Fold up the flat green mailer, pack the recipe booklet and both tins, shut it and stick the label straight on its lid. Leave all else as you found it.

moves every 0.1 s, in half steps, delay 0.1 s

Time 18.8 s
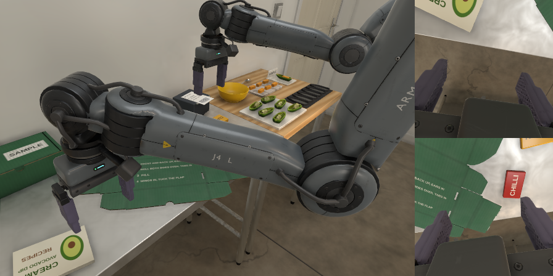C533 R505582446500600500568500573094e591541422 L455597334500600500568500573094e543558320

hold
R500496500 L500496500
R500484500e500484500 L500484500e500484500
R500468500e500466500 L500468500e500466500
R498456500e500456500 L498456500e500458500
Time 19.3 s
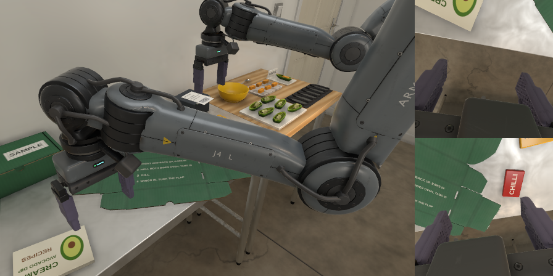C533 R505578446500600500568500573094e591537422 L455593334500600500568500573094e543554320

R500450500e498458500 L500450500e498458500
R500450500e498458500 L500450500e498460500
R500458500e500460500 L500458500e500460500
R500460500e500460500 L500460500e500460500
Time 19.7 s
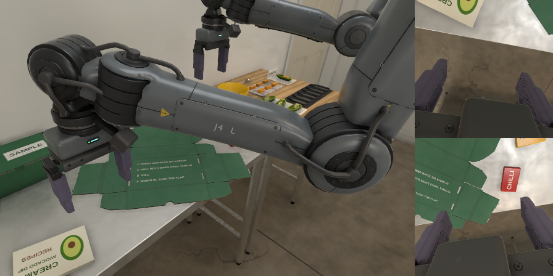C533 R505567446500600500568500573094e591528422 L455582334500600500568500573094e543545320

R500462500e500460500 L500464500e500460500
R500462500e500460500 L500462500e500460500
R500462500e500460500 L500460500e500460500
R500466500e500460500 L500464500e502460500
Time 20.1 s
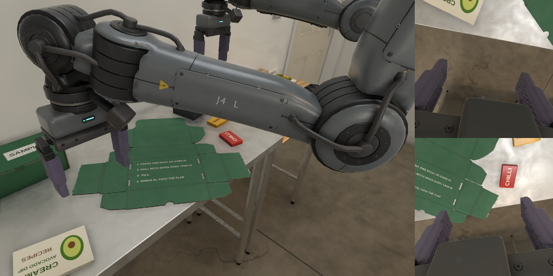C533 R505558446500600500568500573094e591519422 L455574334500600500568500573094e543536320

R500474500e502462500 L500476500e502462500
L500490500
hold
hold
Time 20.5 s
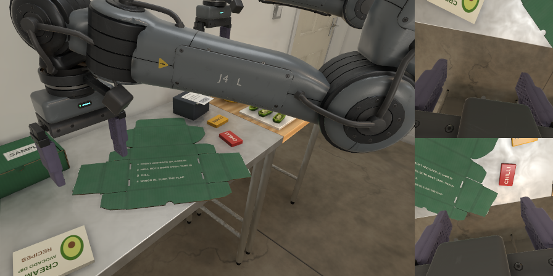C533 R505555446500600500568500573094e591514422 L455571334500600500568500573094e543531320

L500498500
hold
E498500
E482502
E453504
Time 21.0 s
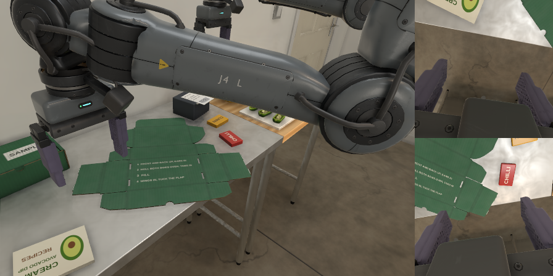C533 R505555446500600500568500573094e591514422 L455570334500600500568500573094e543531320

E419507
E393510
E382511
E389510
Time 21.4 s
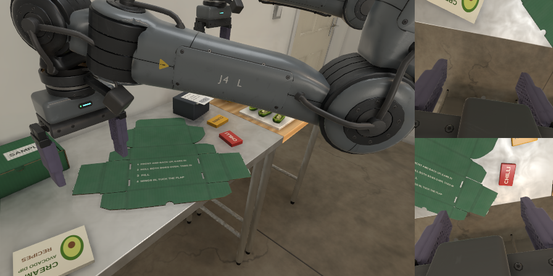C533 R505555446500600500568500573094e591514422 L455570334500600500568500573094e543531320

E413508
E448504
hold
hold
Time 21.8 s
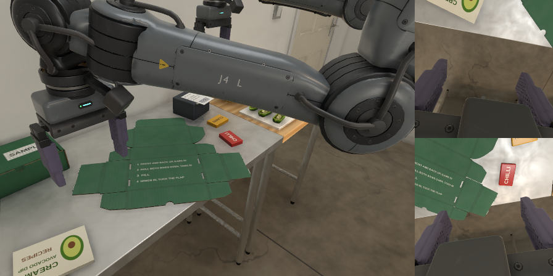C533 R505555446500600500568500573094e591514422 L455570334500600500568500573094e543531320

hold
hold
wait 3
R504506502500502500500
R513516505500506500500
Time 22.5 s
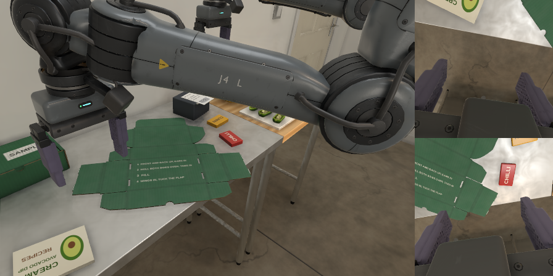C533 R505555446500600500568500573094e591514422 L455570334500600500568500573094e543531320

R527532508503510500500
R541548511503514500500
R556562513503518500500
R572572512503520500500
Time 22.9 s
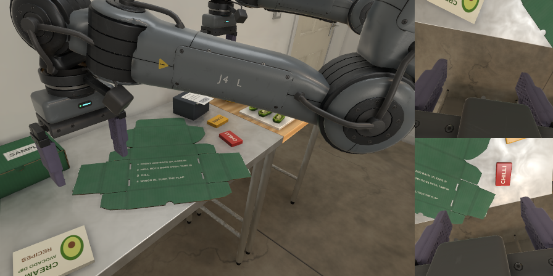C533 R512563448500600501575499566094e600520422 L455570334500600500568500573094e543531320

R585580508506522500500
R597584505506524500500
R609584496504526502500
R618580488503526500500
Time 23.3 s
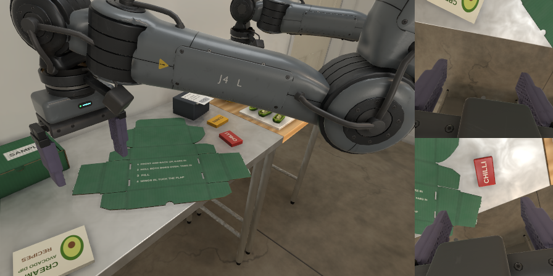C533 R529579449500600505584497554094e615527420 L455570334500600500568500573094e543531320

R625574479504524499500
R630566472503522500500e621512480
R630556463501520501500e621502480
R625544454499518501500e615492485
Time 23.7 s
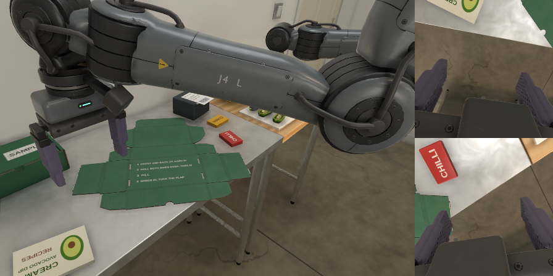C533 R556595445501600507593496537094e642532414 L455570334500600500568500573094e543531320

R639538444496520501500e629482483
R645534432494518500500e625474479
R611518443494512500500e598474482
R579506453494508500500e574474485
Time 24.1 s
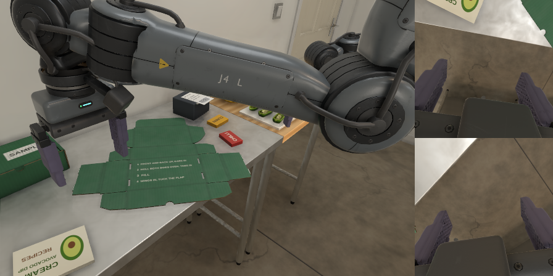C533 R584603434501600506597497525094e667529411 L456571334500600500568500573094e543531320

R569502457493506498500e560474488
R556500461493506498500e546478490
R539498472e534484493
R523500484497502500500e520492495
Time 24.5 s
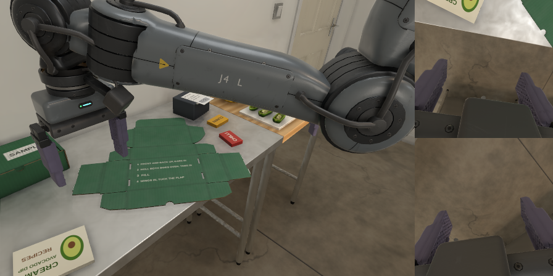C533 R600604423502600501598498519094e683522409 L455570334500600500568500573094e543531320

R510500493
hold
hold
hold
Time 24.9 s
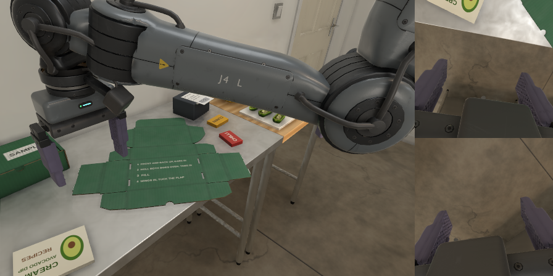C533 R602604422501600500598498519094e684522408 L455570334500600500568500573094e543531320

L500500506
L498504521499504501500
L493510545496508504500
L491516572496512507500e490498507
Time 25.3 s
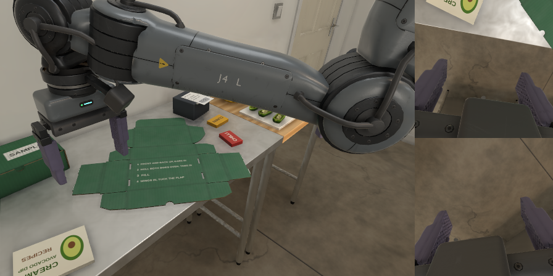C533 R602604422502600500598498519094e684522408 L455571336500600500569500572094e543531320

L495520597495518510500e488496514
L507526622497522511500e488496514
L521532637497526511500e484496512
L541538646501528510500e483496514
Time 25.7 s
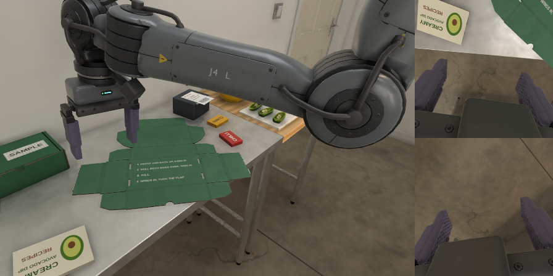C533 R602604422502600500598498519094e684522408 L454575357493600496578508562094e540531322

L563546646504530507500e484496515
L588552637506532503500e485496514
L607556617504530499500e487496512
L617558593504528493500e488494511
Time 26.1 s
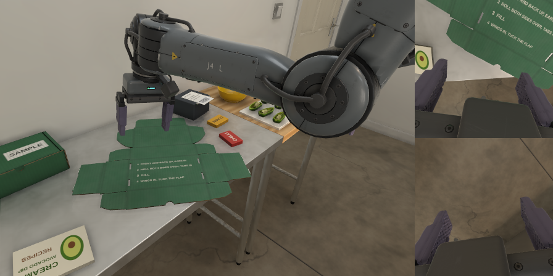C533 R602604422502600500598498519094e684522408 L468585388486599499589513543094e536529325

L621560565502526490500e490496510
L615554538500522489500e490496507
L599546514499516487500e493498507
L578536501496512487500e496498507
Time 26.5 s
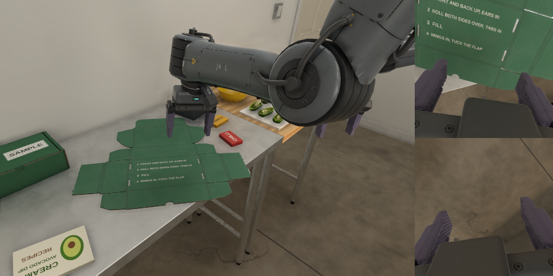C533 R602604422502600500598498519094e684522408 L493598403492600502596508525094e533528326

L552524497495508491500e497498506
L527512499499504496500e498498504
L510506499
hold
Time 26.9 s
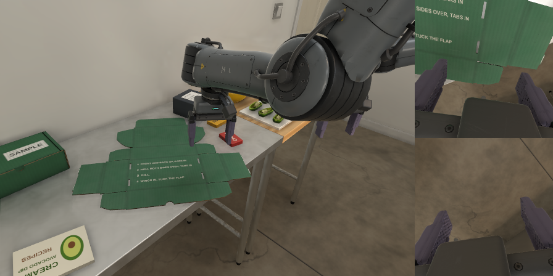C533 R602604422502600500598498519094e684522408 L506604403498600500598502519094e532528327

hold
hold
B501501500
B506504500
B514509500
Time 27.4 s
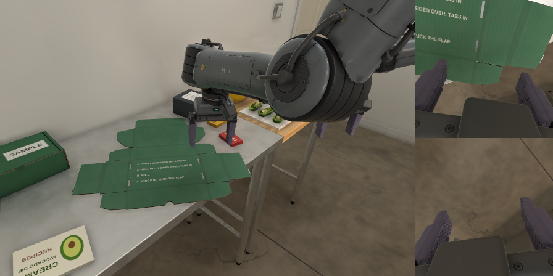C533 R602604422502600500598498519094e683522408 L506604403498600500598502519094e532528327

B524515500
B533520500
B540525500
B545529500
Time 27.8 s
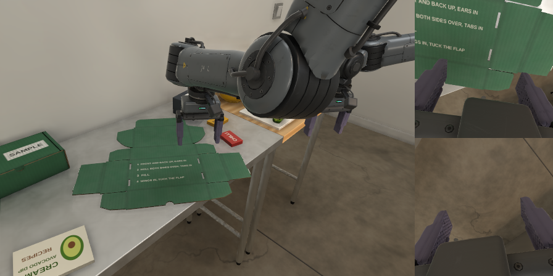C533 R589604424502600500598498519094e667522412 L492604406498600500598502519094e515528330

L497498500 B550532500
B553533500
B555534500
B555535500
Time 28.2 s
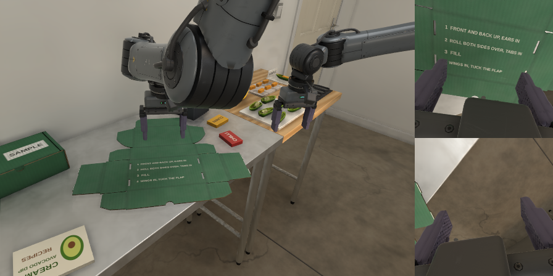C533 R566604429501600500598499519094e647522415 L469604410498600500598502519094e496528334

B554534500
B551532500
B547530500
B541526500
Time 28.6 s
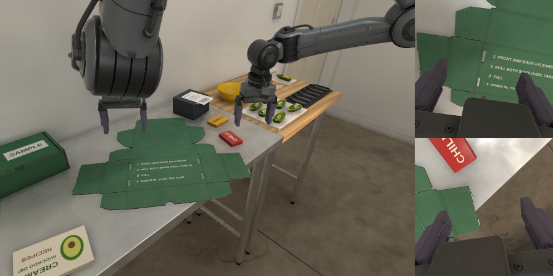C533 R534604435501600500598498519094e613522422 L438604417498600500598502519094e462528341

B534521500
B526516500
B518511500
B509506500
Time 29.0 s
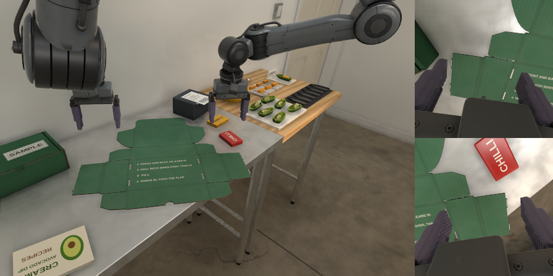C533 R518604438502600500598498519094e599522425 L422604420498600500598502519094e448528344

hold
hold
hold
hold
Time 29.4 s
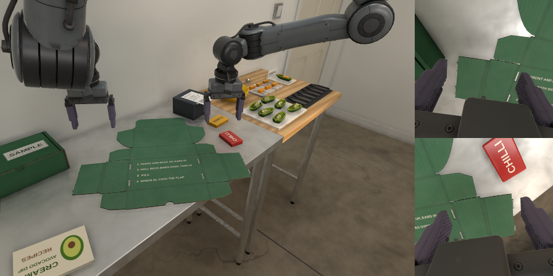C533 R517604438502600500598498519094e598522425 L421604420498600500598502519094e447528344

hold
hold
R500516506500492500460 L500516500500500500460
R500532511500482500460 L500532500500500500460
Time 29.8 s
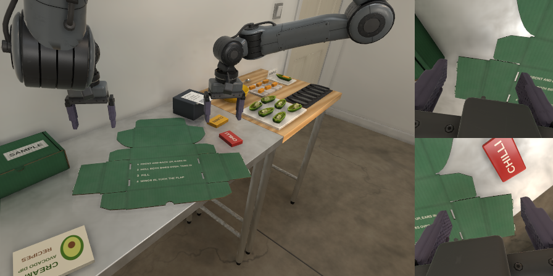C533 R517604438502600500598498520094e598522425 L421604420498600500598502519094e447528344

R500538514500480500460 L500536500500500500460
R501538513499480501500 L501536499500500500460
R501538513499480501460 L501536499500500500460
R501536513499480501460 L500536500500500500460
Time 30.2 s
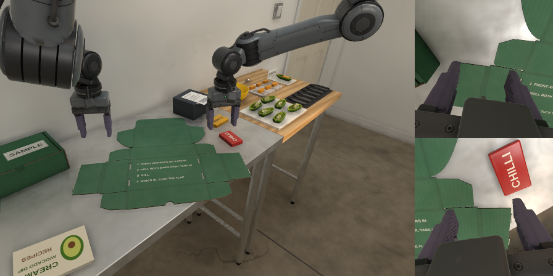C533 R517613441501600500594499534067e596522433 L421612420498600500598502519054e444527343

R500536511501480501460 L500536500500500500460
R501538513501482501460 L501536499500500500467
R501538513499482501469 L503534500
R500534511499482501500 L501532501
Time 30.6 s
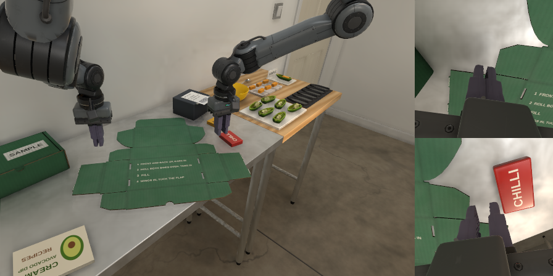C533 R517621444501600500588499548010e594522441 L421620420498600499598502519000e442526345

R501520507500488500500 L500520500
hold
hold
hold
R500516500
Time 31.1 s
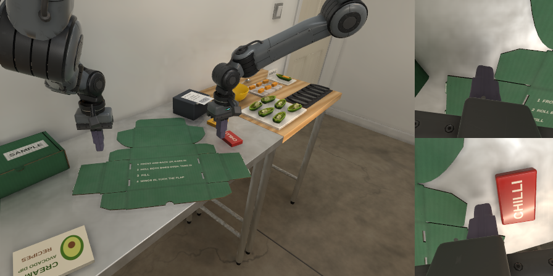C533 R517625445500600500584500554000e592522444 L421624420498600500598502519000e441526347

R503534500
R506532503
R510522507e495498513
R514510509
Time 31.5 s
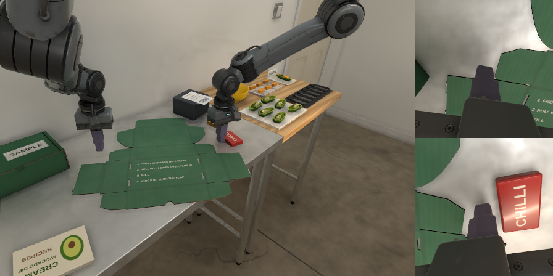C533 R518630445500600500584500554000e590523445 L421624420498600500598502519000e441526347

R517502512
R526500514
R535500522
R543500528
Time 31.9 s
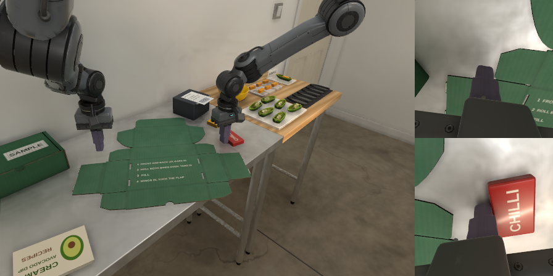C533 R522631448500600500584500554000e592522447 L421624420498600500598502519000e441526347

R546500528
R546500528
R544500530
R544500530
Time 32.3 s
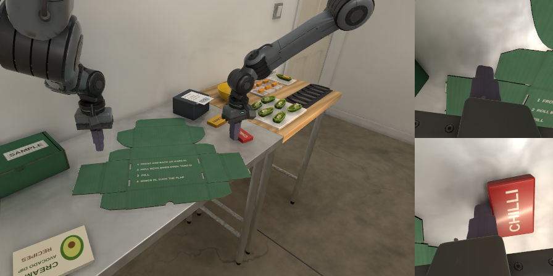C533 R532631454500600500584500554000e598518449 L421624420498600500598502519000e441526347

R544500530
R540500525
R532500519
R518500510
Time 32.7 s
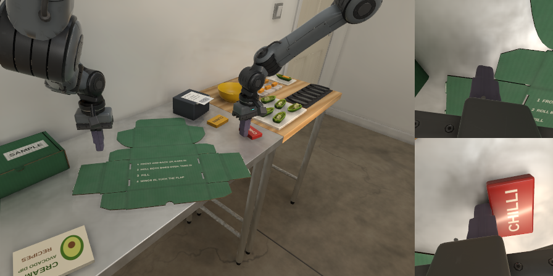C533 R541631461500600500584500554000e603514452 L421624420498600500598502519000e441526347

hold
hold
hold
R466498469500514500500e486516485 L501508501
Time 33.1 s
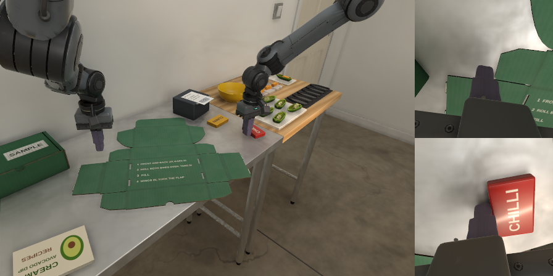C533 R543631462500600500584500554000e604512452 L421624420498600500598502519000e441526347

R431496438501528499500 L501514501
R416494425501532499500 L499516499
R419494428500534497500 L501516499
R422494431501534499500 L504516502
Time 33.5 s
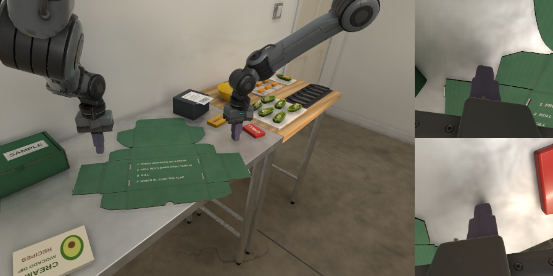C533 R527630447502600500594498533000e596521442 L421627420498600499598502519000e441525349

R424496434500530500500e456530459 L500516500
R452506457500518500500 L503520500
R478516488 L508520503
R490516498 L515516505
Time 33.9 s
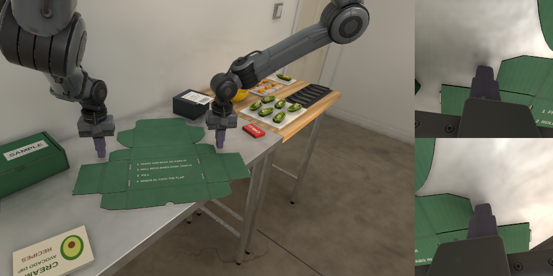C533 R516632438502600501598498519000e589525437 L422631420498600500598502519000e442525351

R483508499 L520508501500498500500
R486502511500492500500 L517502489500492500500
R489502527499484501500 L515502478500484500500
R487502539500480503500 L518502472501480499500
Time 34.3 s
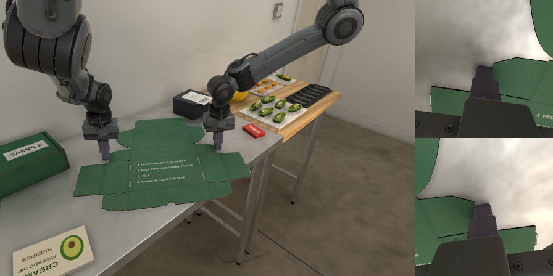C533 R515633439503600500597497525000e586526437 L425632418497600499597503525000e444526348

R484502548503480503500 L521502472501480499500
R484502548501480501500 L522502474501480499500
R485502542500480503500 L525502471500480497500
R483502535500480503500 L526502470500480497500
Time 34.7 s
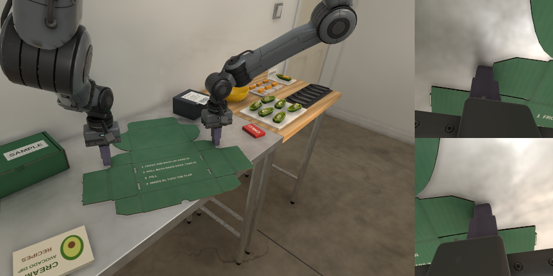C533 R513633446503600500592497539000e584526441 L427632412497600500592503538000e446528342

R482502536500480503500 L528502471500480497500
R479502542503480503500 L529502473500480497500
R479502539503480503500 L531502474501480499500
R481502529500480503500 L532502473500480497500
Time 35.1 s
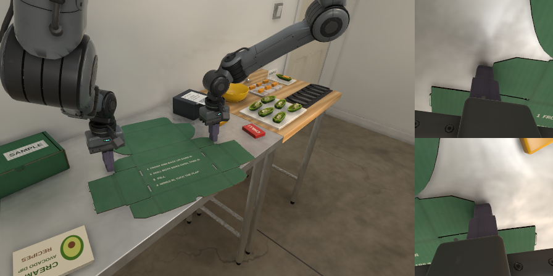C533 R511633453503600502585497552000e582526446 L432632405497600499585503552000e451530333

R481502523500480503500 L535502470500478497500
R476502528500480503500 L535502473500480497500
R479502522499478501500 L536502471500480497500
R480502519500478503500 L538502470501480499500
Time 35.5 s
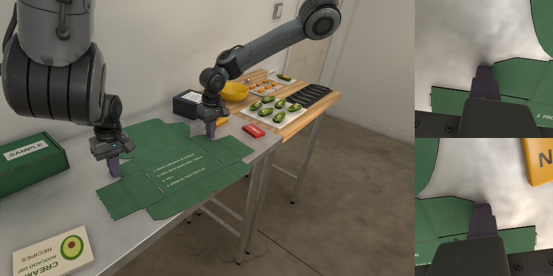C533 R509633457503600501576497565000e578526450 L438632399498600499576502565000e456531326

R477502519500482503500e479496525 L536502474501482499500
R484502509500488503500 L525502485500488497500
L513502496
R494502497
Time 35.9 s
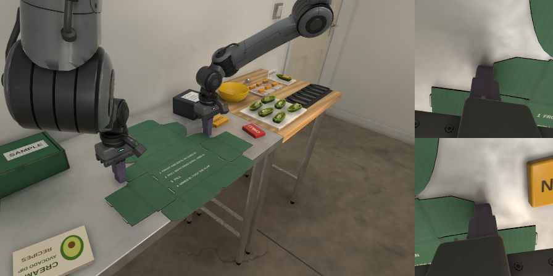C533 R506633461502600502568497573000e575525454 L443632394498600499568502573000e460531320

hold
R494500497
R496492496
R495480494
R492470488494502505500
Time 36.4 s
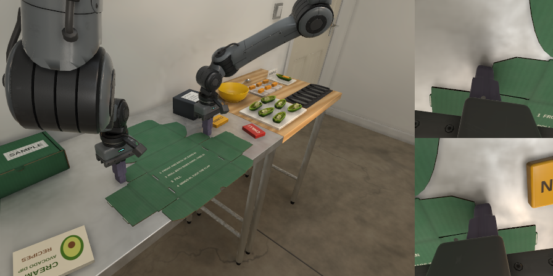C533 R506632461502600502569497573000e575525454 L443632394498600499568502573000e461531320

R486462483490500510500
R477458472487500512500
R467460462485500514500
R456472451484500515500
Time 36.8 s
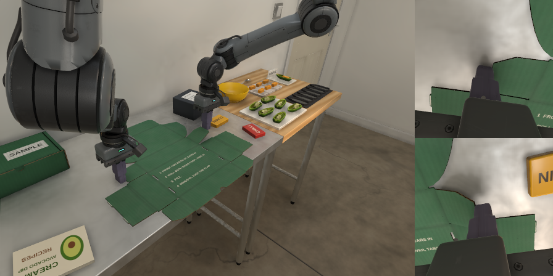C533 R504624459498600497569504572000e579525453 L443632394498600498568502573000e461530320

R451490445484498515500
R455506452487500512500 L501502499500500500500
R460516458488500511500
R462528459493500510500
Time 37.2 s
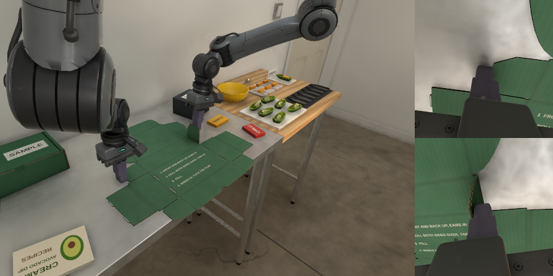C533 R493621447487598485568520571000e575527448 L443632394498600499568502573000e461531320

R469538466
R478542474501500499500
R486538483506500495500 L503500500
R493524493506500495500 L503500503
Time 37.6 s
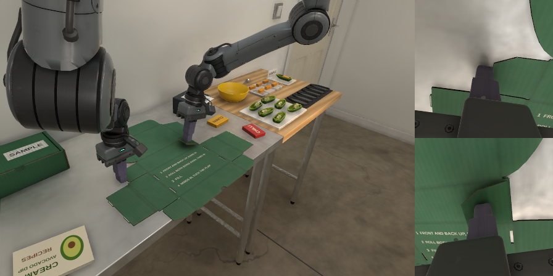C533 R487628441485597484567522571000e569529446 L443632394498600499568502573000e461531320

L503498506500502500500
L503490509
L504482510
L509470513506500495500e509500489
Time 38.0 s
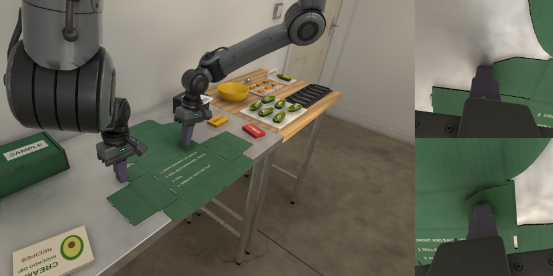C533 R487631440488598487568518571000e567529445 L443632394498600498569503573000e461531320

L515460519512500489500
L523456528513500488500
L533458538516500488500
L544470550517500486500
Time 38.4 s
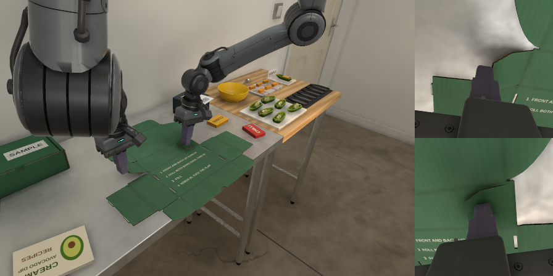C533 R487631440488598487568518571000e567529445 L445624396503600503568496573000e464531317

L552488555516502485500
L545506548513500488500
L540518542512500489500
L537528539509500492500
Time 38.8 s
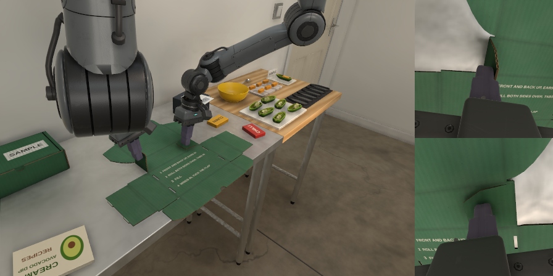C533 R486630440487598486568519571000e567529445 L455621407512598514568482571000e471532321

L531536534
L522540523497500503500
R503504500 L514534515493500507500
R512484510504500496500 L499498499491500508500
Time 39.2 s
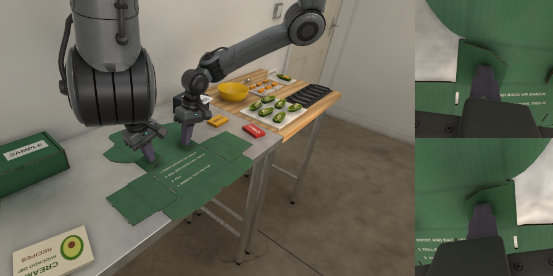C533 R486630440487598486568519571000e567529445 L462629414514598515567479571000e470533330

R523460522509500492500 L484462482490500510500
R534454534510500490500e531490515 L470456465488500511500
R543464542512500489500 L460466455487500512500
R551484543513500488500 L459484448487500512500
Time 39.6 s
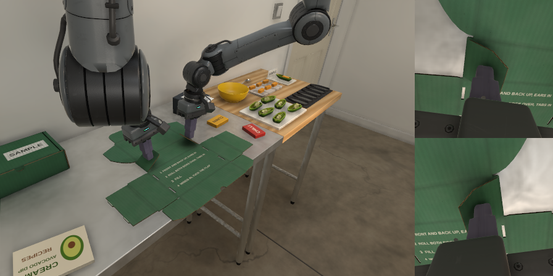C533 R491624444492599492569512572000e572528447 L459624411508599509568488572000e469532326

R558502530513500488500 L472500441490500512500
R568504494514500498500 L511504432498500516500
R569498457517500512500 L548498428509500516500
R546498443519500520500 L571498436514500515500
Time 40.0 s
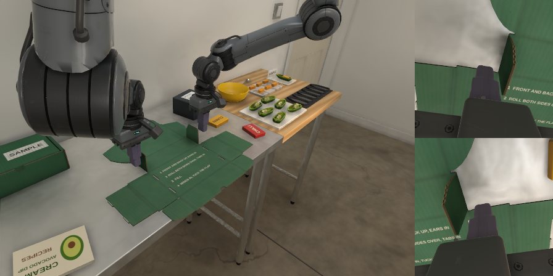C533 R503622450498600502569500572000e581525450 L454622398497600503569500573000e464530315

R509502451522500523500 L571498453512500513500
R491500470519500520500 L552498471510500510500
R498500486511500512500 L527500482
hold
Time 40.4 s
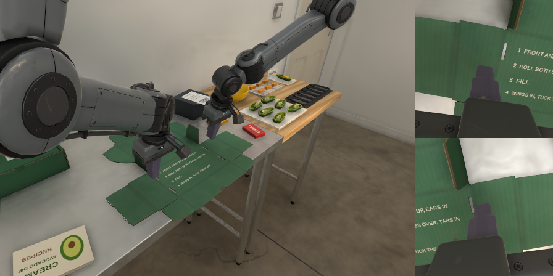C533 R508622439482597517569500573000e589519457 L469621386487599511569500573000e455525303

hold
hold
R492504488500500500540 L537504479505500506500
R484508477500500500540 L575506460512500513500
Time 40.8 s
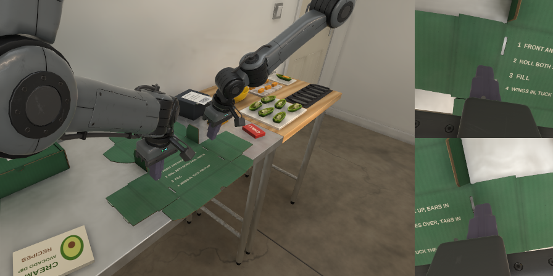C533 R508622439482597518569500573000e589519457 L469621386487598512569500573000e455525303

R481508471500500500540 L588506445514500515500
R482508473500500500540 L585506448514500515500e521512519
R481508477500500500540 L585512453514500515500e546516523
R481510474500500500540 L585516459514500515500e572518521
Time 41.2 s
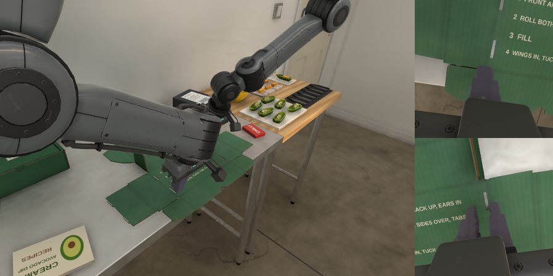C533 R504624434481597518569500572025e585522454 L487623376478595521569500573000e455526305

R481508474500500500540 L589520460512498513500e589516518
R482510475500500500540 L583522466512498513500e591510518
R489520486 L546528484508500509500
R497530497 L507536502
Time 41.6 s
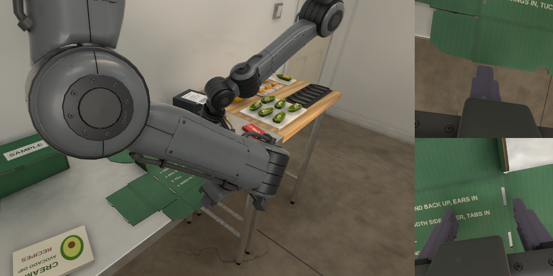C533 R500626427481597518569500573090e579525450 L507628367467589531569500573000e476529310

R497528500 L484540512
R500520500e490504498 L485538514
R501516499 L487532512
R501518501 L488520511
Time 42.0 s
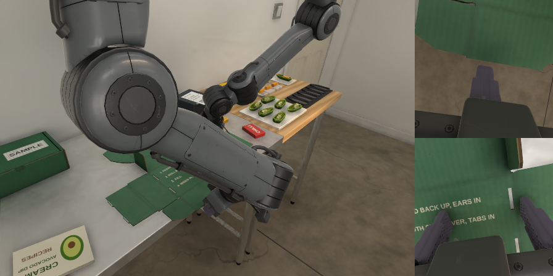C533 R500631427481597518569500572093e577526449 L505635369466589532568500573000e477530313

L493496504
L496474501
L494460500497500497500
L489454505496500496500e462498486
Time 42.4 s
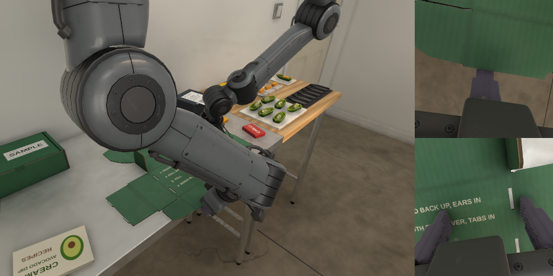C533 R500631427481597518569500572093e577526449 L504634371467589531569500573000e474530312

L480450516490500490500e449496490
L472448526486500485500
L463452537484500482500
L458462545482500481500
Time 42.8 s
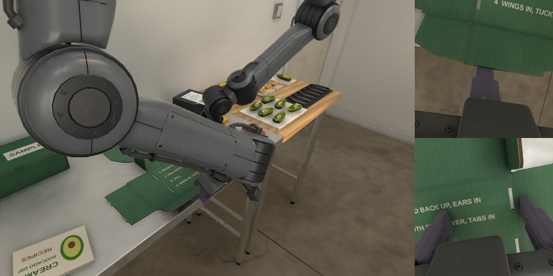C533 R499631427481597518570500572093e577526449 L501625373474594524569500573000e466529309

L453476547484500482500
L453488544485498484500
L458502537488498487500
L459512535492500491500
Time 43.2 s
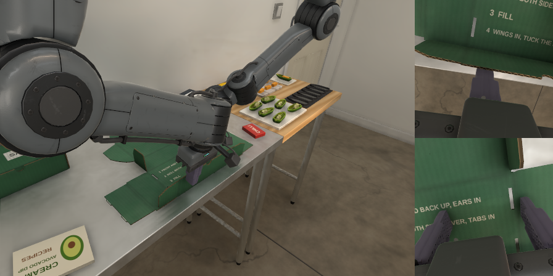C533 R499631427481597518570500571093e577526449 L493619382488599511569500573000e460527306

L464520529
L471522522
L497502500
L522480477
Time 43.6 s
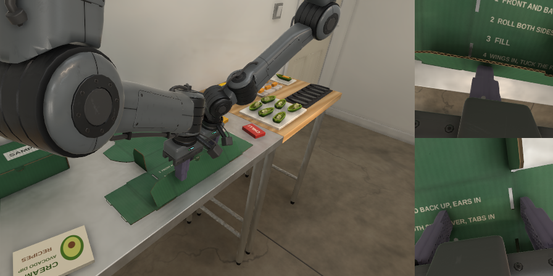C533 R499631427481597518570500571093e577526449 L486622388492599507569500573000e465528307

L538478464507500507500
L538494456515500516500
L518528434522500523500
L489556415525500526500e493496493
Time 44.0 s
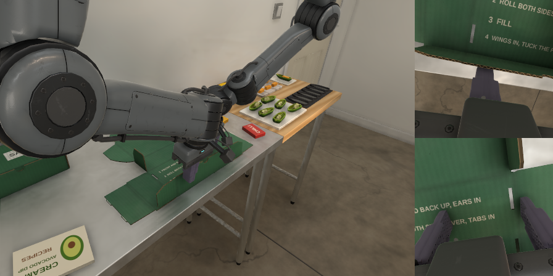C533 R499631427482597518570500571093e577526449 L493619381486598513569500573000e459527307

L457550419516500518500e482488475
L434530441507500507500e463480466
L440514480
L457504516
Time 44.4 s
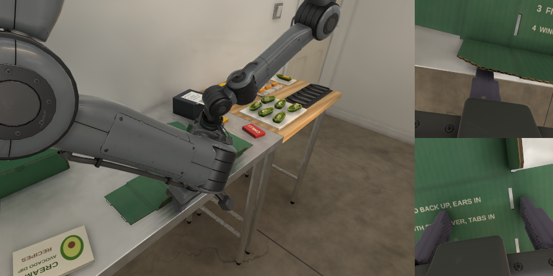C533 R499631427482597518570500571093e577526449 L483629364473593525569500573000e453524301

L462496544500500497500
L459490555504502496500
L478490570516508485500
L502490578525512477500e466490505
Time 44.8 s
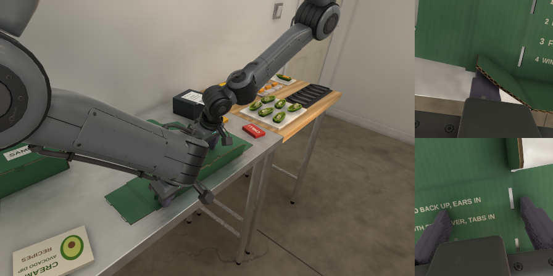C533 R499631427481597518570500571093e577527449 L475628375477593528570496572000e448523302

L524494560522512479500
L535498544515508486500
L546504526
L546506517497498503500
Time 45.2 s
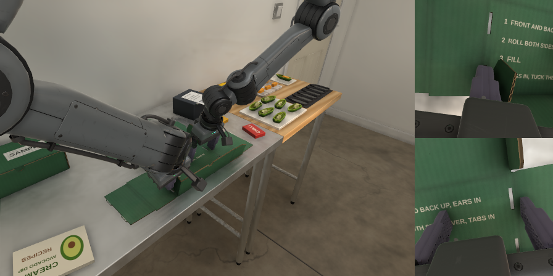C533 R499631427482597518570500571093e577526449 L479628386490590541573478565000e446523304

L539510507487494512500
L528510501482490516500
L516506496488494511500
L504502496494498503500
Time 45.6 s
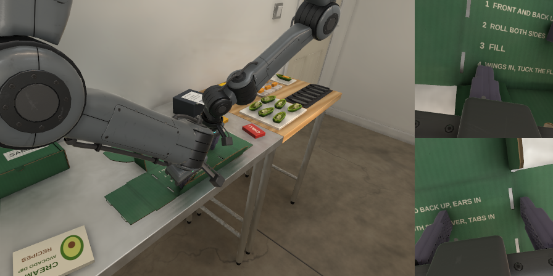C533 R499631427482597518570500571093e577527449 L488629389482592534571489569000e457528312

hold
hold
hold
hold
L502500496
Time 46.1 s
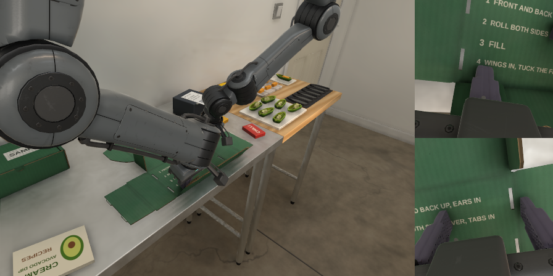C533 R499631427482597518570500572093e577526449 L488630388481593532571490570000e457528312

hold
hold
L502502496
hold
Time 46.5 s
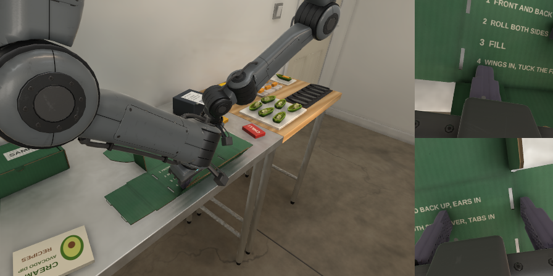C533 R499631427482597518570500572093e577526449 L488629388481593532571490570000e457528312

R504518502500496500460 L491496511494500500540
R504518502500496500460 L469486540489498500540e485504525
R511490500500498500460 L457482565483498499540
R524442499499498499500 L464488572480498499540
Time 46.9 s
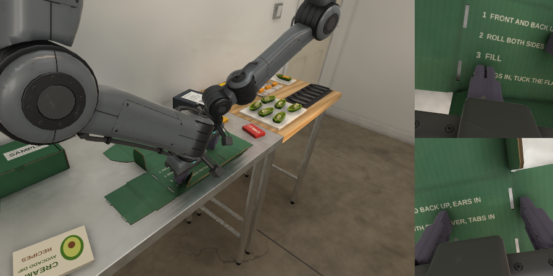C533 R500630427481597518569500572084e578526449 L482627396481595525570496571016e455529316

R545402496495502494460 L485494563484498498540
R567396489490502490460e575456531 L501498545494500500540
R593424476489500488460 L508506523499500501540
R616460465488500487460 L505512509500500500535
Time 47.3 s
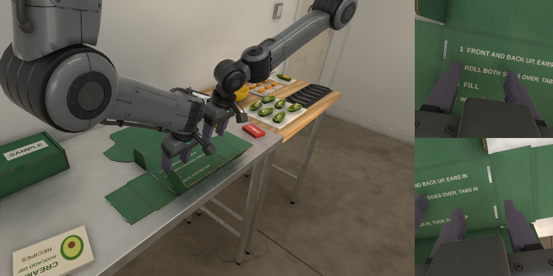C533 R511612426486598513570500571053e589520454 L481627406481596518570500572066e458531323

R631494462490500490460 L501512501
R634518459497500497466 L499514499
R604542474505500506500 L500514500
R550568497514500512500 L500516500
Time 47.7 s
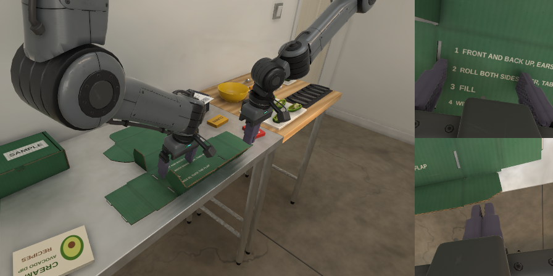C533 R539612417491599508570500571000e604510458 L481629407481596518570500572094e460531326

R501582513521500519500 L497516497
R474576525523500525500 L497516500
R468552533519500520500 L499518499
R466522537e476516501
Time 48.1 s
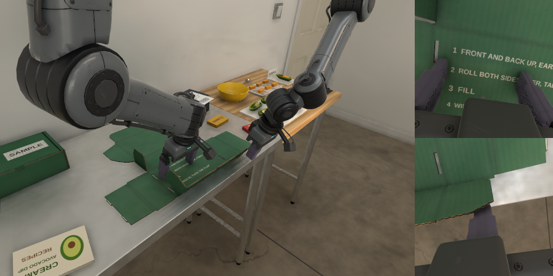C533 R539628421476594523570500572000e600515452 L481631407481597518570500572094e461531326

R462500538501500501500
R449492542499498501500
R435490530490494510500
R423490509478490521500
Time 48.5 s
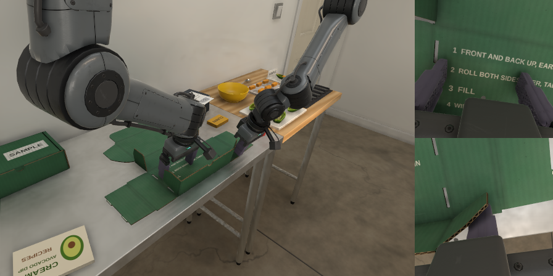C533 R527629429471593521568505573000e595517455 L481631407481597518570500572094e461531326

R431490485475488523500
R450494467481490518500e487502509
R469500458e483512494
R477506455500500500500
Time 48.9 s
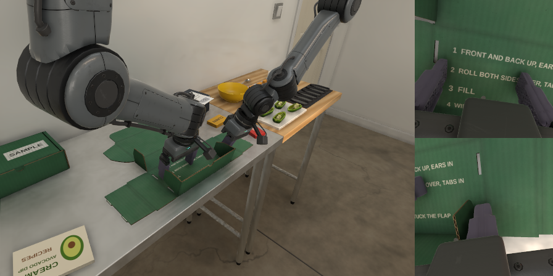C533 R515628424458591507562522576000e592517457 L481631407481597518570500572094e461531326

R490510457507504493500
R500510467516508485500
R505508479516508485500
hold
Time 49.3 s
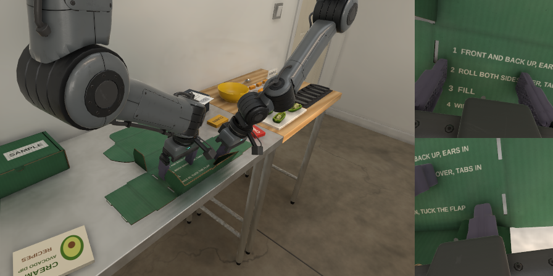C533 R514629417465592515566512574000e589522450 L481631407481597518570500572094e461531326

hold
hold
R503500500
hold
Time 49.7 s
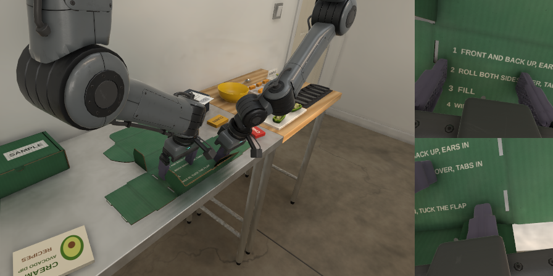C533 R514630416467593518567510574000e587523448 L481631407482597518570500572094e461531326

hold
R506500500
hold
hold
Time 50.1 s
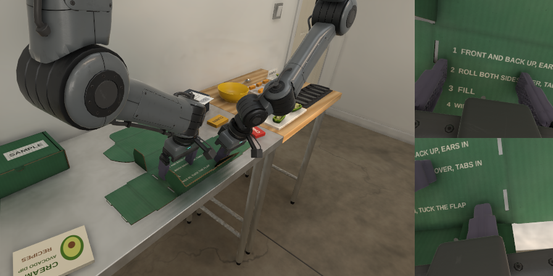C533 R514630416467593518567510574000e587523447 L481631407482597518570500572094e461531326

hold
R482490522496496493540
R463482543493486484540
R450482563497468476540
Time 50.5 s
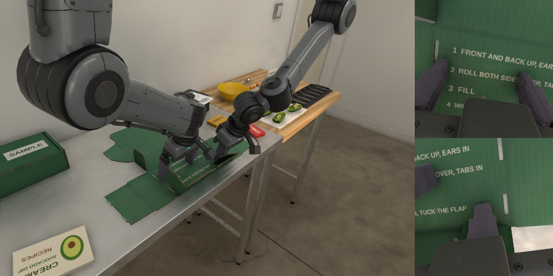C533 R512628419470594515565509576000e587523449 L481631407481597518570500572094e461531326

R455486569498450469540e475498532
R477488569497448473540e484498521
R504492557496454479540
R517498553498458483540
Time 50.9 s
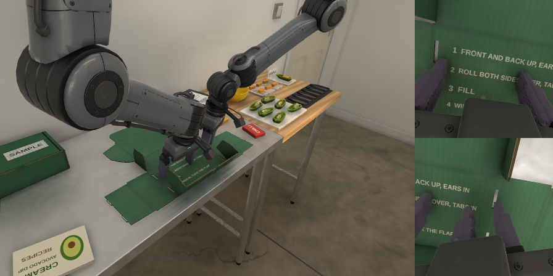C533 R505625434487599505533500595042e583521458 L481631407482597518570500572094e461531326

R515498551496460484540
R514498550495458486538
R510500546495456486500
R507500546495456486500
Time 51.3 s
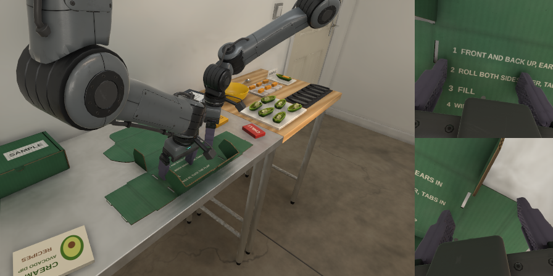C533 R508625445497600499501501600094e579520463 L481631407481597518570500572094e461531326

R504498543493456487500
R497500535493454490500
R489500524492454494500
R484500518490456495500
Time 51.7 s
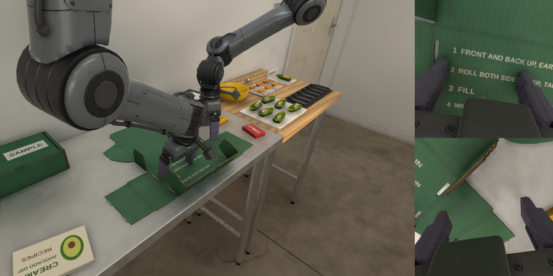C533 R507625452505600495470506595094e572519467 L481631407482597518570500572094e461531326

R483502514492456497500
R473502501492448500500
R467504482492444500500
R475502485494464500500
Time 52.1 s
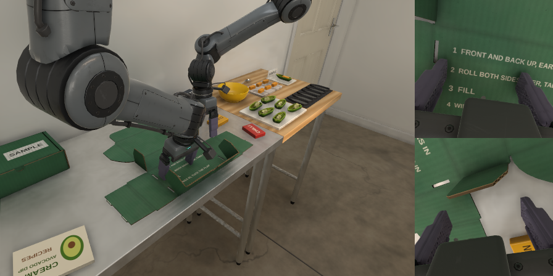C533 R501626453510599491433513573094e559519471 L481631407481597518570500572094e461531326

R492500494499486501500
hold
hold
R485502481
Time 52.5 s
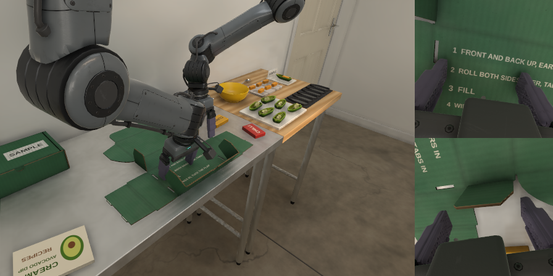C533 R500626452510599491429513569094e558519471 L481631407481597518570500572094e461531326

R473500465
R484494466
R509486480
R520478486
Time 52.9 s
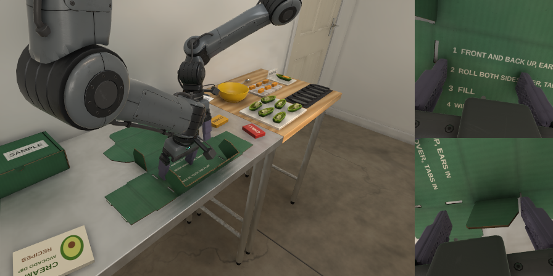C533 R497624446509599491429513569094e556520468 L481631407482597518570500572094e461531326

R522472482
R526472475
R533472471e522496506
R539474466
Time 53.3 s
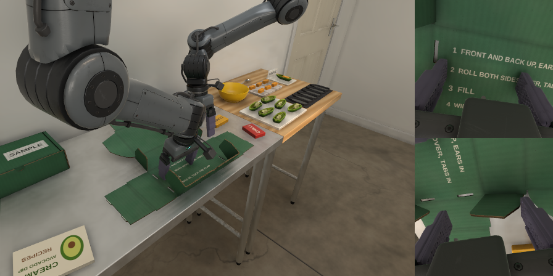C533 R501617442509599492429512569094e561519470 L481631406482597518570500571094e461531326

R493506507500500500500 L503500500500500500500
R481518518500500500500
hold
hold
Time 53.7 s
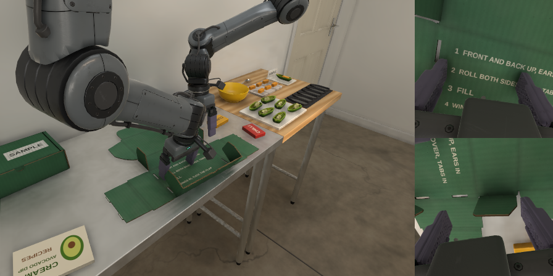C533 R500618443508599492429511569094e561519470 L481631406482597518571500571094e461532326

hold
hold
R500512511499510499500 L501506501501508501500
R499524520497518497500 L501512501501514501500
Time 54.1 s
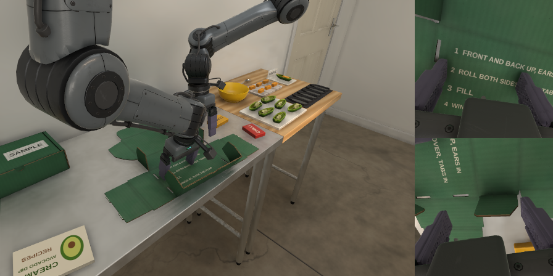C533 R500618443508599491430512570094e561519470 L482631406482597518571500571094e461531326

R501534516497512497500 L500516500500512500500
R501538504 L500520500500506500500
R507520493 L499522499
R515496486
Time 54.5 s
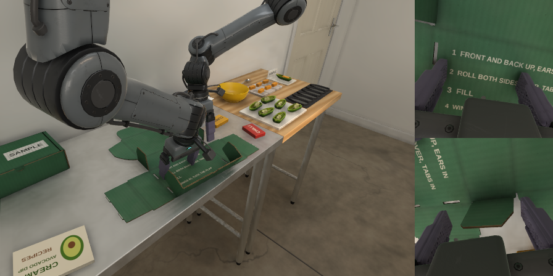C533 R500625445509599489435514575094e559520468 L482631407483597519574500567094e460531326

R517480486
R513472488
R512482489
R510494493
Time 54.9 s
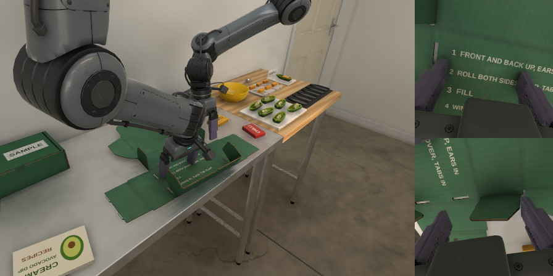C533 R502621443508599490435513575094e562520469 L482631407483597519574500567094e460531326

hold
hold
R510498490 L499524499503500500500
R513494488 L499528499503498500500
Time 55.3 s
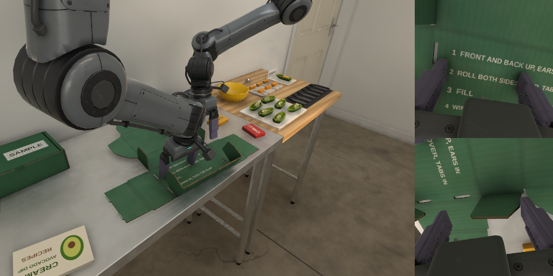C533 R502620443508599490435513575094e563519469 L482631407483597519574500567094e460531326

R517490486
R520488484
R522490479
R523490478
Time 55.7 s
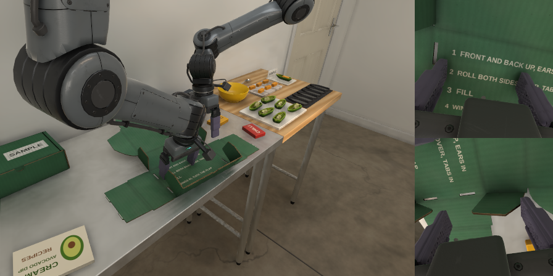C533 R503617441508599491435512575094e565519469 L482631407483597519574500567094e460531326

R526492475
R526496475
R522500479
hold
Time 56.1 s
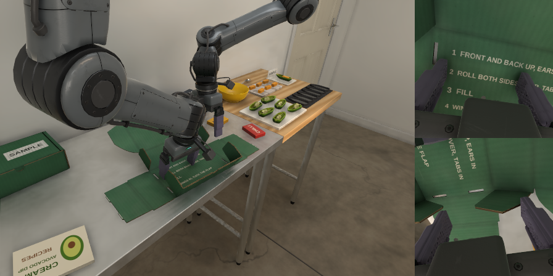C533 R506615438507599491435511575094e568519469 L482631407483597519574500567094e460531326

hold
hold
R519508485
R523508478
R532508470493498493500
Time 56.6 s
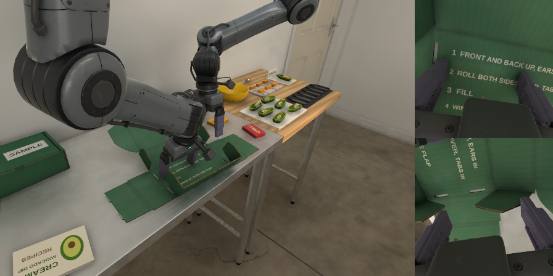C533 R506614438507599491435511575094e568519469 L482631407483597519574500567094e460531326

R538508464492498491500
R542510460490498490500
R542516460490498490500
R539520463490498490500
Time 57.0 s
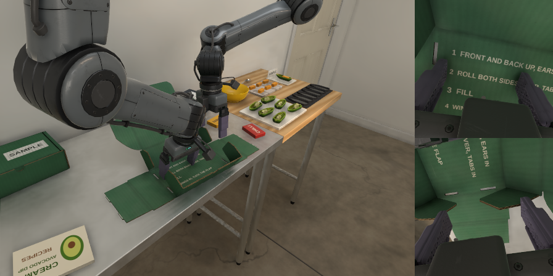C533 R509613433507599491435512575094e571519468 L482631407483597519574500567094e460531326

R539524469
R532526476490500490500
R526526484490500490500
R519524494493500490500
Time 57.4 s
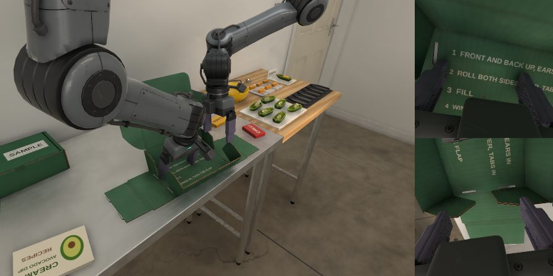C533 R514613427508599489435514575093e574519466 L482631407483597519574500567094e460531326

hold
hold
hold
R507520507504500502500 L500524497
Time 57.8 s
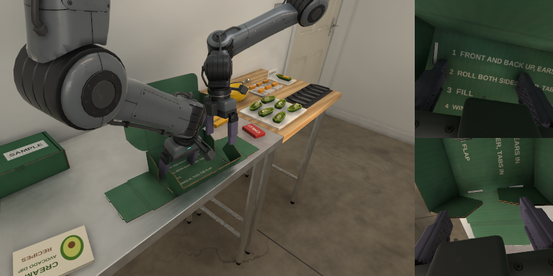C533 R515614425510599487435516574092e574520466 L482631407483597519574500567094e460531326

R505520509515500510500 L500522497501500499500
R501522516515500510500
R492520524512502507500
R497520520508502503500
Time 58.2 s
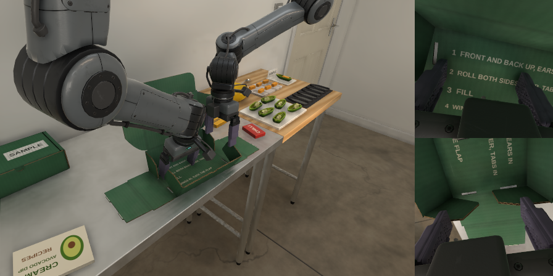C533 R515614427502600496434504575093e578518468 L482631407483597519574500567094e460531326

hold
hold
hold
R511522500497500494460
R511522500497500494460
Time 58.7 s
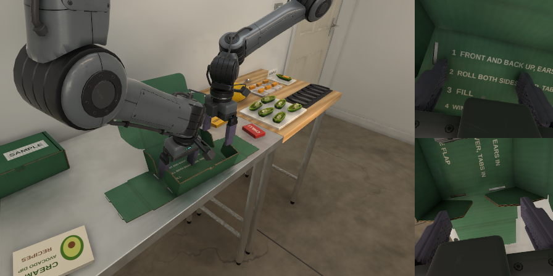C533 R513614429498600501434498575094e578517469 L482631407483597519574500567094e460531326

R513524499497500494460
R513526499
R511532498
R508536500499500496474
R506530503
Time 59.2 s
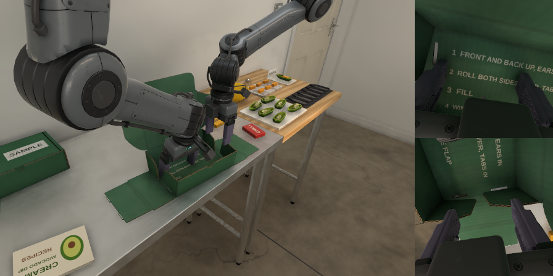C533 R513616428499600501434499575062e578517468 L482631407483597519574500567094e460531326

hold
hold
hold
hold
L509468486503500500460
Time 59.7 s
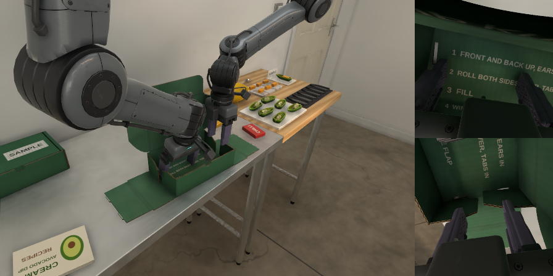C533 R513617428499600501434499575050e577517468 L482631407483597519574500567094e460531326

L514416474503500500460
R504524504499502496500 L493398454501500499460e439476447
L465414439500500500500e431468436
L433452423496502498500e450462412
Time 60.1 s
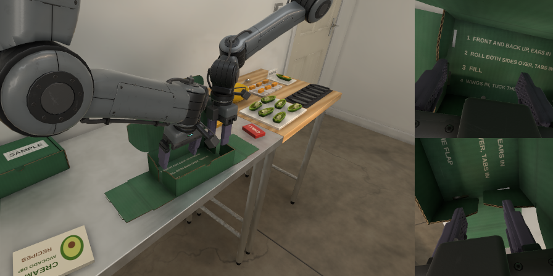C533 R513617428499600500434499575050e577518468 L482614399483597520575499567086e453529318

L415486415490506495460e479456393
L399500413488508493460e503454395
L399506416486510491460e518460411
L399518416483512491460e520472440
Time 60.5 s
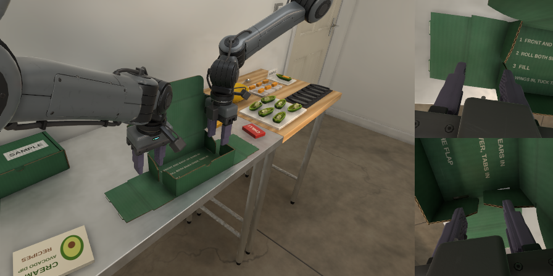C533 R513617428499600500434500575050e577517468 L460611379489599512578501562033e448518293

L406536421482512490467e512486472
L420568438483510488500
L441592457485510490500
L469576482490506495500
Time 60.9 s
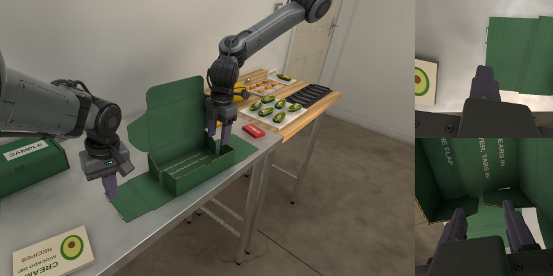C533 R513617428499600500434500575050e577517468 L443625365498600501583501555000e449518293

L492546497
L503526503
L505516506500500500500
L511508509
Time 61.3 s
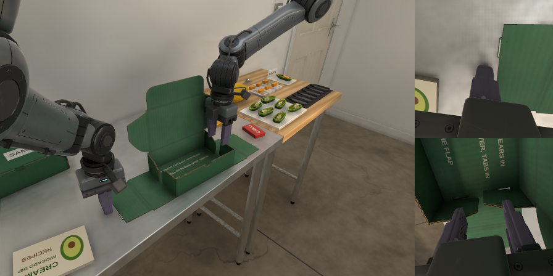C533 R513617428499600500434500575050e577517468 L443632365499600499584502555000e449520297

L514502512501500501500
L510498510512500507500
L507494507524500513500
L507492507535500517500
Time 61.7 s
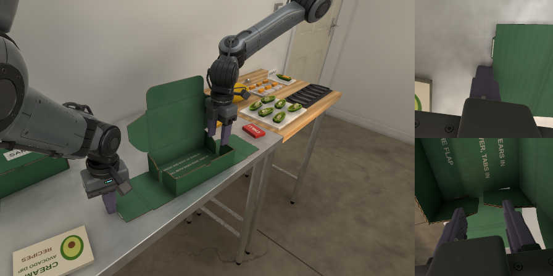C533 R513617428499600500434500575050e577517468 L444632366494600504583502555000e449520296

L508488506543500517500
L510484507548498513500
L511482509548494504500
L512486507538488491500
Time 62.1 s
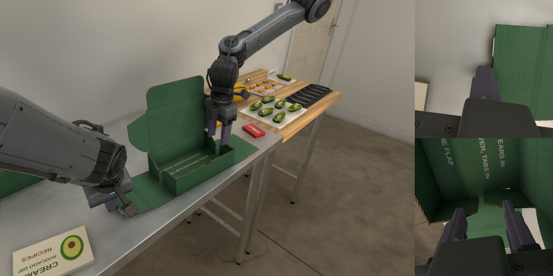C533 R513617428499600500434500575050e577517468 L444630367483592534582494557000e449514287

L514490506528482477500e493486484
L513492505521480470500
L512490507519484468500
L518480513517500462500
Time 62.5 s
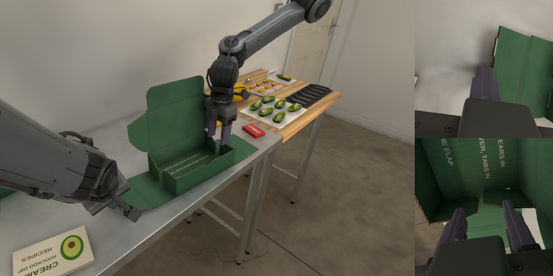C533 R513617428499600500434500575050e577517468 L445628368491586550571470564000e448511283

L528468524513514458500
L540466537506518459500
L551478545498518463500
L538508535485516478500
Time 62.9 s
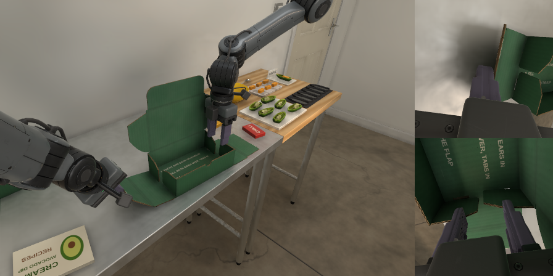C533 R513617428499600500434500575050e577517468 L452622373520581555564446556000e441508284

L523534522473514498500
L521546519460510516500
L514542512451508530500
L510528507462504530500
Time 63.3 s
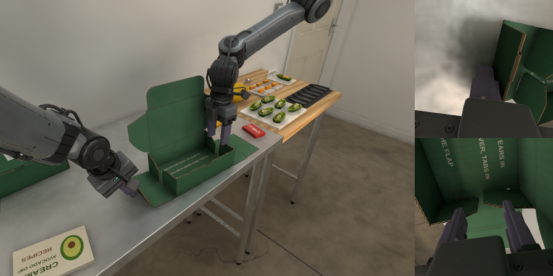C533 R513617428499600500434500576050e577517468 L456629377521592532570463561000e439515294

L505514506481500518500
L511494506507498496500
L514474512526498481500
L517464512527496485500
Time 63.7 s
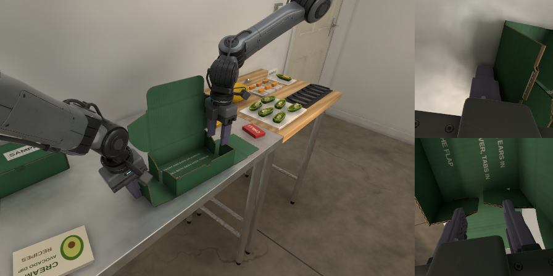C533 R513617428499600500434500576050e577518468 L458629379516595526572471563000e442518299

L525460521520496495500
L536460529508496506500e508496485
L543466537498498516500
L547478538492498521500
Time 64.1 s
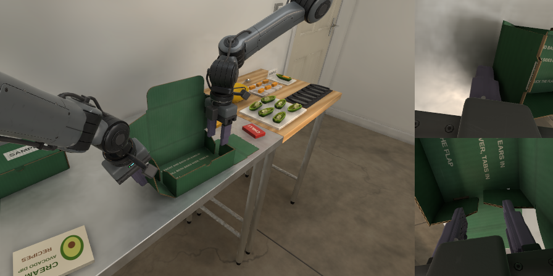C533 R513617428499600500434499576050e577517468 L462621383515592536570464562000e442515293

L540484534492498518500
L521482516506498497500
L499476499522500477500
L482472484529500464500
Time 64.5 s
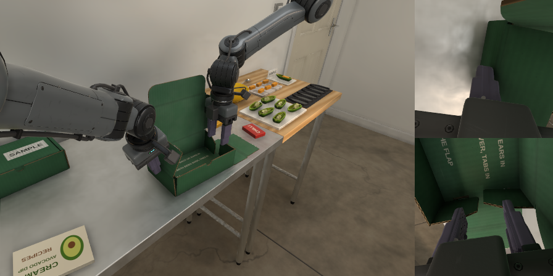C533 R514617428499600500434500575050e577518468 L469616388511592538571466562000e446518294

L481472482532500461500
L486484488521500475500
L496496496507500490500
hold
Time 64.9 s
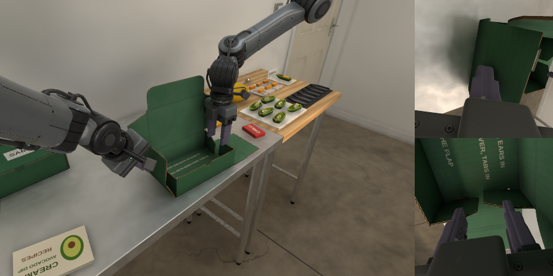C533 R513617428499600500434500576050e577518468 L466612385529579553561442554000e440511288

hold
hold
L500500500
L499500501
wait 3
L500500503500500500540
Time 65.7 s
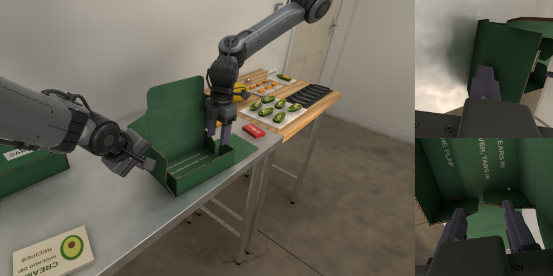C533 R513617428499600500434500576050e577518468 L465612385530579554561441553000e440511288

L500500503500500500540
L500500500500500500540
L500500500500500500540
L500500500500500500540
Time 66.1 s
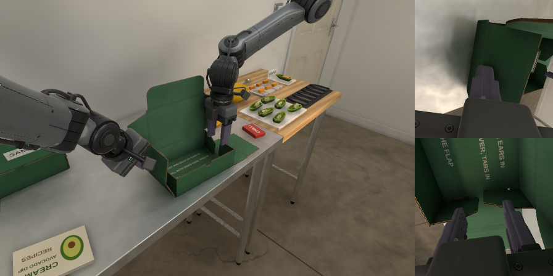C533 R513617428499600500434500576050e577518468 L465612386530579553561441553003e440511288

L500500500500500500539
hold
hold
hold
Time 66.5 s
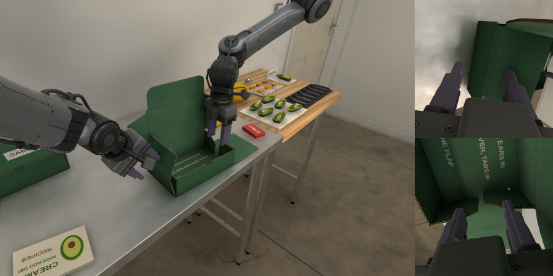C533 R513617428499600500434500576050e577518468 L465612386530579553561441553056e440511288

hold
L508500506
L525500521
L534506531497500508500
L533514532491498520500
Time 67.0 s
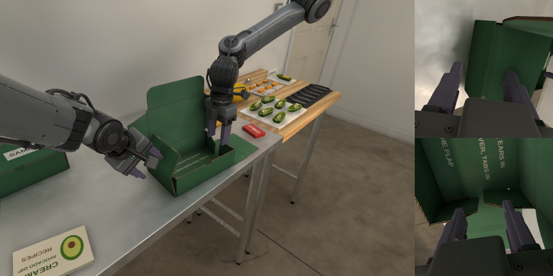C533 R513617428499600500434500575050e577518468 L468612388530579553561441553056e441513289

L530518532486494529500e540532525
L523520530485492539500e549534531
L515518527486492543500e551534534
L505516520490494542500
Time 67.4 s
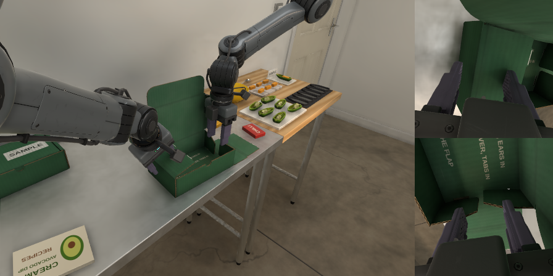C533 R513617428499600500434500575050e577518468 L474615395510588547569460560056e450519294

L495516513497494538500
L488516508504492537500
L481520506509494536500
L477522502506496536500
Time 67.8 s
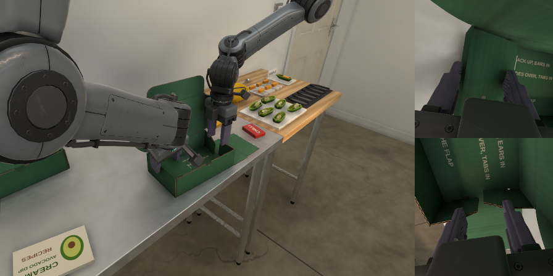C533 R513617428499600500434500576050e577518468 L474618398482588544574483565056e459525302

L473530498502498531500
L472544493499500523500
L473540492498500516500
L486520497
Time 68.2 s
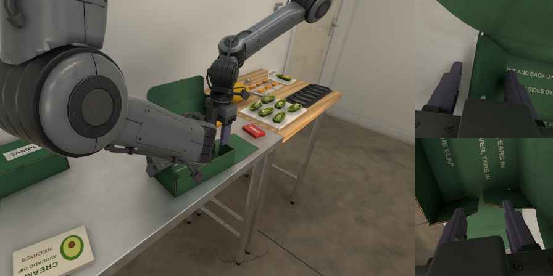C533 R513617428499600500434500576050e577518468 L469625398463581546576498565056e465528309

hold
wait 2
L499500499500500500460
L499500499500500500460
L499500499500500500460
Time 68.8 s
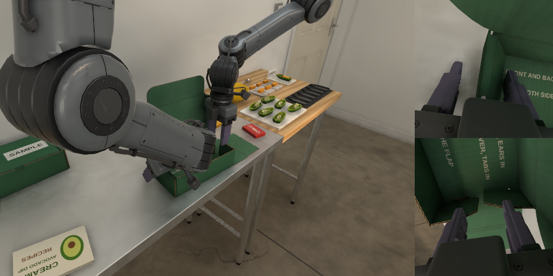C533 R513617428499600500434500575050e577518468 L468628398461580546576500565057e466529311

hold
L499500499499498501464
L489502491497498503500
hold
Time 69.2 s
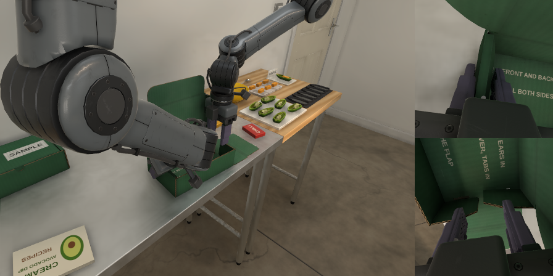C533 R513617428499600500434500575050e577517468 L468628398461580546576499565018e466529310

hold
hold
hold
L497506497
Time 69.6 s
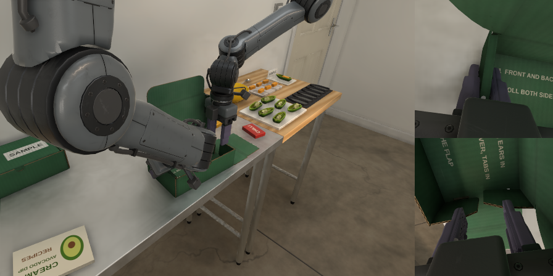C533 R513617428499600500434500575050e577518468 L468627398461580546575499566015e466529310

L497512497499500501494
L499518499499500501504
L499524499
L499530499
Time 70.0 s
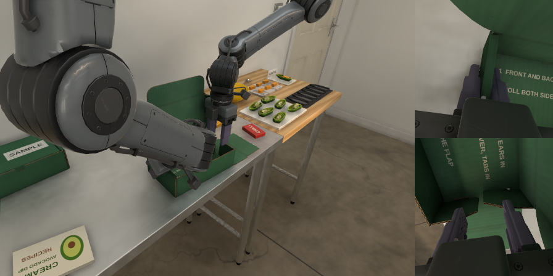C533 R513617428499600500434500575050e577517468 L468628398460580546575500566014e467529311

L499532499
L499532499
hold
hold
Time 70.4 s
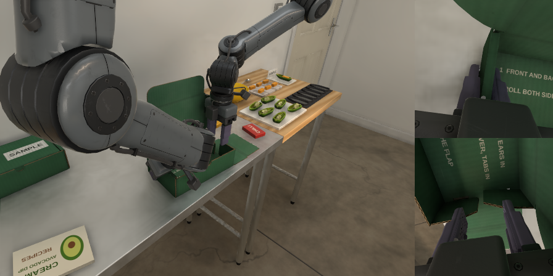C533 R513617428499600500434500575050e577517468 L468629398462581545575499566014e467529311

hold
L501500501500500500500
hold
hold
hold
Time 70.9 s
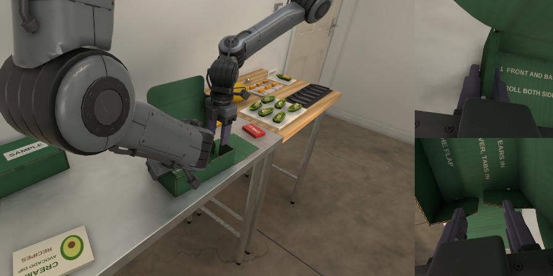C533 R513617428499600500434499575050e577518468 L468629397462582544575499566014e466529310

L500500500500500500500
hold
hold
hold
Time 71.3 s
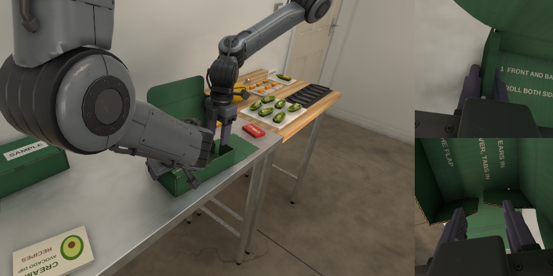C533 R513617428499600500434500575050e577518468 L468629397463582543575500566013e466529311

hold
L499508501503500503510
L497520503505500506503
L497526503
hold
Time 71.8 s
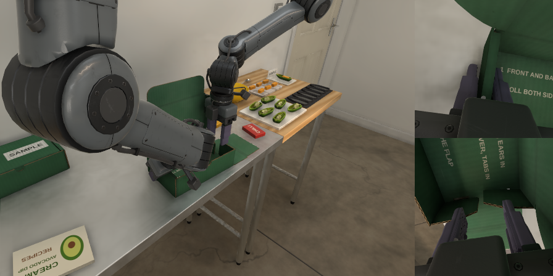C533 R513617428499600500434500575050e577517468 L468630398462582544575500566018e467529311

hold
L496522501
hold
hold
R525496521500514497460 L494516503507500510493
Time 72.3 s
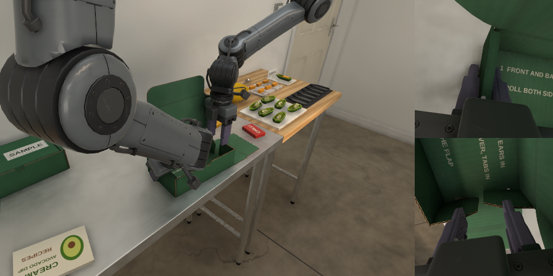C533 R513617428499600500434500575050e577517468 L468630397463583543576499566016e467529311

R544474535500530497460 L494512503
R557476543501548499460
R557490543500562500460 L496514501
R561502547500566500460
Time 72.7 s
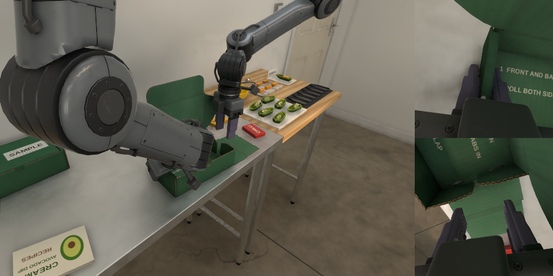C533 R521613434500600500452500588052e586513469 L468629398462582544576500565016e467529311

R559504549500568500461
R559508546501568499500
R558516544501566499500
R550528541501566501500e530482497
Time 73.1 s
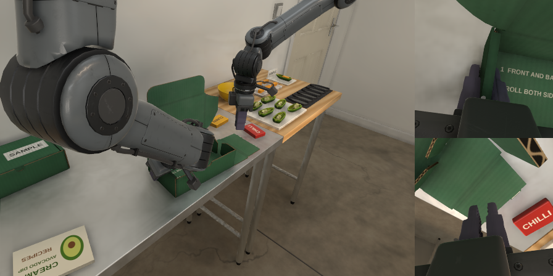C533 R535614445501600500509499600012e601505469 L468629398462582544576500565013e467529311

R541542541501568501500e519494491
R533554538501568499500
R526558528501562499500
R512552513500538500500
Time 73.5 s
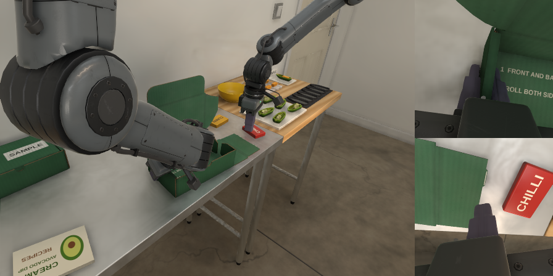C533 R544624453501600501557499582000e603506465 L468629398462582544576500565013e467529311

R503540503
R496526498
R495516494
R490508493
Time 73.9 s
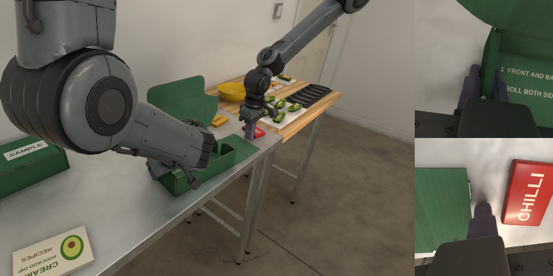C533 R544632454501600500566499575000e601509462 L468629398462582544576500565013e467529311

R488502490503500503500
R489498491510500510500
R492496491516500520500
R490492490520500533500
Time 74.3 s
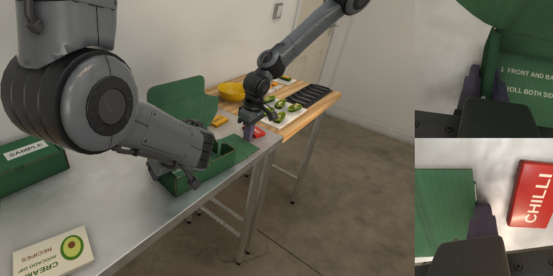C533 R543632453499600505566497575000e602510461 L468629398462582544576500565013e467529311

R490488490521500540500
R489484488518502546500
R489484488511506547500
R491486487494512541500
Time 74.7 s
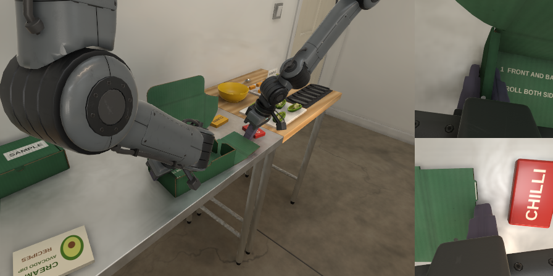C533 R542630453473594521568503574000e608506458 L468629398462582544576500565013e467529311

R491490487481516532500e510488505
R492492488472518526500
R491490487470516523500
R484480482465500522500
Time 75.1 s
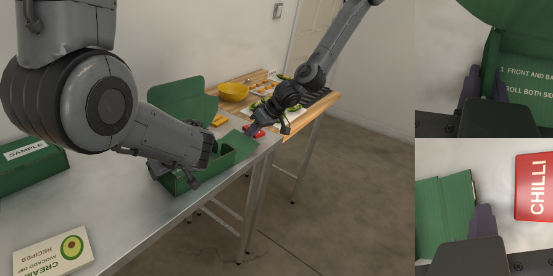C533 R541628452451586515573531561000e612503458 L468629398462582544576500565013e467529311

R474468475460484519500
R459468465459480511500
R449478457463482502500
R460506466478486488500
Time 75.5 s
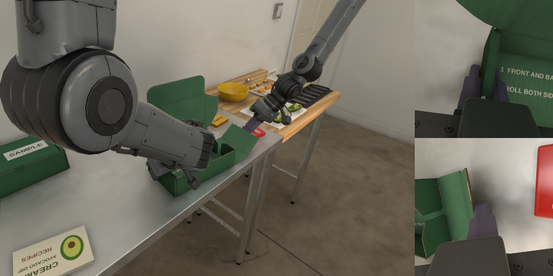C533 R536622447443581490564552556000e611499465 L468629398462582544576500565013e467529311

R474532478494488476500
R481546482510490458500
R490544490523492446500
R492530491523494460500
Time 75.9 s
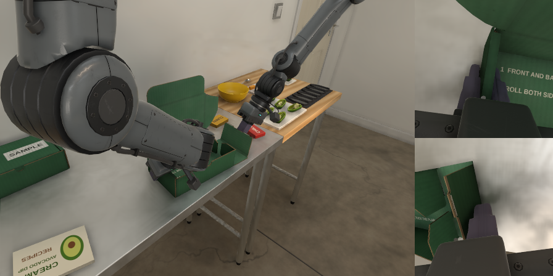C533 R531628443461590482569542559000e603505467 L468629398462582544576500565013e467529311

R493514493515498481500
R492492491498500507500e501496504
R488474487485502528500
R478462479485504531500
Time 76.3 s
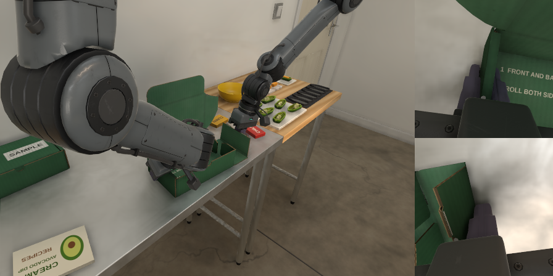C533 R530631442476597490573525564000e599509466 L468629398462582544576500566013e467529311

R470456471495504524500
R457458460507504510500
R451466453514502498500
R444478449516502491500
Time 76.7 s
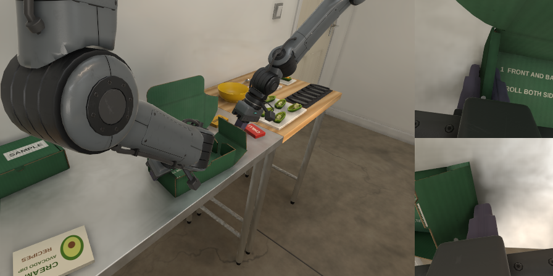C533 R526622439462592489571536561000e604504466 L468629398462582544576500565013e467529311

R452490455513502493500
R470494471497500508500
R496494493479500525500
R518488513471500536500
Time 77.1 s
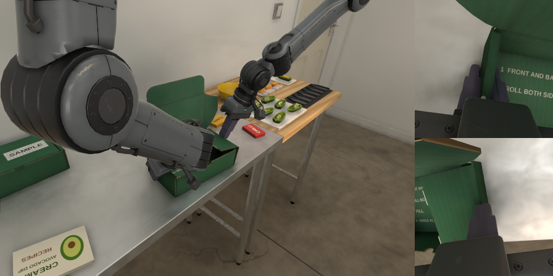C533 R517615431464593495572531562000e603508463 L468629398462582544576500566013e467529311

R521480516468500539500
R517482512478500523500
hold
R500498500499500501500
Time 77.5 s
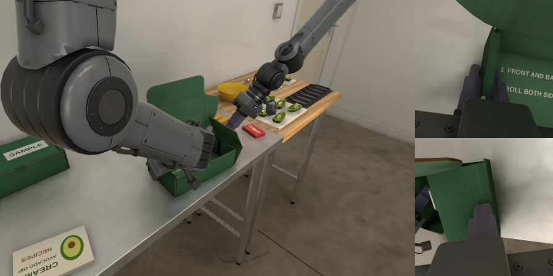C533 R521612434443579478561559553000e608500467 L468629398462582544576500565013e467529311

hold
R501502501500500500540
R501502501500500500540
R501500501500500500540
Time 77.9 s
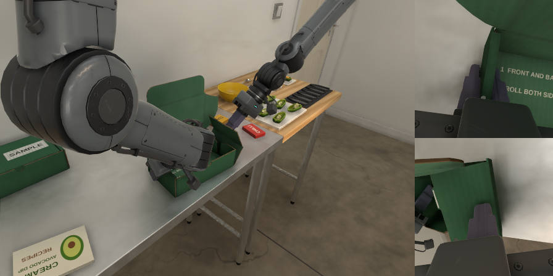C533 R521612434443579478561559553000e608500467 L468629398462582544576500565013e467529311

R501500501500500500540
R501500501500500500540
R501500499500500500529
hold
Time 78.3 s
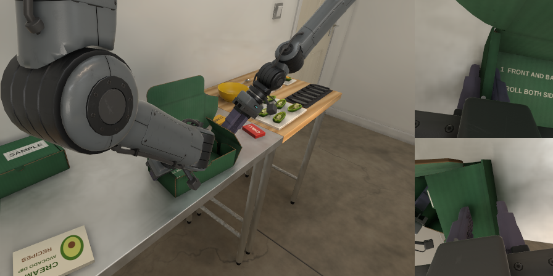C533 R521612434443579477561559553049e608500467 L468629398462582544576500565013e467529311

hold
R500500500
R489500488501500501500
R475502474504502499500e488520490
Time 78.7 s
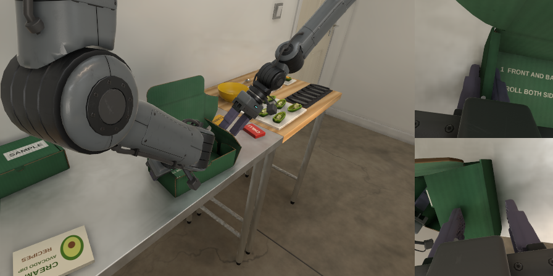C533 R521612434443579477561559553057e608500467 L468629398462582544576500565013e467529311

R468510469513502491500
R465516475523504484500
R467520479533506480500
R471520486539508480500
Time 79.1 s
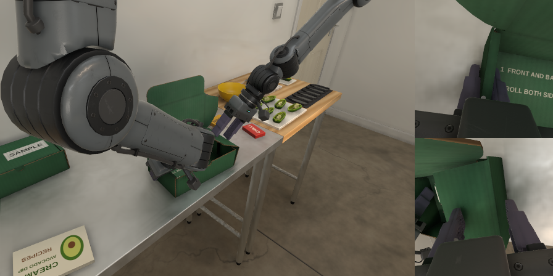C533 R514614428448584487565550557057e604507463 L468629398462582544576500565013e467529311

R477516496539508483500
R486514505540506487500
R494514511538506494500
R495516515535506503500
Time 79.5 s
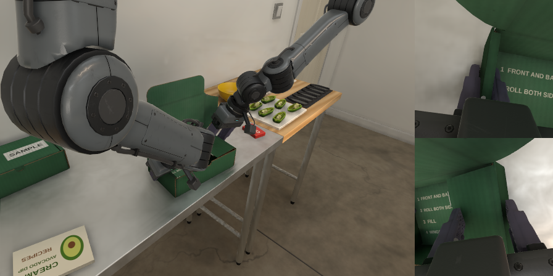C533 R508618426459589518574521564057e596520447 L468629398462582544576500566013e467529311

R501522521535506503500
R505526526534504498500e460528458
R509536527527502497500e463524469
R512544530519500496500e470518476
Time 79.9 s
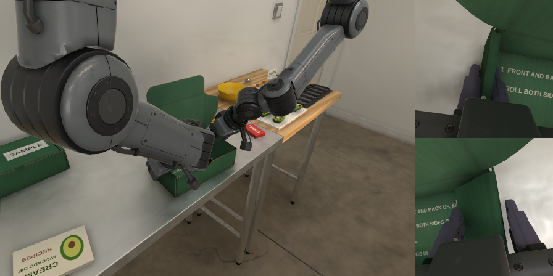C533 R508623430459582540575505565057e588526438 L468629398462582544576500566013e467530311

R508530520511500498500e481510485
hold
R503502503
hold
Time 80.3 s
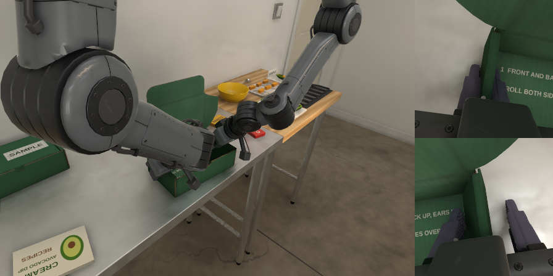C533 R509628433460579546576500566057e586527436 L468629398462582544576500566013e467530311

R504500502499500499460
R503500500499500499460
R501500501500500500460
hold
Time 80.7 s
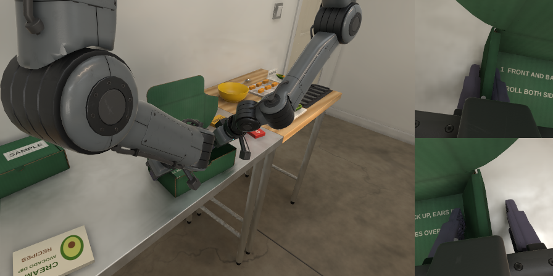C533 R509628433460580545575500566044e586527436 L468629398462582544576500565013e467530311

R503500503501500499465
R510500510 L496516498504498504500
hold
R503508503
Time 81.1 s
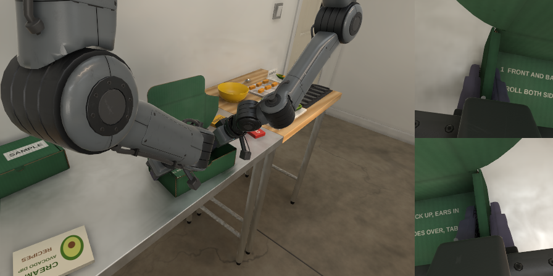C533 R509628433460580545575501566019e587526437 L468629398462582544576500565013e467529311

R503514503
R501520501
R501528501
R501532501501500499494
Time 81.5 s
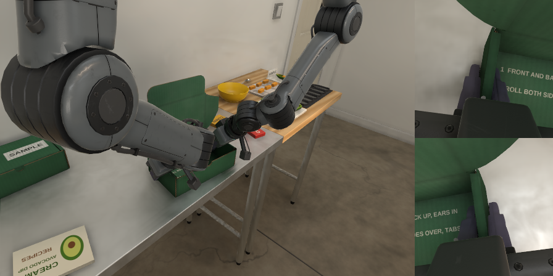C533 R510628433460580545576501565016e586527436 L468629398462582544576500565013e467529311

R501532501
R501532501503498497504
hold
hold
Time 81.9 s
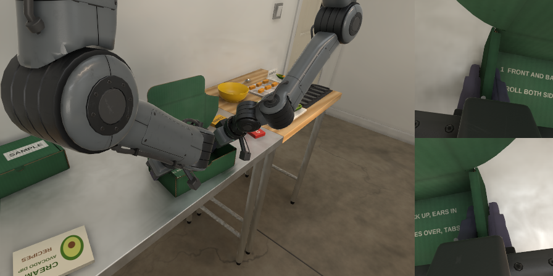C533 R510629433461581544576501565015e586527436 L468629398462582544576500565013e467529311

hold
hold
hold
R500526503506500500510
hold
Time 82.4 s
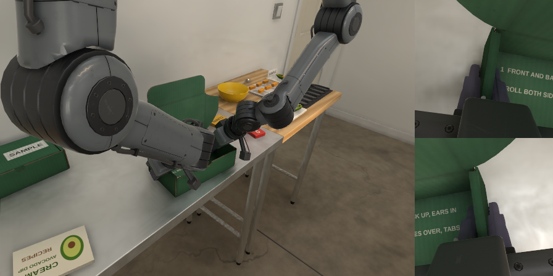C533 R510629433462581544576501565022e586527436 L468629398462582544576500565013e467529311

hold
hold
R497522506508500506500
R497520506508500506491
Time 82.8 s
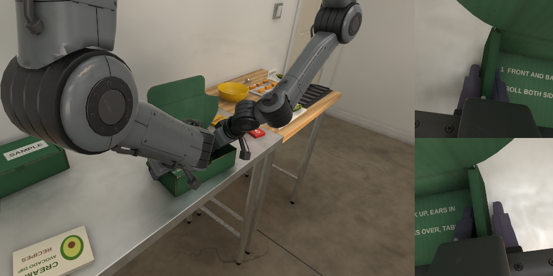C533 R510630433463583542576501565025e586527437 L468629398462582544576500565013e467529311

R497520506
R497520506511500506500
hold
hold
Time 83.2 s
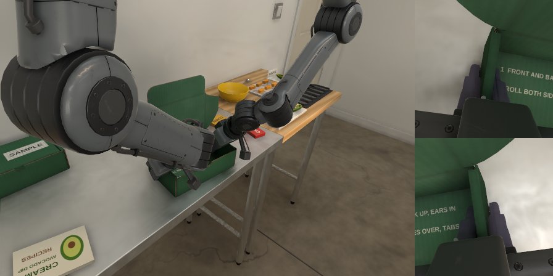C533 R510630433463583542576501565017e586527437 L468629398462582544576500565013e467529311

hold
hold
R497520506511500506504
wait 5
R498518504
R498510504
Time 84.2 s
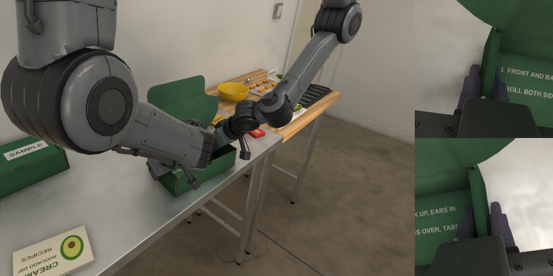C533 R510630433463582543576500566021e586527437 L468629398462582544576500565013e467529311

R498502504
R498496504
R498494504
hold
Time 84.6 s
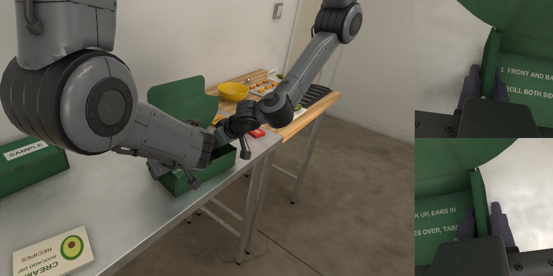C533 R510628433462581544575500566021e587527437 L468629398462582544576500565013e467530311

R499500501503500503500
hold
hold
R500502500501502501488
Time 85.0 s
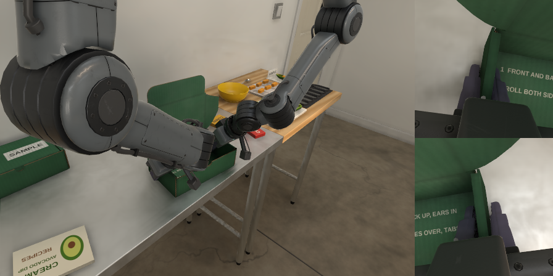C533 R510628433461580545575500566021e587527436 L468629398462582544576500565013e467530311

hold
R500502500500500500500
hold
hold
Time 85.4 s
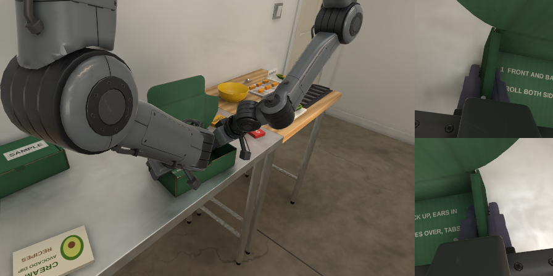C533 R510628434461580545576500565014e587527436 L468629398462582544576500565013e467529311

hold
R499506499
R499510499501498501495
R499516499501498501504
R499522499
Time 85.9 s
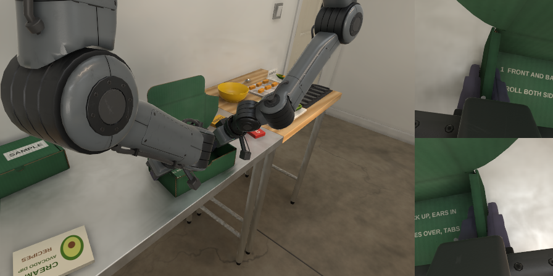C533 R510628434461580546576500565013e586527436 L468629398462582544576500565013e467529311

R499528499
R499530499
R499530499
R499528499501498501500
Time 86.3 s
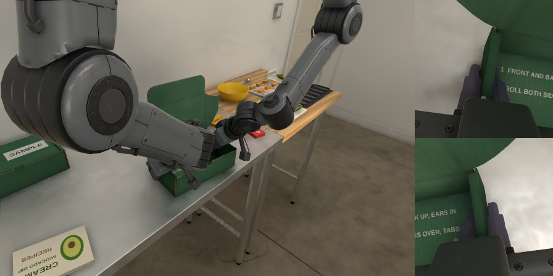C533 R510629434461580546576500565014e586527435 L468629398462582544576500565013e467529311

hold
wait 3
R499526501503498503515 L496516498504498504540
L496516498504498504540
L496516498504498504540
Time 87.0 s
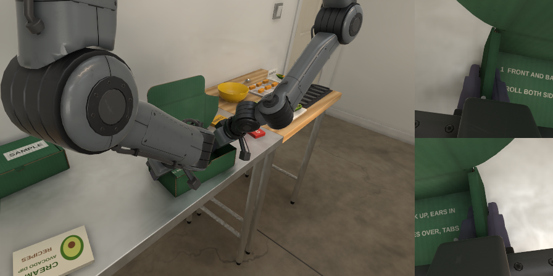C533 R510629433462581544576500565014e586527436 L468629398462582544576500565013e467529311

L496516498504498504540
R499522501 L496516498504498504540
L496516498505498506538
hold
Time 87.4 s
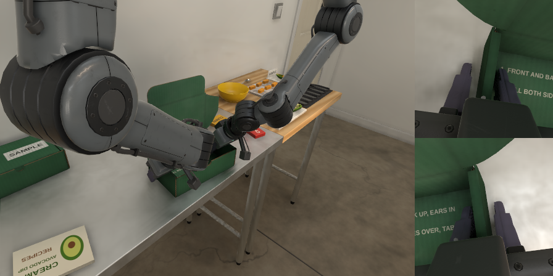C533 R510630433463582542576501565029e587527436 L468629398463582544576500565040e467529311

hold
hold
hold
R500510503508500503500 L499490493497500500500
R503494500504500502500e496502501 L507448488486500491500
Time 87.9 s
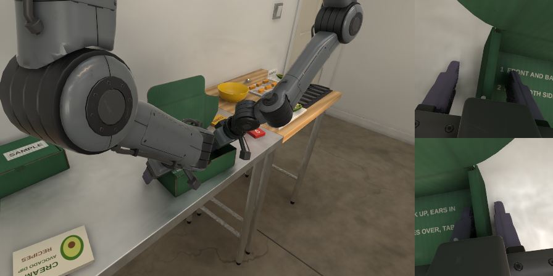C533 R510630433463583542575501566029e587527437 L468629398463582543576500565064e466529310

R503478497500502497500 L508418473482500487500
R506466497496500496500 L500424450485500487500
R506462492492500494500 L481446424489500491500e455460432
R507462493493500493500 L468470404492498494500e449448425
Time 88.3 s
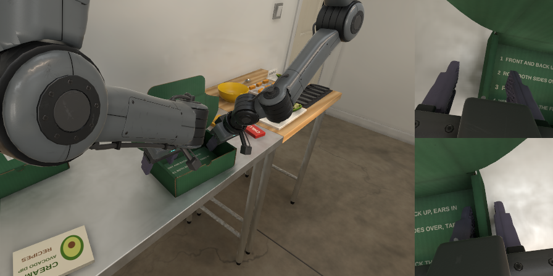C533 R511624432466585539576500566029e590524441 L469614389472590533576500565064e458523297

R506460495493500493500 L455486394495496494500e447438420
R506462495490500493500 L444492394495496494500
R503466489489500491500 L434494403492498494500
R497476476489500491500 L422498414492498494500
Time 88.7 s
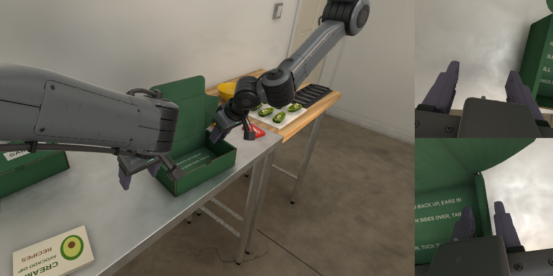C533 R513616431471589534576500565029e594522444 L460611369475593528575500567064e449512284

R491486464489500491500 L413500419495498494500
R489490459489500491500 L412502421493498493500
R489490459490500490500 L409502424493496493500e438432484
R490488460489500488500 L409502424493496493500
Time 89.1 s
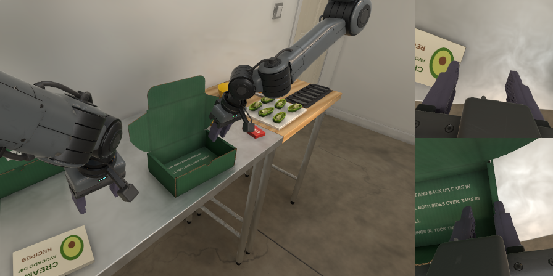C533 R511611423478594525576500565029e592523441 L439610349479595522573500568064e432492274

R490488457488500490500 L419518431493498496500
R491488459489500491500 L441552449
R495492469490500493500e486508491 L466560469
R498496486e490504498 L488534487
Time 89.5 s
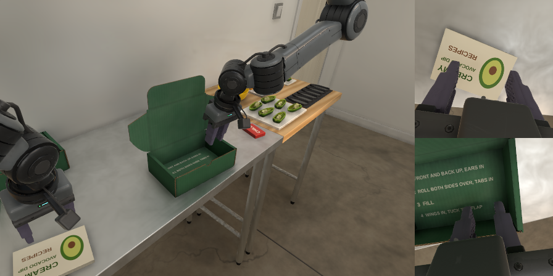C533 R509609414484597518576500565029e590525438 L424615336482597519572501569064e429488274

R497500497499500499500
hold
hold
hold
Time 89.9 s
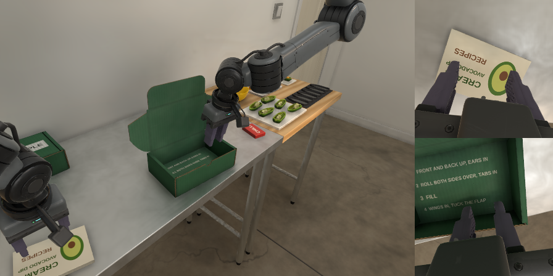C533 R508608412486598516576500566029e589526438 L422619335482597519572501569064e430490274

hold
R497502500
hold
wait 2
R500500500500500500472 L500522500
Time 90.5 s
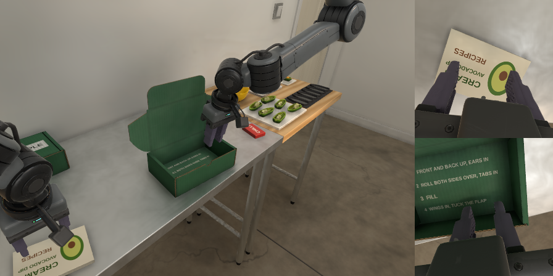C533 R508608412486598516576500566029e589526438 L422619335482597519572501569064e430491274

L499544501
L501544501
L500530500
L499522499
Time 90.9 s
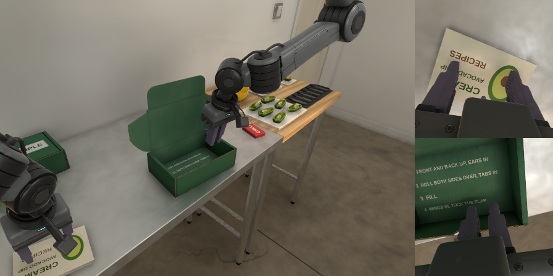C533 R508608412486598516576500566002e589526438 L423627335482597519572500569064e433497277

L500516500
L500512500
R499502499 L504514504500498500500
R490502490500498500500 L523514525500490500500
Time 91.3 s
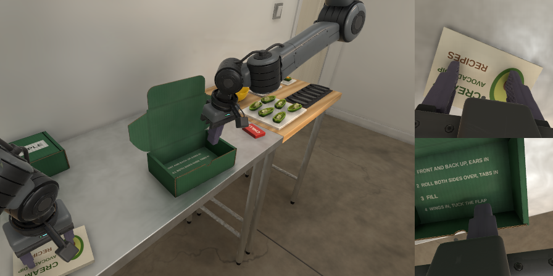C533 R508608412486598516576500566000e589526438 L422629335482597519573500569064e434498278

R482502481500494500500 L549514550500482500500
R479502478500494500500 L566514562500478500500
R478502474500494500500 L563514556500478500500e536544524
R475500471500494500500 L561514553500478500500
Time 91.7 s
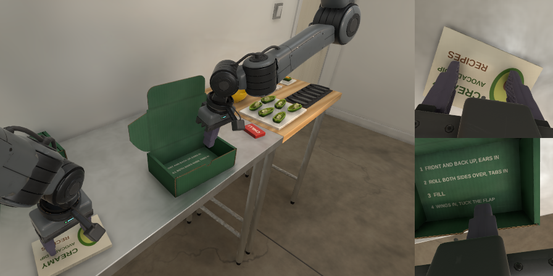C533 R504609409486598515574500568000e585527436 L430629344480596517565500576064e439504280

R477500472500494500500 L562514557500478500500
R480502475501492499500 L567514560499478499500
R480502475501492499500 L569514559499478499500
R478502474500494500500 L565514557500478500500
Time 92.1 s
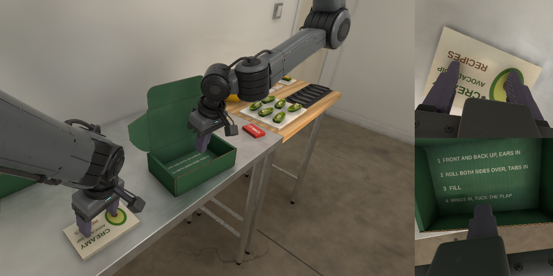C533 R498609401485598515569500572000e576530433 L444629357477597512549500587063e450515287

R481502477500494500500 L561512553500480500500e538538544
R488500487 L543498534500488500500
L517484512
L500482500
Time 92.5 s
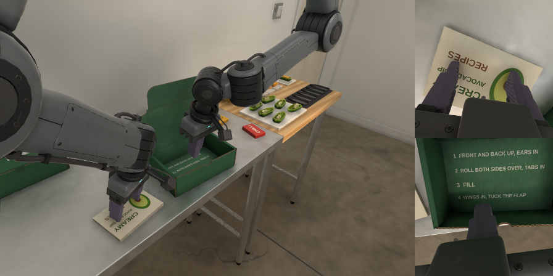C533 R494610398484598515567500574000e572531431 L454629366476597510539500592064e454519292

hold
hold
hold
R467502479500494500500 L491496481499506499460
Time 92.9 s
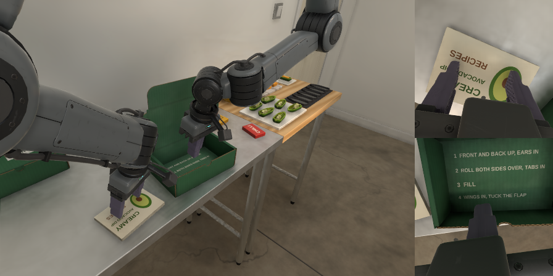C533 R494610397484598514567500574000e572531431 L454627366476597510539500592064e454519291

R433504461500490500500 L481490463500512497460
R414504452499488501500 L472488452500512497460
R419504455500488500500 L477490455497512497500
R428508461500488500500 L481490460497514497460
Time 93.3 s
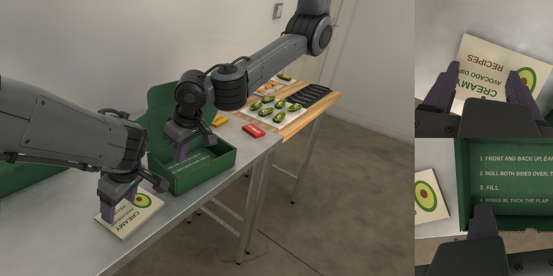C533 R482610390483598513562500578000e563533424 L450625359478597511545500589057e451514285

R433518464500490500500 L476488457499514496460
R460546477500494500500 L476488457499514496472
R488568493 L480490461497512497500
R506550500 L492496477499508499500
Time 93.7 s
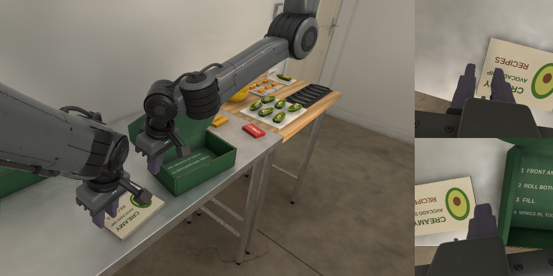C533 R468616383483598512556499583000e551532414 L445622350482598512554500584022e445506279

R504518502 L497500491
R501502501499500501500
hold
hold
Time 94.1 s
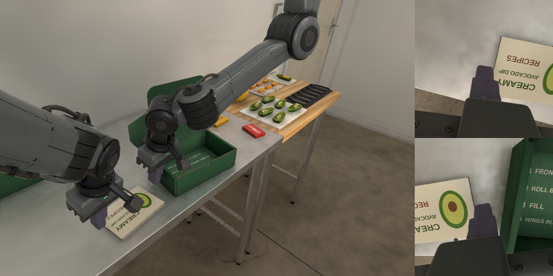C533 R469622383482598512556500583000e550532411 L444622347483598512557500582000e443504277

hold
hold
hold
Re495502513
R499500501e494504522
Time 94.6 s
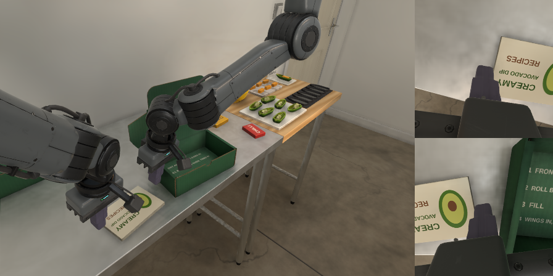C533 R469622383482598512556500583000e551532411 L444622347483598512557500582000e443504277

Re492502524
R500512497500502500500 L500512503
R502536496500504500500e485498490 L500536506500504500500e504520519
R503546494499504499500 L501546504
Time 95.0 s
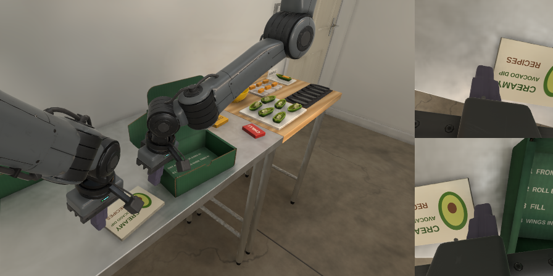C533 R469626383483598512557500582000e548532414 L444626347483598512558500581000e444506279

R500538497 L500538503500502500500
R499524496 L503524503
R496510493 L505510506
R492502491 L507502510
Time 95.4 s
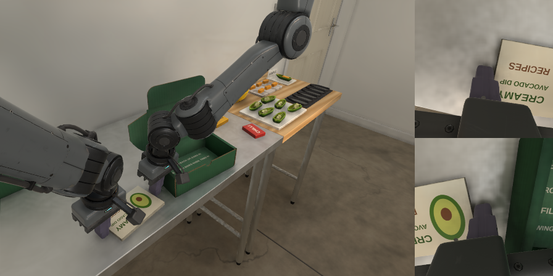C533 R469632382483598512558500581000e545531411 L445631348483598512559500581000e445509282

R492500488 L507500510
R495494491e493500504 L507494507
R495480491e501502513 L507482507
R493456496 L505458509
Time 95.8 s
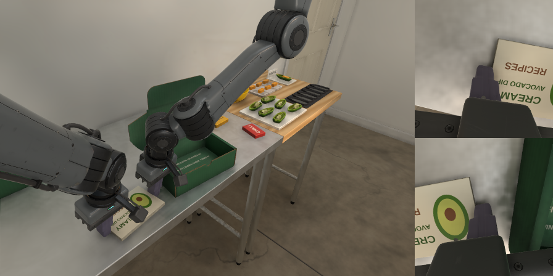C533 R468631381484598513558499581000e544531411 L445631349482598511559502581000e446510283

R493426493 L504428507
R500414497499500501500 L511416514503502497500
R514420512500504503500 L523422528503504497500
R533440529500506503500 L540442548503508497500
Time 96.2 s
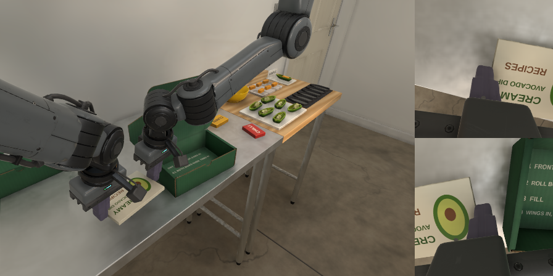C533 R469616382484598513559499581000e548532417 L446616350482598511559502581000e442503278

R552466544497508503500 L556468565503510497500e506526521
R563484556497510503500 L564484580503512497500
R567492560499510501500 L567492586504512499500
R567494560499510501500 L567496586504512499500
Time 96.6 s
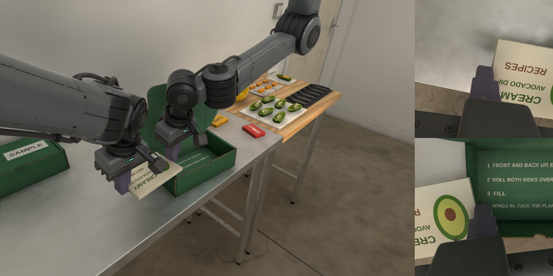C533 R482610393485598514565499576000e558533429 L456610363483598512565502576000e443508281

R566496559497512503500 L565496584503512497500
R565496560497512503500e577480538 L568496584503514497500
R565496560499512501500 L568496584503514497500
R563496561499510501500 L567496586503512497500
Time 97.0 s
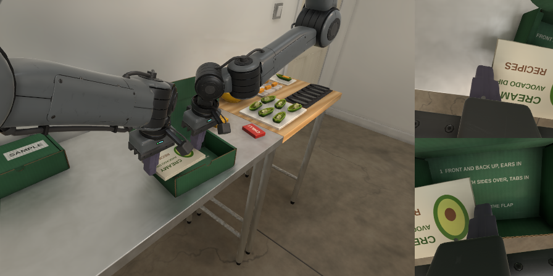C533 R497610408486598516571499570000e574530439 L469609380485598513571502570000e448519294

R565496560497510503500 L568496584503512497500
R552496547497508503500 L559496568504510499500
R523496522499504501500 L533496538
L511496512
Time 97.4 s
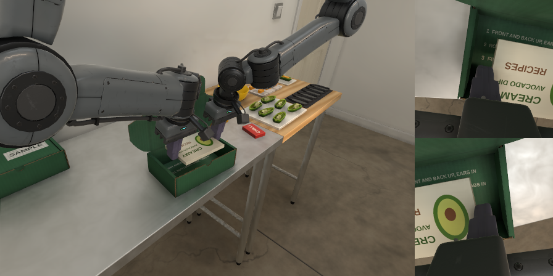C533 R511610420488598517576499565000e591523444 L481609395486598515576501565000e452526310

L506498503501502499500
hold
hold
hold
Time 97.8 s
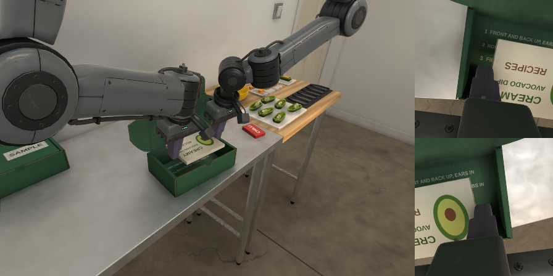C533 R511610420488598517576498565000e592523444 L481609395485598515576502565000e452527311

R489526500 L502528511e514504503
R484558504 L499558517
R487574501e485514467 L502574514
R492576497e480514472 L507576507
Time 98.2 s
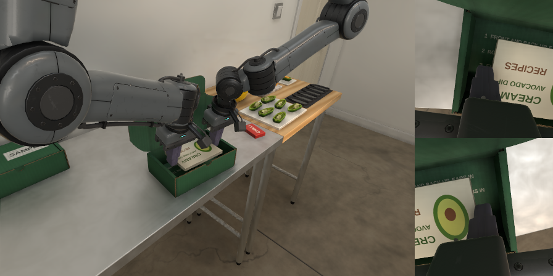C533 R509619422488598517576498565000e591524440 L479618396485598515576502565000e454528312

R495556494 L508558506
R495532491 L508534503
R493518493 L508516506
R493510496 L505508506
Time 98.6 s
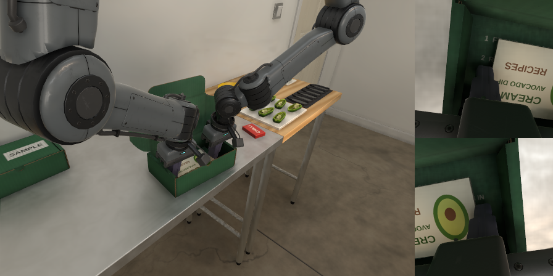C533 R510630422488598517576499565000e587526436 L479630396485598515576502565000e459530316

R499502501 L500504500
R507492507 L495494494
R510466507 L493466493
R507436504 L495438494
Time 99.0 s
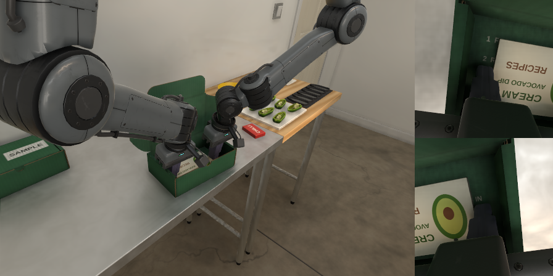C533 R511629423487598516576500565000e588526436 L479629396486598515577501564000e460530315

R509412497 L499414490
R514408495e527478543 L503406483
R511440495 L503440486
L500480497
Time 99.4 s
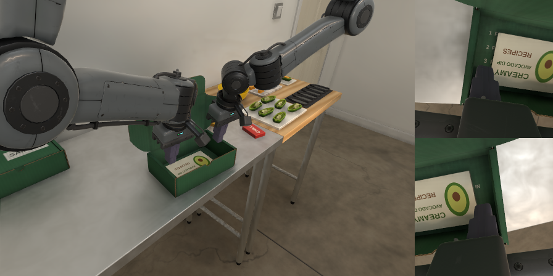C533 R513611422487598515576500565000e595522442 L479611393487598516577500564000e453526308

hold
hold
R533496532500500500540 L468486469501510499540
R564494566499498499540 L440472441504524499540e460452417
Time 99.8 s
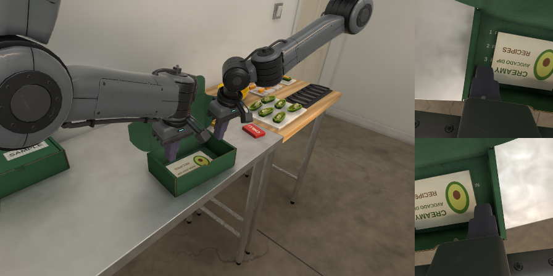C533 R513610423486598516576500565000e595521444 L478609393487598516577500564000e452526308

R575494575496496496540 L442472442507542499540
R568492579493494496540 L455478460510556499540
R554494587492492494540 L460480469510562499540
R532496593492490491540e517482506 L458480473510562499540
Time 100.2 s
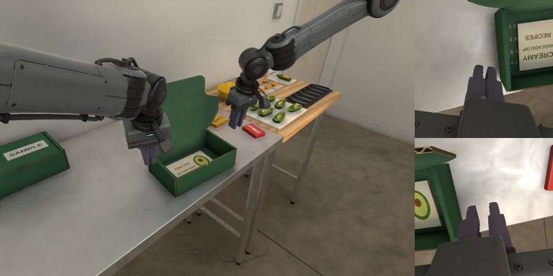C533 R529609440489599512574500568023e611510446 L466604381495597525594497533012e442515291

R500496596493492493540e483512505 L452482484510564499540
R476498597493492493540e456538503 L453484497510564499533
R462500594492492491535e432552506 L454484510510562499500
R455500592492492491500e416552519 L455484523510562499500
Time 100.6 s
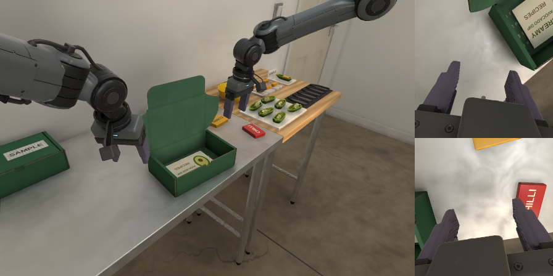C533 R528608461494600506569500572081e609511447 L456600379509594532599496484066e429504287

R452502592492492491500 L458486534510564499500
R456512588493492493500 L461490537510564499500
R468544563 L462490538510562499500
R483570535 L468492536509558497500
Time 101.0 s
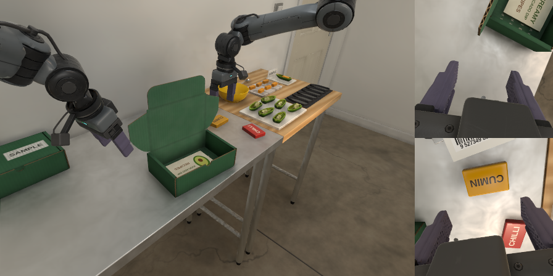C533 R518610481499600500565501576094e590520454 L447597386525592531580499440066e420502295

R494552514 L482494519504536499500
R498518504
L501502499
hold
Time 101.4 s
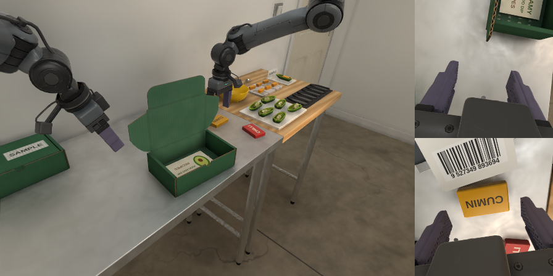C533 R516619484499600500565500576094e584522456 L444596390532591527564500424066e416503302

L499500501500500500500
hold
hold
R499500499499500499500
hold
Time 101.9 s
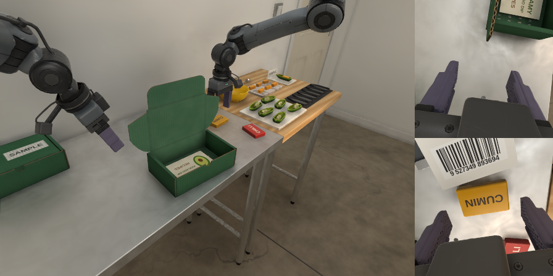C533 R517619484499600500565500576094e584522456 L443596390532591527564500423066e416503303

hold
hold
R501534499
R503564497
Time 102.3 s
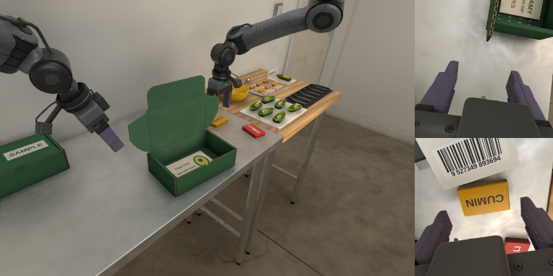C533 R516620484500600500565500576094e583522456 L443596390532591527564500424066e416503303

R502560496
R500540500
R499520501
hold
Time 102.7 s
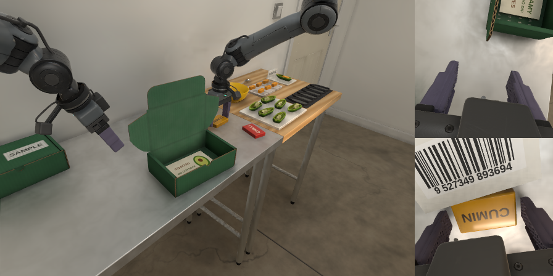C533 R517631483500600499565500576094e579523456 L443596390532591527564500424066e416503303

hold
hold
R501500501500502500480
hold
hold
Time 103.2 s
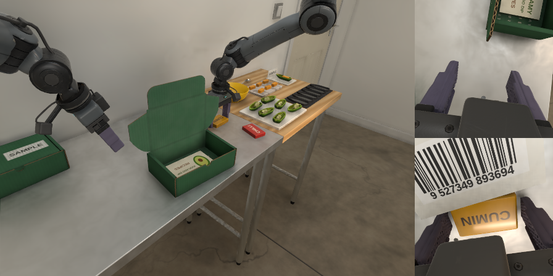C533 R517632483500600500566500575094e579523456 L443596390532591527564500424066e416503303

hold
hold
hold
R500492500500500500494
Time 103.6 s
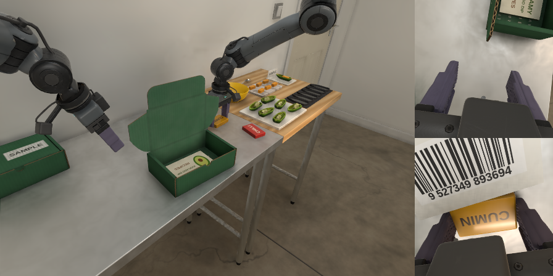C533 R517632483500600500566500575079e579523456 L443596390532591527564500424066e416503303

R500476500
R500448497
R504412493
R515404475
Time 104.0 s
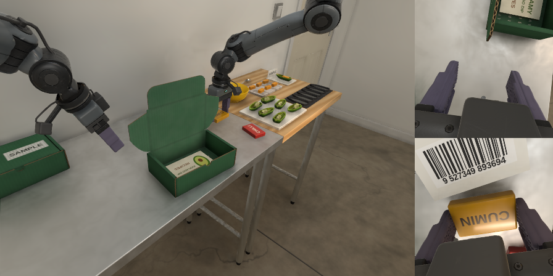C533 R517623483500600500566500575079e582523456 L443596390532591527564500424066e416503303

R531422446500502500500e556486475
R545452417500504500500
R553482401499506499500 L501500499
R554498394499506499500
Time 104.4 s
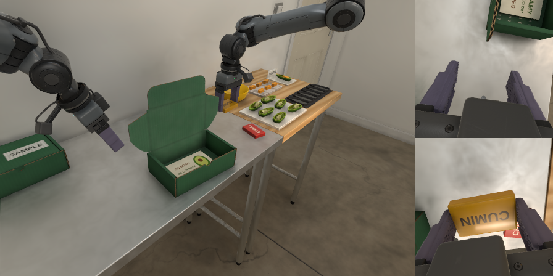C533 R526608466500600500568500573079e598518448 L443596390532591527564500424066e416503303

R550500393500506500500
R527500392500506500500
R489500395500506500500
R451500404499506501500
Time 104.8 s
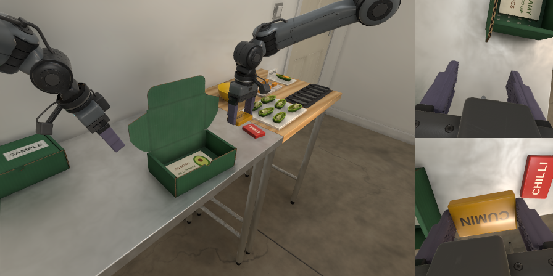C533 R532609446500600500571500571079e608513442 L444596390532591527564500424066e416503303

R425500414499506501500
R413500422500506500500
R408500425500508500500
R408500425
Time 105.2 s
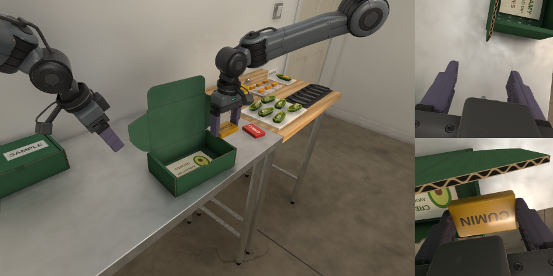C533 R515609427500600500574500567079e600520436 L443596390532591527564500424066e416503303

R409500426501504501500
R409504426
R412510426
R428536438
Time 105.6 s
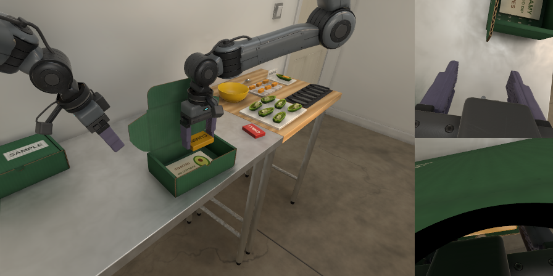C533 R493610408500600501576500565079e575530434 L443596390532591527564500424066e416503303

R457576463e425512496
R482586487e446506501
R496562498e470504500
R501534499e486502500
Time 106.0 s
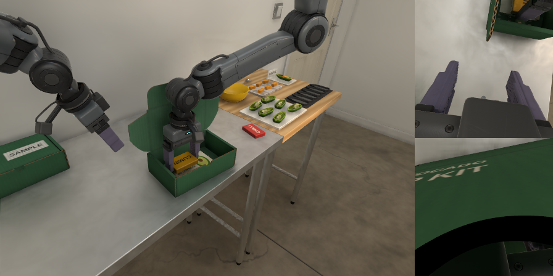C533 R486625403500600501576500565079e563532433 L443596390532591527564500424066e416503303

R501520499e492500500
R500512503e494500500
hold
hold
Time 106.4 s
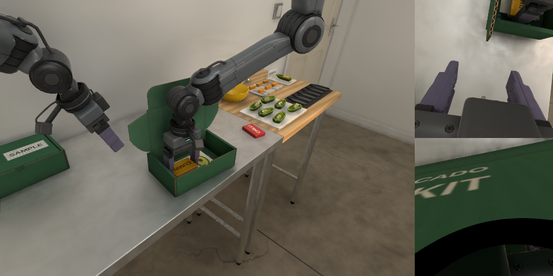C533 R487628403500600500576500565079e561532433 L443596390532591527564500424066e416503303

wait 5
R501500501500500500510
R501500501500500500508
hold
hold
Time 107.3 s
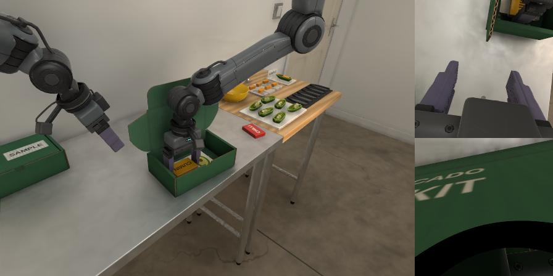C533 R487628403500600500576500565089e562532433 L443596390532591527564500424066e416503303

R500472500
R501424499
R512408510
R534430531
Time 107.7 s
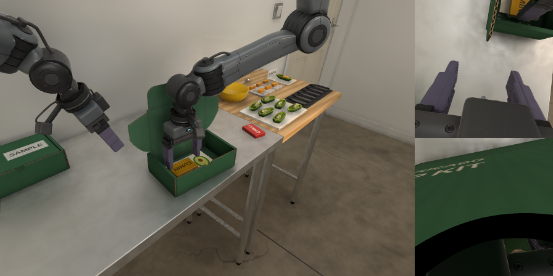C533 R487617403499600500576500565087e565532433 L443596390532591527564500424066e416503303

R558458553499502499500
R577480570499504499500
R585494579500504500500
R587498581500506500500e583466513
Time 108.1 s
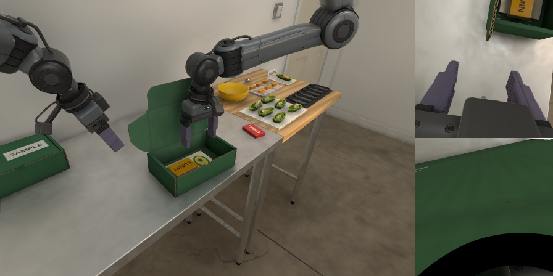C533 R501609416500600499577501564087e582528433 L443596390532591527564500424066e416503303

R585496579501506499500e576464505
R585496582501506499500e574462494
R587498578500506500500e565464488
R585496582500506500500e557464493
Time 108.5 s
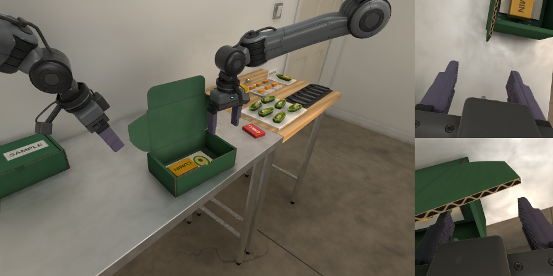C533 R520608434500600500580500560087e600520434 L443596390532591527564500424066e416503303

R582496585500506500500
R581498586501506499500
R578502586501506499500
R576504587500506500500
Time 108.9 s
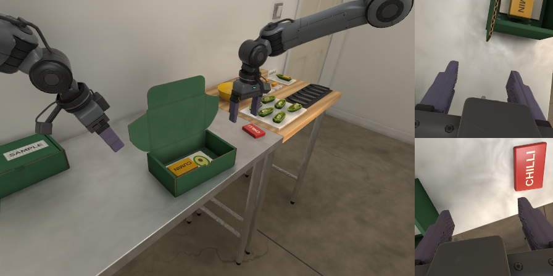C533 R538608453500600500583500556087e611513433 L443596390532591527564500424066e416503303

R563524576
R544564552
R523568528
R508534509
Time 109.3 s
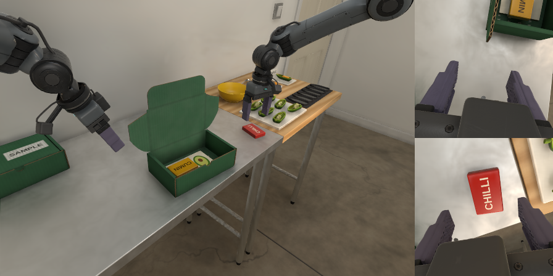C533 R551618467499600499584501555087e613510438 L443596390532591527565500424066e416503303

hold
hold
hold
hold
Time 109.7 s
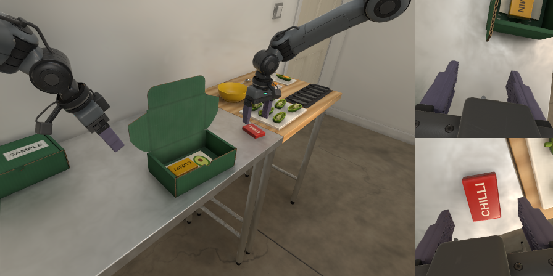C533 R551619468500600500584500555087e613510438 L443596390532591527564500424066e416503303

hold
R499500499
hold
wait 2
R499534499500514500486
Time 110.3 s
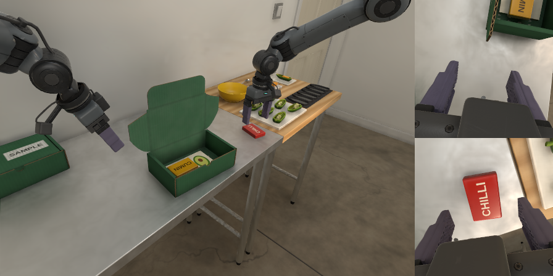C533 R551619467500600500584500555087e613510438 L443596390532591527564500424066e416503303

R497564497500524500500
R496560496500516500500
R499540501
R501520501
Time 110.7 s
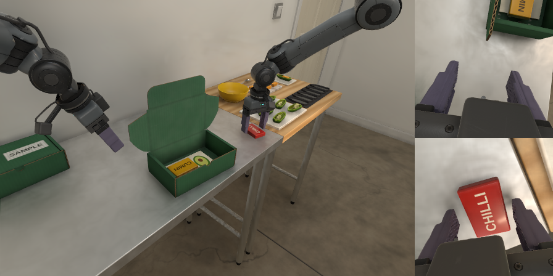C533 R550630467500600500589500545073e608515436 L443596390532591527564500424066e416503303

hold
hold
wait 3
R500500500500500500472
hold
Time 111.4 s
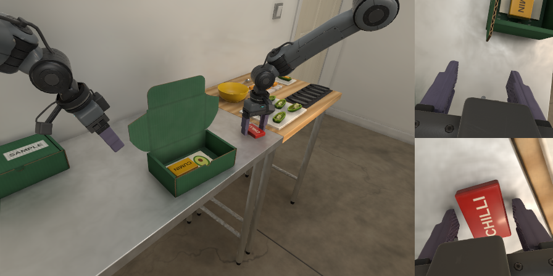C533 R550632467500600500589500545073e607516436 L443596390532591527564500424066e416503303

hold
hold
hold
hold
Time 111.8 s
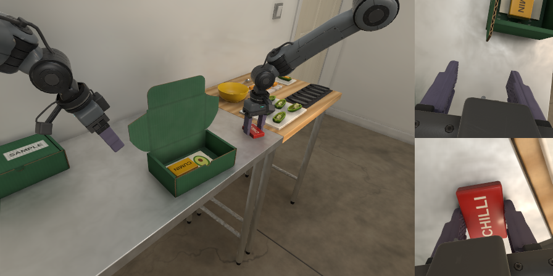C533 R550632467500600500589500545051e607516436 L443596390532591527564500424066e416503303

R500492500
R500478500500500500493e513490505
R499448499500500500504
R496410496
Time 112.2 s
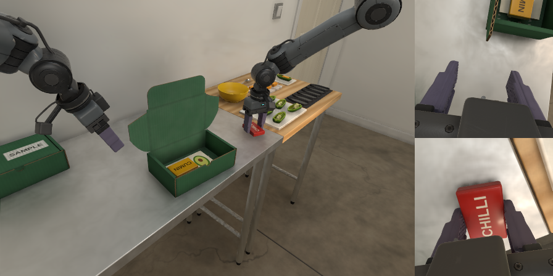C533 R550626467499600500589500545051e610513437 L443596390532591527564500424066e416503303

R482402475500496500500
R461424446499492499500
R439454420499488499500
R428480409500486500500
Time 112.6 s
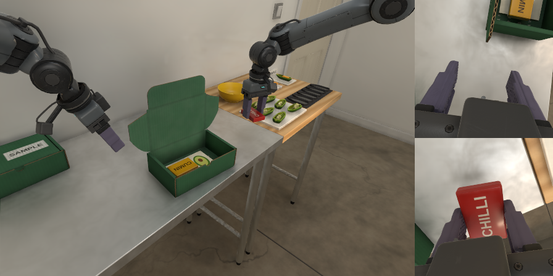C533 R544610459500600500587500549051e614510433 L444596390532591527564500424066e416503303

R421496407500486500500
R415500410500484500500e463528510
R414500414500484500500e454532521
R414500417499486501500
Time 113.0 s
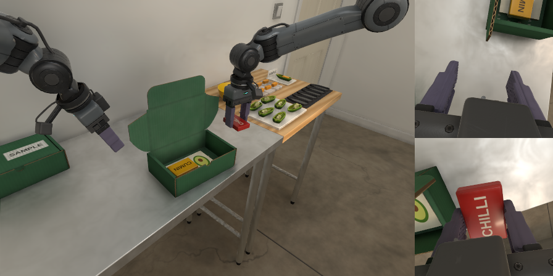C533 R526608438500600500581500558051e608516431 L443596390532591527564500424066e416503303

R412504415499488501500
R414510417500492500500
R430538434500496500500
R457578458
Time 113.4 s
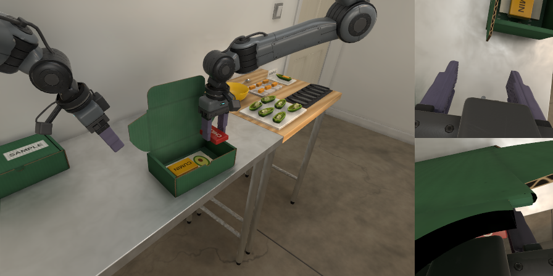C533 R506613419500600500576499565051e588526436 L443596390532591527564500424066e416503303

R482586481
R495562494
R499536499
R501520501
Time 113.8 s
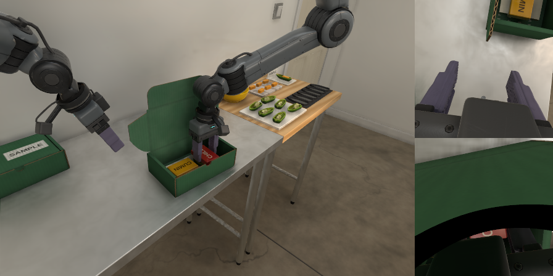C533 R503626417500600500576500565051e581528437 L443596390532591527564500424066e416503303

R503510500
hold
hold
hold
hold
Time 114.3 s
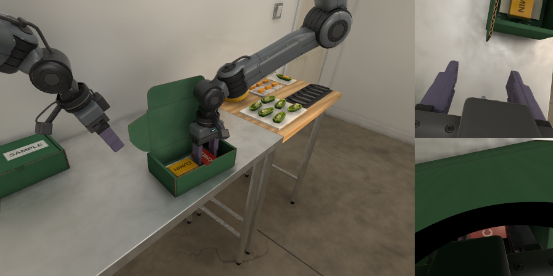C533 R504628417500600500576500565051e580529437 L443596390532591527564500424066e416503303

R500500500
R500500500500500500515
hold
hold
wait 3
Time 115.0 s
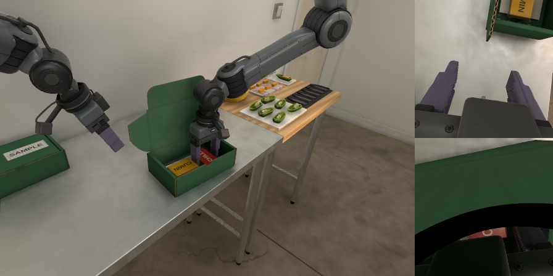C533 R504628417500600500576500565066e580529437 L443596390532591527564500424066e416503303

R500474500
R500428500e530490502
R512406507
R535418525
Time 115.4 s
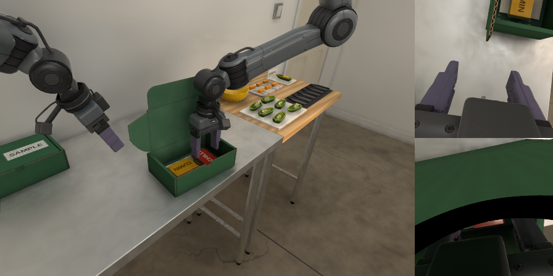C533 R504618417500600500576500565066e583528437 L443596390532591527564500424066e416503303

R553442536500490503500
R562466543501474507500
R562480543502460511500
R555484539502448517500
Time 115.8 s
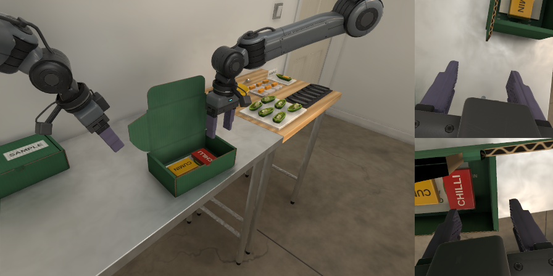C533 R515607425496600500567503574066e598521439 L443596390532591527564500424066e416503303

R551484534501440518500
R548484537501440518500
R543484540501440518500
R538482544501440518500
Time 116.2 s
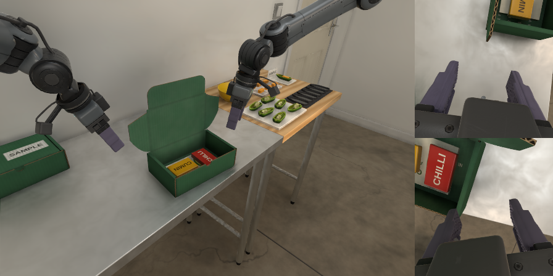C533 R526603433482598496527508596066e608506458 L443596390532591527564500424066e416503303

R521482549501440518500
R504484551501440518500
R486486555502442520500
R476486553502442520500
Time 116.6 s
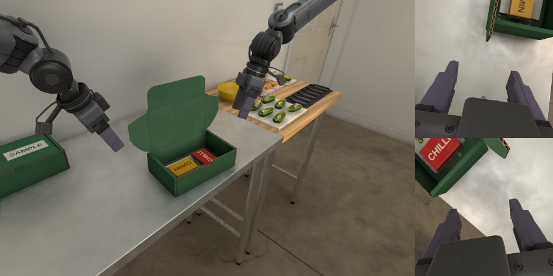C533 R530599444472595487480508598066e612492472 L443596390532591527564500424066e416503303

R467486550501440518500
R463488551501440518500
R472490540501454513500
R488496517500480506500
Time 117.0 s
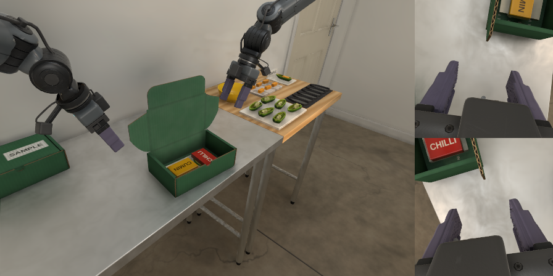C533 R523596455468591474439501579066e607489479 L443596390532591527565500424066e416503303

hold
R501500499500500500500
hold
R488500493 L511500509
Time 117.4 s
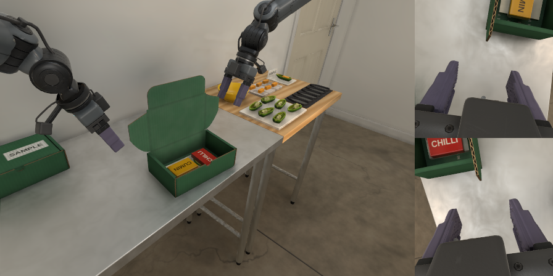C533 R522596456468590472435500576066e606489480 L443596390532591527564500424066e416503303

R468502475 L532500525
R456500462 L544500538
R453500459 L547500541e507524534
R464500468 L534500531
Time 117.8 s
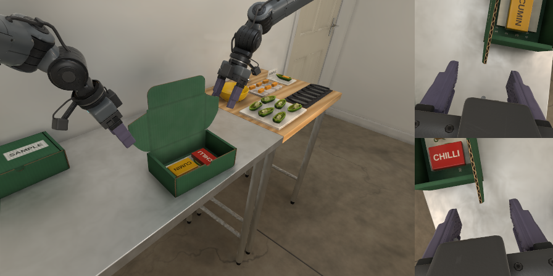C533 R514596449468590472435500576066e601496478 L452596397532591527564500424066e418507308

R482500487 L515500513
hold
R500500500
hold
R500500500500500500460 L500500500500500500460
R500500500500500500460 L500500500500500500460
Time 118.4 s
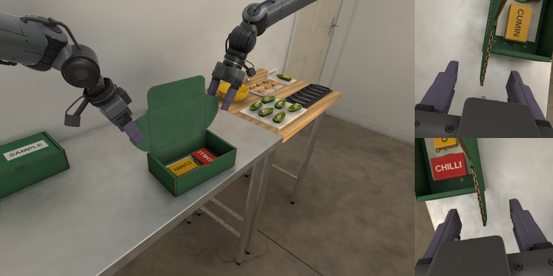C533 R511596447468591472435500576066e600498477 L454596399532591527564500424066e418508310

R500500500500500500460 L500500500500500500460
hold
hold
R500500500500500500460 L500500500500500500460
R500500500500500500471 L500500500500500500466
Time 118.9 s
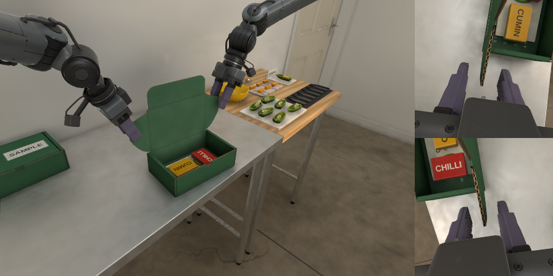C533 R511596447468591472435500576029e600498477 L454596399532591527564500424034e418508310

hold
hold
hold
hold
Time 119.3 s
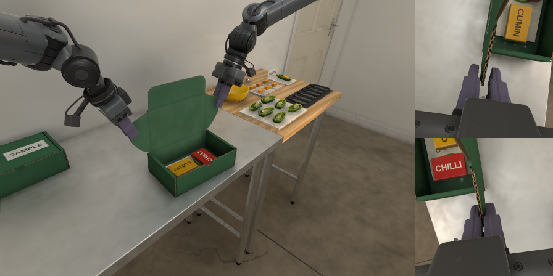C533 R511596447468591472435500576007e600498477 L454596399532591527564500424007e418508310

hold
R503500494500514500500 L506500497500486500500
R509500486500538500500 L513500491500462500500
R512500478500552500500 L522500485500448500500
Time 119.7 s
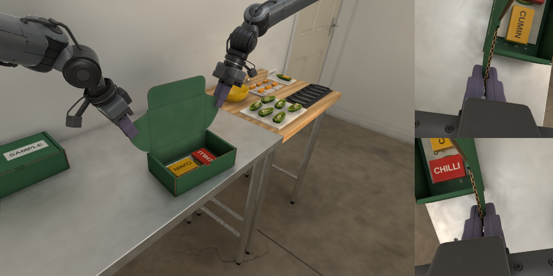C533 R512596446464591477446500584007e603497475 L455596398528591531574500433007e420508306

R511500473500558500500 L525500485500442500500
R505500473501560501500e529504464 L526498490501440499500
R502500470501560501500e524514458 L529498492501440499500
R498498472499558501500e520524445 L530498497503442500500
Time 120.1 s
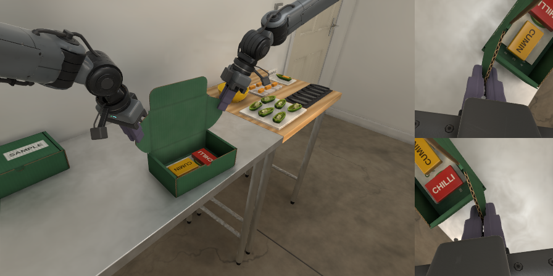C533 R514596441458591495487499599007e610498468 L459596395512591540596500471007e428509295

R494500473499558501500e515534434 L530498502501442501500
R492500474501560501500 L528500504500442500500
R492500474500560500500 L527500505500440500500
R490502474500558500500 L524500505500440500500
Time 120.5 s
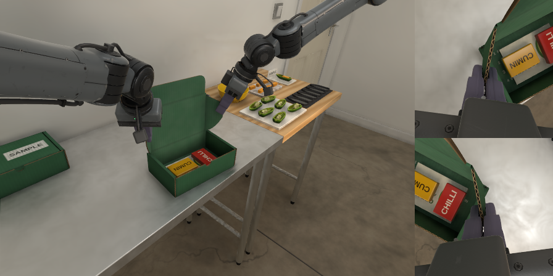C533 R513596436459590511526500596007e612503456 L464596395496591542600500510007e437512292

R486502480501558499500 L525502509500442500500
R485502478501558499500 L524502511500442503500
R485502478500560500500 L524502511499440501500
R491502484500546500500 L520502506500454500500
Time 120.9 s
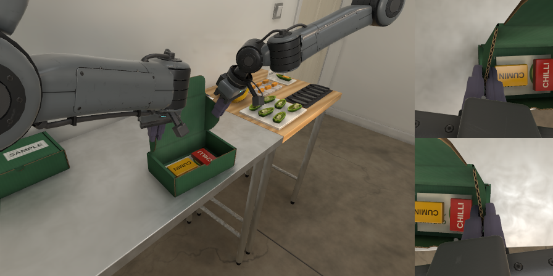C533 R510596431469591529570501572007e605517431 L470596397476591535582500557007e454524301

R496502490501522499500 L510500502500478500500e523518530
Le502506514
hold
L501500501
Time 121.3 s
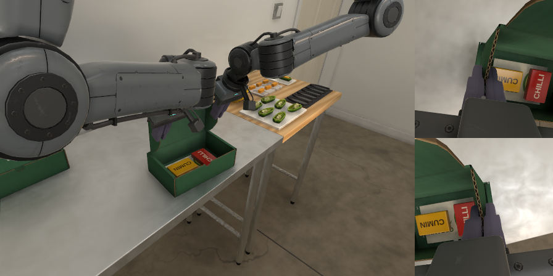C533 R510596430473591532576500564007e602520426 L471596397473591532576500565007e457526304

hold
R499500499
R499500499500500500540 L500500500499500501540
R499500499500500500540 L500500500499500501540
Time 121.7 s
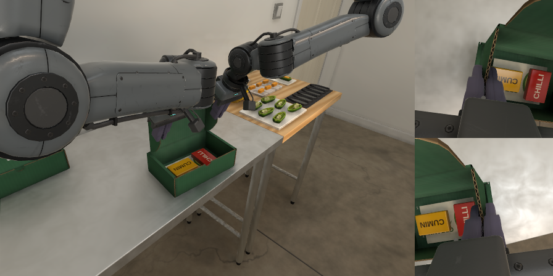C533 R510596430473591532576500565007e602520425 L471596397473591532576500565007e457526304

R500500500500500500540 L501500501500500500540
R500500500500500500540 L500500500500500500540
R500500500500500500540 L500500500500500500540
R500500500500500500537 L500500500500500500538
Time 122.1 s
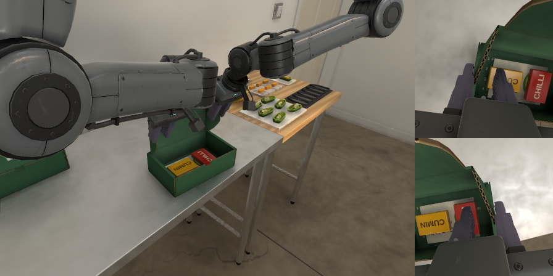C533 R510596430473591533576500564037e602520425 L471596397473591532576500565035e457526305

hold
hold
hold
hold
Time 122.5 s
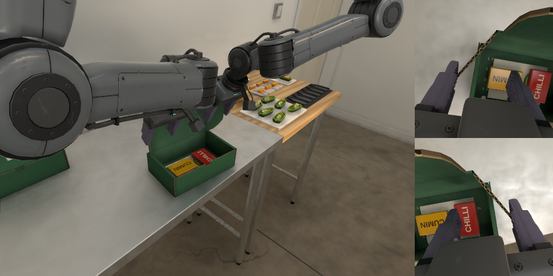C533 R510596430473591532576500564067e602520425 L471596397473591532576500565066e457526305

R503500506500484500500 L494500497500516500500
R509500516500458500500 L485500492500542500500
R515500522500440500500e550446612 L476500489501560499500
R521500522500434500500 L475500485501566499500
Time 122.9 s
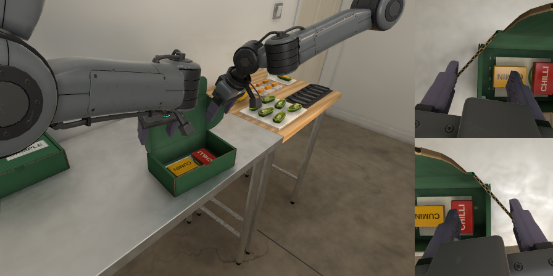C533 R511596432467591526561500579067e606517432 L469596396479591537588501548066e452523300

R525498523499432501500 L474500478500568500500
R530498526499430501500 L470500474500570500500e420442473
R533500532499428501500 L463500472501572499500
R526504539497426503500 L457502477503574497500
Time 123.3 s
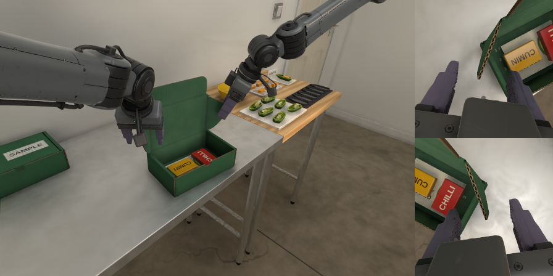C533 R517596438457590507514499599067e613502457 L462596392500590543600501498066e436511291

R517506544497428506500 L454506489506572495500
R496510548495430513500 L454512513510570490500
R476512545491432517500 L459514530513570488500
R465508536491438517500 L469508540516562488500
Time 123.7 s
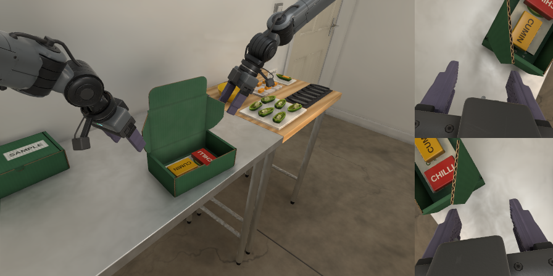C533 R518598447455587480461500592067e611492473 L453598392527587541584500446066e422504294

R458500520492450515500 L489500544513550491500
R451490483496472507500 L525490545506528495500
R443484454 L555484550
R443490436 L572490545
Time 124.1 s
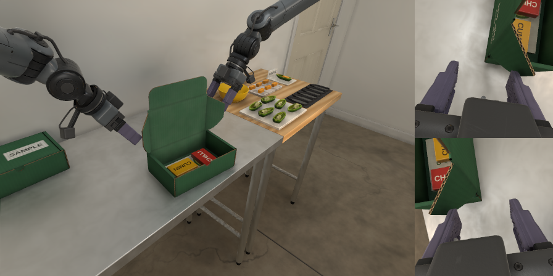C533 R507597446456582463435500576067e600498477 L456596403544582537564500423066e418508310

R447496437 L569496542
R466498464 L542498527
R488500490
hold
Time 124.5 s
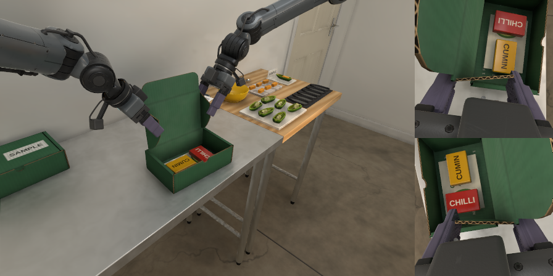C533 R499596438457582463435500576067e596504474 L465596409544582537564500423066e421513314

hold
R500500500
hold
hold
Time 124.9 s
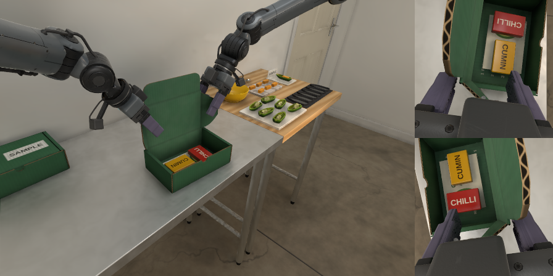C533 R499596438456582463435500576067e596504474 L465596409544582537565500424066e421513314

R501500501
hold
hold
R500500500500500500460 L501500499500500500460
R501500499500500500460 L501500499500500500460
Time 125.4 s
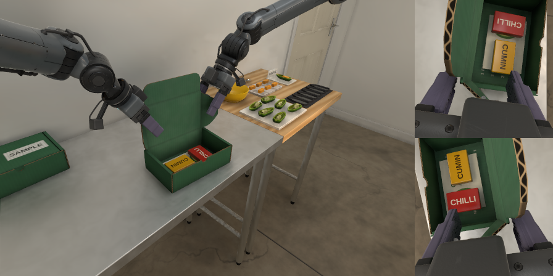C533 R499596438456582463435500576067e596504474 L465596409544582537565500424066e421513314

R500500497500500500460 L503500500500500500460
R500500497 L503500500
R500500497499500501460 L503500500500500500460
R500500497500500500465 L503502497500500500470
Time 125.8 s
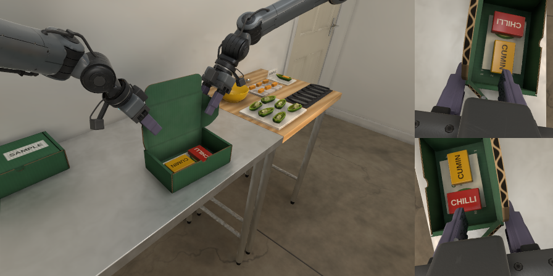C533 R499596437456582463435500576041e596504474 L466596409544582537565500424037e422513314

hold
R502500496 L501500499
R502502496 L506500497
R500504497
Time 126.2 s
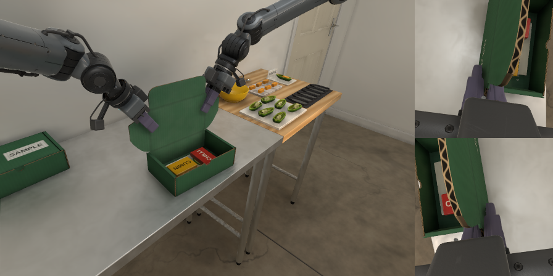C533 R500596437456582463435500576007e596504474 L466596408543582537565500424007e422513313

R500508497
L503500500500500500497
hold
hold
hold
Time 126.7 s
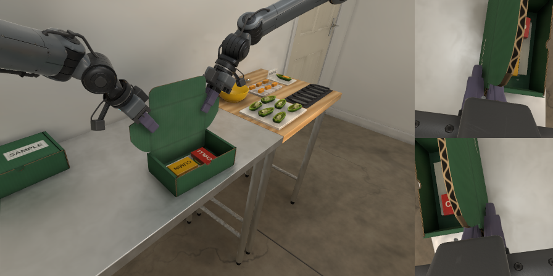C533 R500596437456582463435500576007e596504474 L466596408543582537565501424007e422513313

hold
hold
hold
R501500499
hold
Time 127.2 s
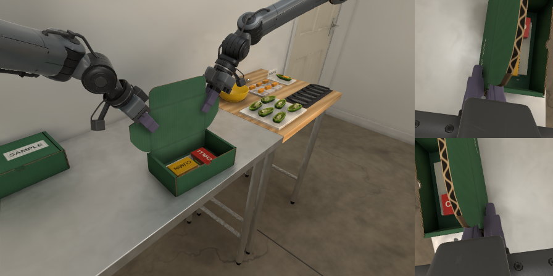C533 R500596437456582463435500576007e596504474 L466596408543582537565501424007e422513313

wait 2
R497500500500500500540 L501500501500502500540
R497500500500500500540 L501500501500502500540
R497500500500500500540 L501500501499500499540
R499500499500500500540 L501500501499500499540
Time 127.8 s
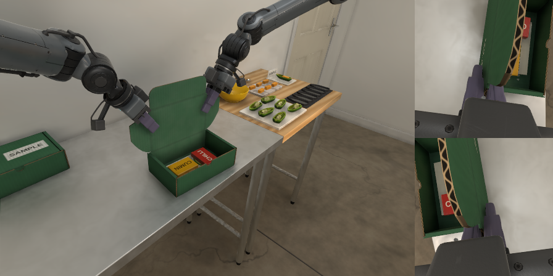C533 R500596437456582463435500576007e596504474 L466596408543582537564501424007e422513313

R501500501500500500534 L500500500500500500540
L500500500500500500535
R500500500
hold
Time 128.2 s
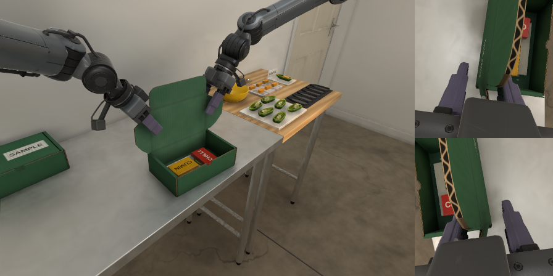C533 R500596437456582463435500576053e596504474 L467596408544582537565500424047e422513314

hold
hold
hold
hold
L499500499
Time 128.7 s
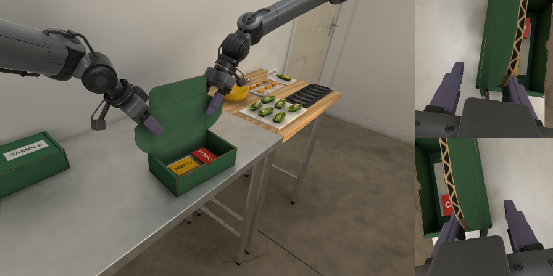C533 R500596437456582463435500576054e596504474 L466596409544582537565500424054e422513314

R512502507502508496500 L492500488497492503500
R529504516506518492500 L478500474493480507500
R539504521507524488500 L474500464490472510500
R539500524507526488500 L471500464488472511500
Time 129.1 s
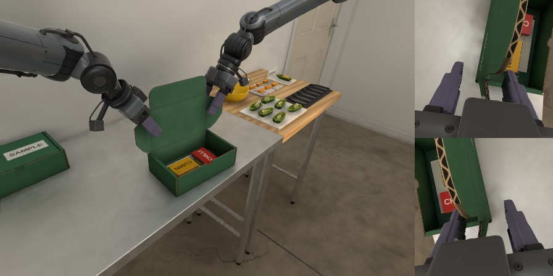C533 R503596439457584468441500580054e599502474 L464596406539584538570499429054e422512310

R539498527507526488500 L470500465488472511500
R542498524507526488500 L473500465490472510500
R529498516506518492500 L481500474493480507500
hold
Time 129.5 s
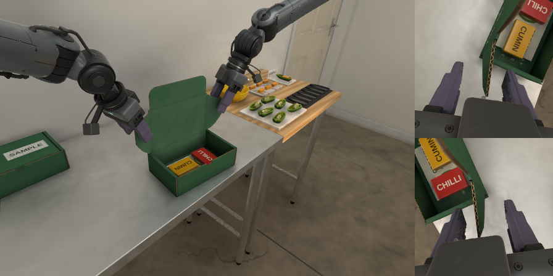C533 R512596444460590481458501591054e605497474 L458596398524590537584500445054e423508302

R498500504501502499500
L500500500
R499500499
R499500499500500500460 L501500499500500500460
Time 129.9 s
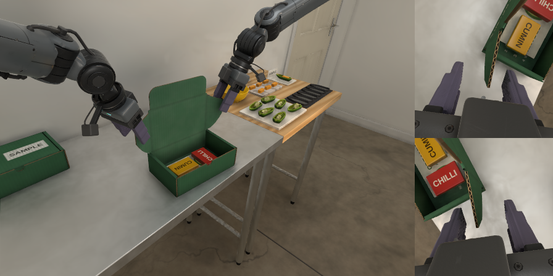C533 R513596445461591484461500592054e606496473 L457596396522591537586501448054e423508301

R500500500500500500460 L500500500500500500460
R500500500500500500460 L500500500500500500460
hold
R500500500500500500463 L500500500500500500463
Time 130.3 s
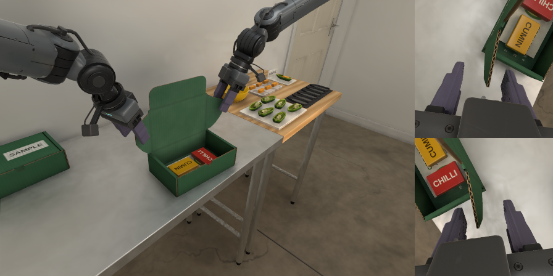C533 R513596445461591484461500592037e606497473 L457596396521591537586501448037e423508300

hold
hold
hold
hold
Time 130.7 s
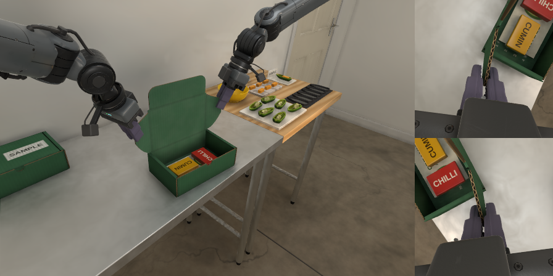C533 R513596445461591484461500592007e606497473 L457596396522591537586501448007e423508300

R503500492500518500500 L509500497500482500500
R506500480500544500500 L520500495500456500500
R508500471500558500500 L530500491500442500500
R504500472500562500500 L530500494500436500500
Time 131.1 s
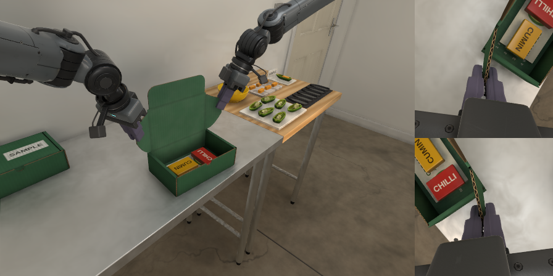C533 R514596442459591492482500598007e610498468 L460596395513591540595500468007e429509295

R499500473500564500500 L528500498500436500500
R497500473501564501500 L527500499500438500500
R494500473501562501500 L527500502500438500500e558534506
R491500476500562500500 L525502506500436500500e559542527
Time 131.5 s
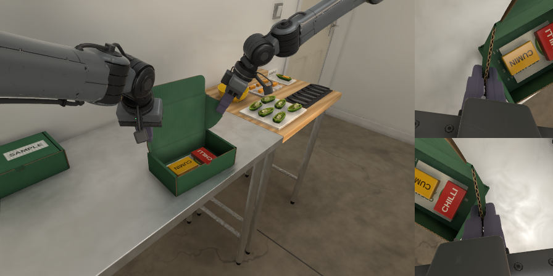C533 R513596437459590510523500597007e612504456 L465596395496591542600500509007e438513292

R488500478500564500500 L524502511501436501500
R485502478500564500500 L522502512500438503500
R482502478501562499500 L521502513499438501500
R482500481501562499500e428552400 L521500516500438500500
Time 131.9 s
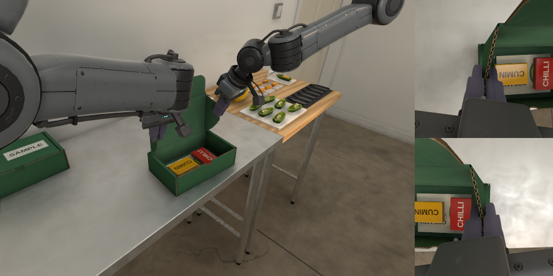C533 R511596433467590527565501576007e607516435 L470596397477590536584500554007e452523300

R486500485500544500500 L515500513499456501500e576530558
R493500493500518500500 L508500506499482501500
hold
L500500500
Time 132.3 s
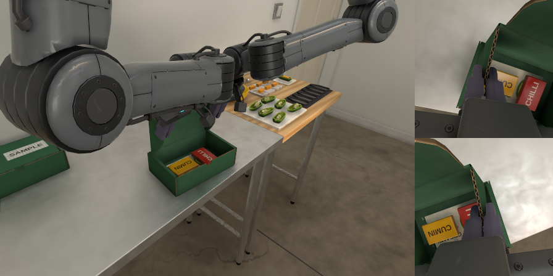C533 R509596430478590536586500552007e597523420 L473596399467591527563500577007e466529311

hold
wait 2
R499500499500500500540 L500500500500500500540
hold
R500500500
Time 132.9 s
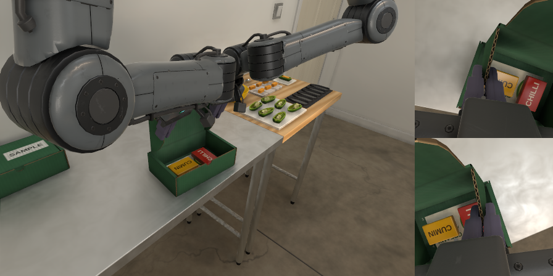C533 R508596430478590536586500552007e596523420 L473596399467591527563500577007e466529312

hold
hold
hold
hold
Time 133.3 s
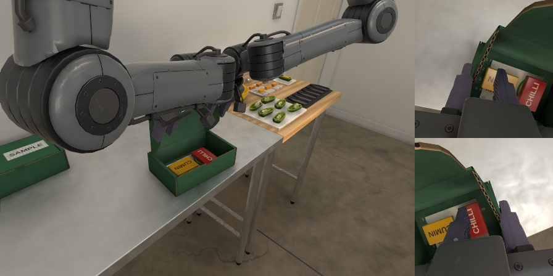C533 R508596430478590536586500552047e596523420 L473596399467591527563500577045e466529312

hold
R503500503500492500500 L499500499500508500500
R510500510500466500500 L489500494500532500500
R516500518500444500500 L481500485500556500500
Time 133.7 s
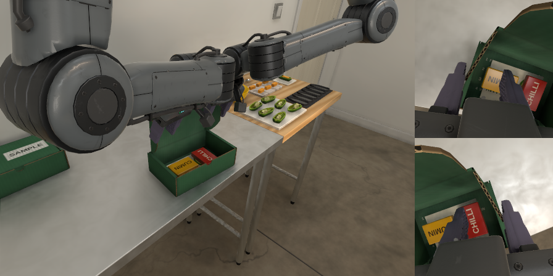C533 R509596430477590536584500554047e597522421 L473596399468591527565500576047e465529311

R522500518500436500500 L477500481500566500500
R525500518500434500500 L478500477501566499500
R529500519500432500500 L478500474501566499500
R532500522500434500500 L474498469500566500500
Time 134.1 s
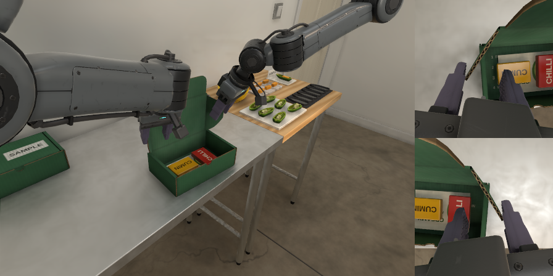C533 R514596434462590520546499589047e612507448 L468596394485590540594501534047e444516292

R536498529499434501500 L467498468499568499500
R533500535499434501500 L461502470500568497500e420444490
R516504540497434506500 L459504489506566495500e426456509
R497506541495434510500 L457506507510564493500
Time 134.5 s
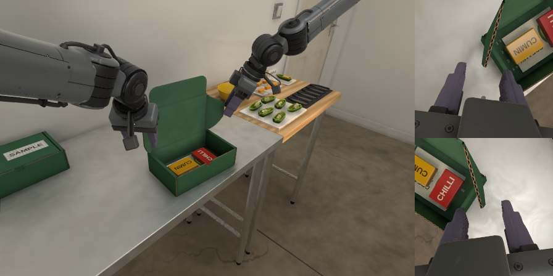C533 R520596440457590502504499600047e614496464 L462596389504590543599501490047e431507289

R487506545493434512500 L458506520512564492500
R482508545492436515500 L460508527513564491500
R476508545492436515500 L459508530514564489500
R479506539494444514500 L465506524512556492500
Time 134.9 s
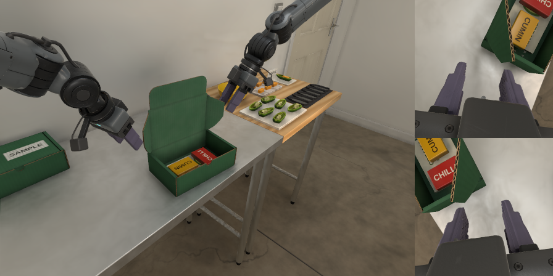C533 R518598449454585476456501590047e609491476 L453597392530586542583499444047e420503296

R487500524497470508500 L480502514507530496500
R498500504
L504502496
L499500501500500500500
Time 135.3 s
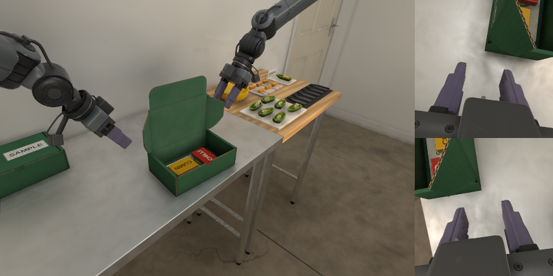C533 R515598454456582462434500576047e603493479 L448598395543582538566500424047e416504304

R499500501500500500500
R500500500
R493498496 L505498506
R477492481 L523492522
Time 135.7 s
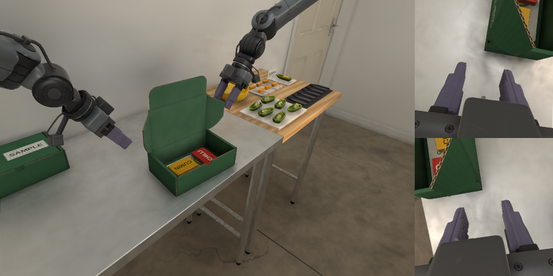C533 R515598454456582462434500576047e603493479 L448598395543582538565500424047e416504304

R464488468 L537488534
R469490464 L540490528
R477494464 L536494518
R481498463 L539498513
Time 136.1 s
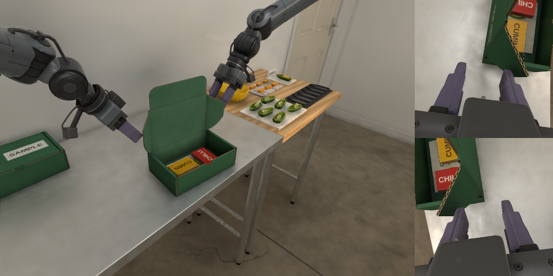C533 R509596448456582462435500576047e601496478 L455596401543582538566500424047e417507307

R479500463 L543498517
R471500464 L543500523
R470500468 L536500524
R481498480 L521500513
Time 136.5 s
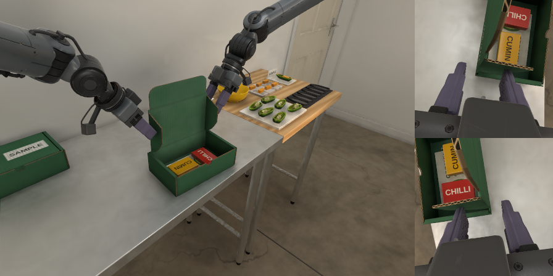C533 R505596440457582462434500575047e599501476 L464596405543582538565500424047e420510310

hold
R497500497
L499500501
R497500500500500500460 L499500501500500500460
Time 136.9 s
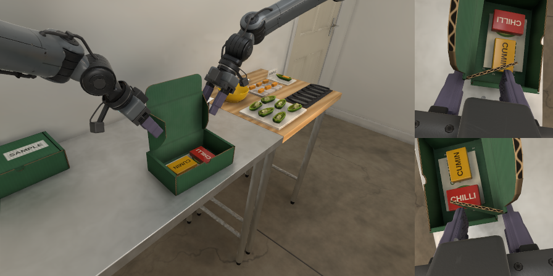C533 R502596438456582462434500576047e598502475 L466596406543582538565500424047e421512312

R494500503 L498500504
R493500504 L497500506
R491500505500498500500 L496500507500498500500
R491500505 L496500507
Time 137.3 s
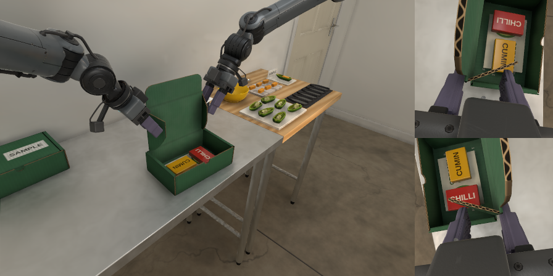C533 R502596438457582462434500575033e597503475 L466596407543582537565500424047e421512312

R490500504500498500500 L496500507500498500500
R491500503 L498500507500498500500
R490500504 L501500507
R489502502 L505500509
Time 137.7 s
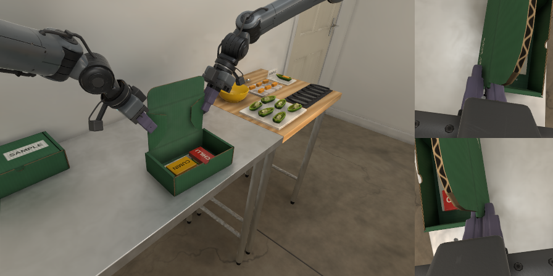C533 R500596439458582462433500574005e595504475 L465596408543582538566500425007e421512313

R490504501 L505500509
R493506498 L508500506501500499497
R494508497
hold
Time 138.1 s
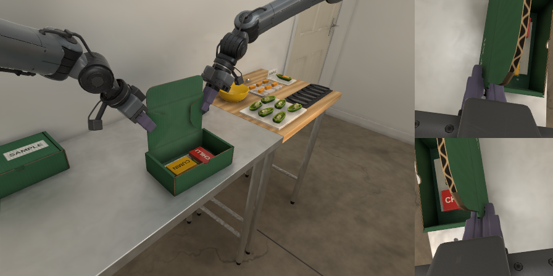C533 R499596440458582461433500574005e595504475 L464596409543582538567500425007e421512313

R494506497
hold
hold
hold
L508500506501500501539
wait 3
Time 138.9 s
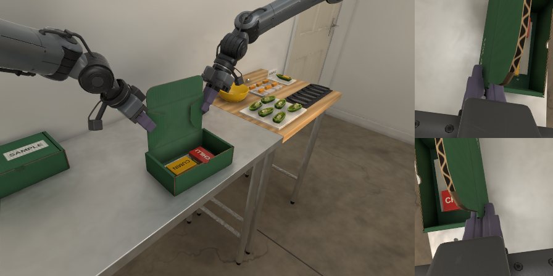C533 R499596440457582461433500574005e595504475 L464596409543582538566500425009e421512313

hold
hold
R497504497500500500497 L490496490
L463484466
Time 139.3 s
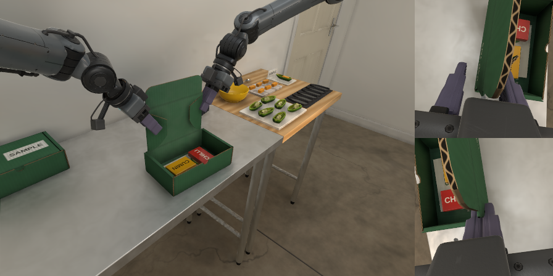C533 R499596440457582461433500574005e594504475 L465596410543582538567500425046e421512314

L438470457
R499504499501500499508 L434454485
L452444525497500503500
L494442552491500508500
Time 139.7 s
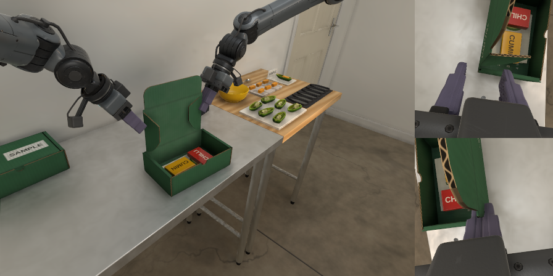C533 R498597439457581461432500574004e594505475 L455589404542582538567500425046e416506308

L532448560485500514500e488514580
L549450564485500517500
R499504496 L559452571487500515500
L575464577488498514500e514522635
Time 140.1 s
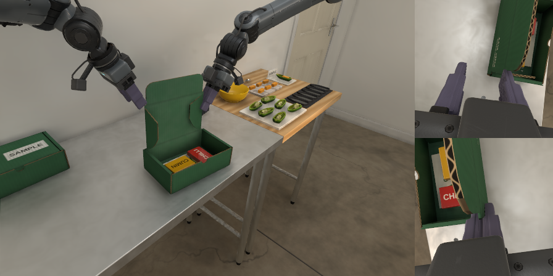C533 R501597442458582462433500574005e595502476 L457576416532591528566500425046e413508330

L589478581490498512500e515504653
R501500499500500500500 L501500499500500500500e500500500
hold
hold
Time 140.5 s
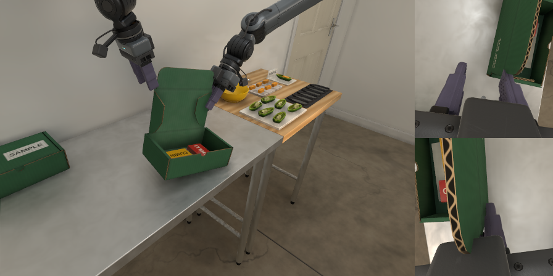C533 R503595444453578459433499575008e598501476 L461571423525595521563500423046e412507342

hold
hold
R501506499 L486500500e487486495
R499508496502502496500 L473498503e476474498
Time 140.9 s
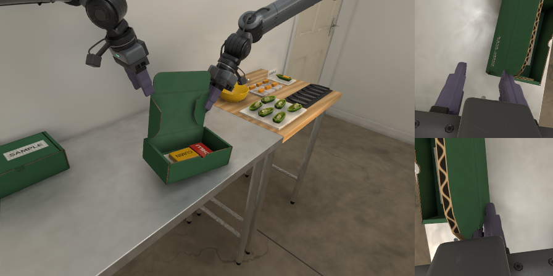C533 R502596443456580460433500574007e597502476 L460573420525594522565501424046e412508337

R496508496503504497500 L478494509500502497500e481480506
R496508493503506497500 L495490513500506497500
R495508491503508494500 L505490514500508497500
R489508488504508493500 L508490514502506496500
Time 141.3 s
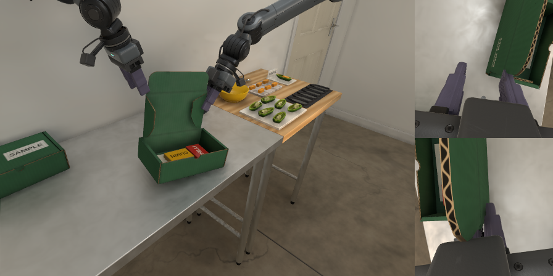C533 R500597442454580462436500576007e596503475 L456573422526594522564500423046e409504339

R486508485504506493500 L511492512
R485508484504504493500
R485510484
hold
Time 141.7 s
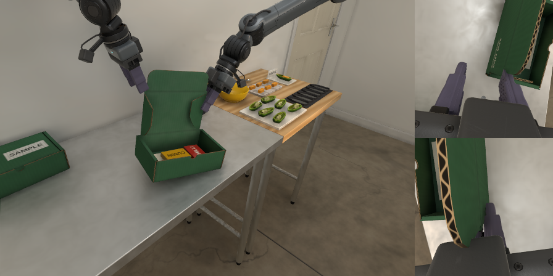C533 R500597441453581464439500580007e597503474 L456572423526594520561500421046e409503341

L517496509503498494500
hold
L514498506
R485508487503494494500 L502508490504494493500
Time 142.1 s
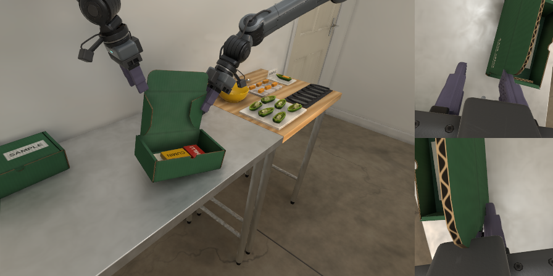C533 R499597441453581465440500580007e597503474 L455572423526595520560500420046e409503341

R485508490503490494500 L490518471504492493500
R485508490503488494500 L487522463504492493500
R488508490504488496500 L487522463503492494500
R490510490503488497500 L487520463503492494500
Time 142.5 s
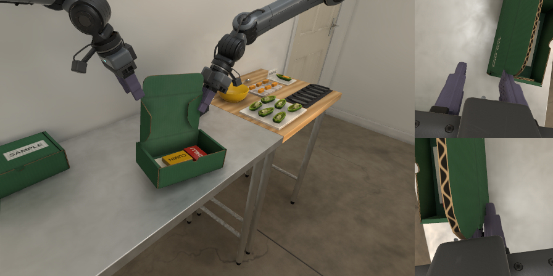C533 R496597439458582462433500574007e592506475 L453576416529592525564500423046e409504329

R493510490503488497500 L486518461502494496500
R495512491502490496500 L476510457501496499500
R497514494500494497500 L469502455500496500500
R506514500 L470498465
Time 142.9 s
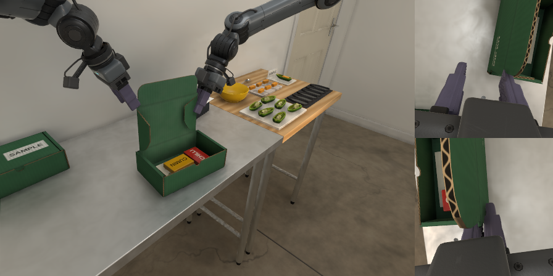C533 R493597436461583460428500569008e588508475 L451579410532590529567500426046e409502321

R514512509503498497500
hold
hold
hold
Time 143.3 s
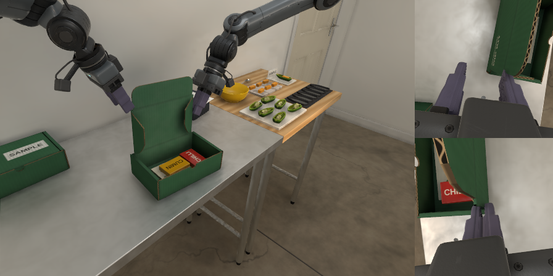C533 R494599436462583460427500569005e587509475 L448579407531591528568500426046e408501317

hold
hold
hold
hold
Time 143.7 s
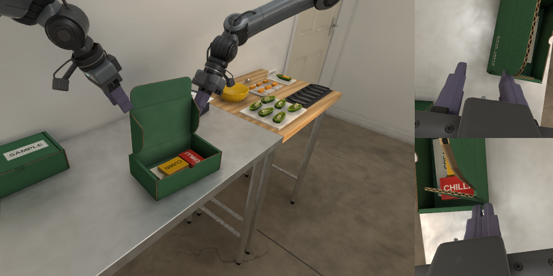C533 R494599437462584460427500569003e588509475 L448579406531591528567500426046e408500317

hold
hold
hold
R508500506500500500531 L495504494
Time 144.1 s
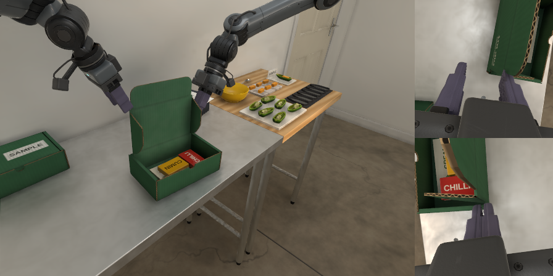C533 R494599437462584460427500569003e588509475 L448579406531591528567500426046e408500317

R518500513 L486510488
R530496521 L482510484500500500500
R539492524500506500500 L481506482
R541492511499528501500 L482502484
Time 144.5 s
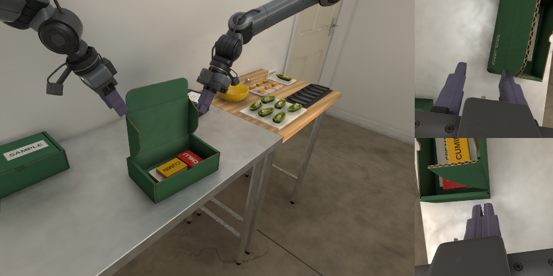C533 R499598440462584460428500569003e590506476 L445580404532591528567500426046e408499314

R534492490497550506500 L485500487
R533494480496562507500 L486498485
R530492483498564507500 L486496488
R529492484498564507500 L486494491
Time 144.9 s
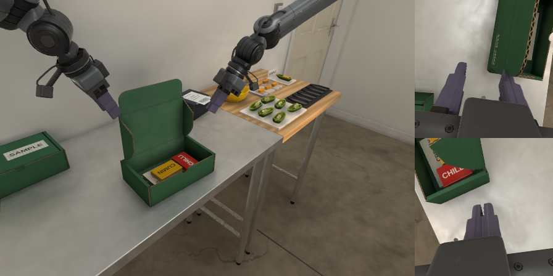C533 R508596438446581479464500593017e608499469 L441580401531591528567500426046e407497311

R526494481497564508500 L488492493
R512498469500564514500 L489490500
R500500459504564519500 L490488507499502501500
R496500452504562521500 L490488510
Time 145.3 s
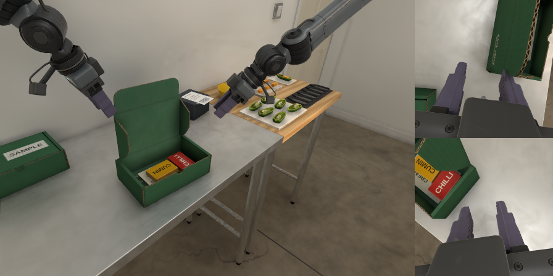C533 R511596432434575507511500599034e617502450 L439578400530591527567500426046e406495311

R496500455505562520500 L491486511500502500500
R484502460508562517500 L493486510499502499500
R471504464511562517500 L491486511499502499500
R466504466514562517500 L490486512500502500500
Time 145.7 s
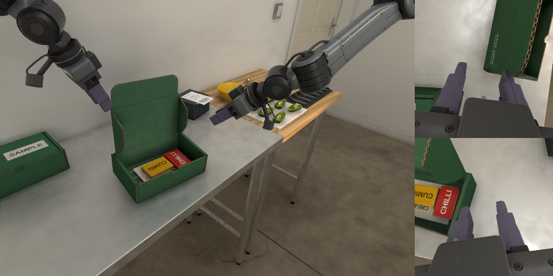C533 R509596424434566537549500587034e615509426 L437576402531592526566500425046e405495313

R469504466511558514500e408534358 L494488511500502500500
R479502478507536510500 L497492506
R492500494503512503500
R500500503 L503500503
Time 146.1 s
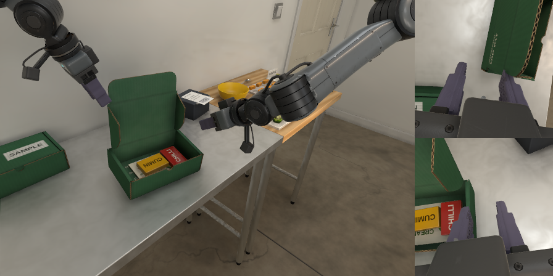C533 R504597419445557561575501566034e600516398 L436574404530592525565500424046e404495315

hold
hold
hold
hold
R499500499
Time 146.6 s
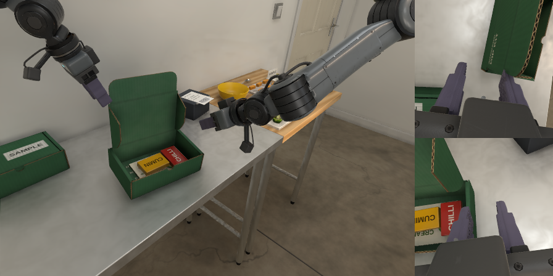C533 R504596419446557561575500566034e599516398 L436574404530592526565500424046e405495315

hold
hold
hold
R492500500 L503510500500498497500
R482498498 L507522502500496494500
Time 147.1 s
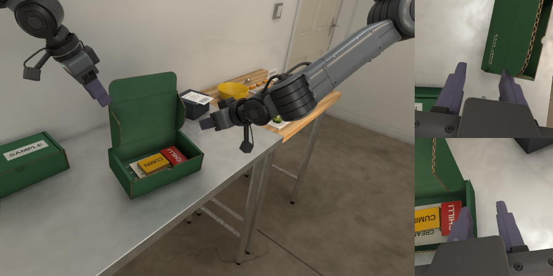C533 R504596419446557561575500566034e599516398 L436574404530592526565500424046e405495315

R477498499 L508528500500496494500
R480500499 L507524502500498494500
R486500500 L504520502499498496500
R489498500 L504514502500498497500
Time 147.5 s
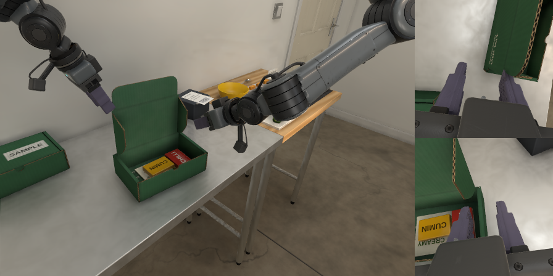C533 R499596419446557561575500566034e596518397 L437580404533591526567497425046e406497315

R492498500 L503510500500498497500
R493500498 L503508500
hold
hold
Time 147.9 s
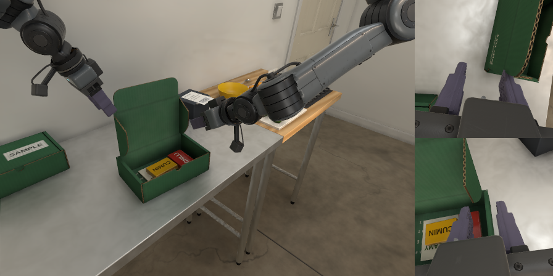C533 R497596418446557561575500566034e595518396 L438581405535590527568496426046e407498316

hold
L501508499
hold
R504498502
hold
R503500500
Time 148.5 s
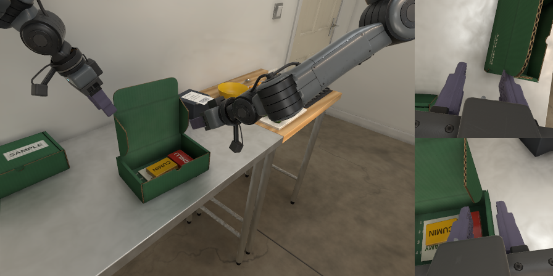C533 R497596419446557561575500566034e595518396 L438581405535590527567496426046e407498316

hold
hold
R484506501500512500500
R470512503500520500500
R466514516
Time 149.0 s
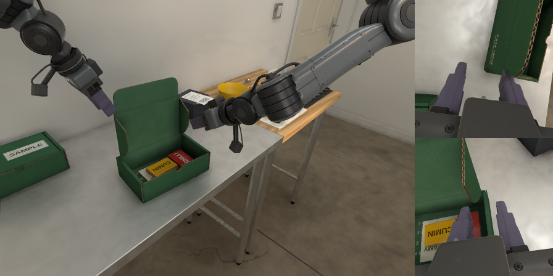C533 R495597419449557564579501562034e589520392 L438581405535590526567496426046e407498316

R475518532
R475520540500498500500
R475518535500496500500
R487512521
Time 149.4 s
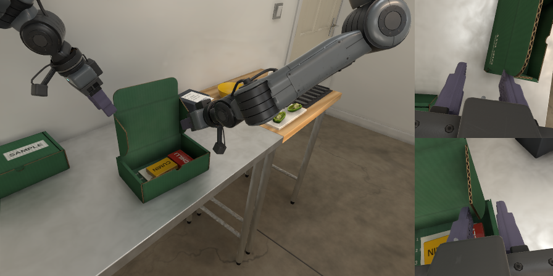C533 R489600424451557566580501560034e585522394 L438581405535590527567496426046e407498316

R498504507
hold
hold
R500500500500500500466
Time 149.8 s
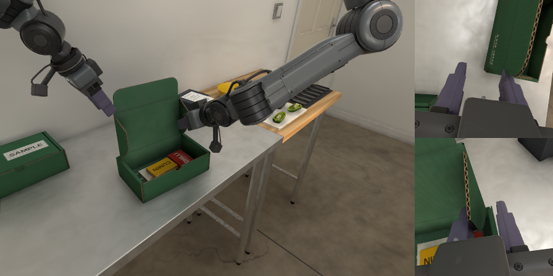C533 R487602427450557565580500561034e583523396 L438581405535590527567496426046e407498316

hold
hold
hold
hold
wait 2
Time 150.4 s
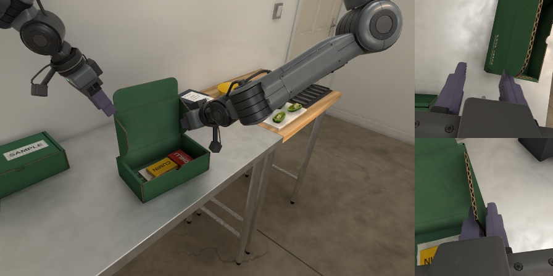C533 R487602427450557565580500561007e583523396 L438581405535590527567496426046e407498316

hold
R504500502
R504502502 L497504494
L493500490
R504504502 L486498485
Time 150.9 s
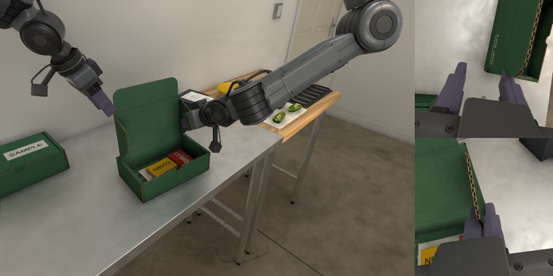C533 R487602427449557565579501561006e583523396 L438581405535590527568496426046e407498316

L481498482
L477496481
L472496479
L475496482
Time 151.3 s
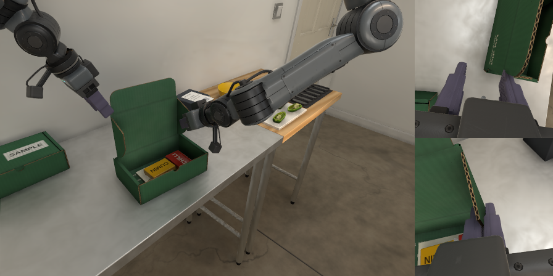C533 R486602426447557563578502563007e584523396 L436581403535590528568496427046e407497313

hold
R518508516
hold
L483496488
R519508518 L479496484
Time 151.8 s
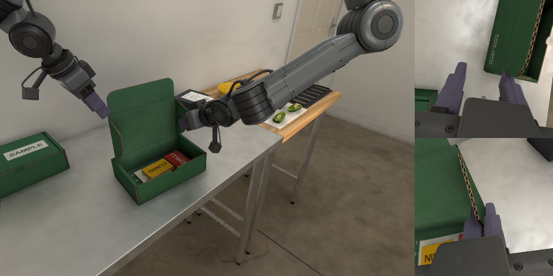C533 R485601425446556563577503564007e584523397 L435581402535589529568496427046e407496312

R522510521 L475496482
R525512521 L472496479
R528512524 L468496478
L468496478
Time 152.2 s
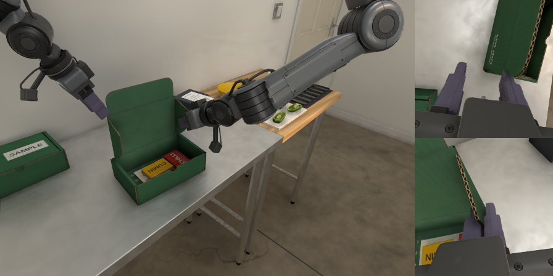C533 R485601425444556562576504565008e585523397 L434581401536589529569496427046e407496311

hold
hold
L472494485498518510500
L475494488505532514500
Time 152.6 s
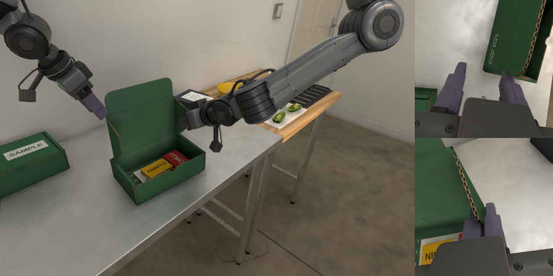C533 R485601425444555561575504566008e585523398 L434581401536589529568497427046e407495310

L476492489507536516500
L478492488507538516500
L479492489508538517500
L479494489508538517500
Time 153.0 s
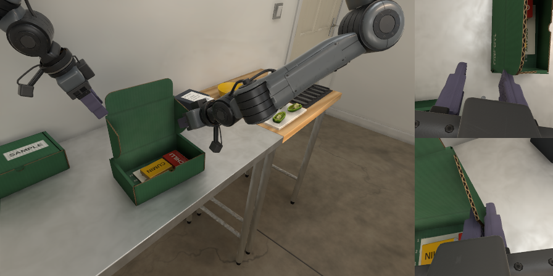C533 R487602427447556563577502563007e585523398 L433581401534590528548509413046e406495312

L501494504511538512500
L507496507511536509500
L508496506512534510500
L507496504511530509500e493492507
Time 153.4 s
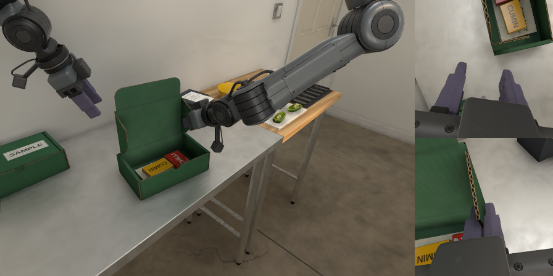C533 R488602428450557565579501561006e584523396 L433579402534590527518522404046e404493313

L503498503507518504500
L500498503503506503500
L501502499
hold
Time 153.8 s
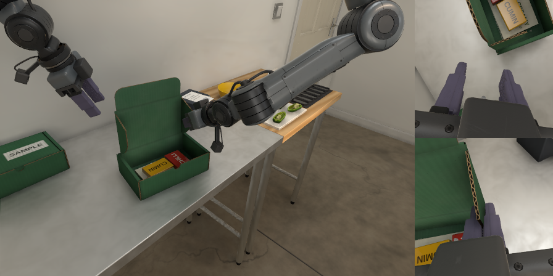C533 R488602428450557565579501561006e584523396 L433579402533590527510525404046e403492314

hold
hold
L487490518489474494500
L475480537476448487500
L480476543474440484500
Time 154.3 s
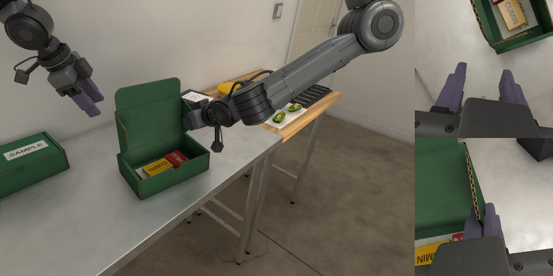C533 R488602428450556565579501561006e584523396 L431577404533591526524519405046e403493318

L497478538475442485500
L528482545482458492500
L558486556487478498500
L579492561490490504500
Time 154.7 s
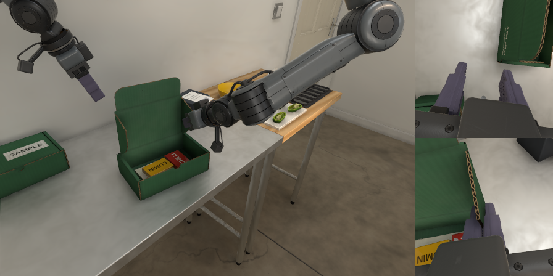C533 R488602428450557565580501561006e584523396 L434573414532592523558501418046e404497329

L587494561493496510500e511514594
L591494562493500510500e506496609
L591494562493502510500e510484622
L593494558493500510500e520480624
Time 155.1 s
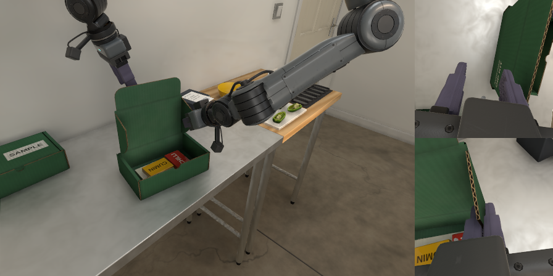C533 R488602428450557565580501561006e584523396 L453571428525595518560499420046e406498353

R501504501 L588496549494500508500e528480611
L557498523e519482567
R501506501 L527500497499500501500e502488520
L519504474e497500494
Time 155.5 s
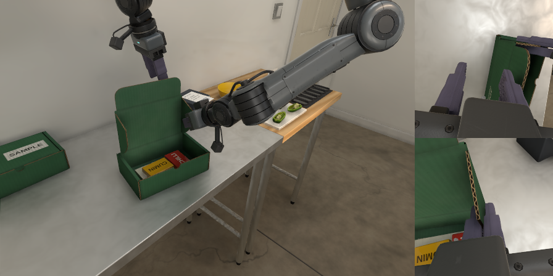C533 R489602428450556565579500561006e584523396 L468571436521597515560499420046e410494368

L527510461
L528520460
L528532463
L525544465
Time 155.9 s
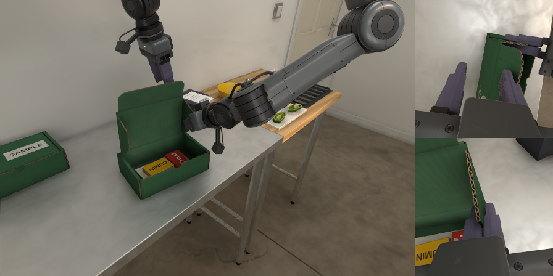C533 R489603428450556566580500561006e584523396 L473572430520597515560500420045e410496366

L519550471
L513554479
L510554482
L506538486
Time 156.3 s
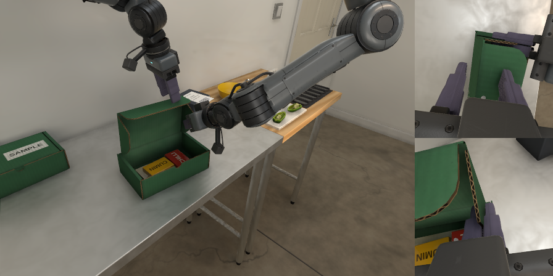C533 R489603428450557565579500561006e584523396 L477583424521597515560499420045e413502361

hold
hold
hold
R500498500501500501540
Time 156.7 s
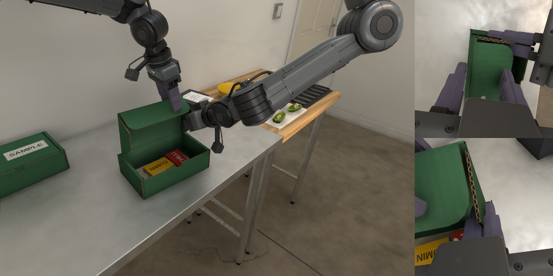C533 R489603428450557565580500561006e584523396 L478586423521597514560499420046e413503360

R500498500501500501540
R500498500501500501540
R500498500500500500540
R500498500500500500540
R501500499500500500540
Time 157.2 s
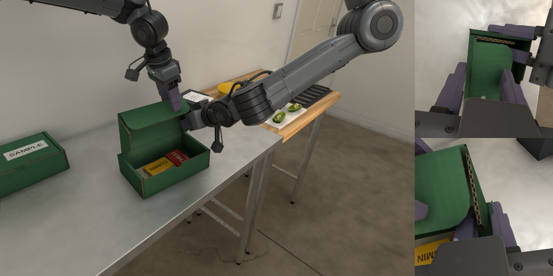C533 R488603428450557565579501561037e584523396 L478586423521597514560499420046e413503360

R501500499500500500540
R500500500500500500540
R500500500500500500533
hold
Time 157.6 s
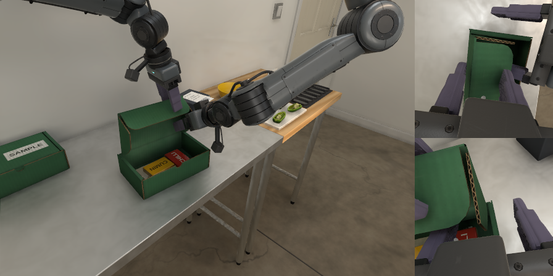C533 R489603428450557565579501561083e584523396 L478586423521597514560499420046e413503360

hold
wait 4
R503496494
R510490488
R528480471500498497500
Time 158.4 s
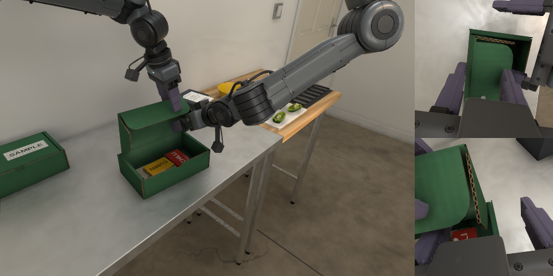C533 R489602428450557565579501561094e585523396 L478586423521597514560499420046e413503360

R544472462497494491500
R554478482494486476500e560480520
R558486515490476463500
R553492533489470459500
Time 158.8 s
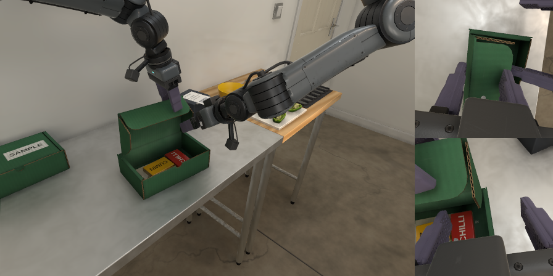C533 R498598422452563561576495565094e594519396 L478586423521597514560499420046e413503360

R547496530487466460500 L499502501
R534502531488462464500
R523508533490460469500
R517510533488458470500
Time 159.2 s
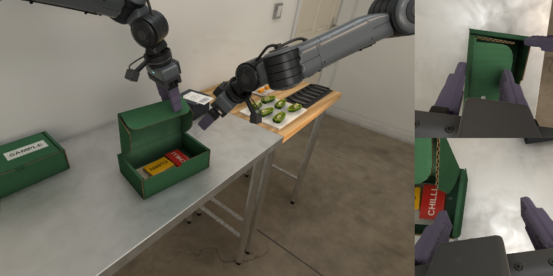C533 R508597430461583540549481585094e607516414 L478586423521597514560499420046e413503360

R516510532487456471500
R509510533487456474500
R500512533487456477500
R488514531488458484500
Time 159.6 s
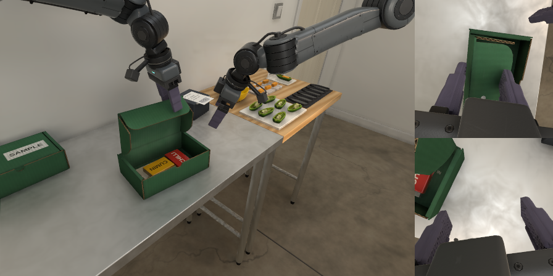C533 R511599437470593520513483598094e610514431 L478586423521597514560499420046e413503360

R478514529488460490500
R472514526485460492500
R469516526483460491500
R469518526483460491500
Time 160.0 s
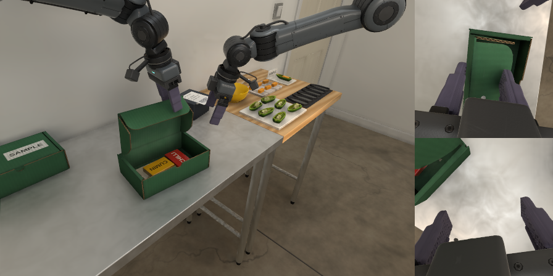C533 R506602444475597502481492598094e601520432 L478586423521597514560499420046e413503360

R467516529483456491500
R465518533482452490500
R458520534483454491500
R448524532485462492500
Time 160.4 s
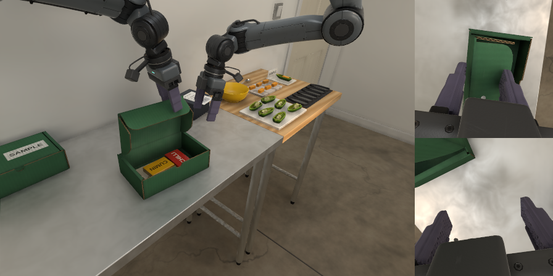C533 R499606451484597484449506586094e579528440 L478586423521597514560499420046e413503360

R430534530489478494500
R414544528496492498500
R411552507
R414552482
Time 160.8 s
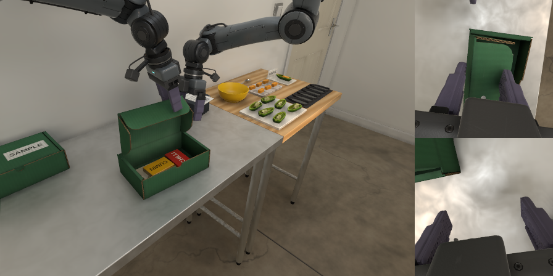C533 R485613457490597476437512577094e562529448 L478586423521597514560499420046e413503360

R421546451
R434536433
R462520448
hold
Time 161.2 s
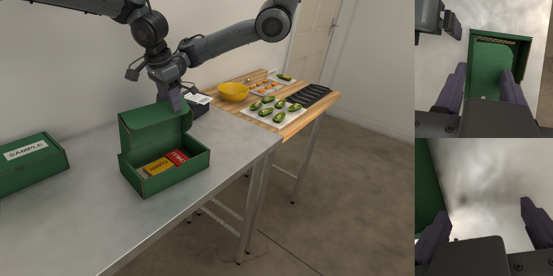C533 R468623448490597476437513576094e546529447 L478586423521597514560499420046e413503360

hold
R501500501
hold
hold
R497502500
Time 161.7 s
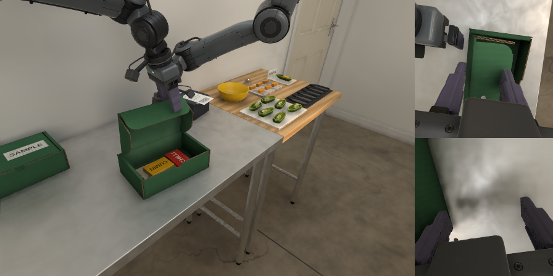C533 R467624446490597476437512577094e545529446 L478586423521597514560499420046e413503360

hold
hold
hold
R504500496 L506508497506496503500
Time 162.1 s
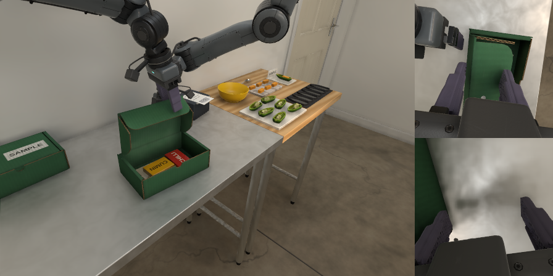C533 R466624446490597476437512577094e545529446 L478586423521597514560499420046e413503360

R506500492 L514514492511492509500
R509500489 L525522480514492512500
R506500492 L529530473518496513500
R504500496 L528538468521500516500e504516466
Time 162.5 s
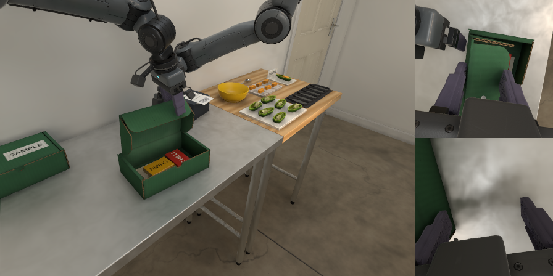C533 R467624444490597476437512577094e546529445 L482589420513596523563509423046e415507355

L529542467521500516500e504510477
L525544471519500515500e504504496
R500500500 L519544474518500513497
L512542481517500515500
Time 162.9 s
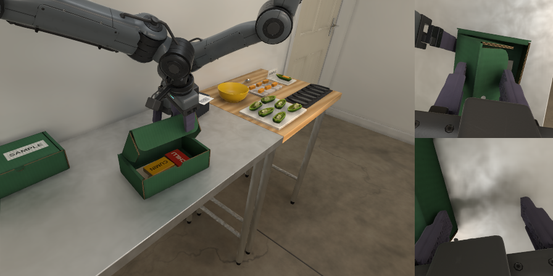C533 R468624444490597476437512577094e547529445 L487596414503593535561526425047e416508353

L506540486515500513500
L505538490512500510500
L503532492510500510500e525510529
L502528493505500506500e521516508
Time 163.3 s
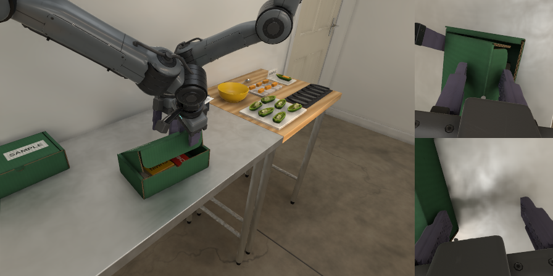C533 R468624444490597476437512577094e547529445 L490604410495589546558540429045e420508362

L502526493e516516493
L500516497e509510492
Le503504494
hold
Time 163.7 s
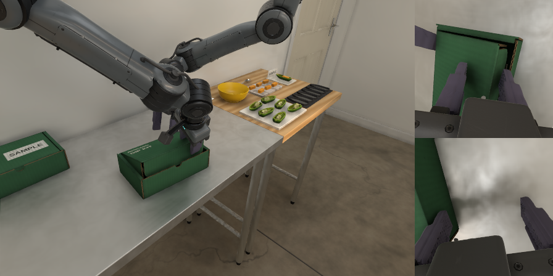C533 R468624444490597476437512577094e547529445 L491609409493587548557543430045e423510363

hold
L509506489485500487513
L519508479471500475500
L516510476467500473500
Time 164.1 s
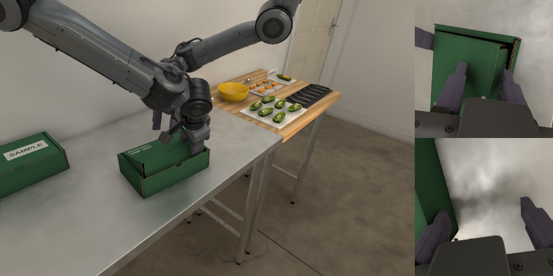C533 R468624444490597476437512577094e547529445 L492609408498591542559534427045e422513354

L513514482470500476500
L506518489475500479500
L505520490482500484500
L502520493489500491500
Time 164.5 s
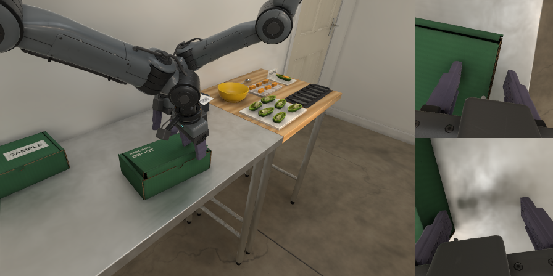C533 R468624444490597476437512577094e547529445 L495612405513596524563511423058e423516348

L502518496
hold
L501504499
hold
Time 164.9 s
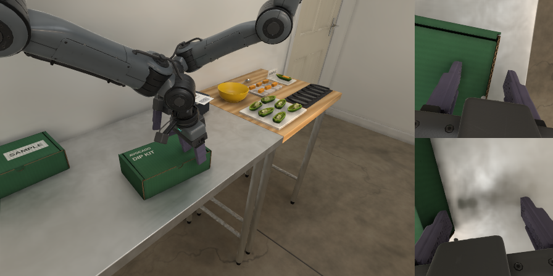C533 R468624444490597476437512577094e547529445 L495615404517597520563505423058e425517348

hold
R504450510505496509460 L483482491497500503492
R512404524512492519460 L464462482494500505500e469480491
R534408542523490533460 L451458480493500507500
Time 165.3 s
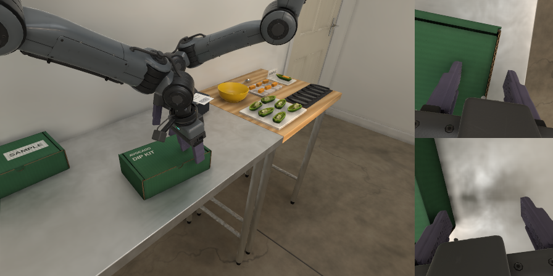C533 R468616445485597479435507576094e550530445 L492612402515597518563505423058e424516347

R552432550531486548500 L448464480493500507500
R573458552535482555460e686446534 L448474477493500507500
R583476559536480556462e672428525 L443482477494502508500
R586486565536482556500 L437488477494502508500
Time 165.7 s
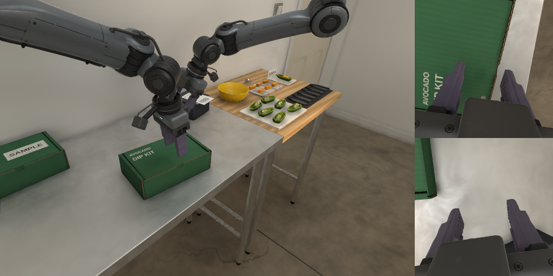C533 R483603458450587499432461563046e592520452 L479605397509599513563504422050e415510342

R588488568538482558500 L437494477493500507500
R588490568539482556500 L437496477493500507500
R588490571539484556500 L436496478493500507500
R588496571538484555500 L436496478493500507500
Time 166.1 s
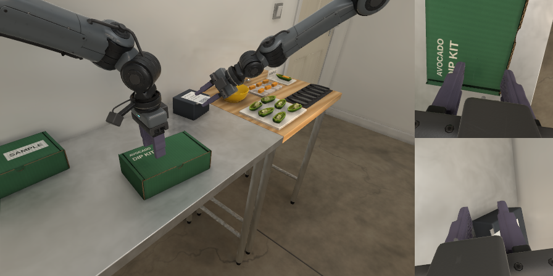C533 R502601473418557511451422538036e611507453 L465603392504600507562503422050e410505338

R583506571537484551500 L436496478494500508500e479476489
R557540570524490535500 L437496477494500508500
R525570562511496514500 L440496480493500507500
R503552535 L462498486
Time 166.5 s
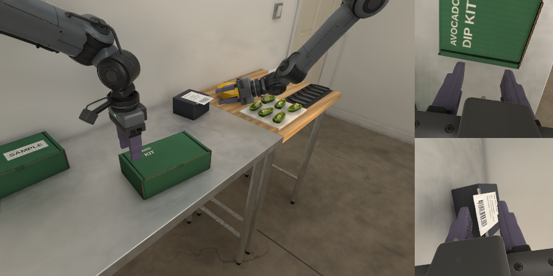C533 R515607486406532512470406519036e607510452 L453603387499600503562503422050e406501335

R501518513500500500500 L489500497
hold
hold
hold
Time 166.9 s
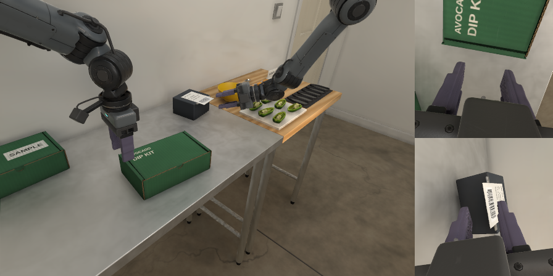C533 R515611489406531511471406519036e600515453 L450602386498600502562503422050e405499334

hold
R478508515 L500500500
R455516528
R449514531
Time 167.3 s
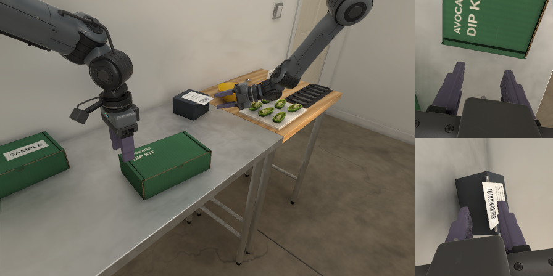C533 R512613491406531512471406519036e598516454 L450603386498600502562503422050e405499334

R462512524
R481506512
R493502504
hold
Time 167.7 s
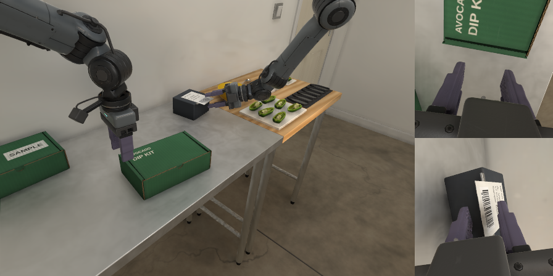C533 R505614496406531512471406519036e589519456 L450602386498600502562503422050e405499334

hold
R500498500500500500464
hold
hold
hold
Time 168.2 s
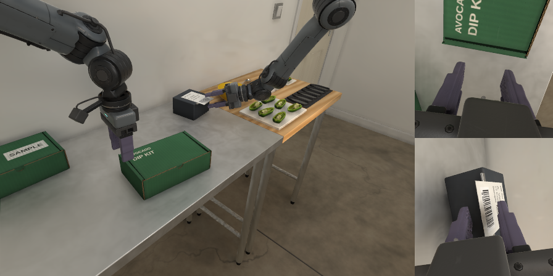C533 R505614496406532512471406519036e589519456 L450602386498600502562503422050e405499334

hold
hold
hold
hold
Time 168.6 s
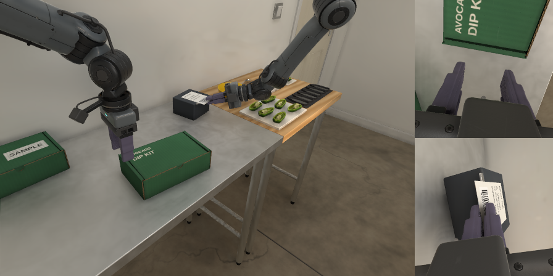C533 R505613496405530511472406518005e590519456 L450602386498600502562503422050e405499334

R501514499
R501502499
R501486499
R501460499
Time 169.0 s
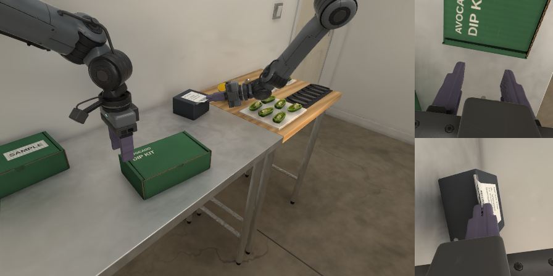C533 R505612496405529511473405517000e591519456 L450603386498600502562503422050e405499334

R504438496
R509422483
R505418462
R491444432500504500500
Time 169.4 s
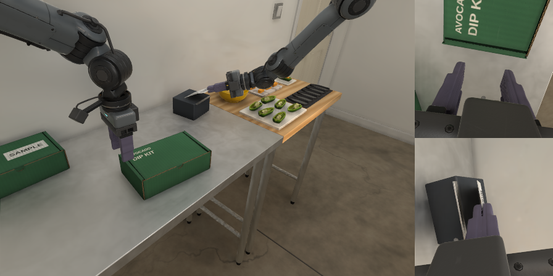C533 R506599494406532512471406519000e604510457 L450602386498600502562503422050e405499334

R473478410501510501500
R464498397500512503500
R462502398499512501500
R465502401500514500500
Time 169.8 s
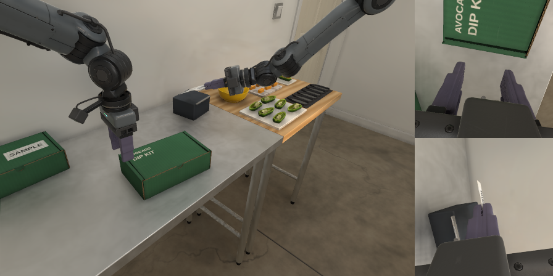C533 R500592473407532518472406521000e611510445 L450602386498600502562503422050e405499334

R465502401500514500500
R464502400500512500500
R465500401501512501500
R465502401500514500500
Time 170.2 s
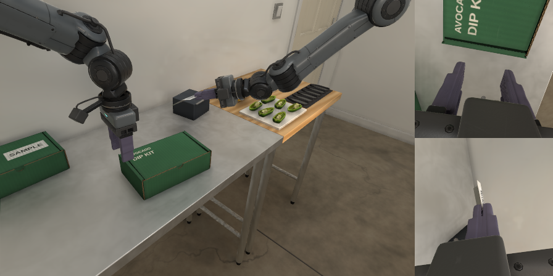C533 R492592451409531528475406523000e608516429 L450602386498600502562503422050e405499334

R465502398500514500500
R464502400500512500500
R464502400500512500500
R465502401500510500500
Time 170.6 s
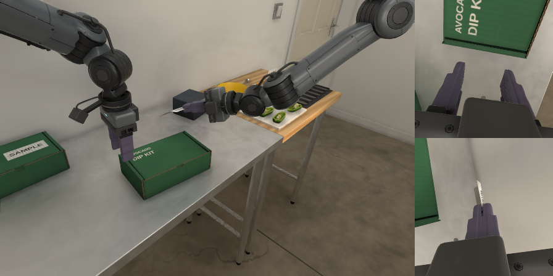C533 R484593429412532537477406526000e600520410 L450602386498600502562503422050e405499334

R466502406500508500500
R479500443
hold
R501500504500500500500
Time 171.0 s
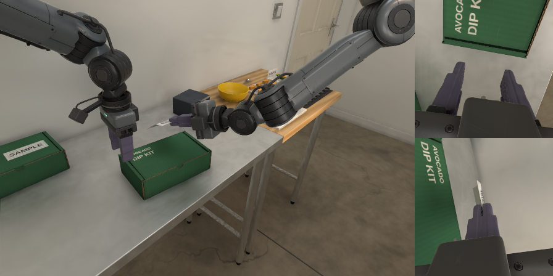C533 R478593413414531541478406527000e594520400 L450602386498600502562503422050e405499334

hold
R502502496
R513514485
R525526471
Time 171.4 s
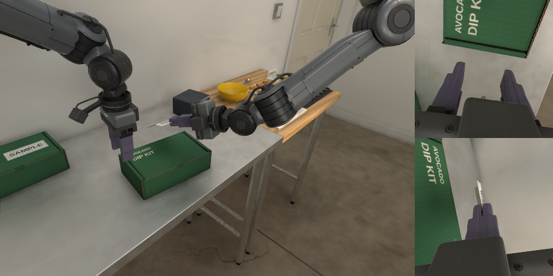C533 R479593413414531541479406527000e594520400 L450602386498600502562503422050e405499334

R526532470
R521532475
R515530481
R512530483
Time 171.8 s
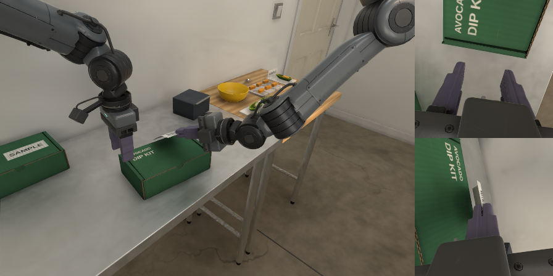C533 R484600407414531541479406527000e592520397 L450602386498600502562503422050e405499334

R512530486
R510528490
R507528493
R504526493
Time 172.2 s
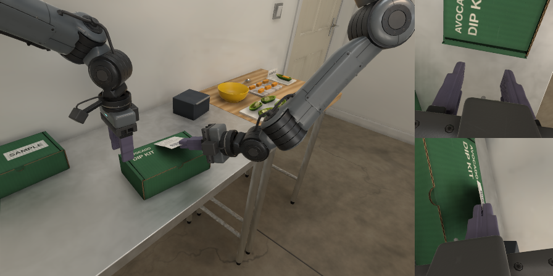C533 R486606404414531541479406527000e588521395 L450602386498600502562503422050e405499334

R503522494
R503518497
R501510499
hold
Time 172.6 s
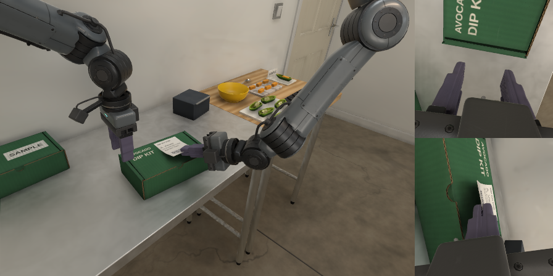C533 R487611403414531541479406527000e584522394 L450602386498600502562503422050e405499334

hold
R501500499500500500514
hold
hold
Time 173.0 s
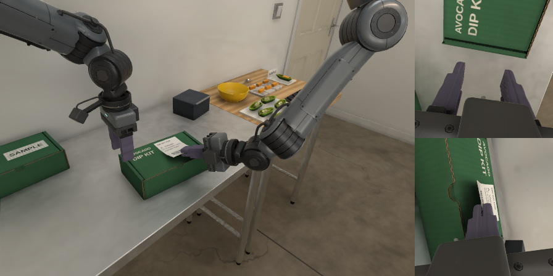C533 R487611403414531541479406527000e584522393 L450602386498600502562503422050e405499334

hold
hold
hold
R504498499 L503500503
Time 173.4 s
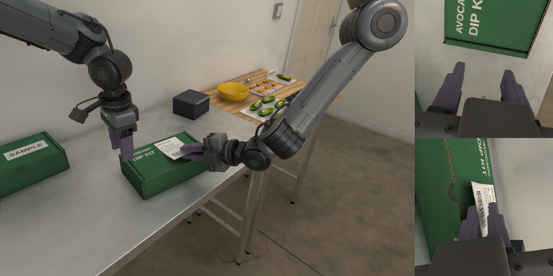C533 R487611403414531541479406527014e584522393 L450602386498600502562503422050e405499334

R524490488 L515502516
R550482483 L533504535
R576476505 L558510558
R589472534 L574516579
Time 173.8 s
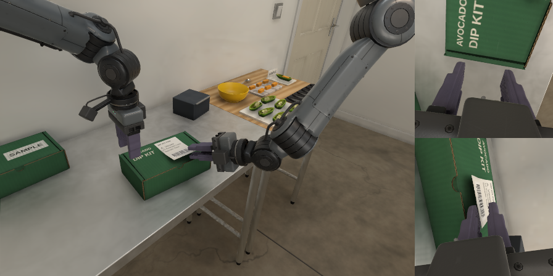C533 R495609400414531541478406527014e589520393 L455603391498600502562503422050e407502338

R599468547 L586524589e566542600
R598468546 L584528583e571536596
R596468544 L563536564e563528570
R588470541 L541542541
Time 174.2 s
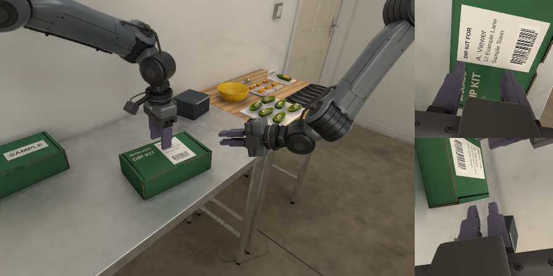C533 R519601411414532541478406527014e611509401 L474610411498600502562503422050e424512361

R553482524 L519538518
L504526504
L494504500
L500488494
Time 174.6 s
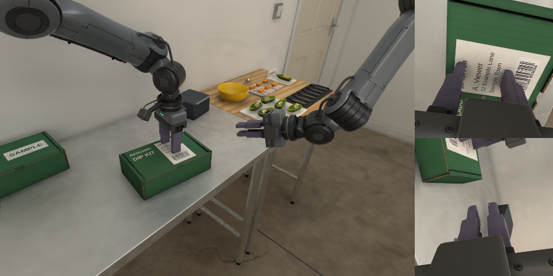C533 R526598414414531541479406527014e616506404 L476615414498600502562503422050e428514364

L521486472
L537498452
L530514461
L509516489
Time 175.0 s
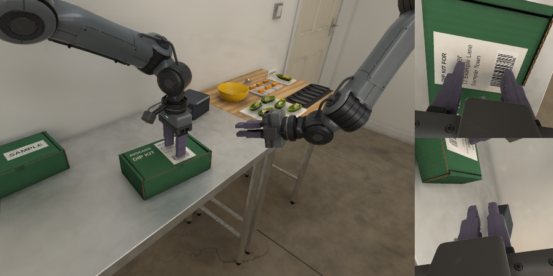C533 R526598414414531541479406527014e616506404 L482614407498600502562502422050e428515361

L499488501
L499460501
L500468500
L499488501
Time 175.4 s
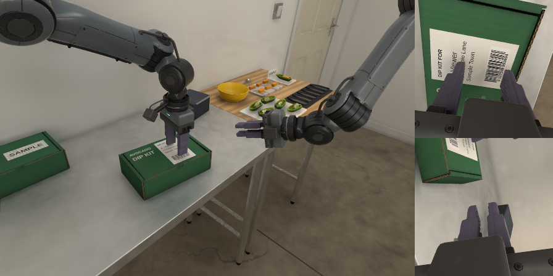C533 R526598414414531541479406527014e616506404 L482610407498600502562503422050e428515359

hold
hold
R500492500500500500540 L478482471499500501540e474488481
R500486500500500500540 L454462442499500501540e448476453
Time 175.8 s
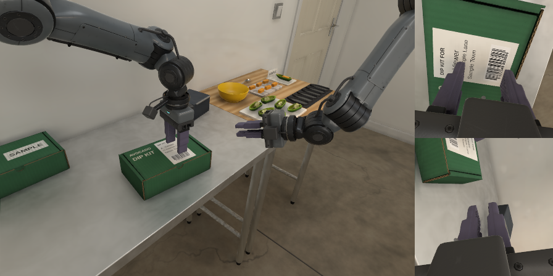C533 R526598415414531541479406527014e616506404 L482609406498600502562503422050e427515359

R499484499500500500540 L443456430500500500540e438470437
R500482500500500500540 L446456433500500500540
R501482501500500500540 L447456435500500500540
R500484500500500500540 L447456435500500500533
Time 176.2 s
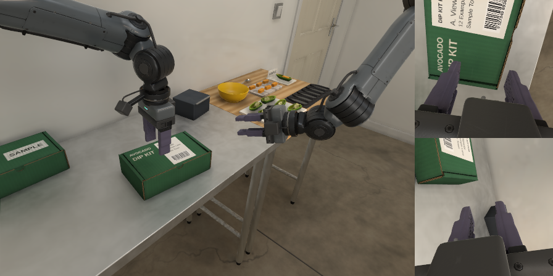C533 R526594415414531541478406527038e618504405 L469599391498600502562503422068e415509347

R499484499500500500540 L446456433
R500484500500500500540e507488496 L451460439
R500490500 L471476464
L492492488
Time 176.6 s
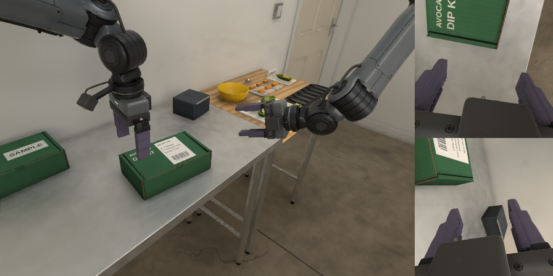C533 R526591414414532541478406527077e620501405 L458590377498600502562503422094e405498329

hold
hold
hold
hold
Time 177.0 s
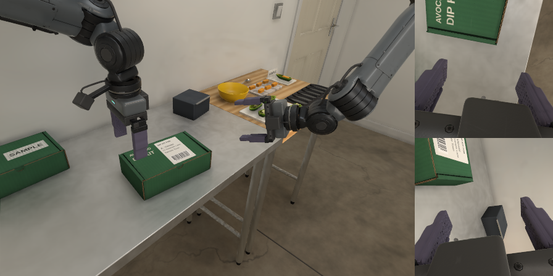C533 R526591415414532541478406527094e620501405 L458590377498600502562503422094e405498329

hold
hold
hold
hold
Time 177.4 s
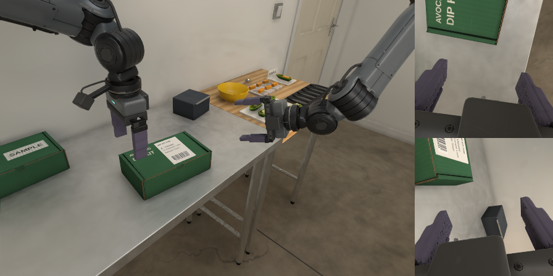C533 R526591415414532541478406527094e620501405 L458590377498600502562503422094e405498329

hold
hold
hold
hold
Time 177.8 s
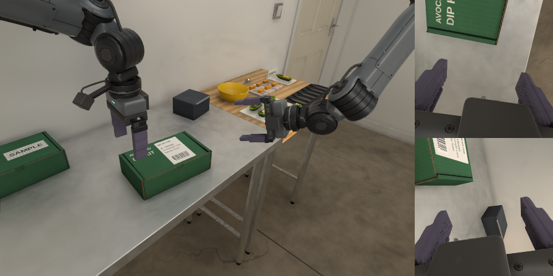C533 R526591415414532541478406527094e620501405 L458590377498600502562503422094e405498329

done
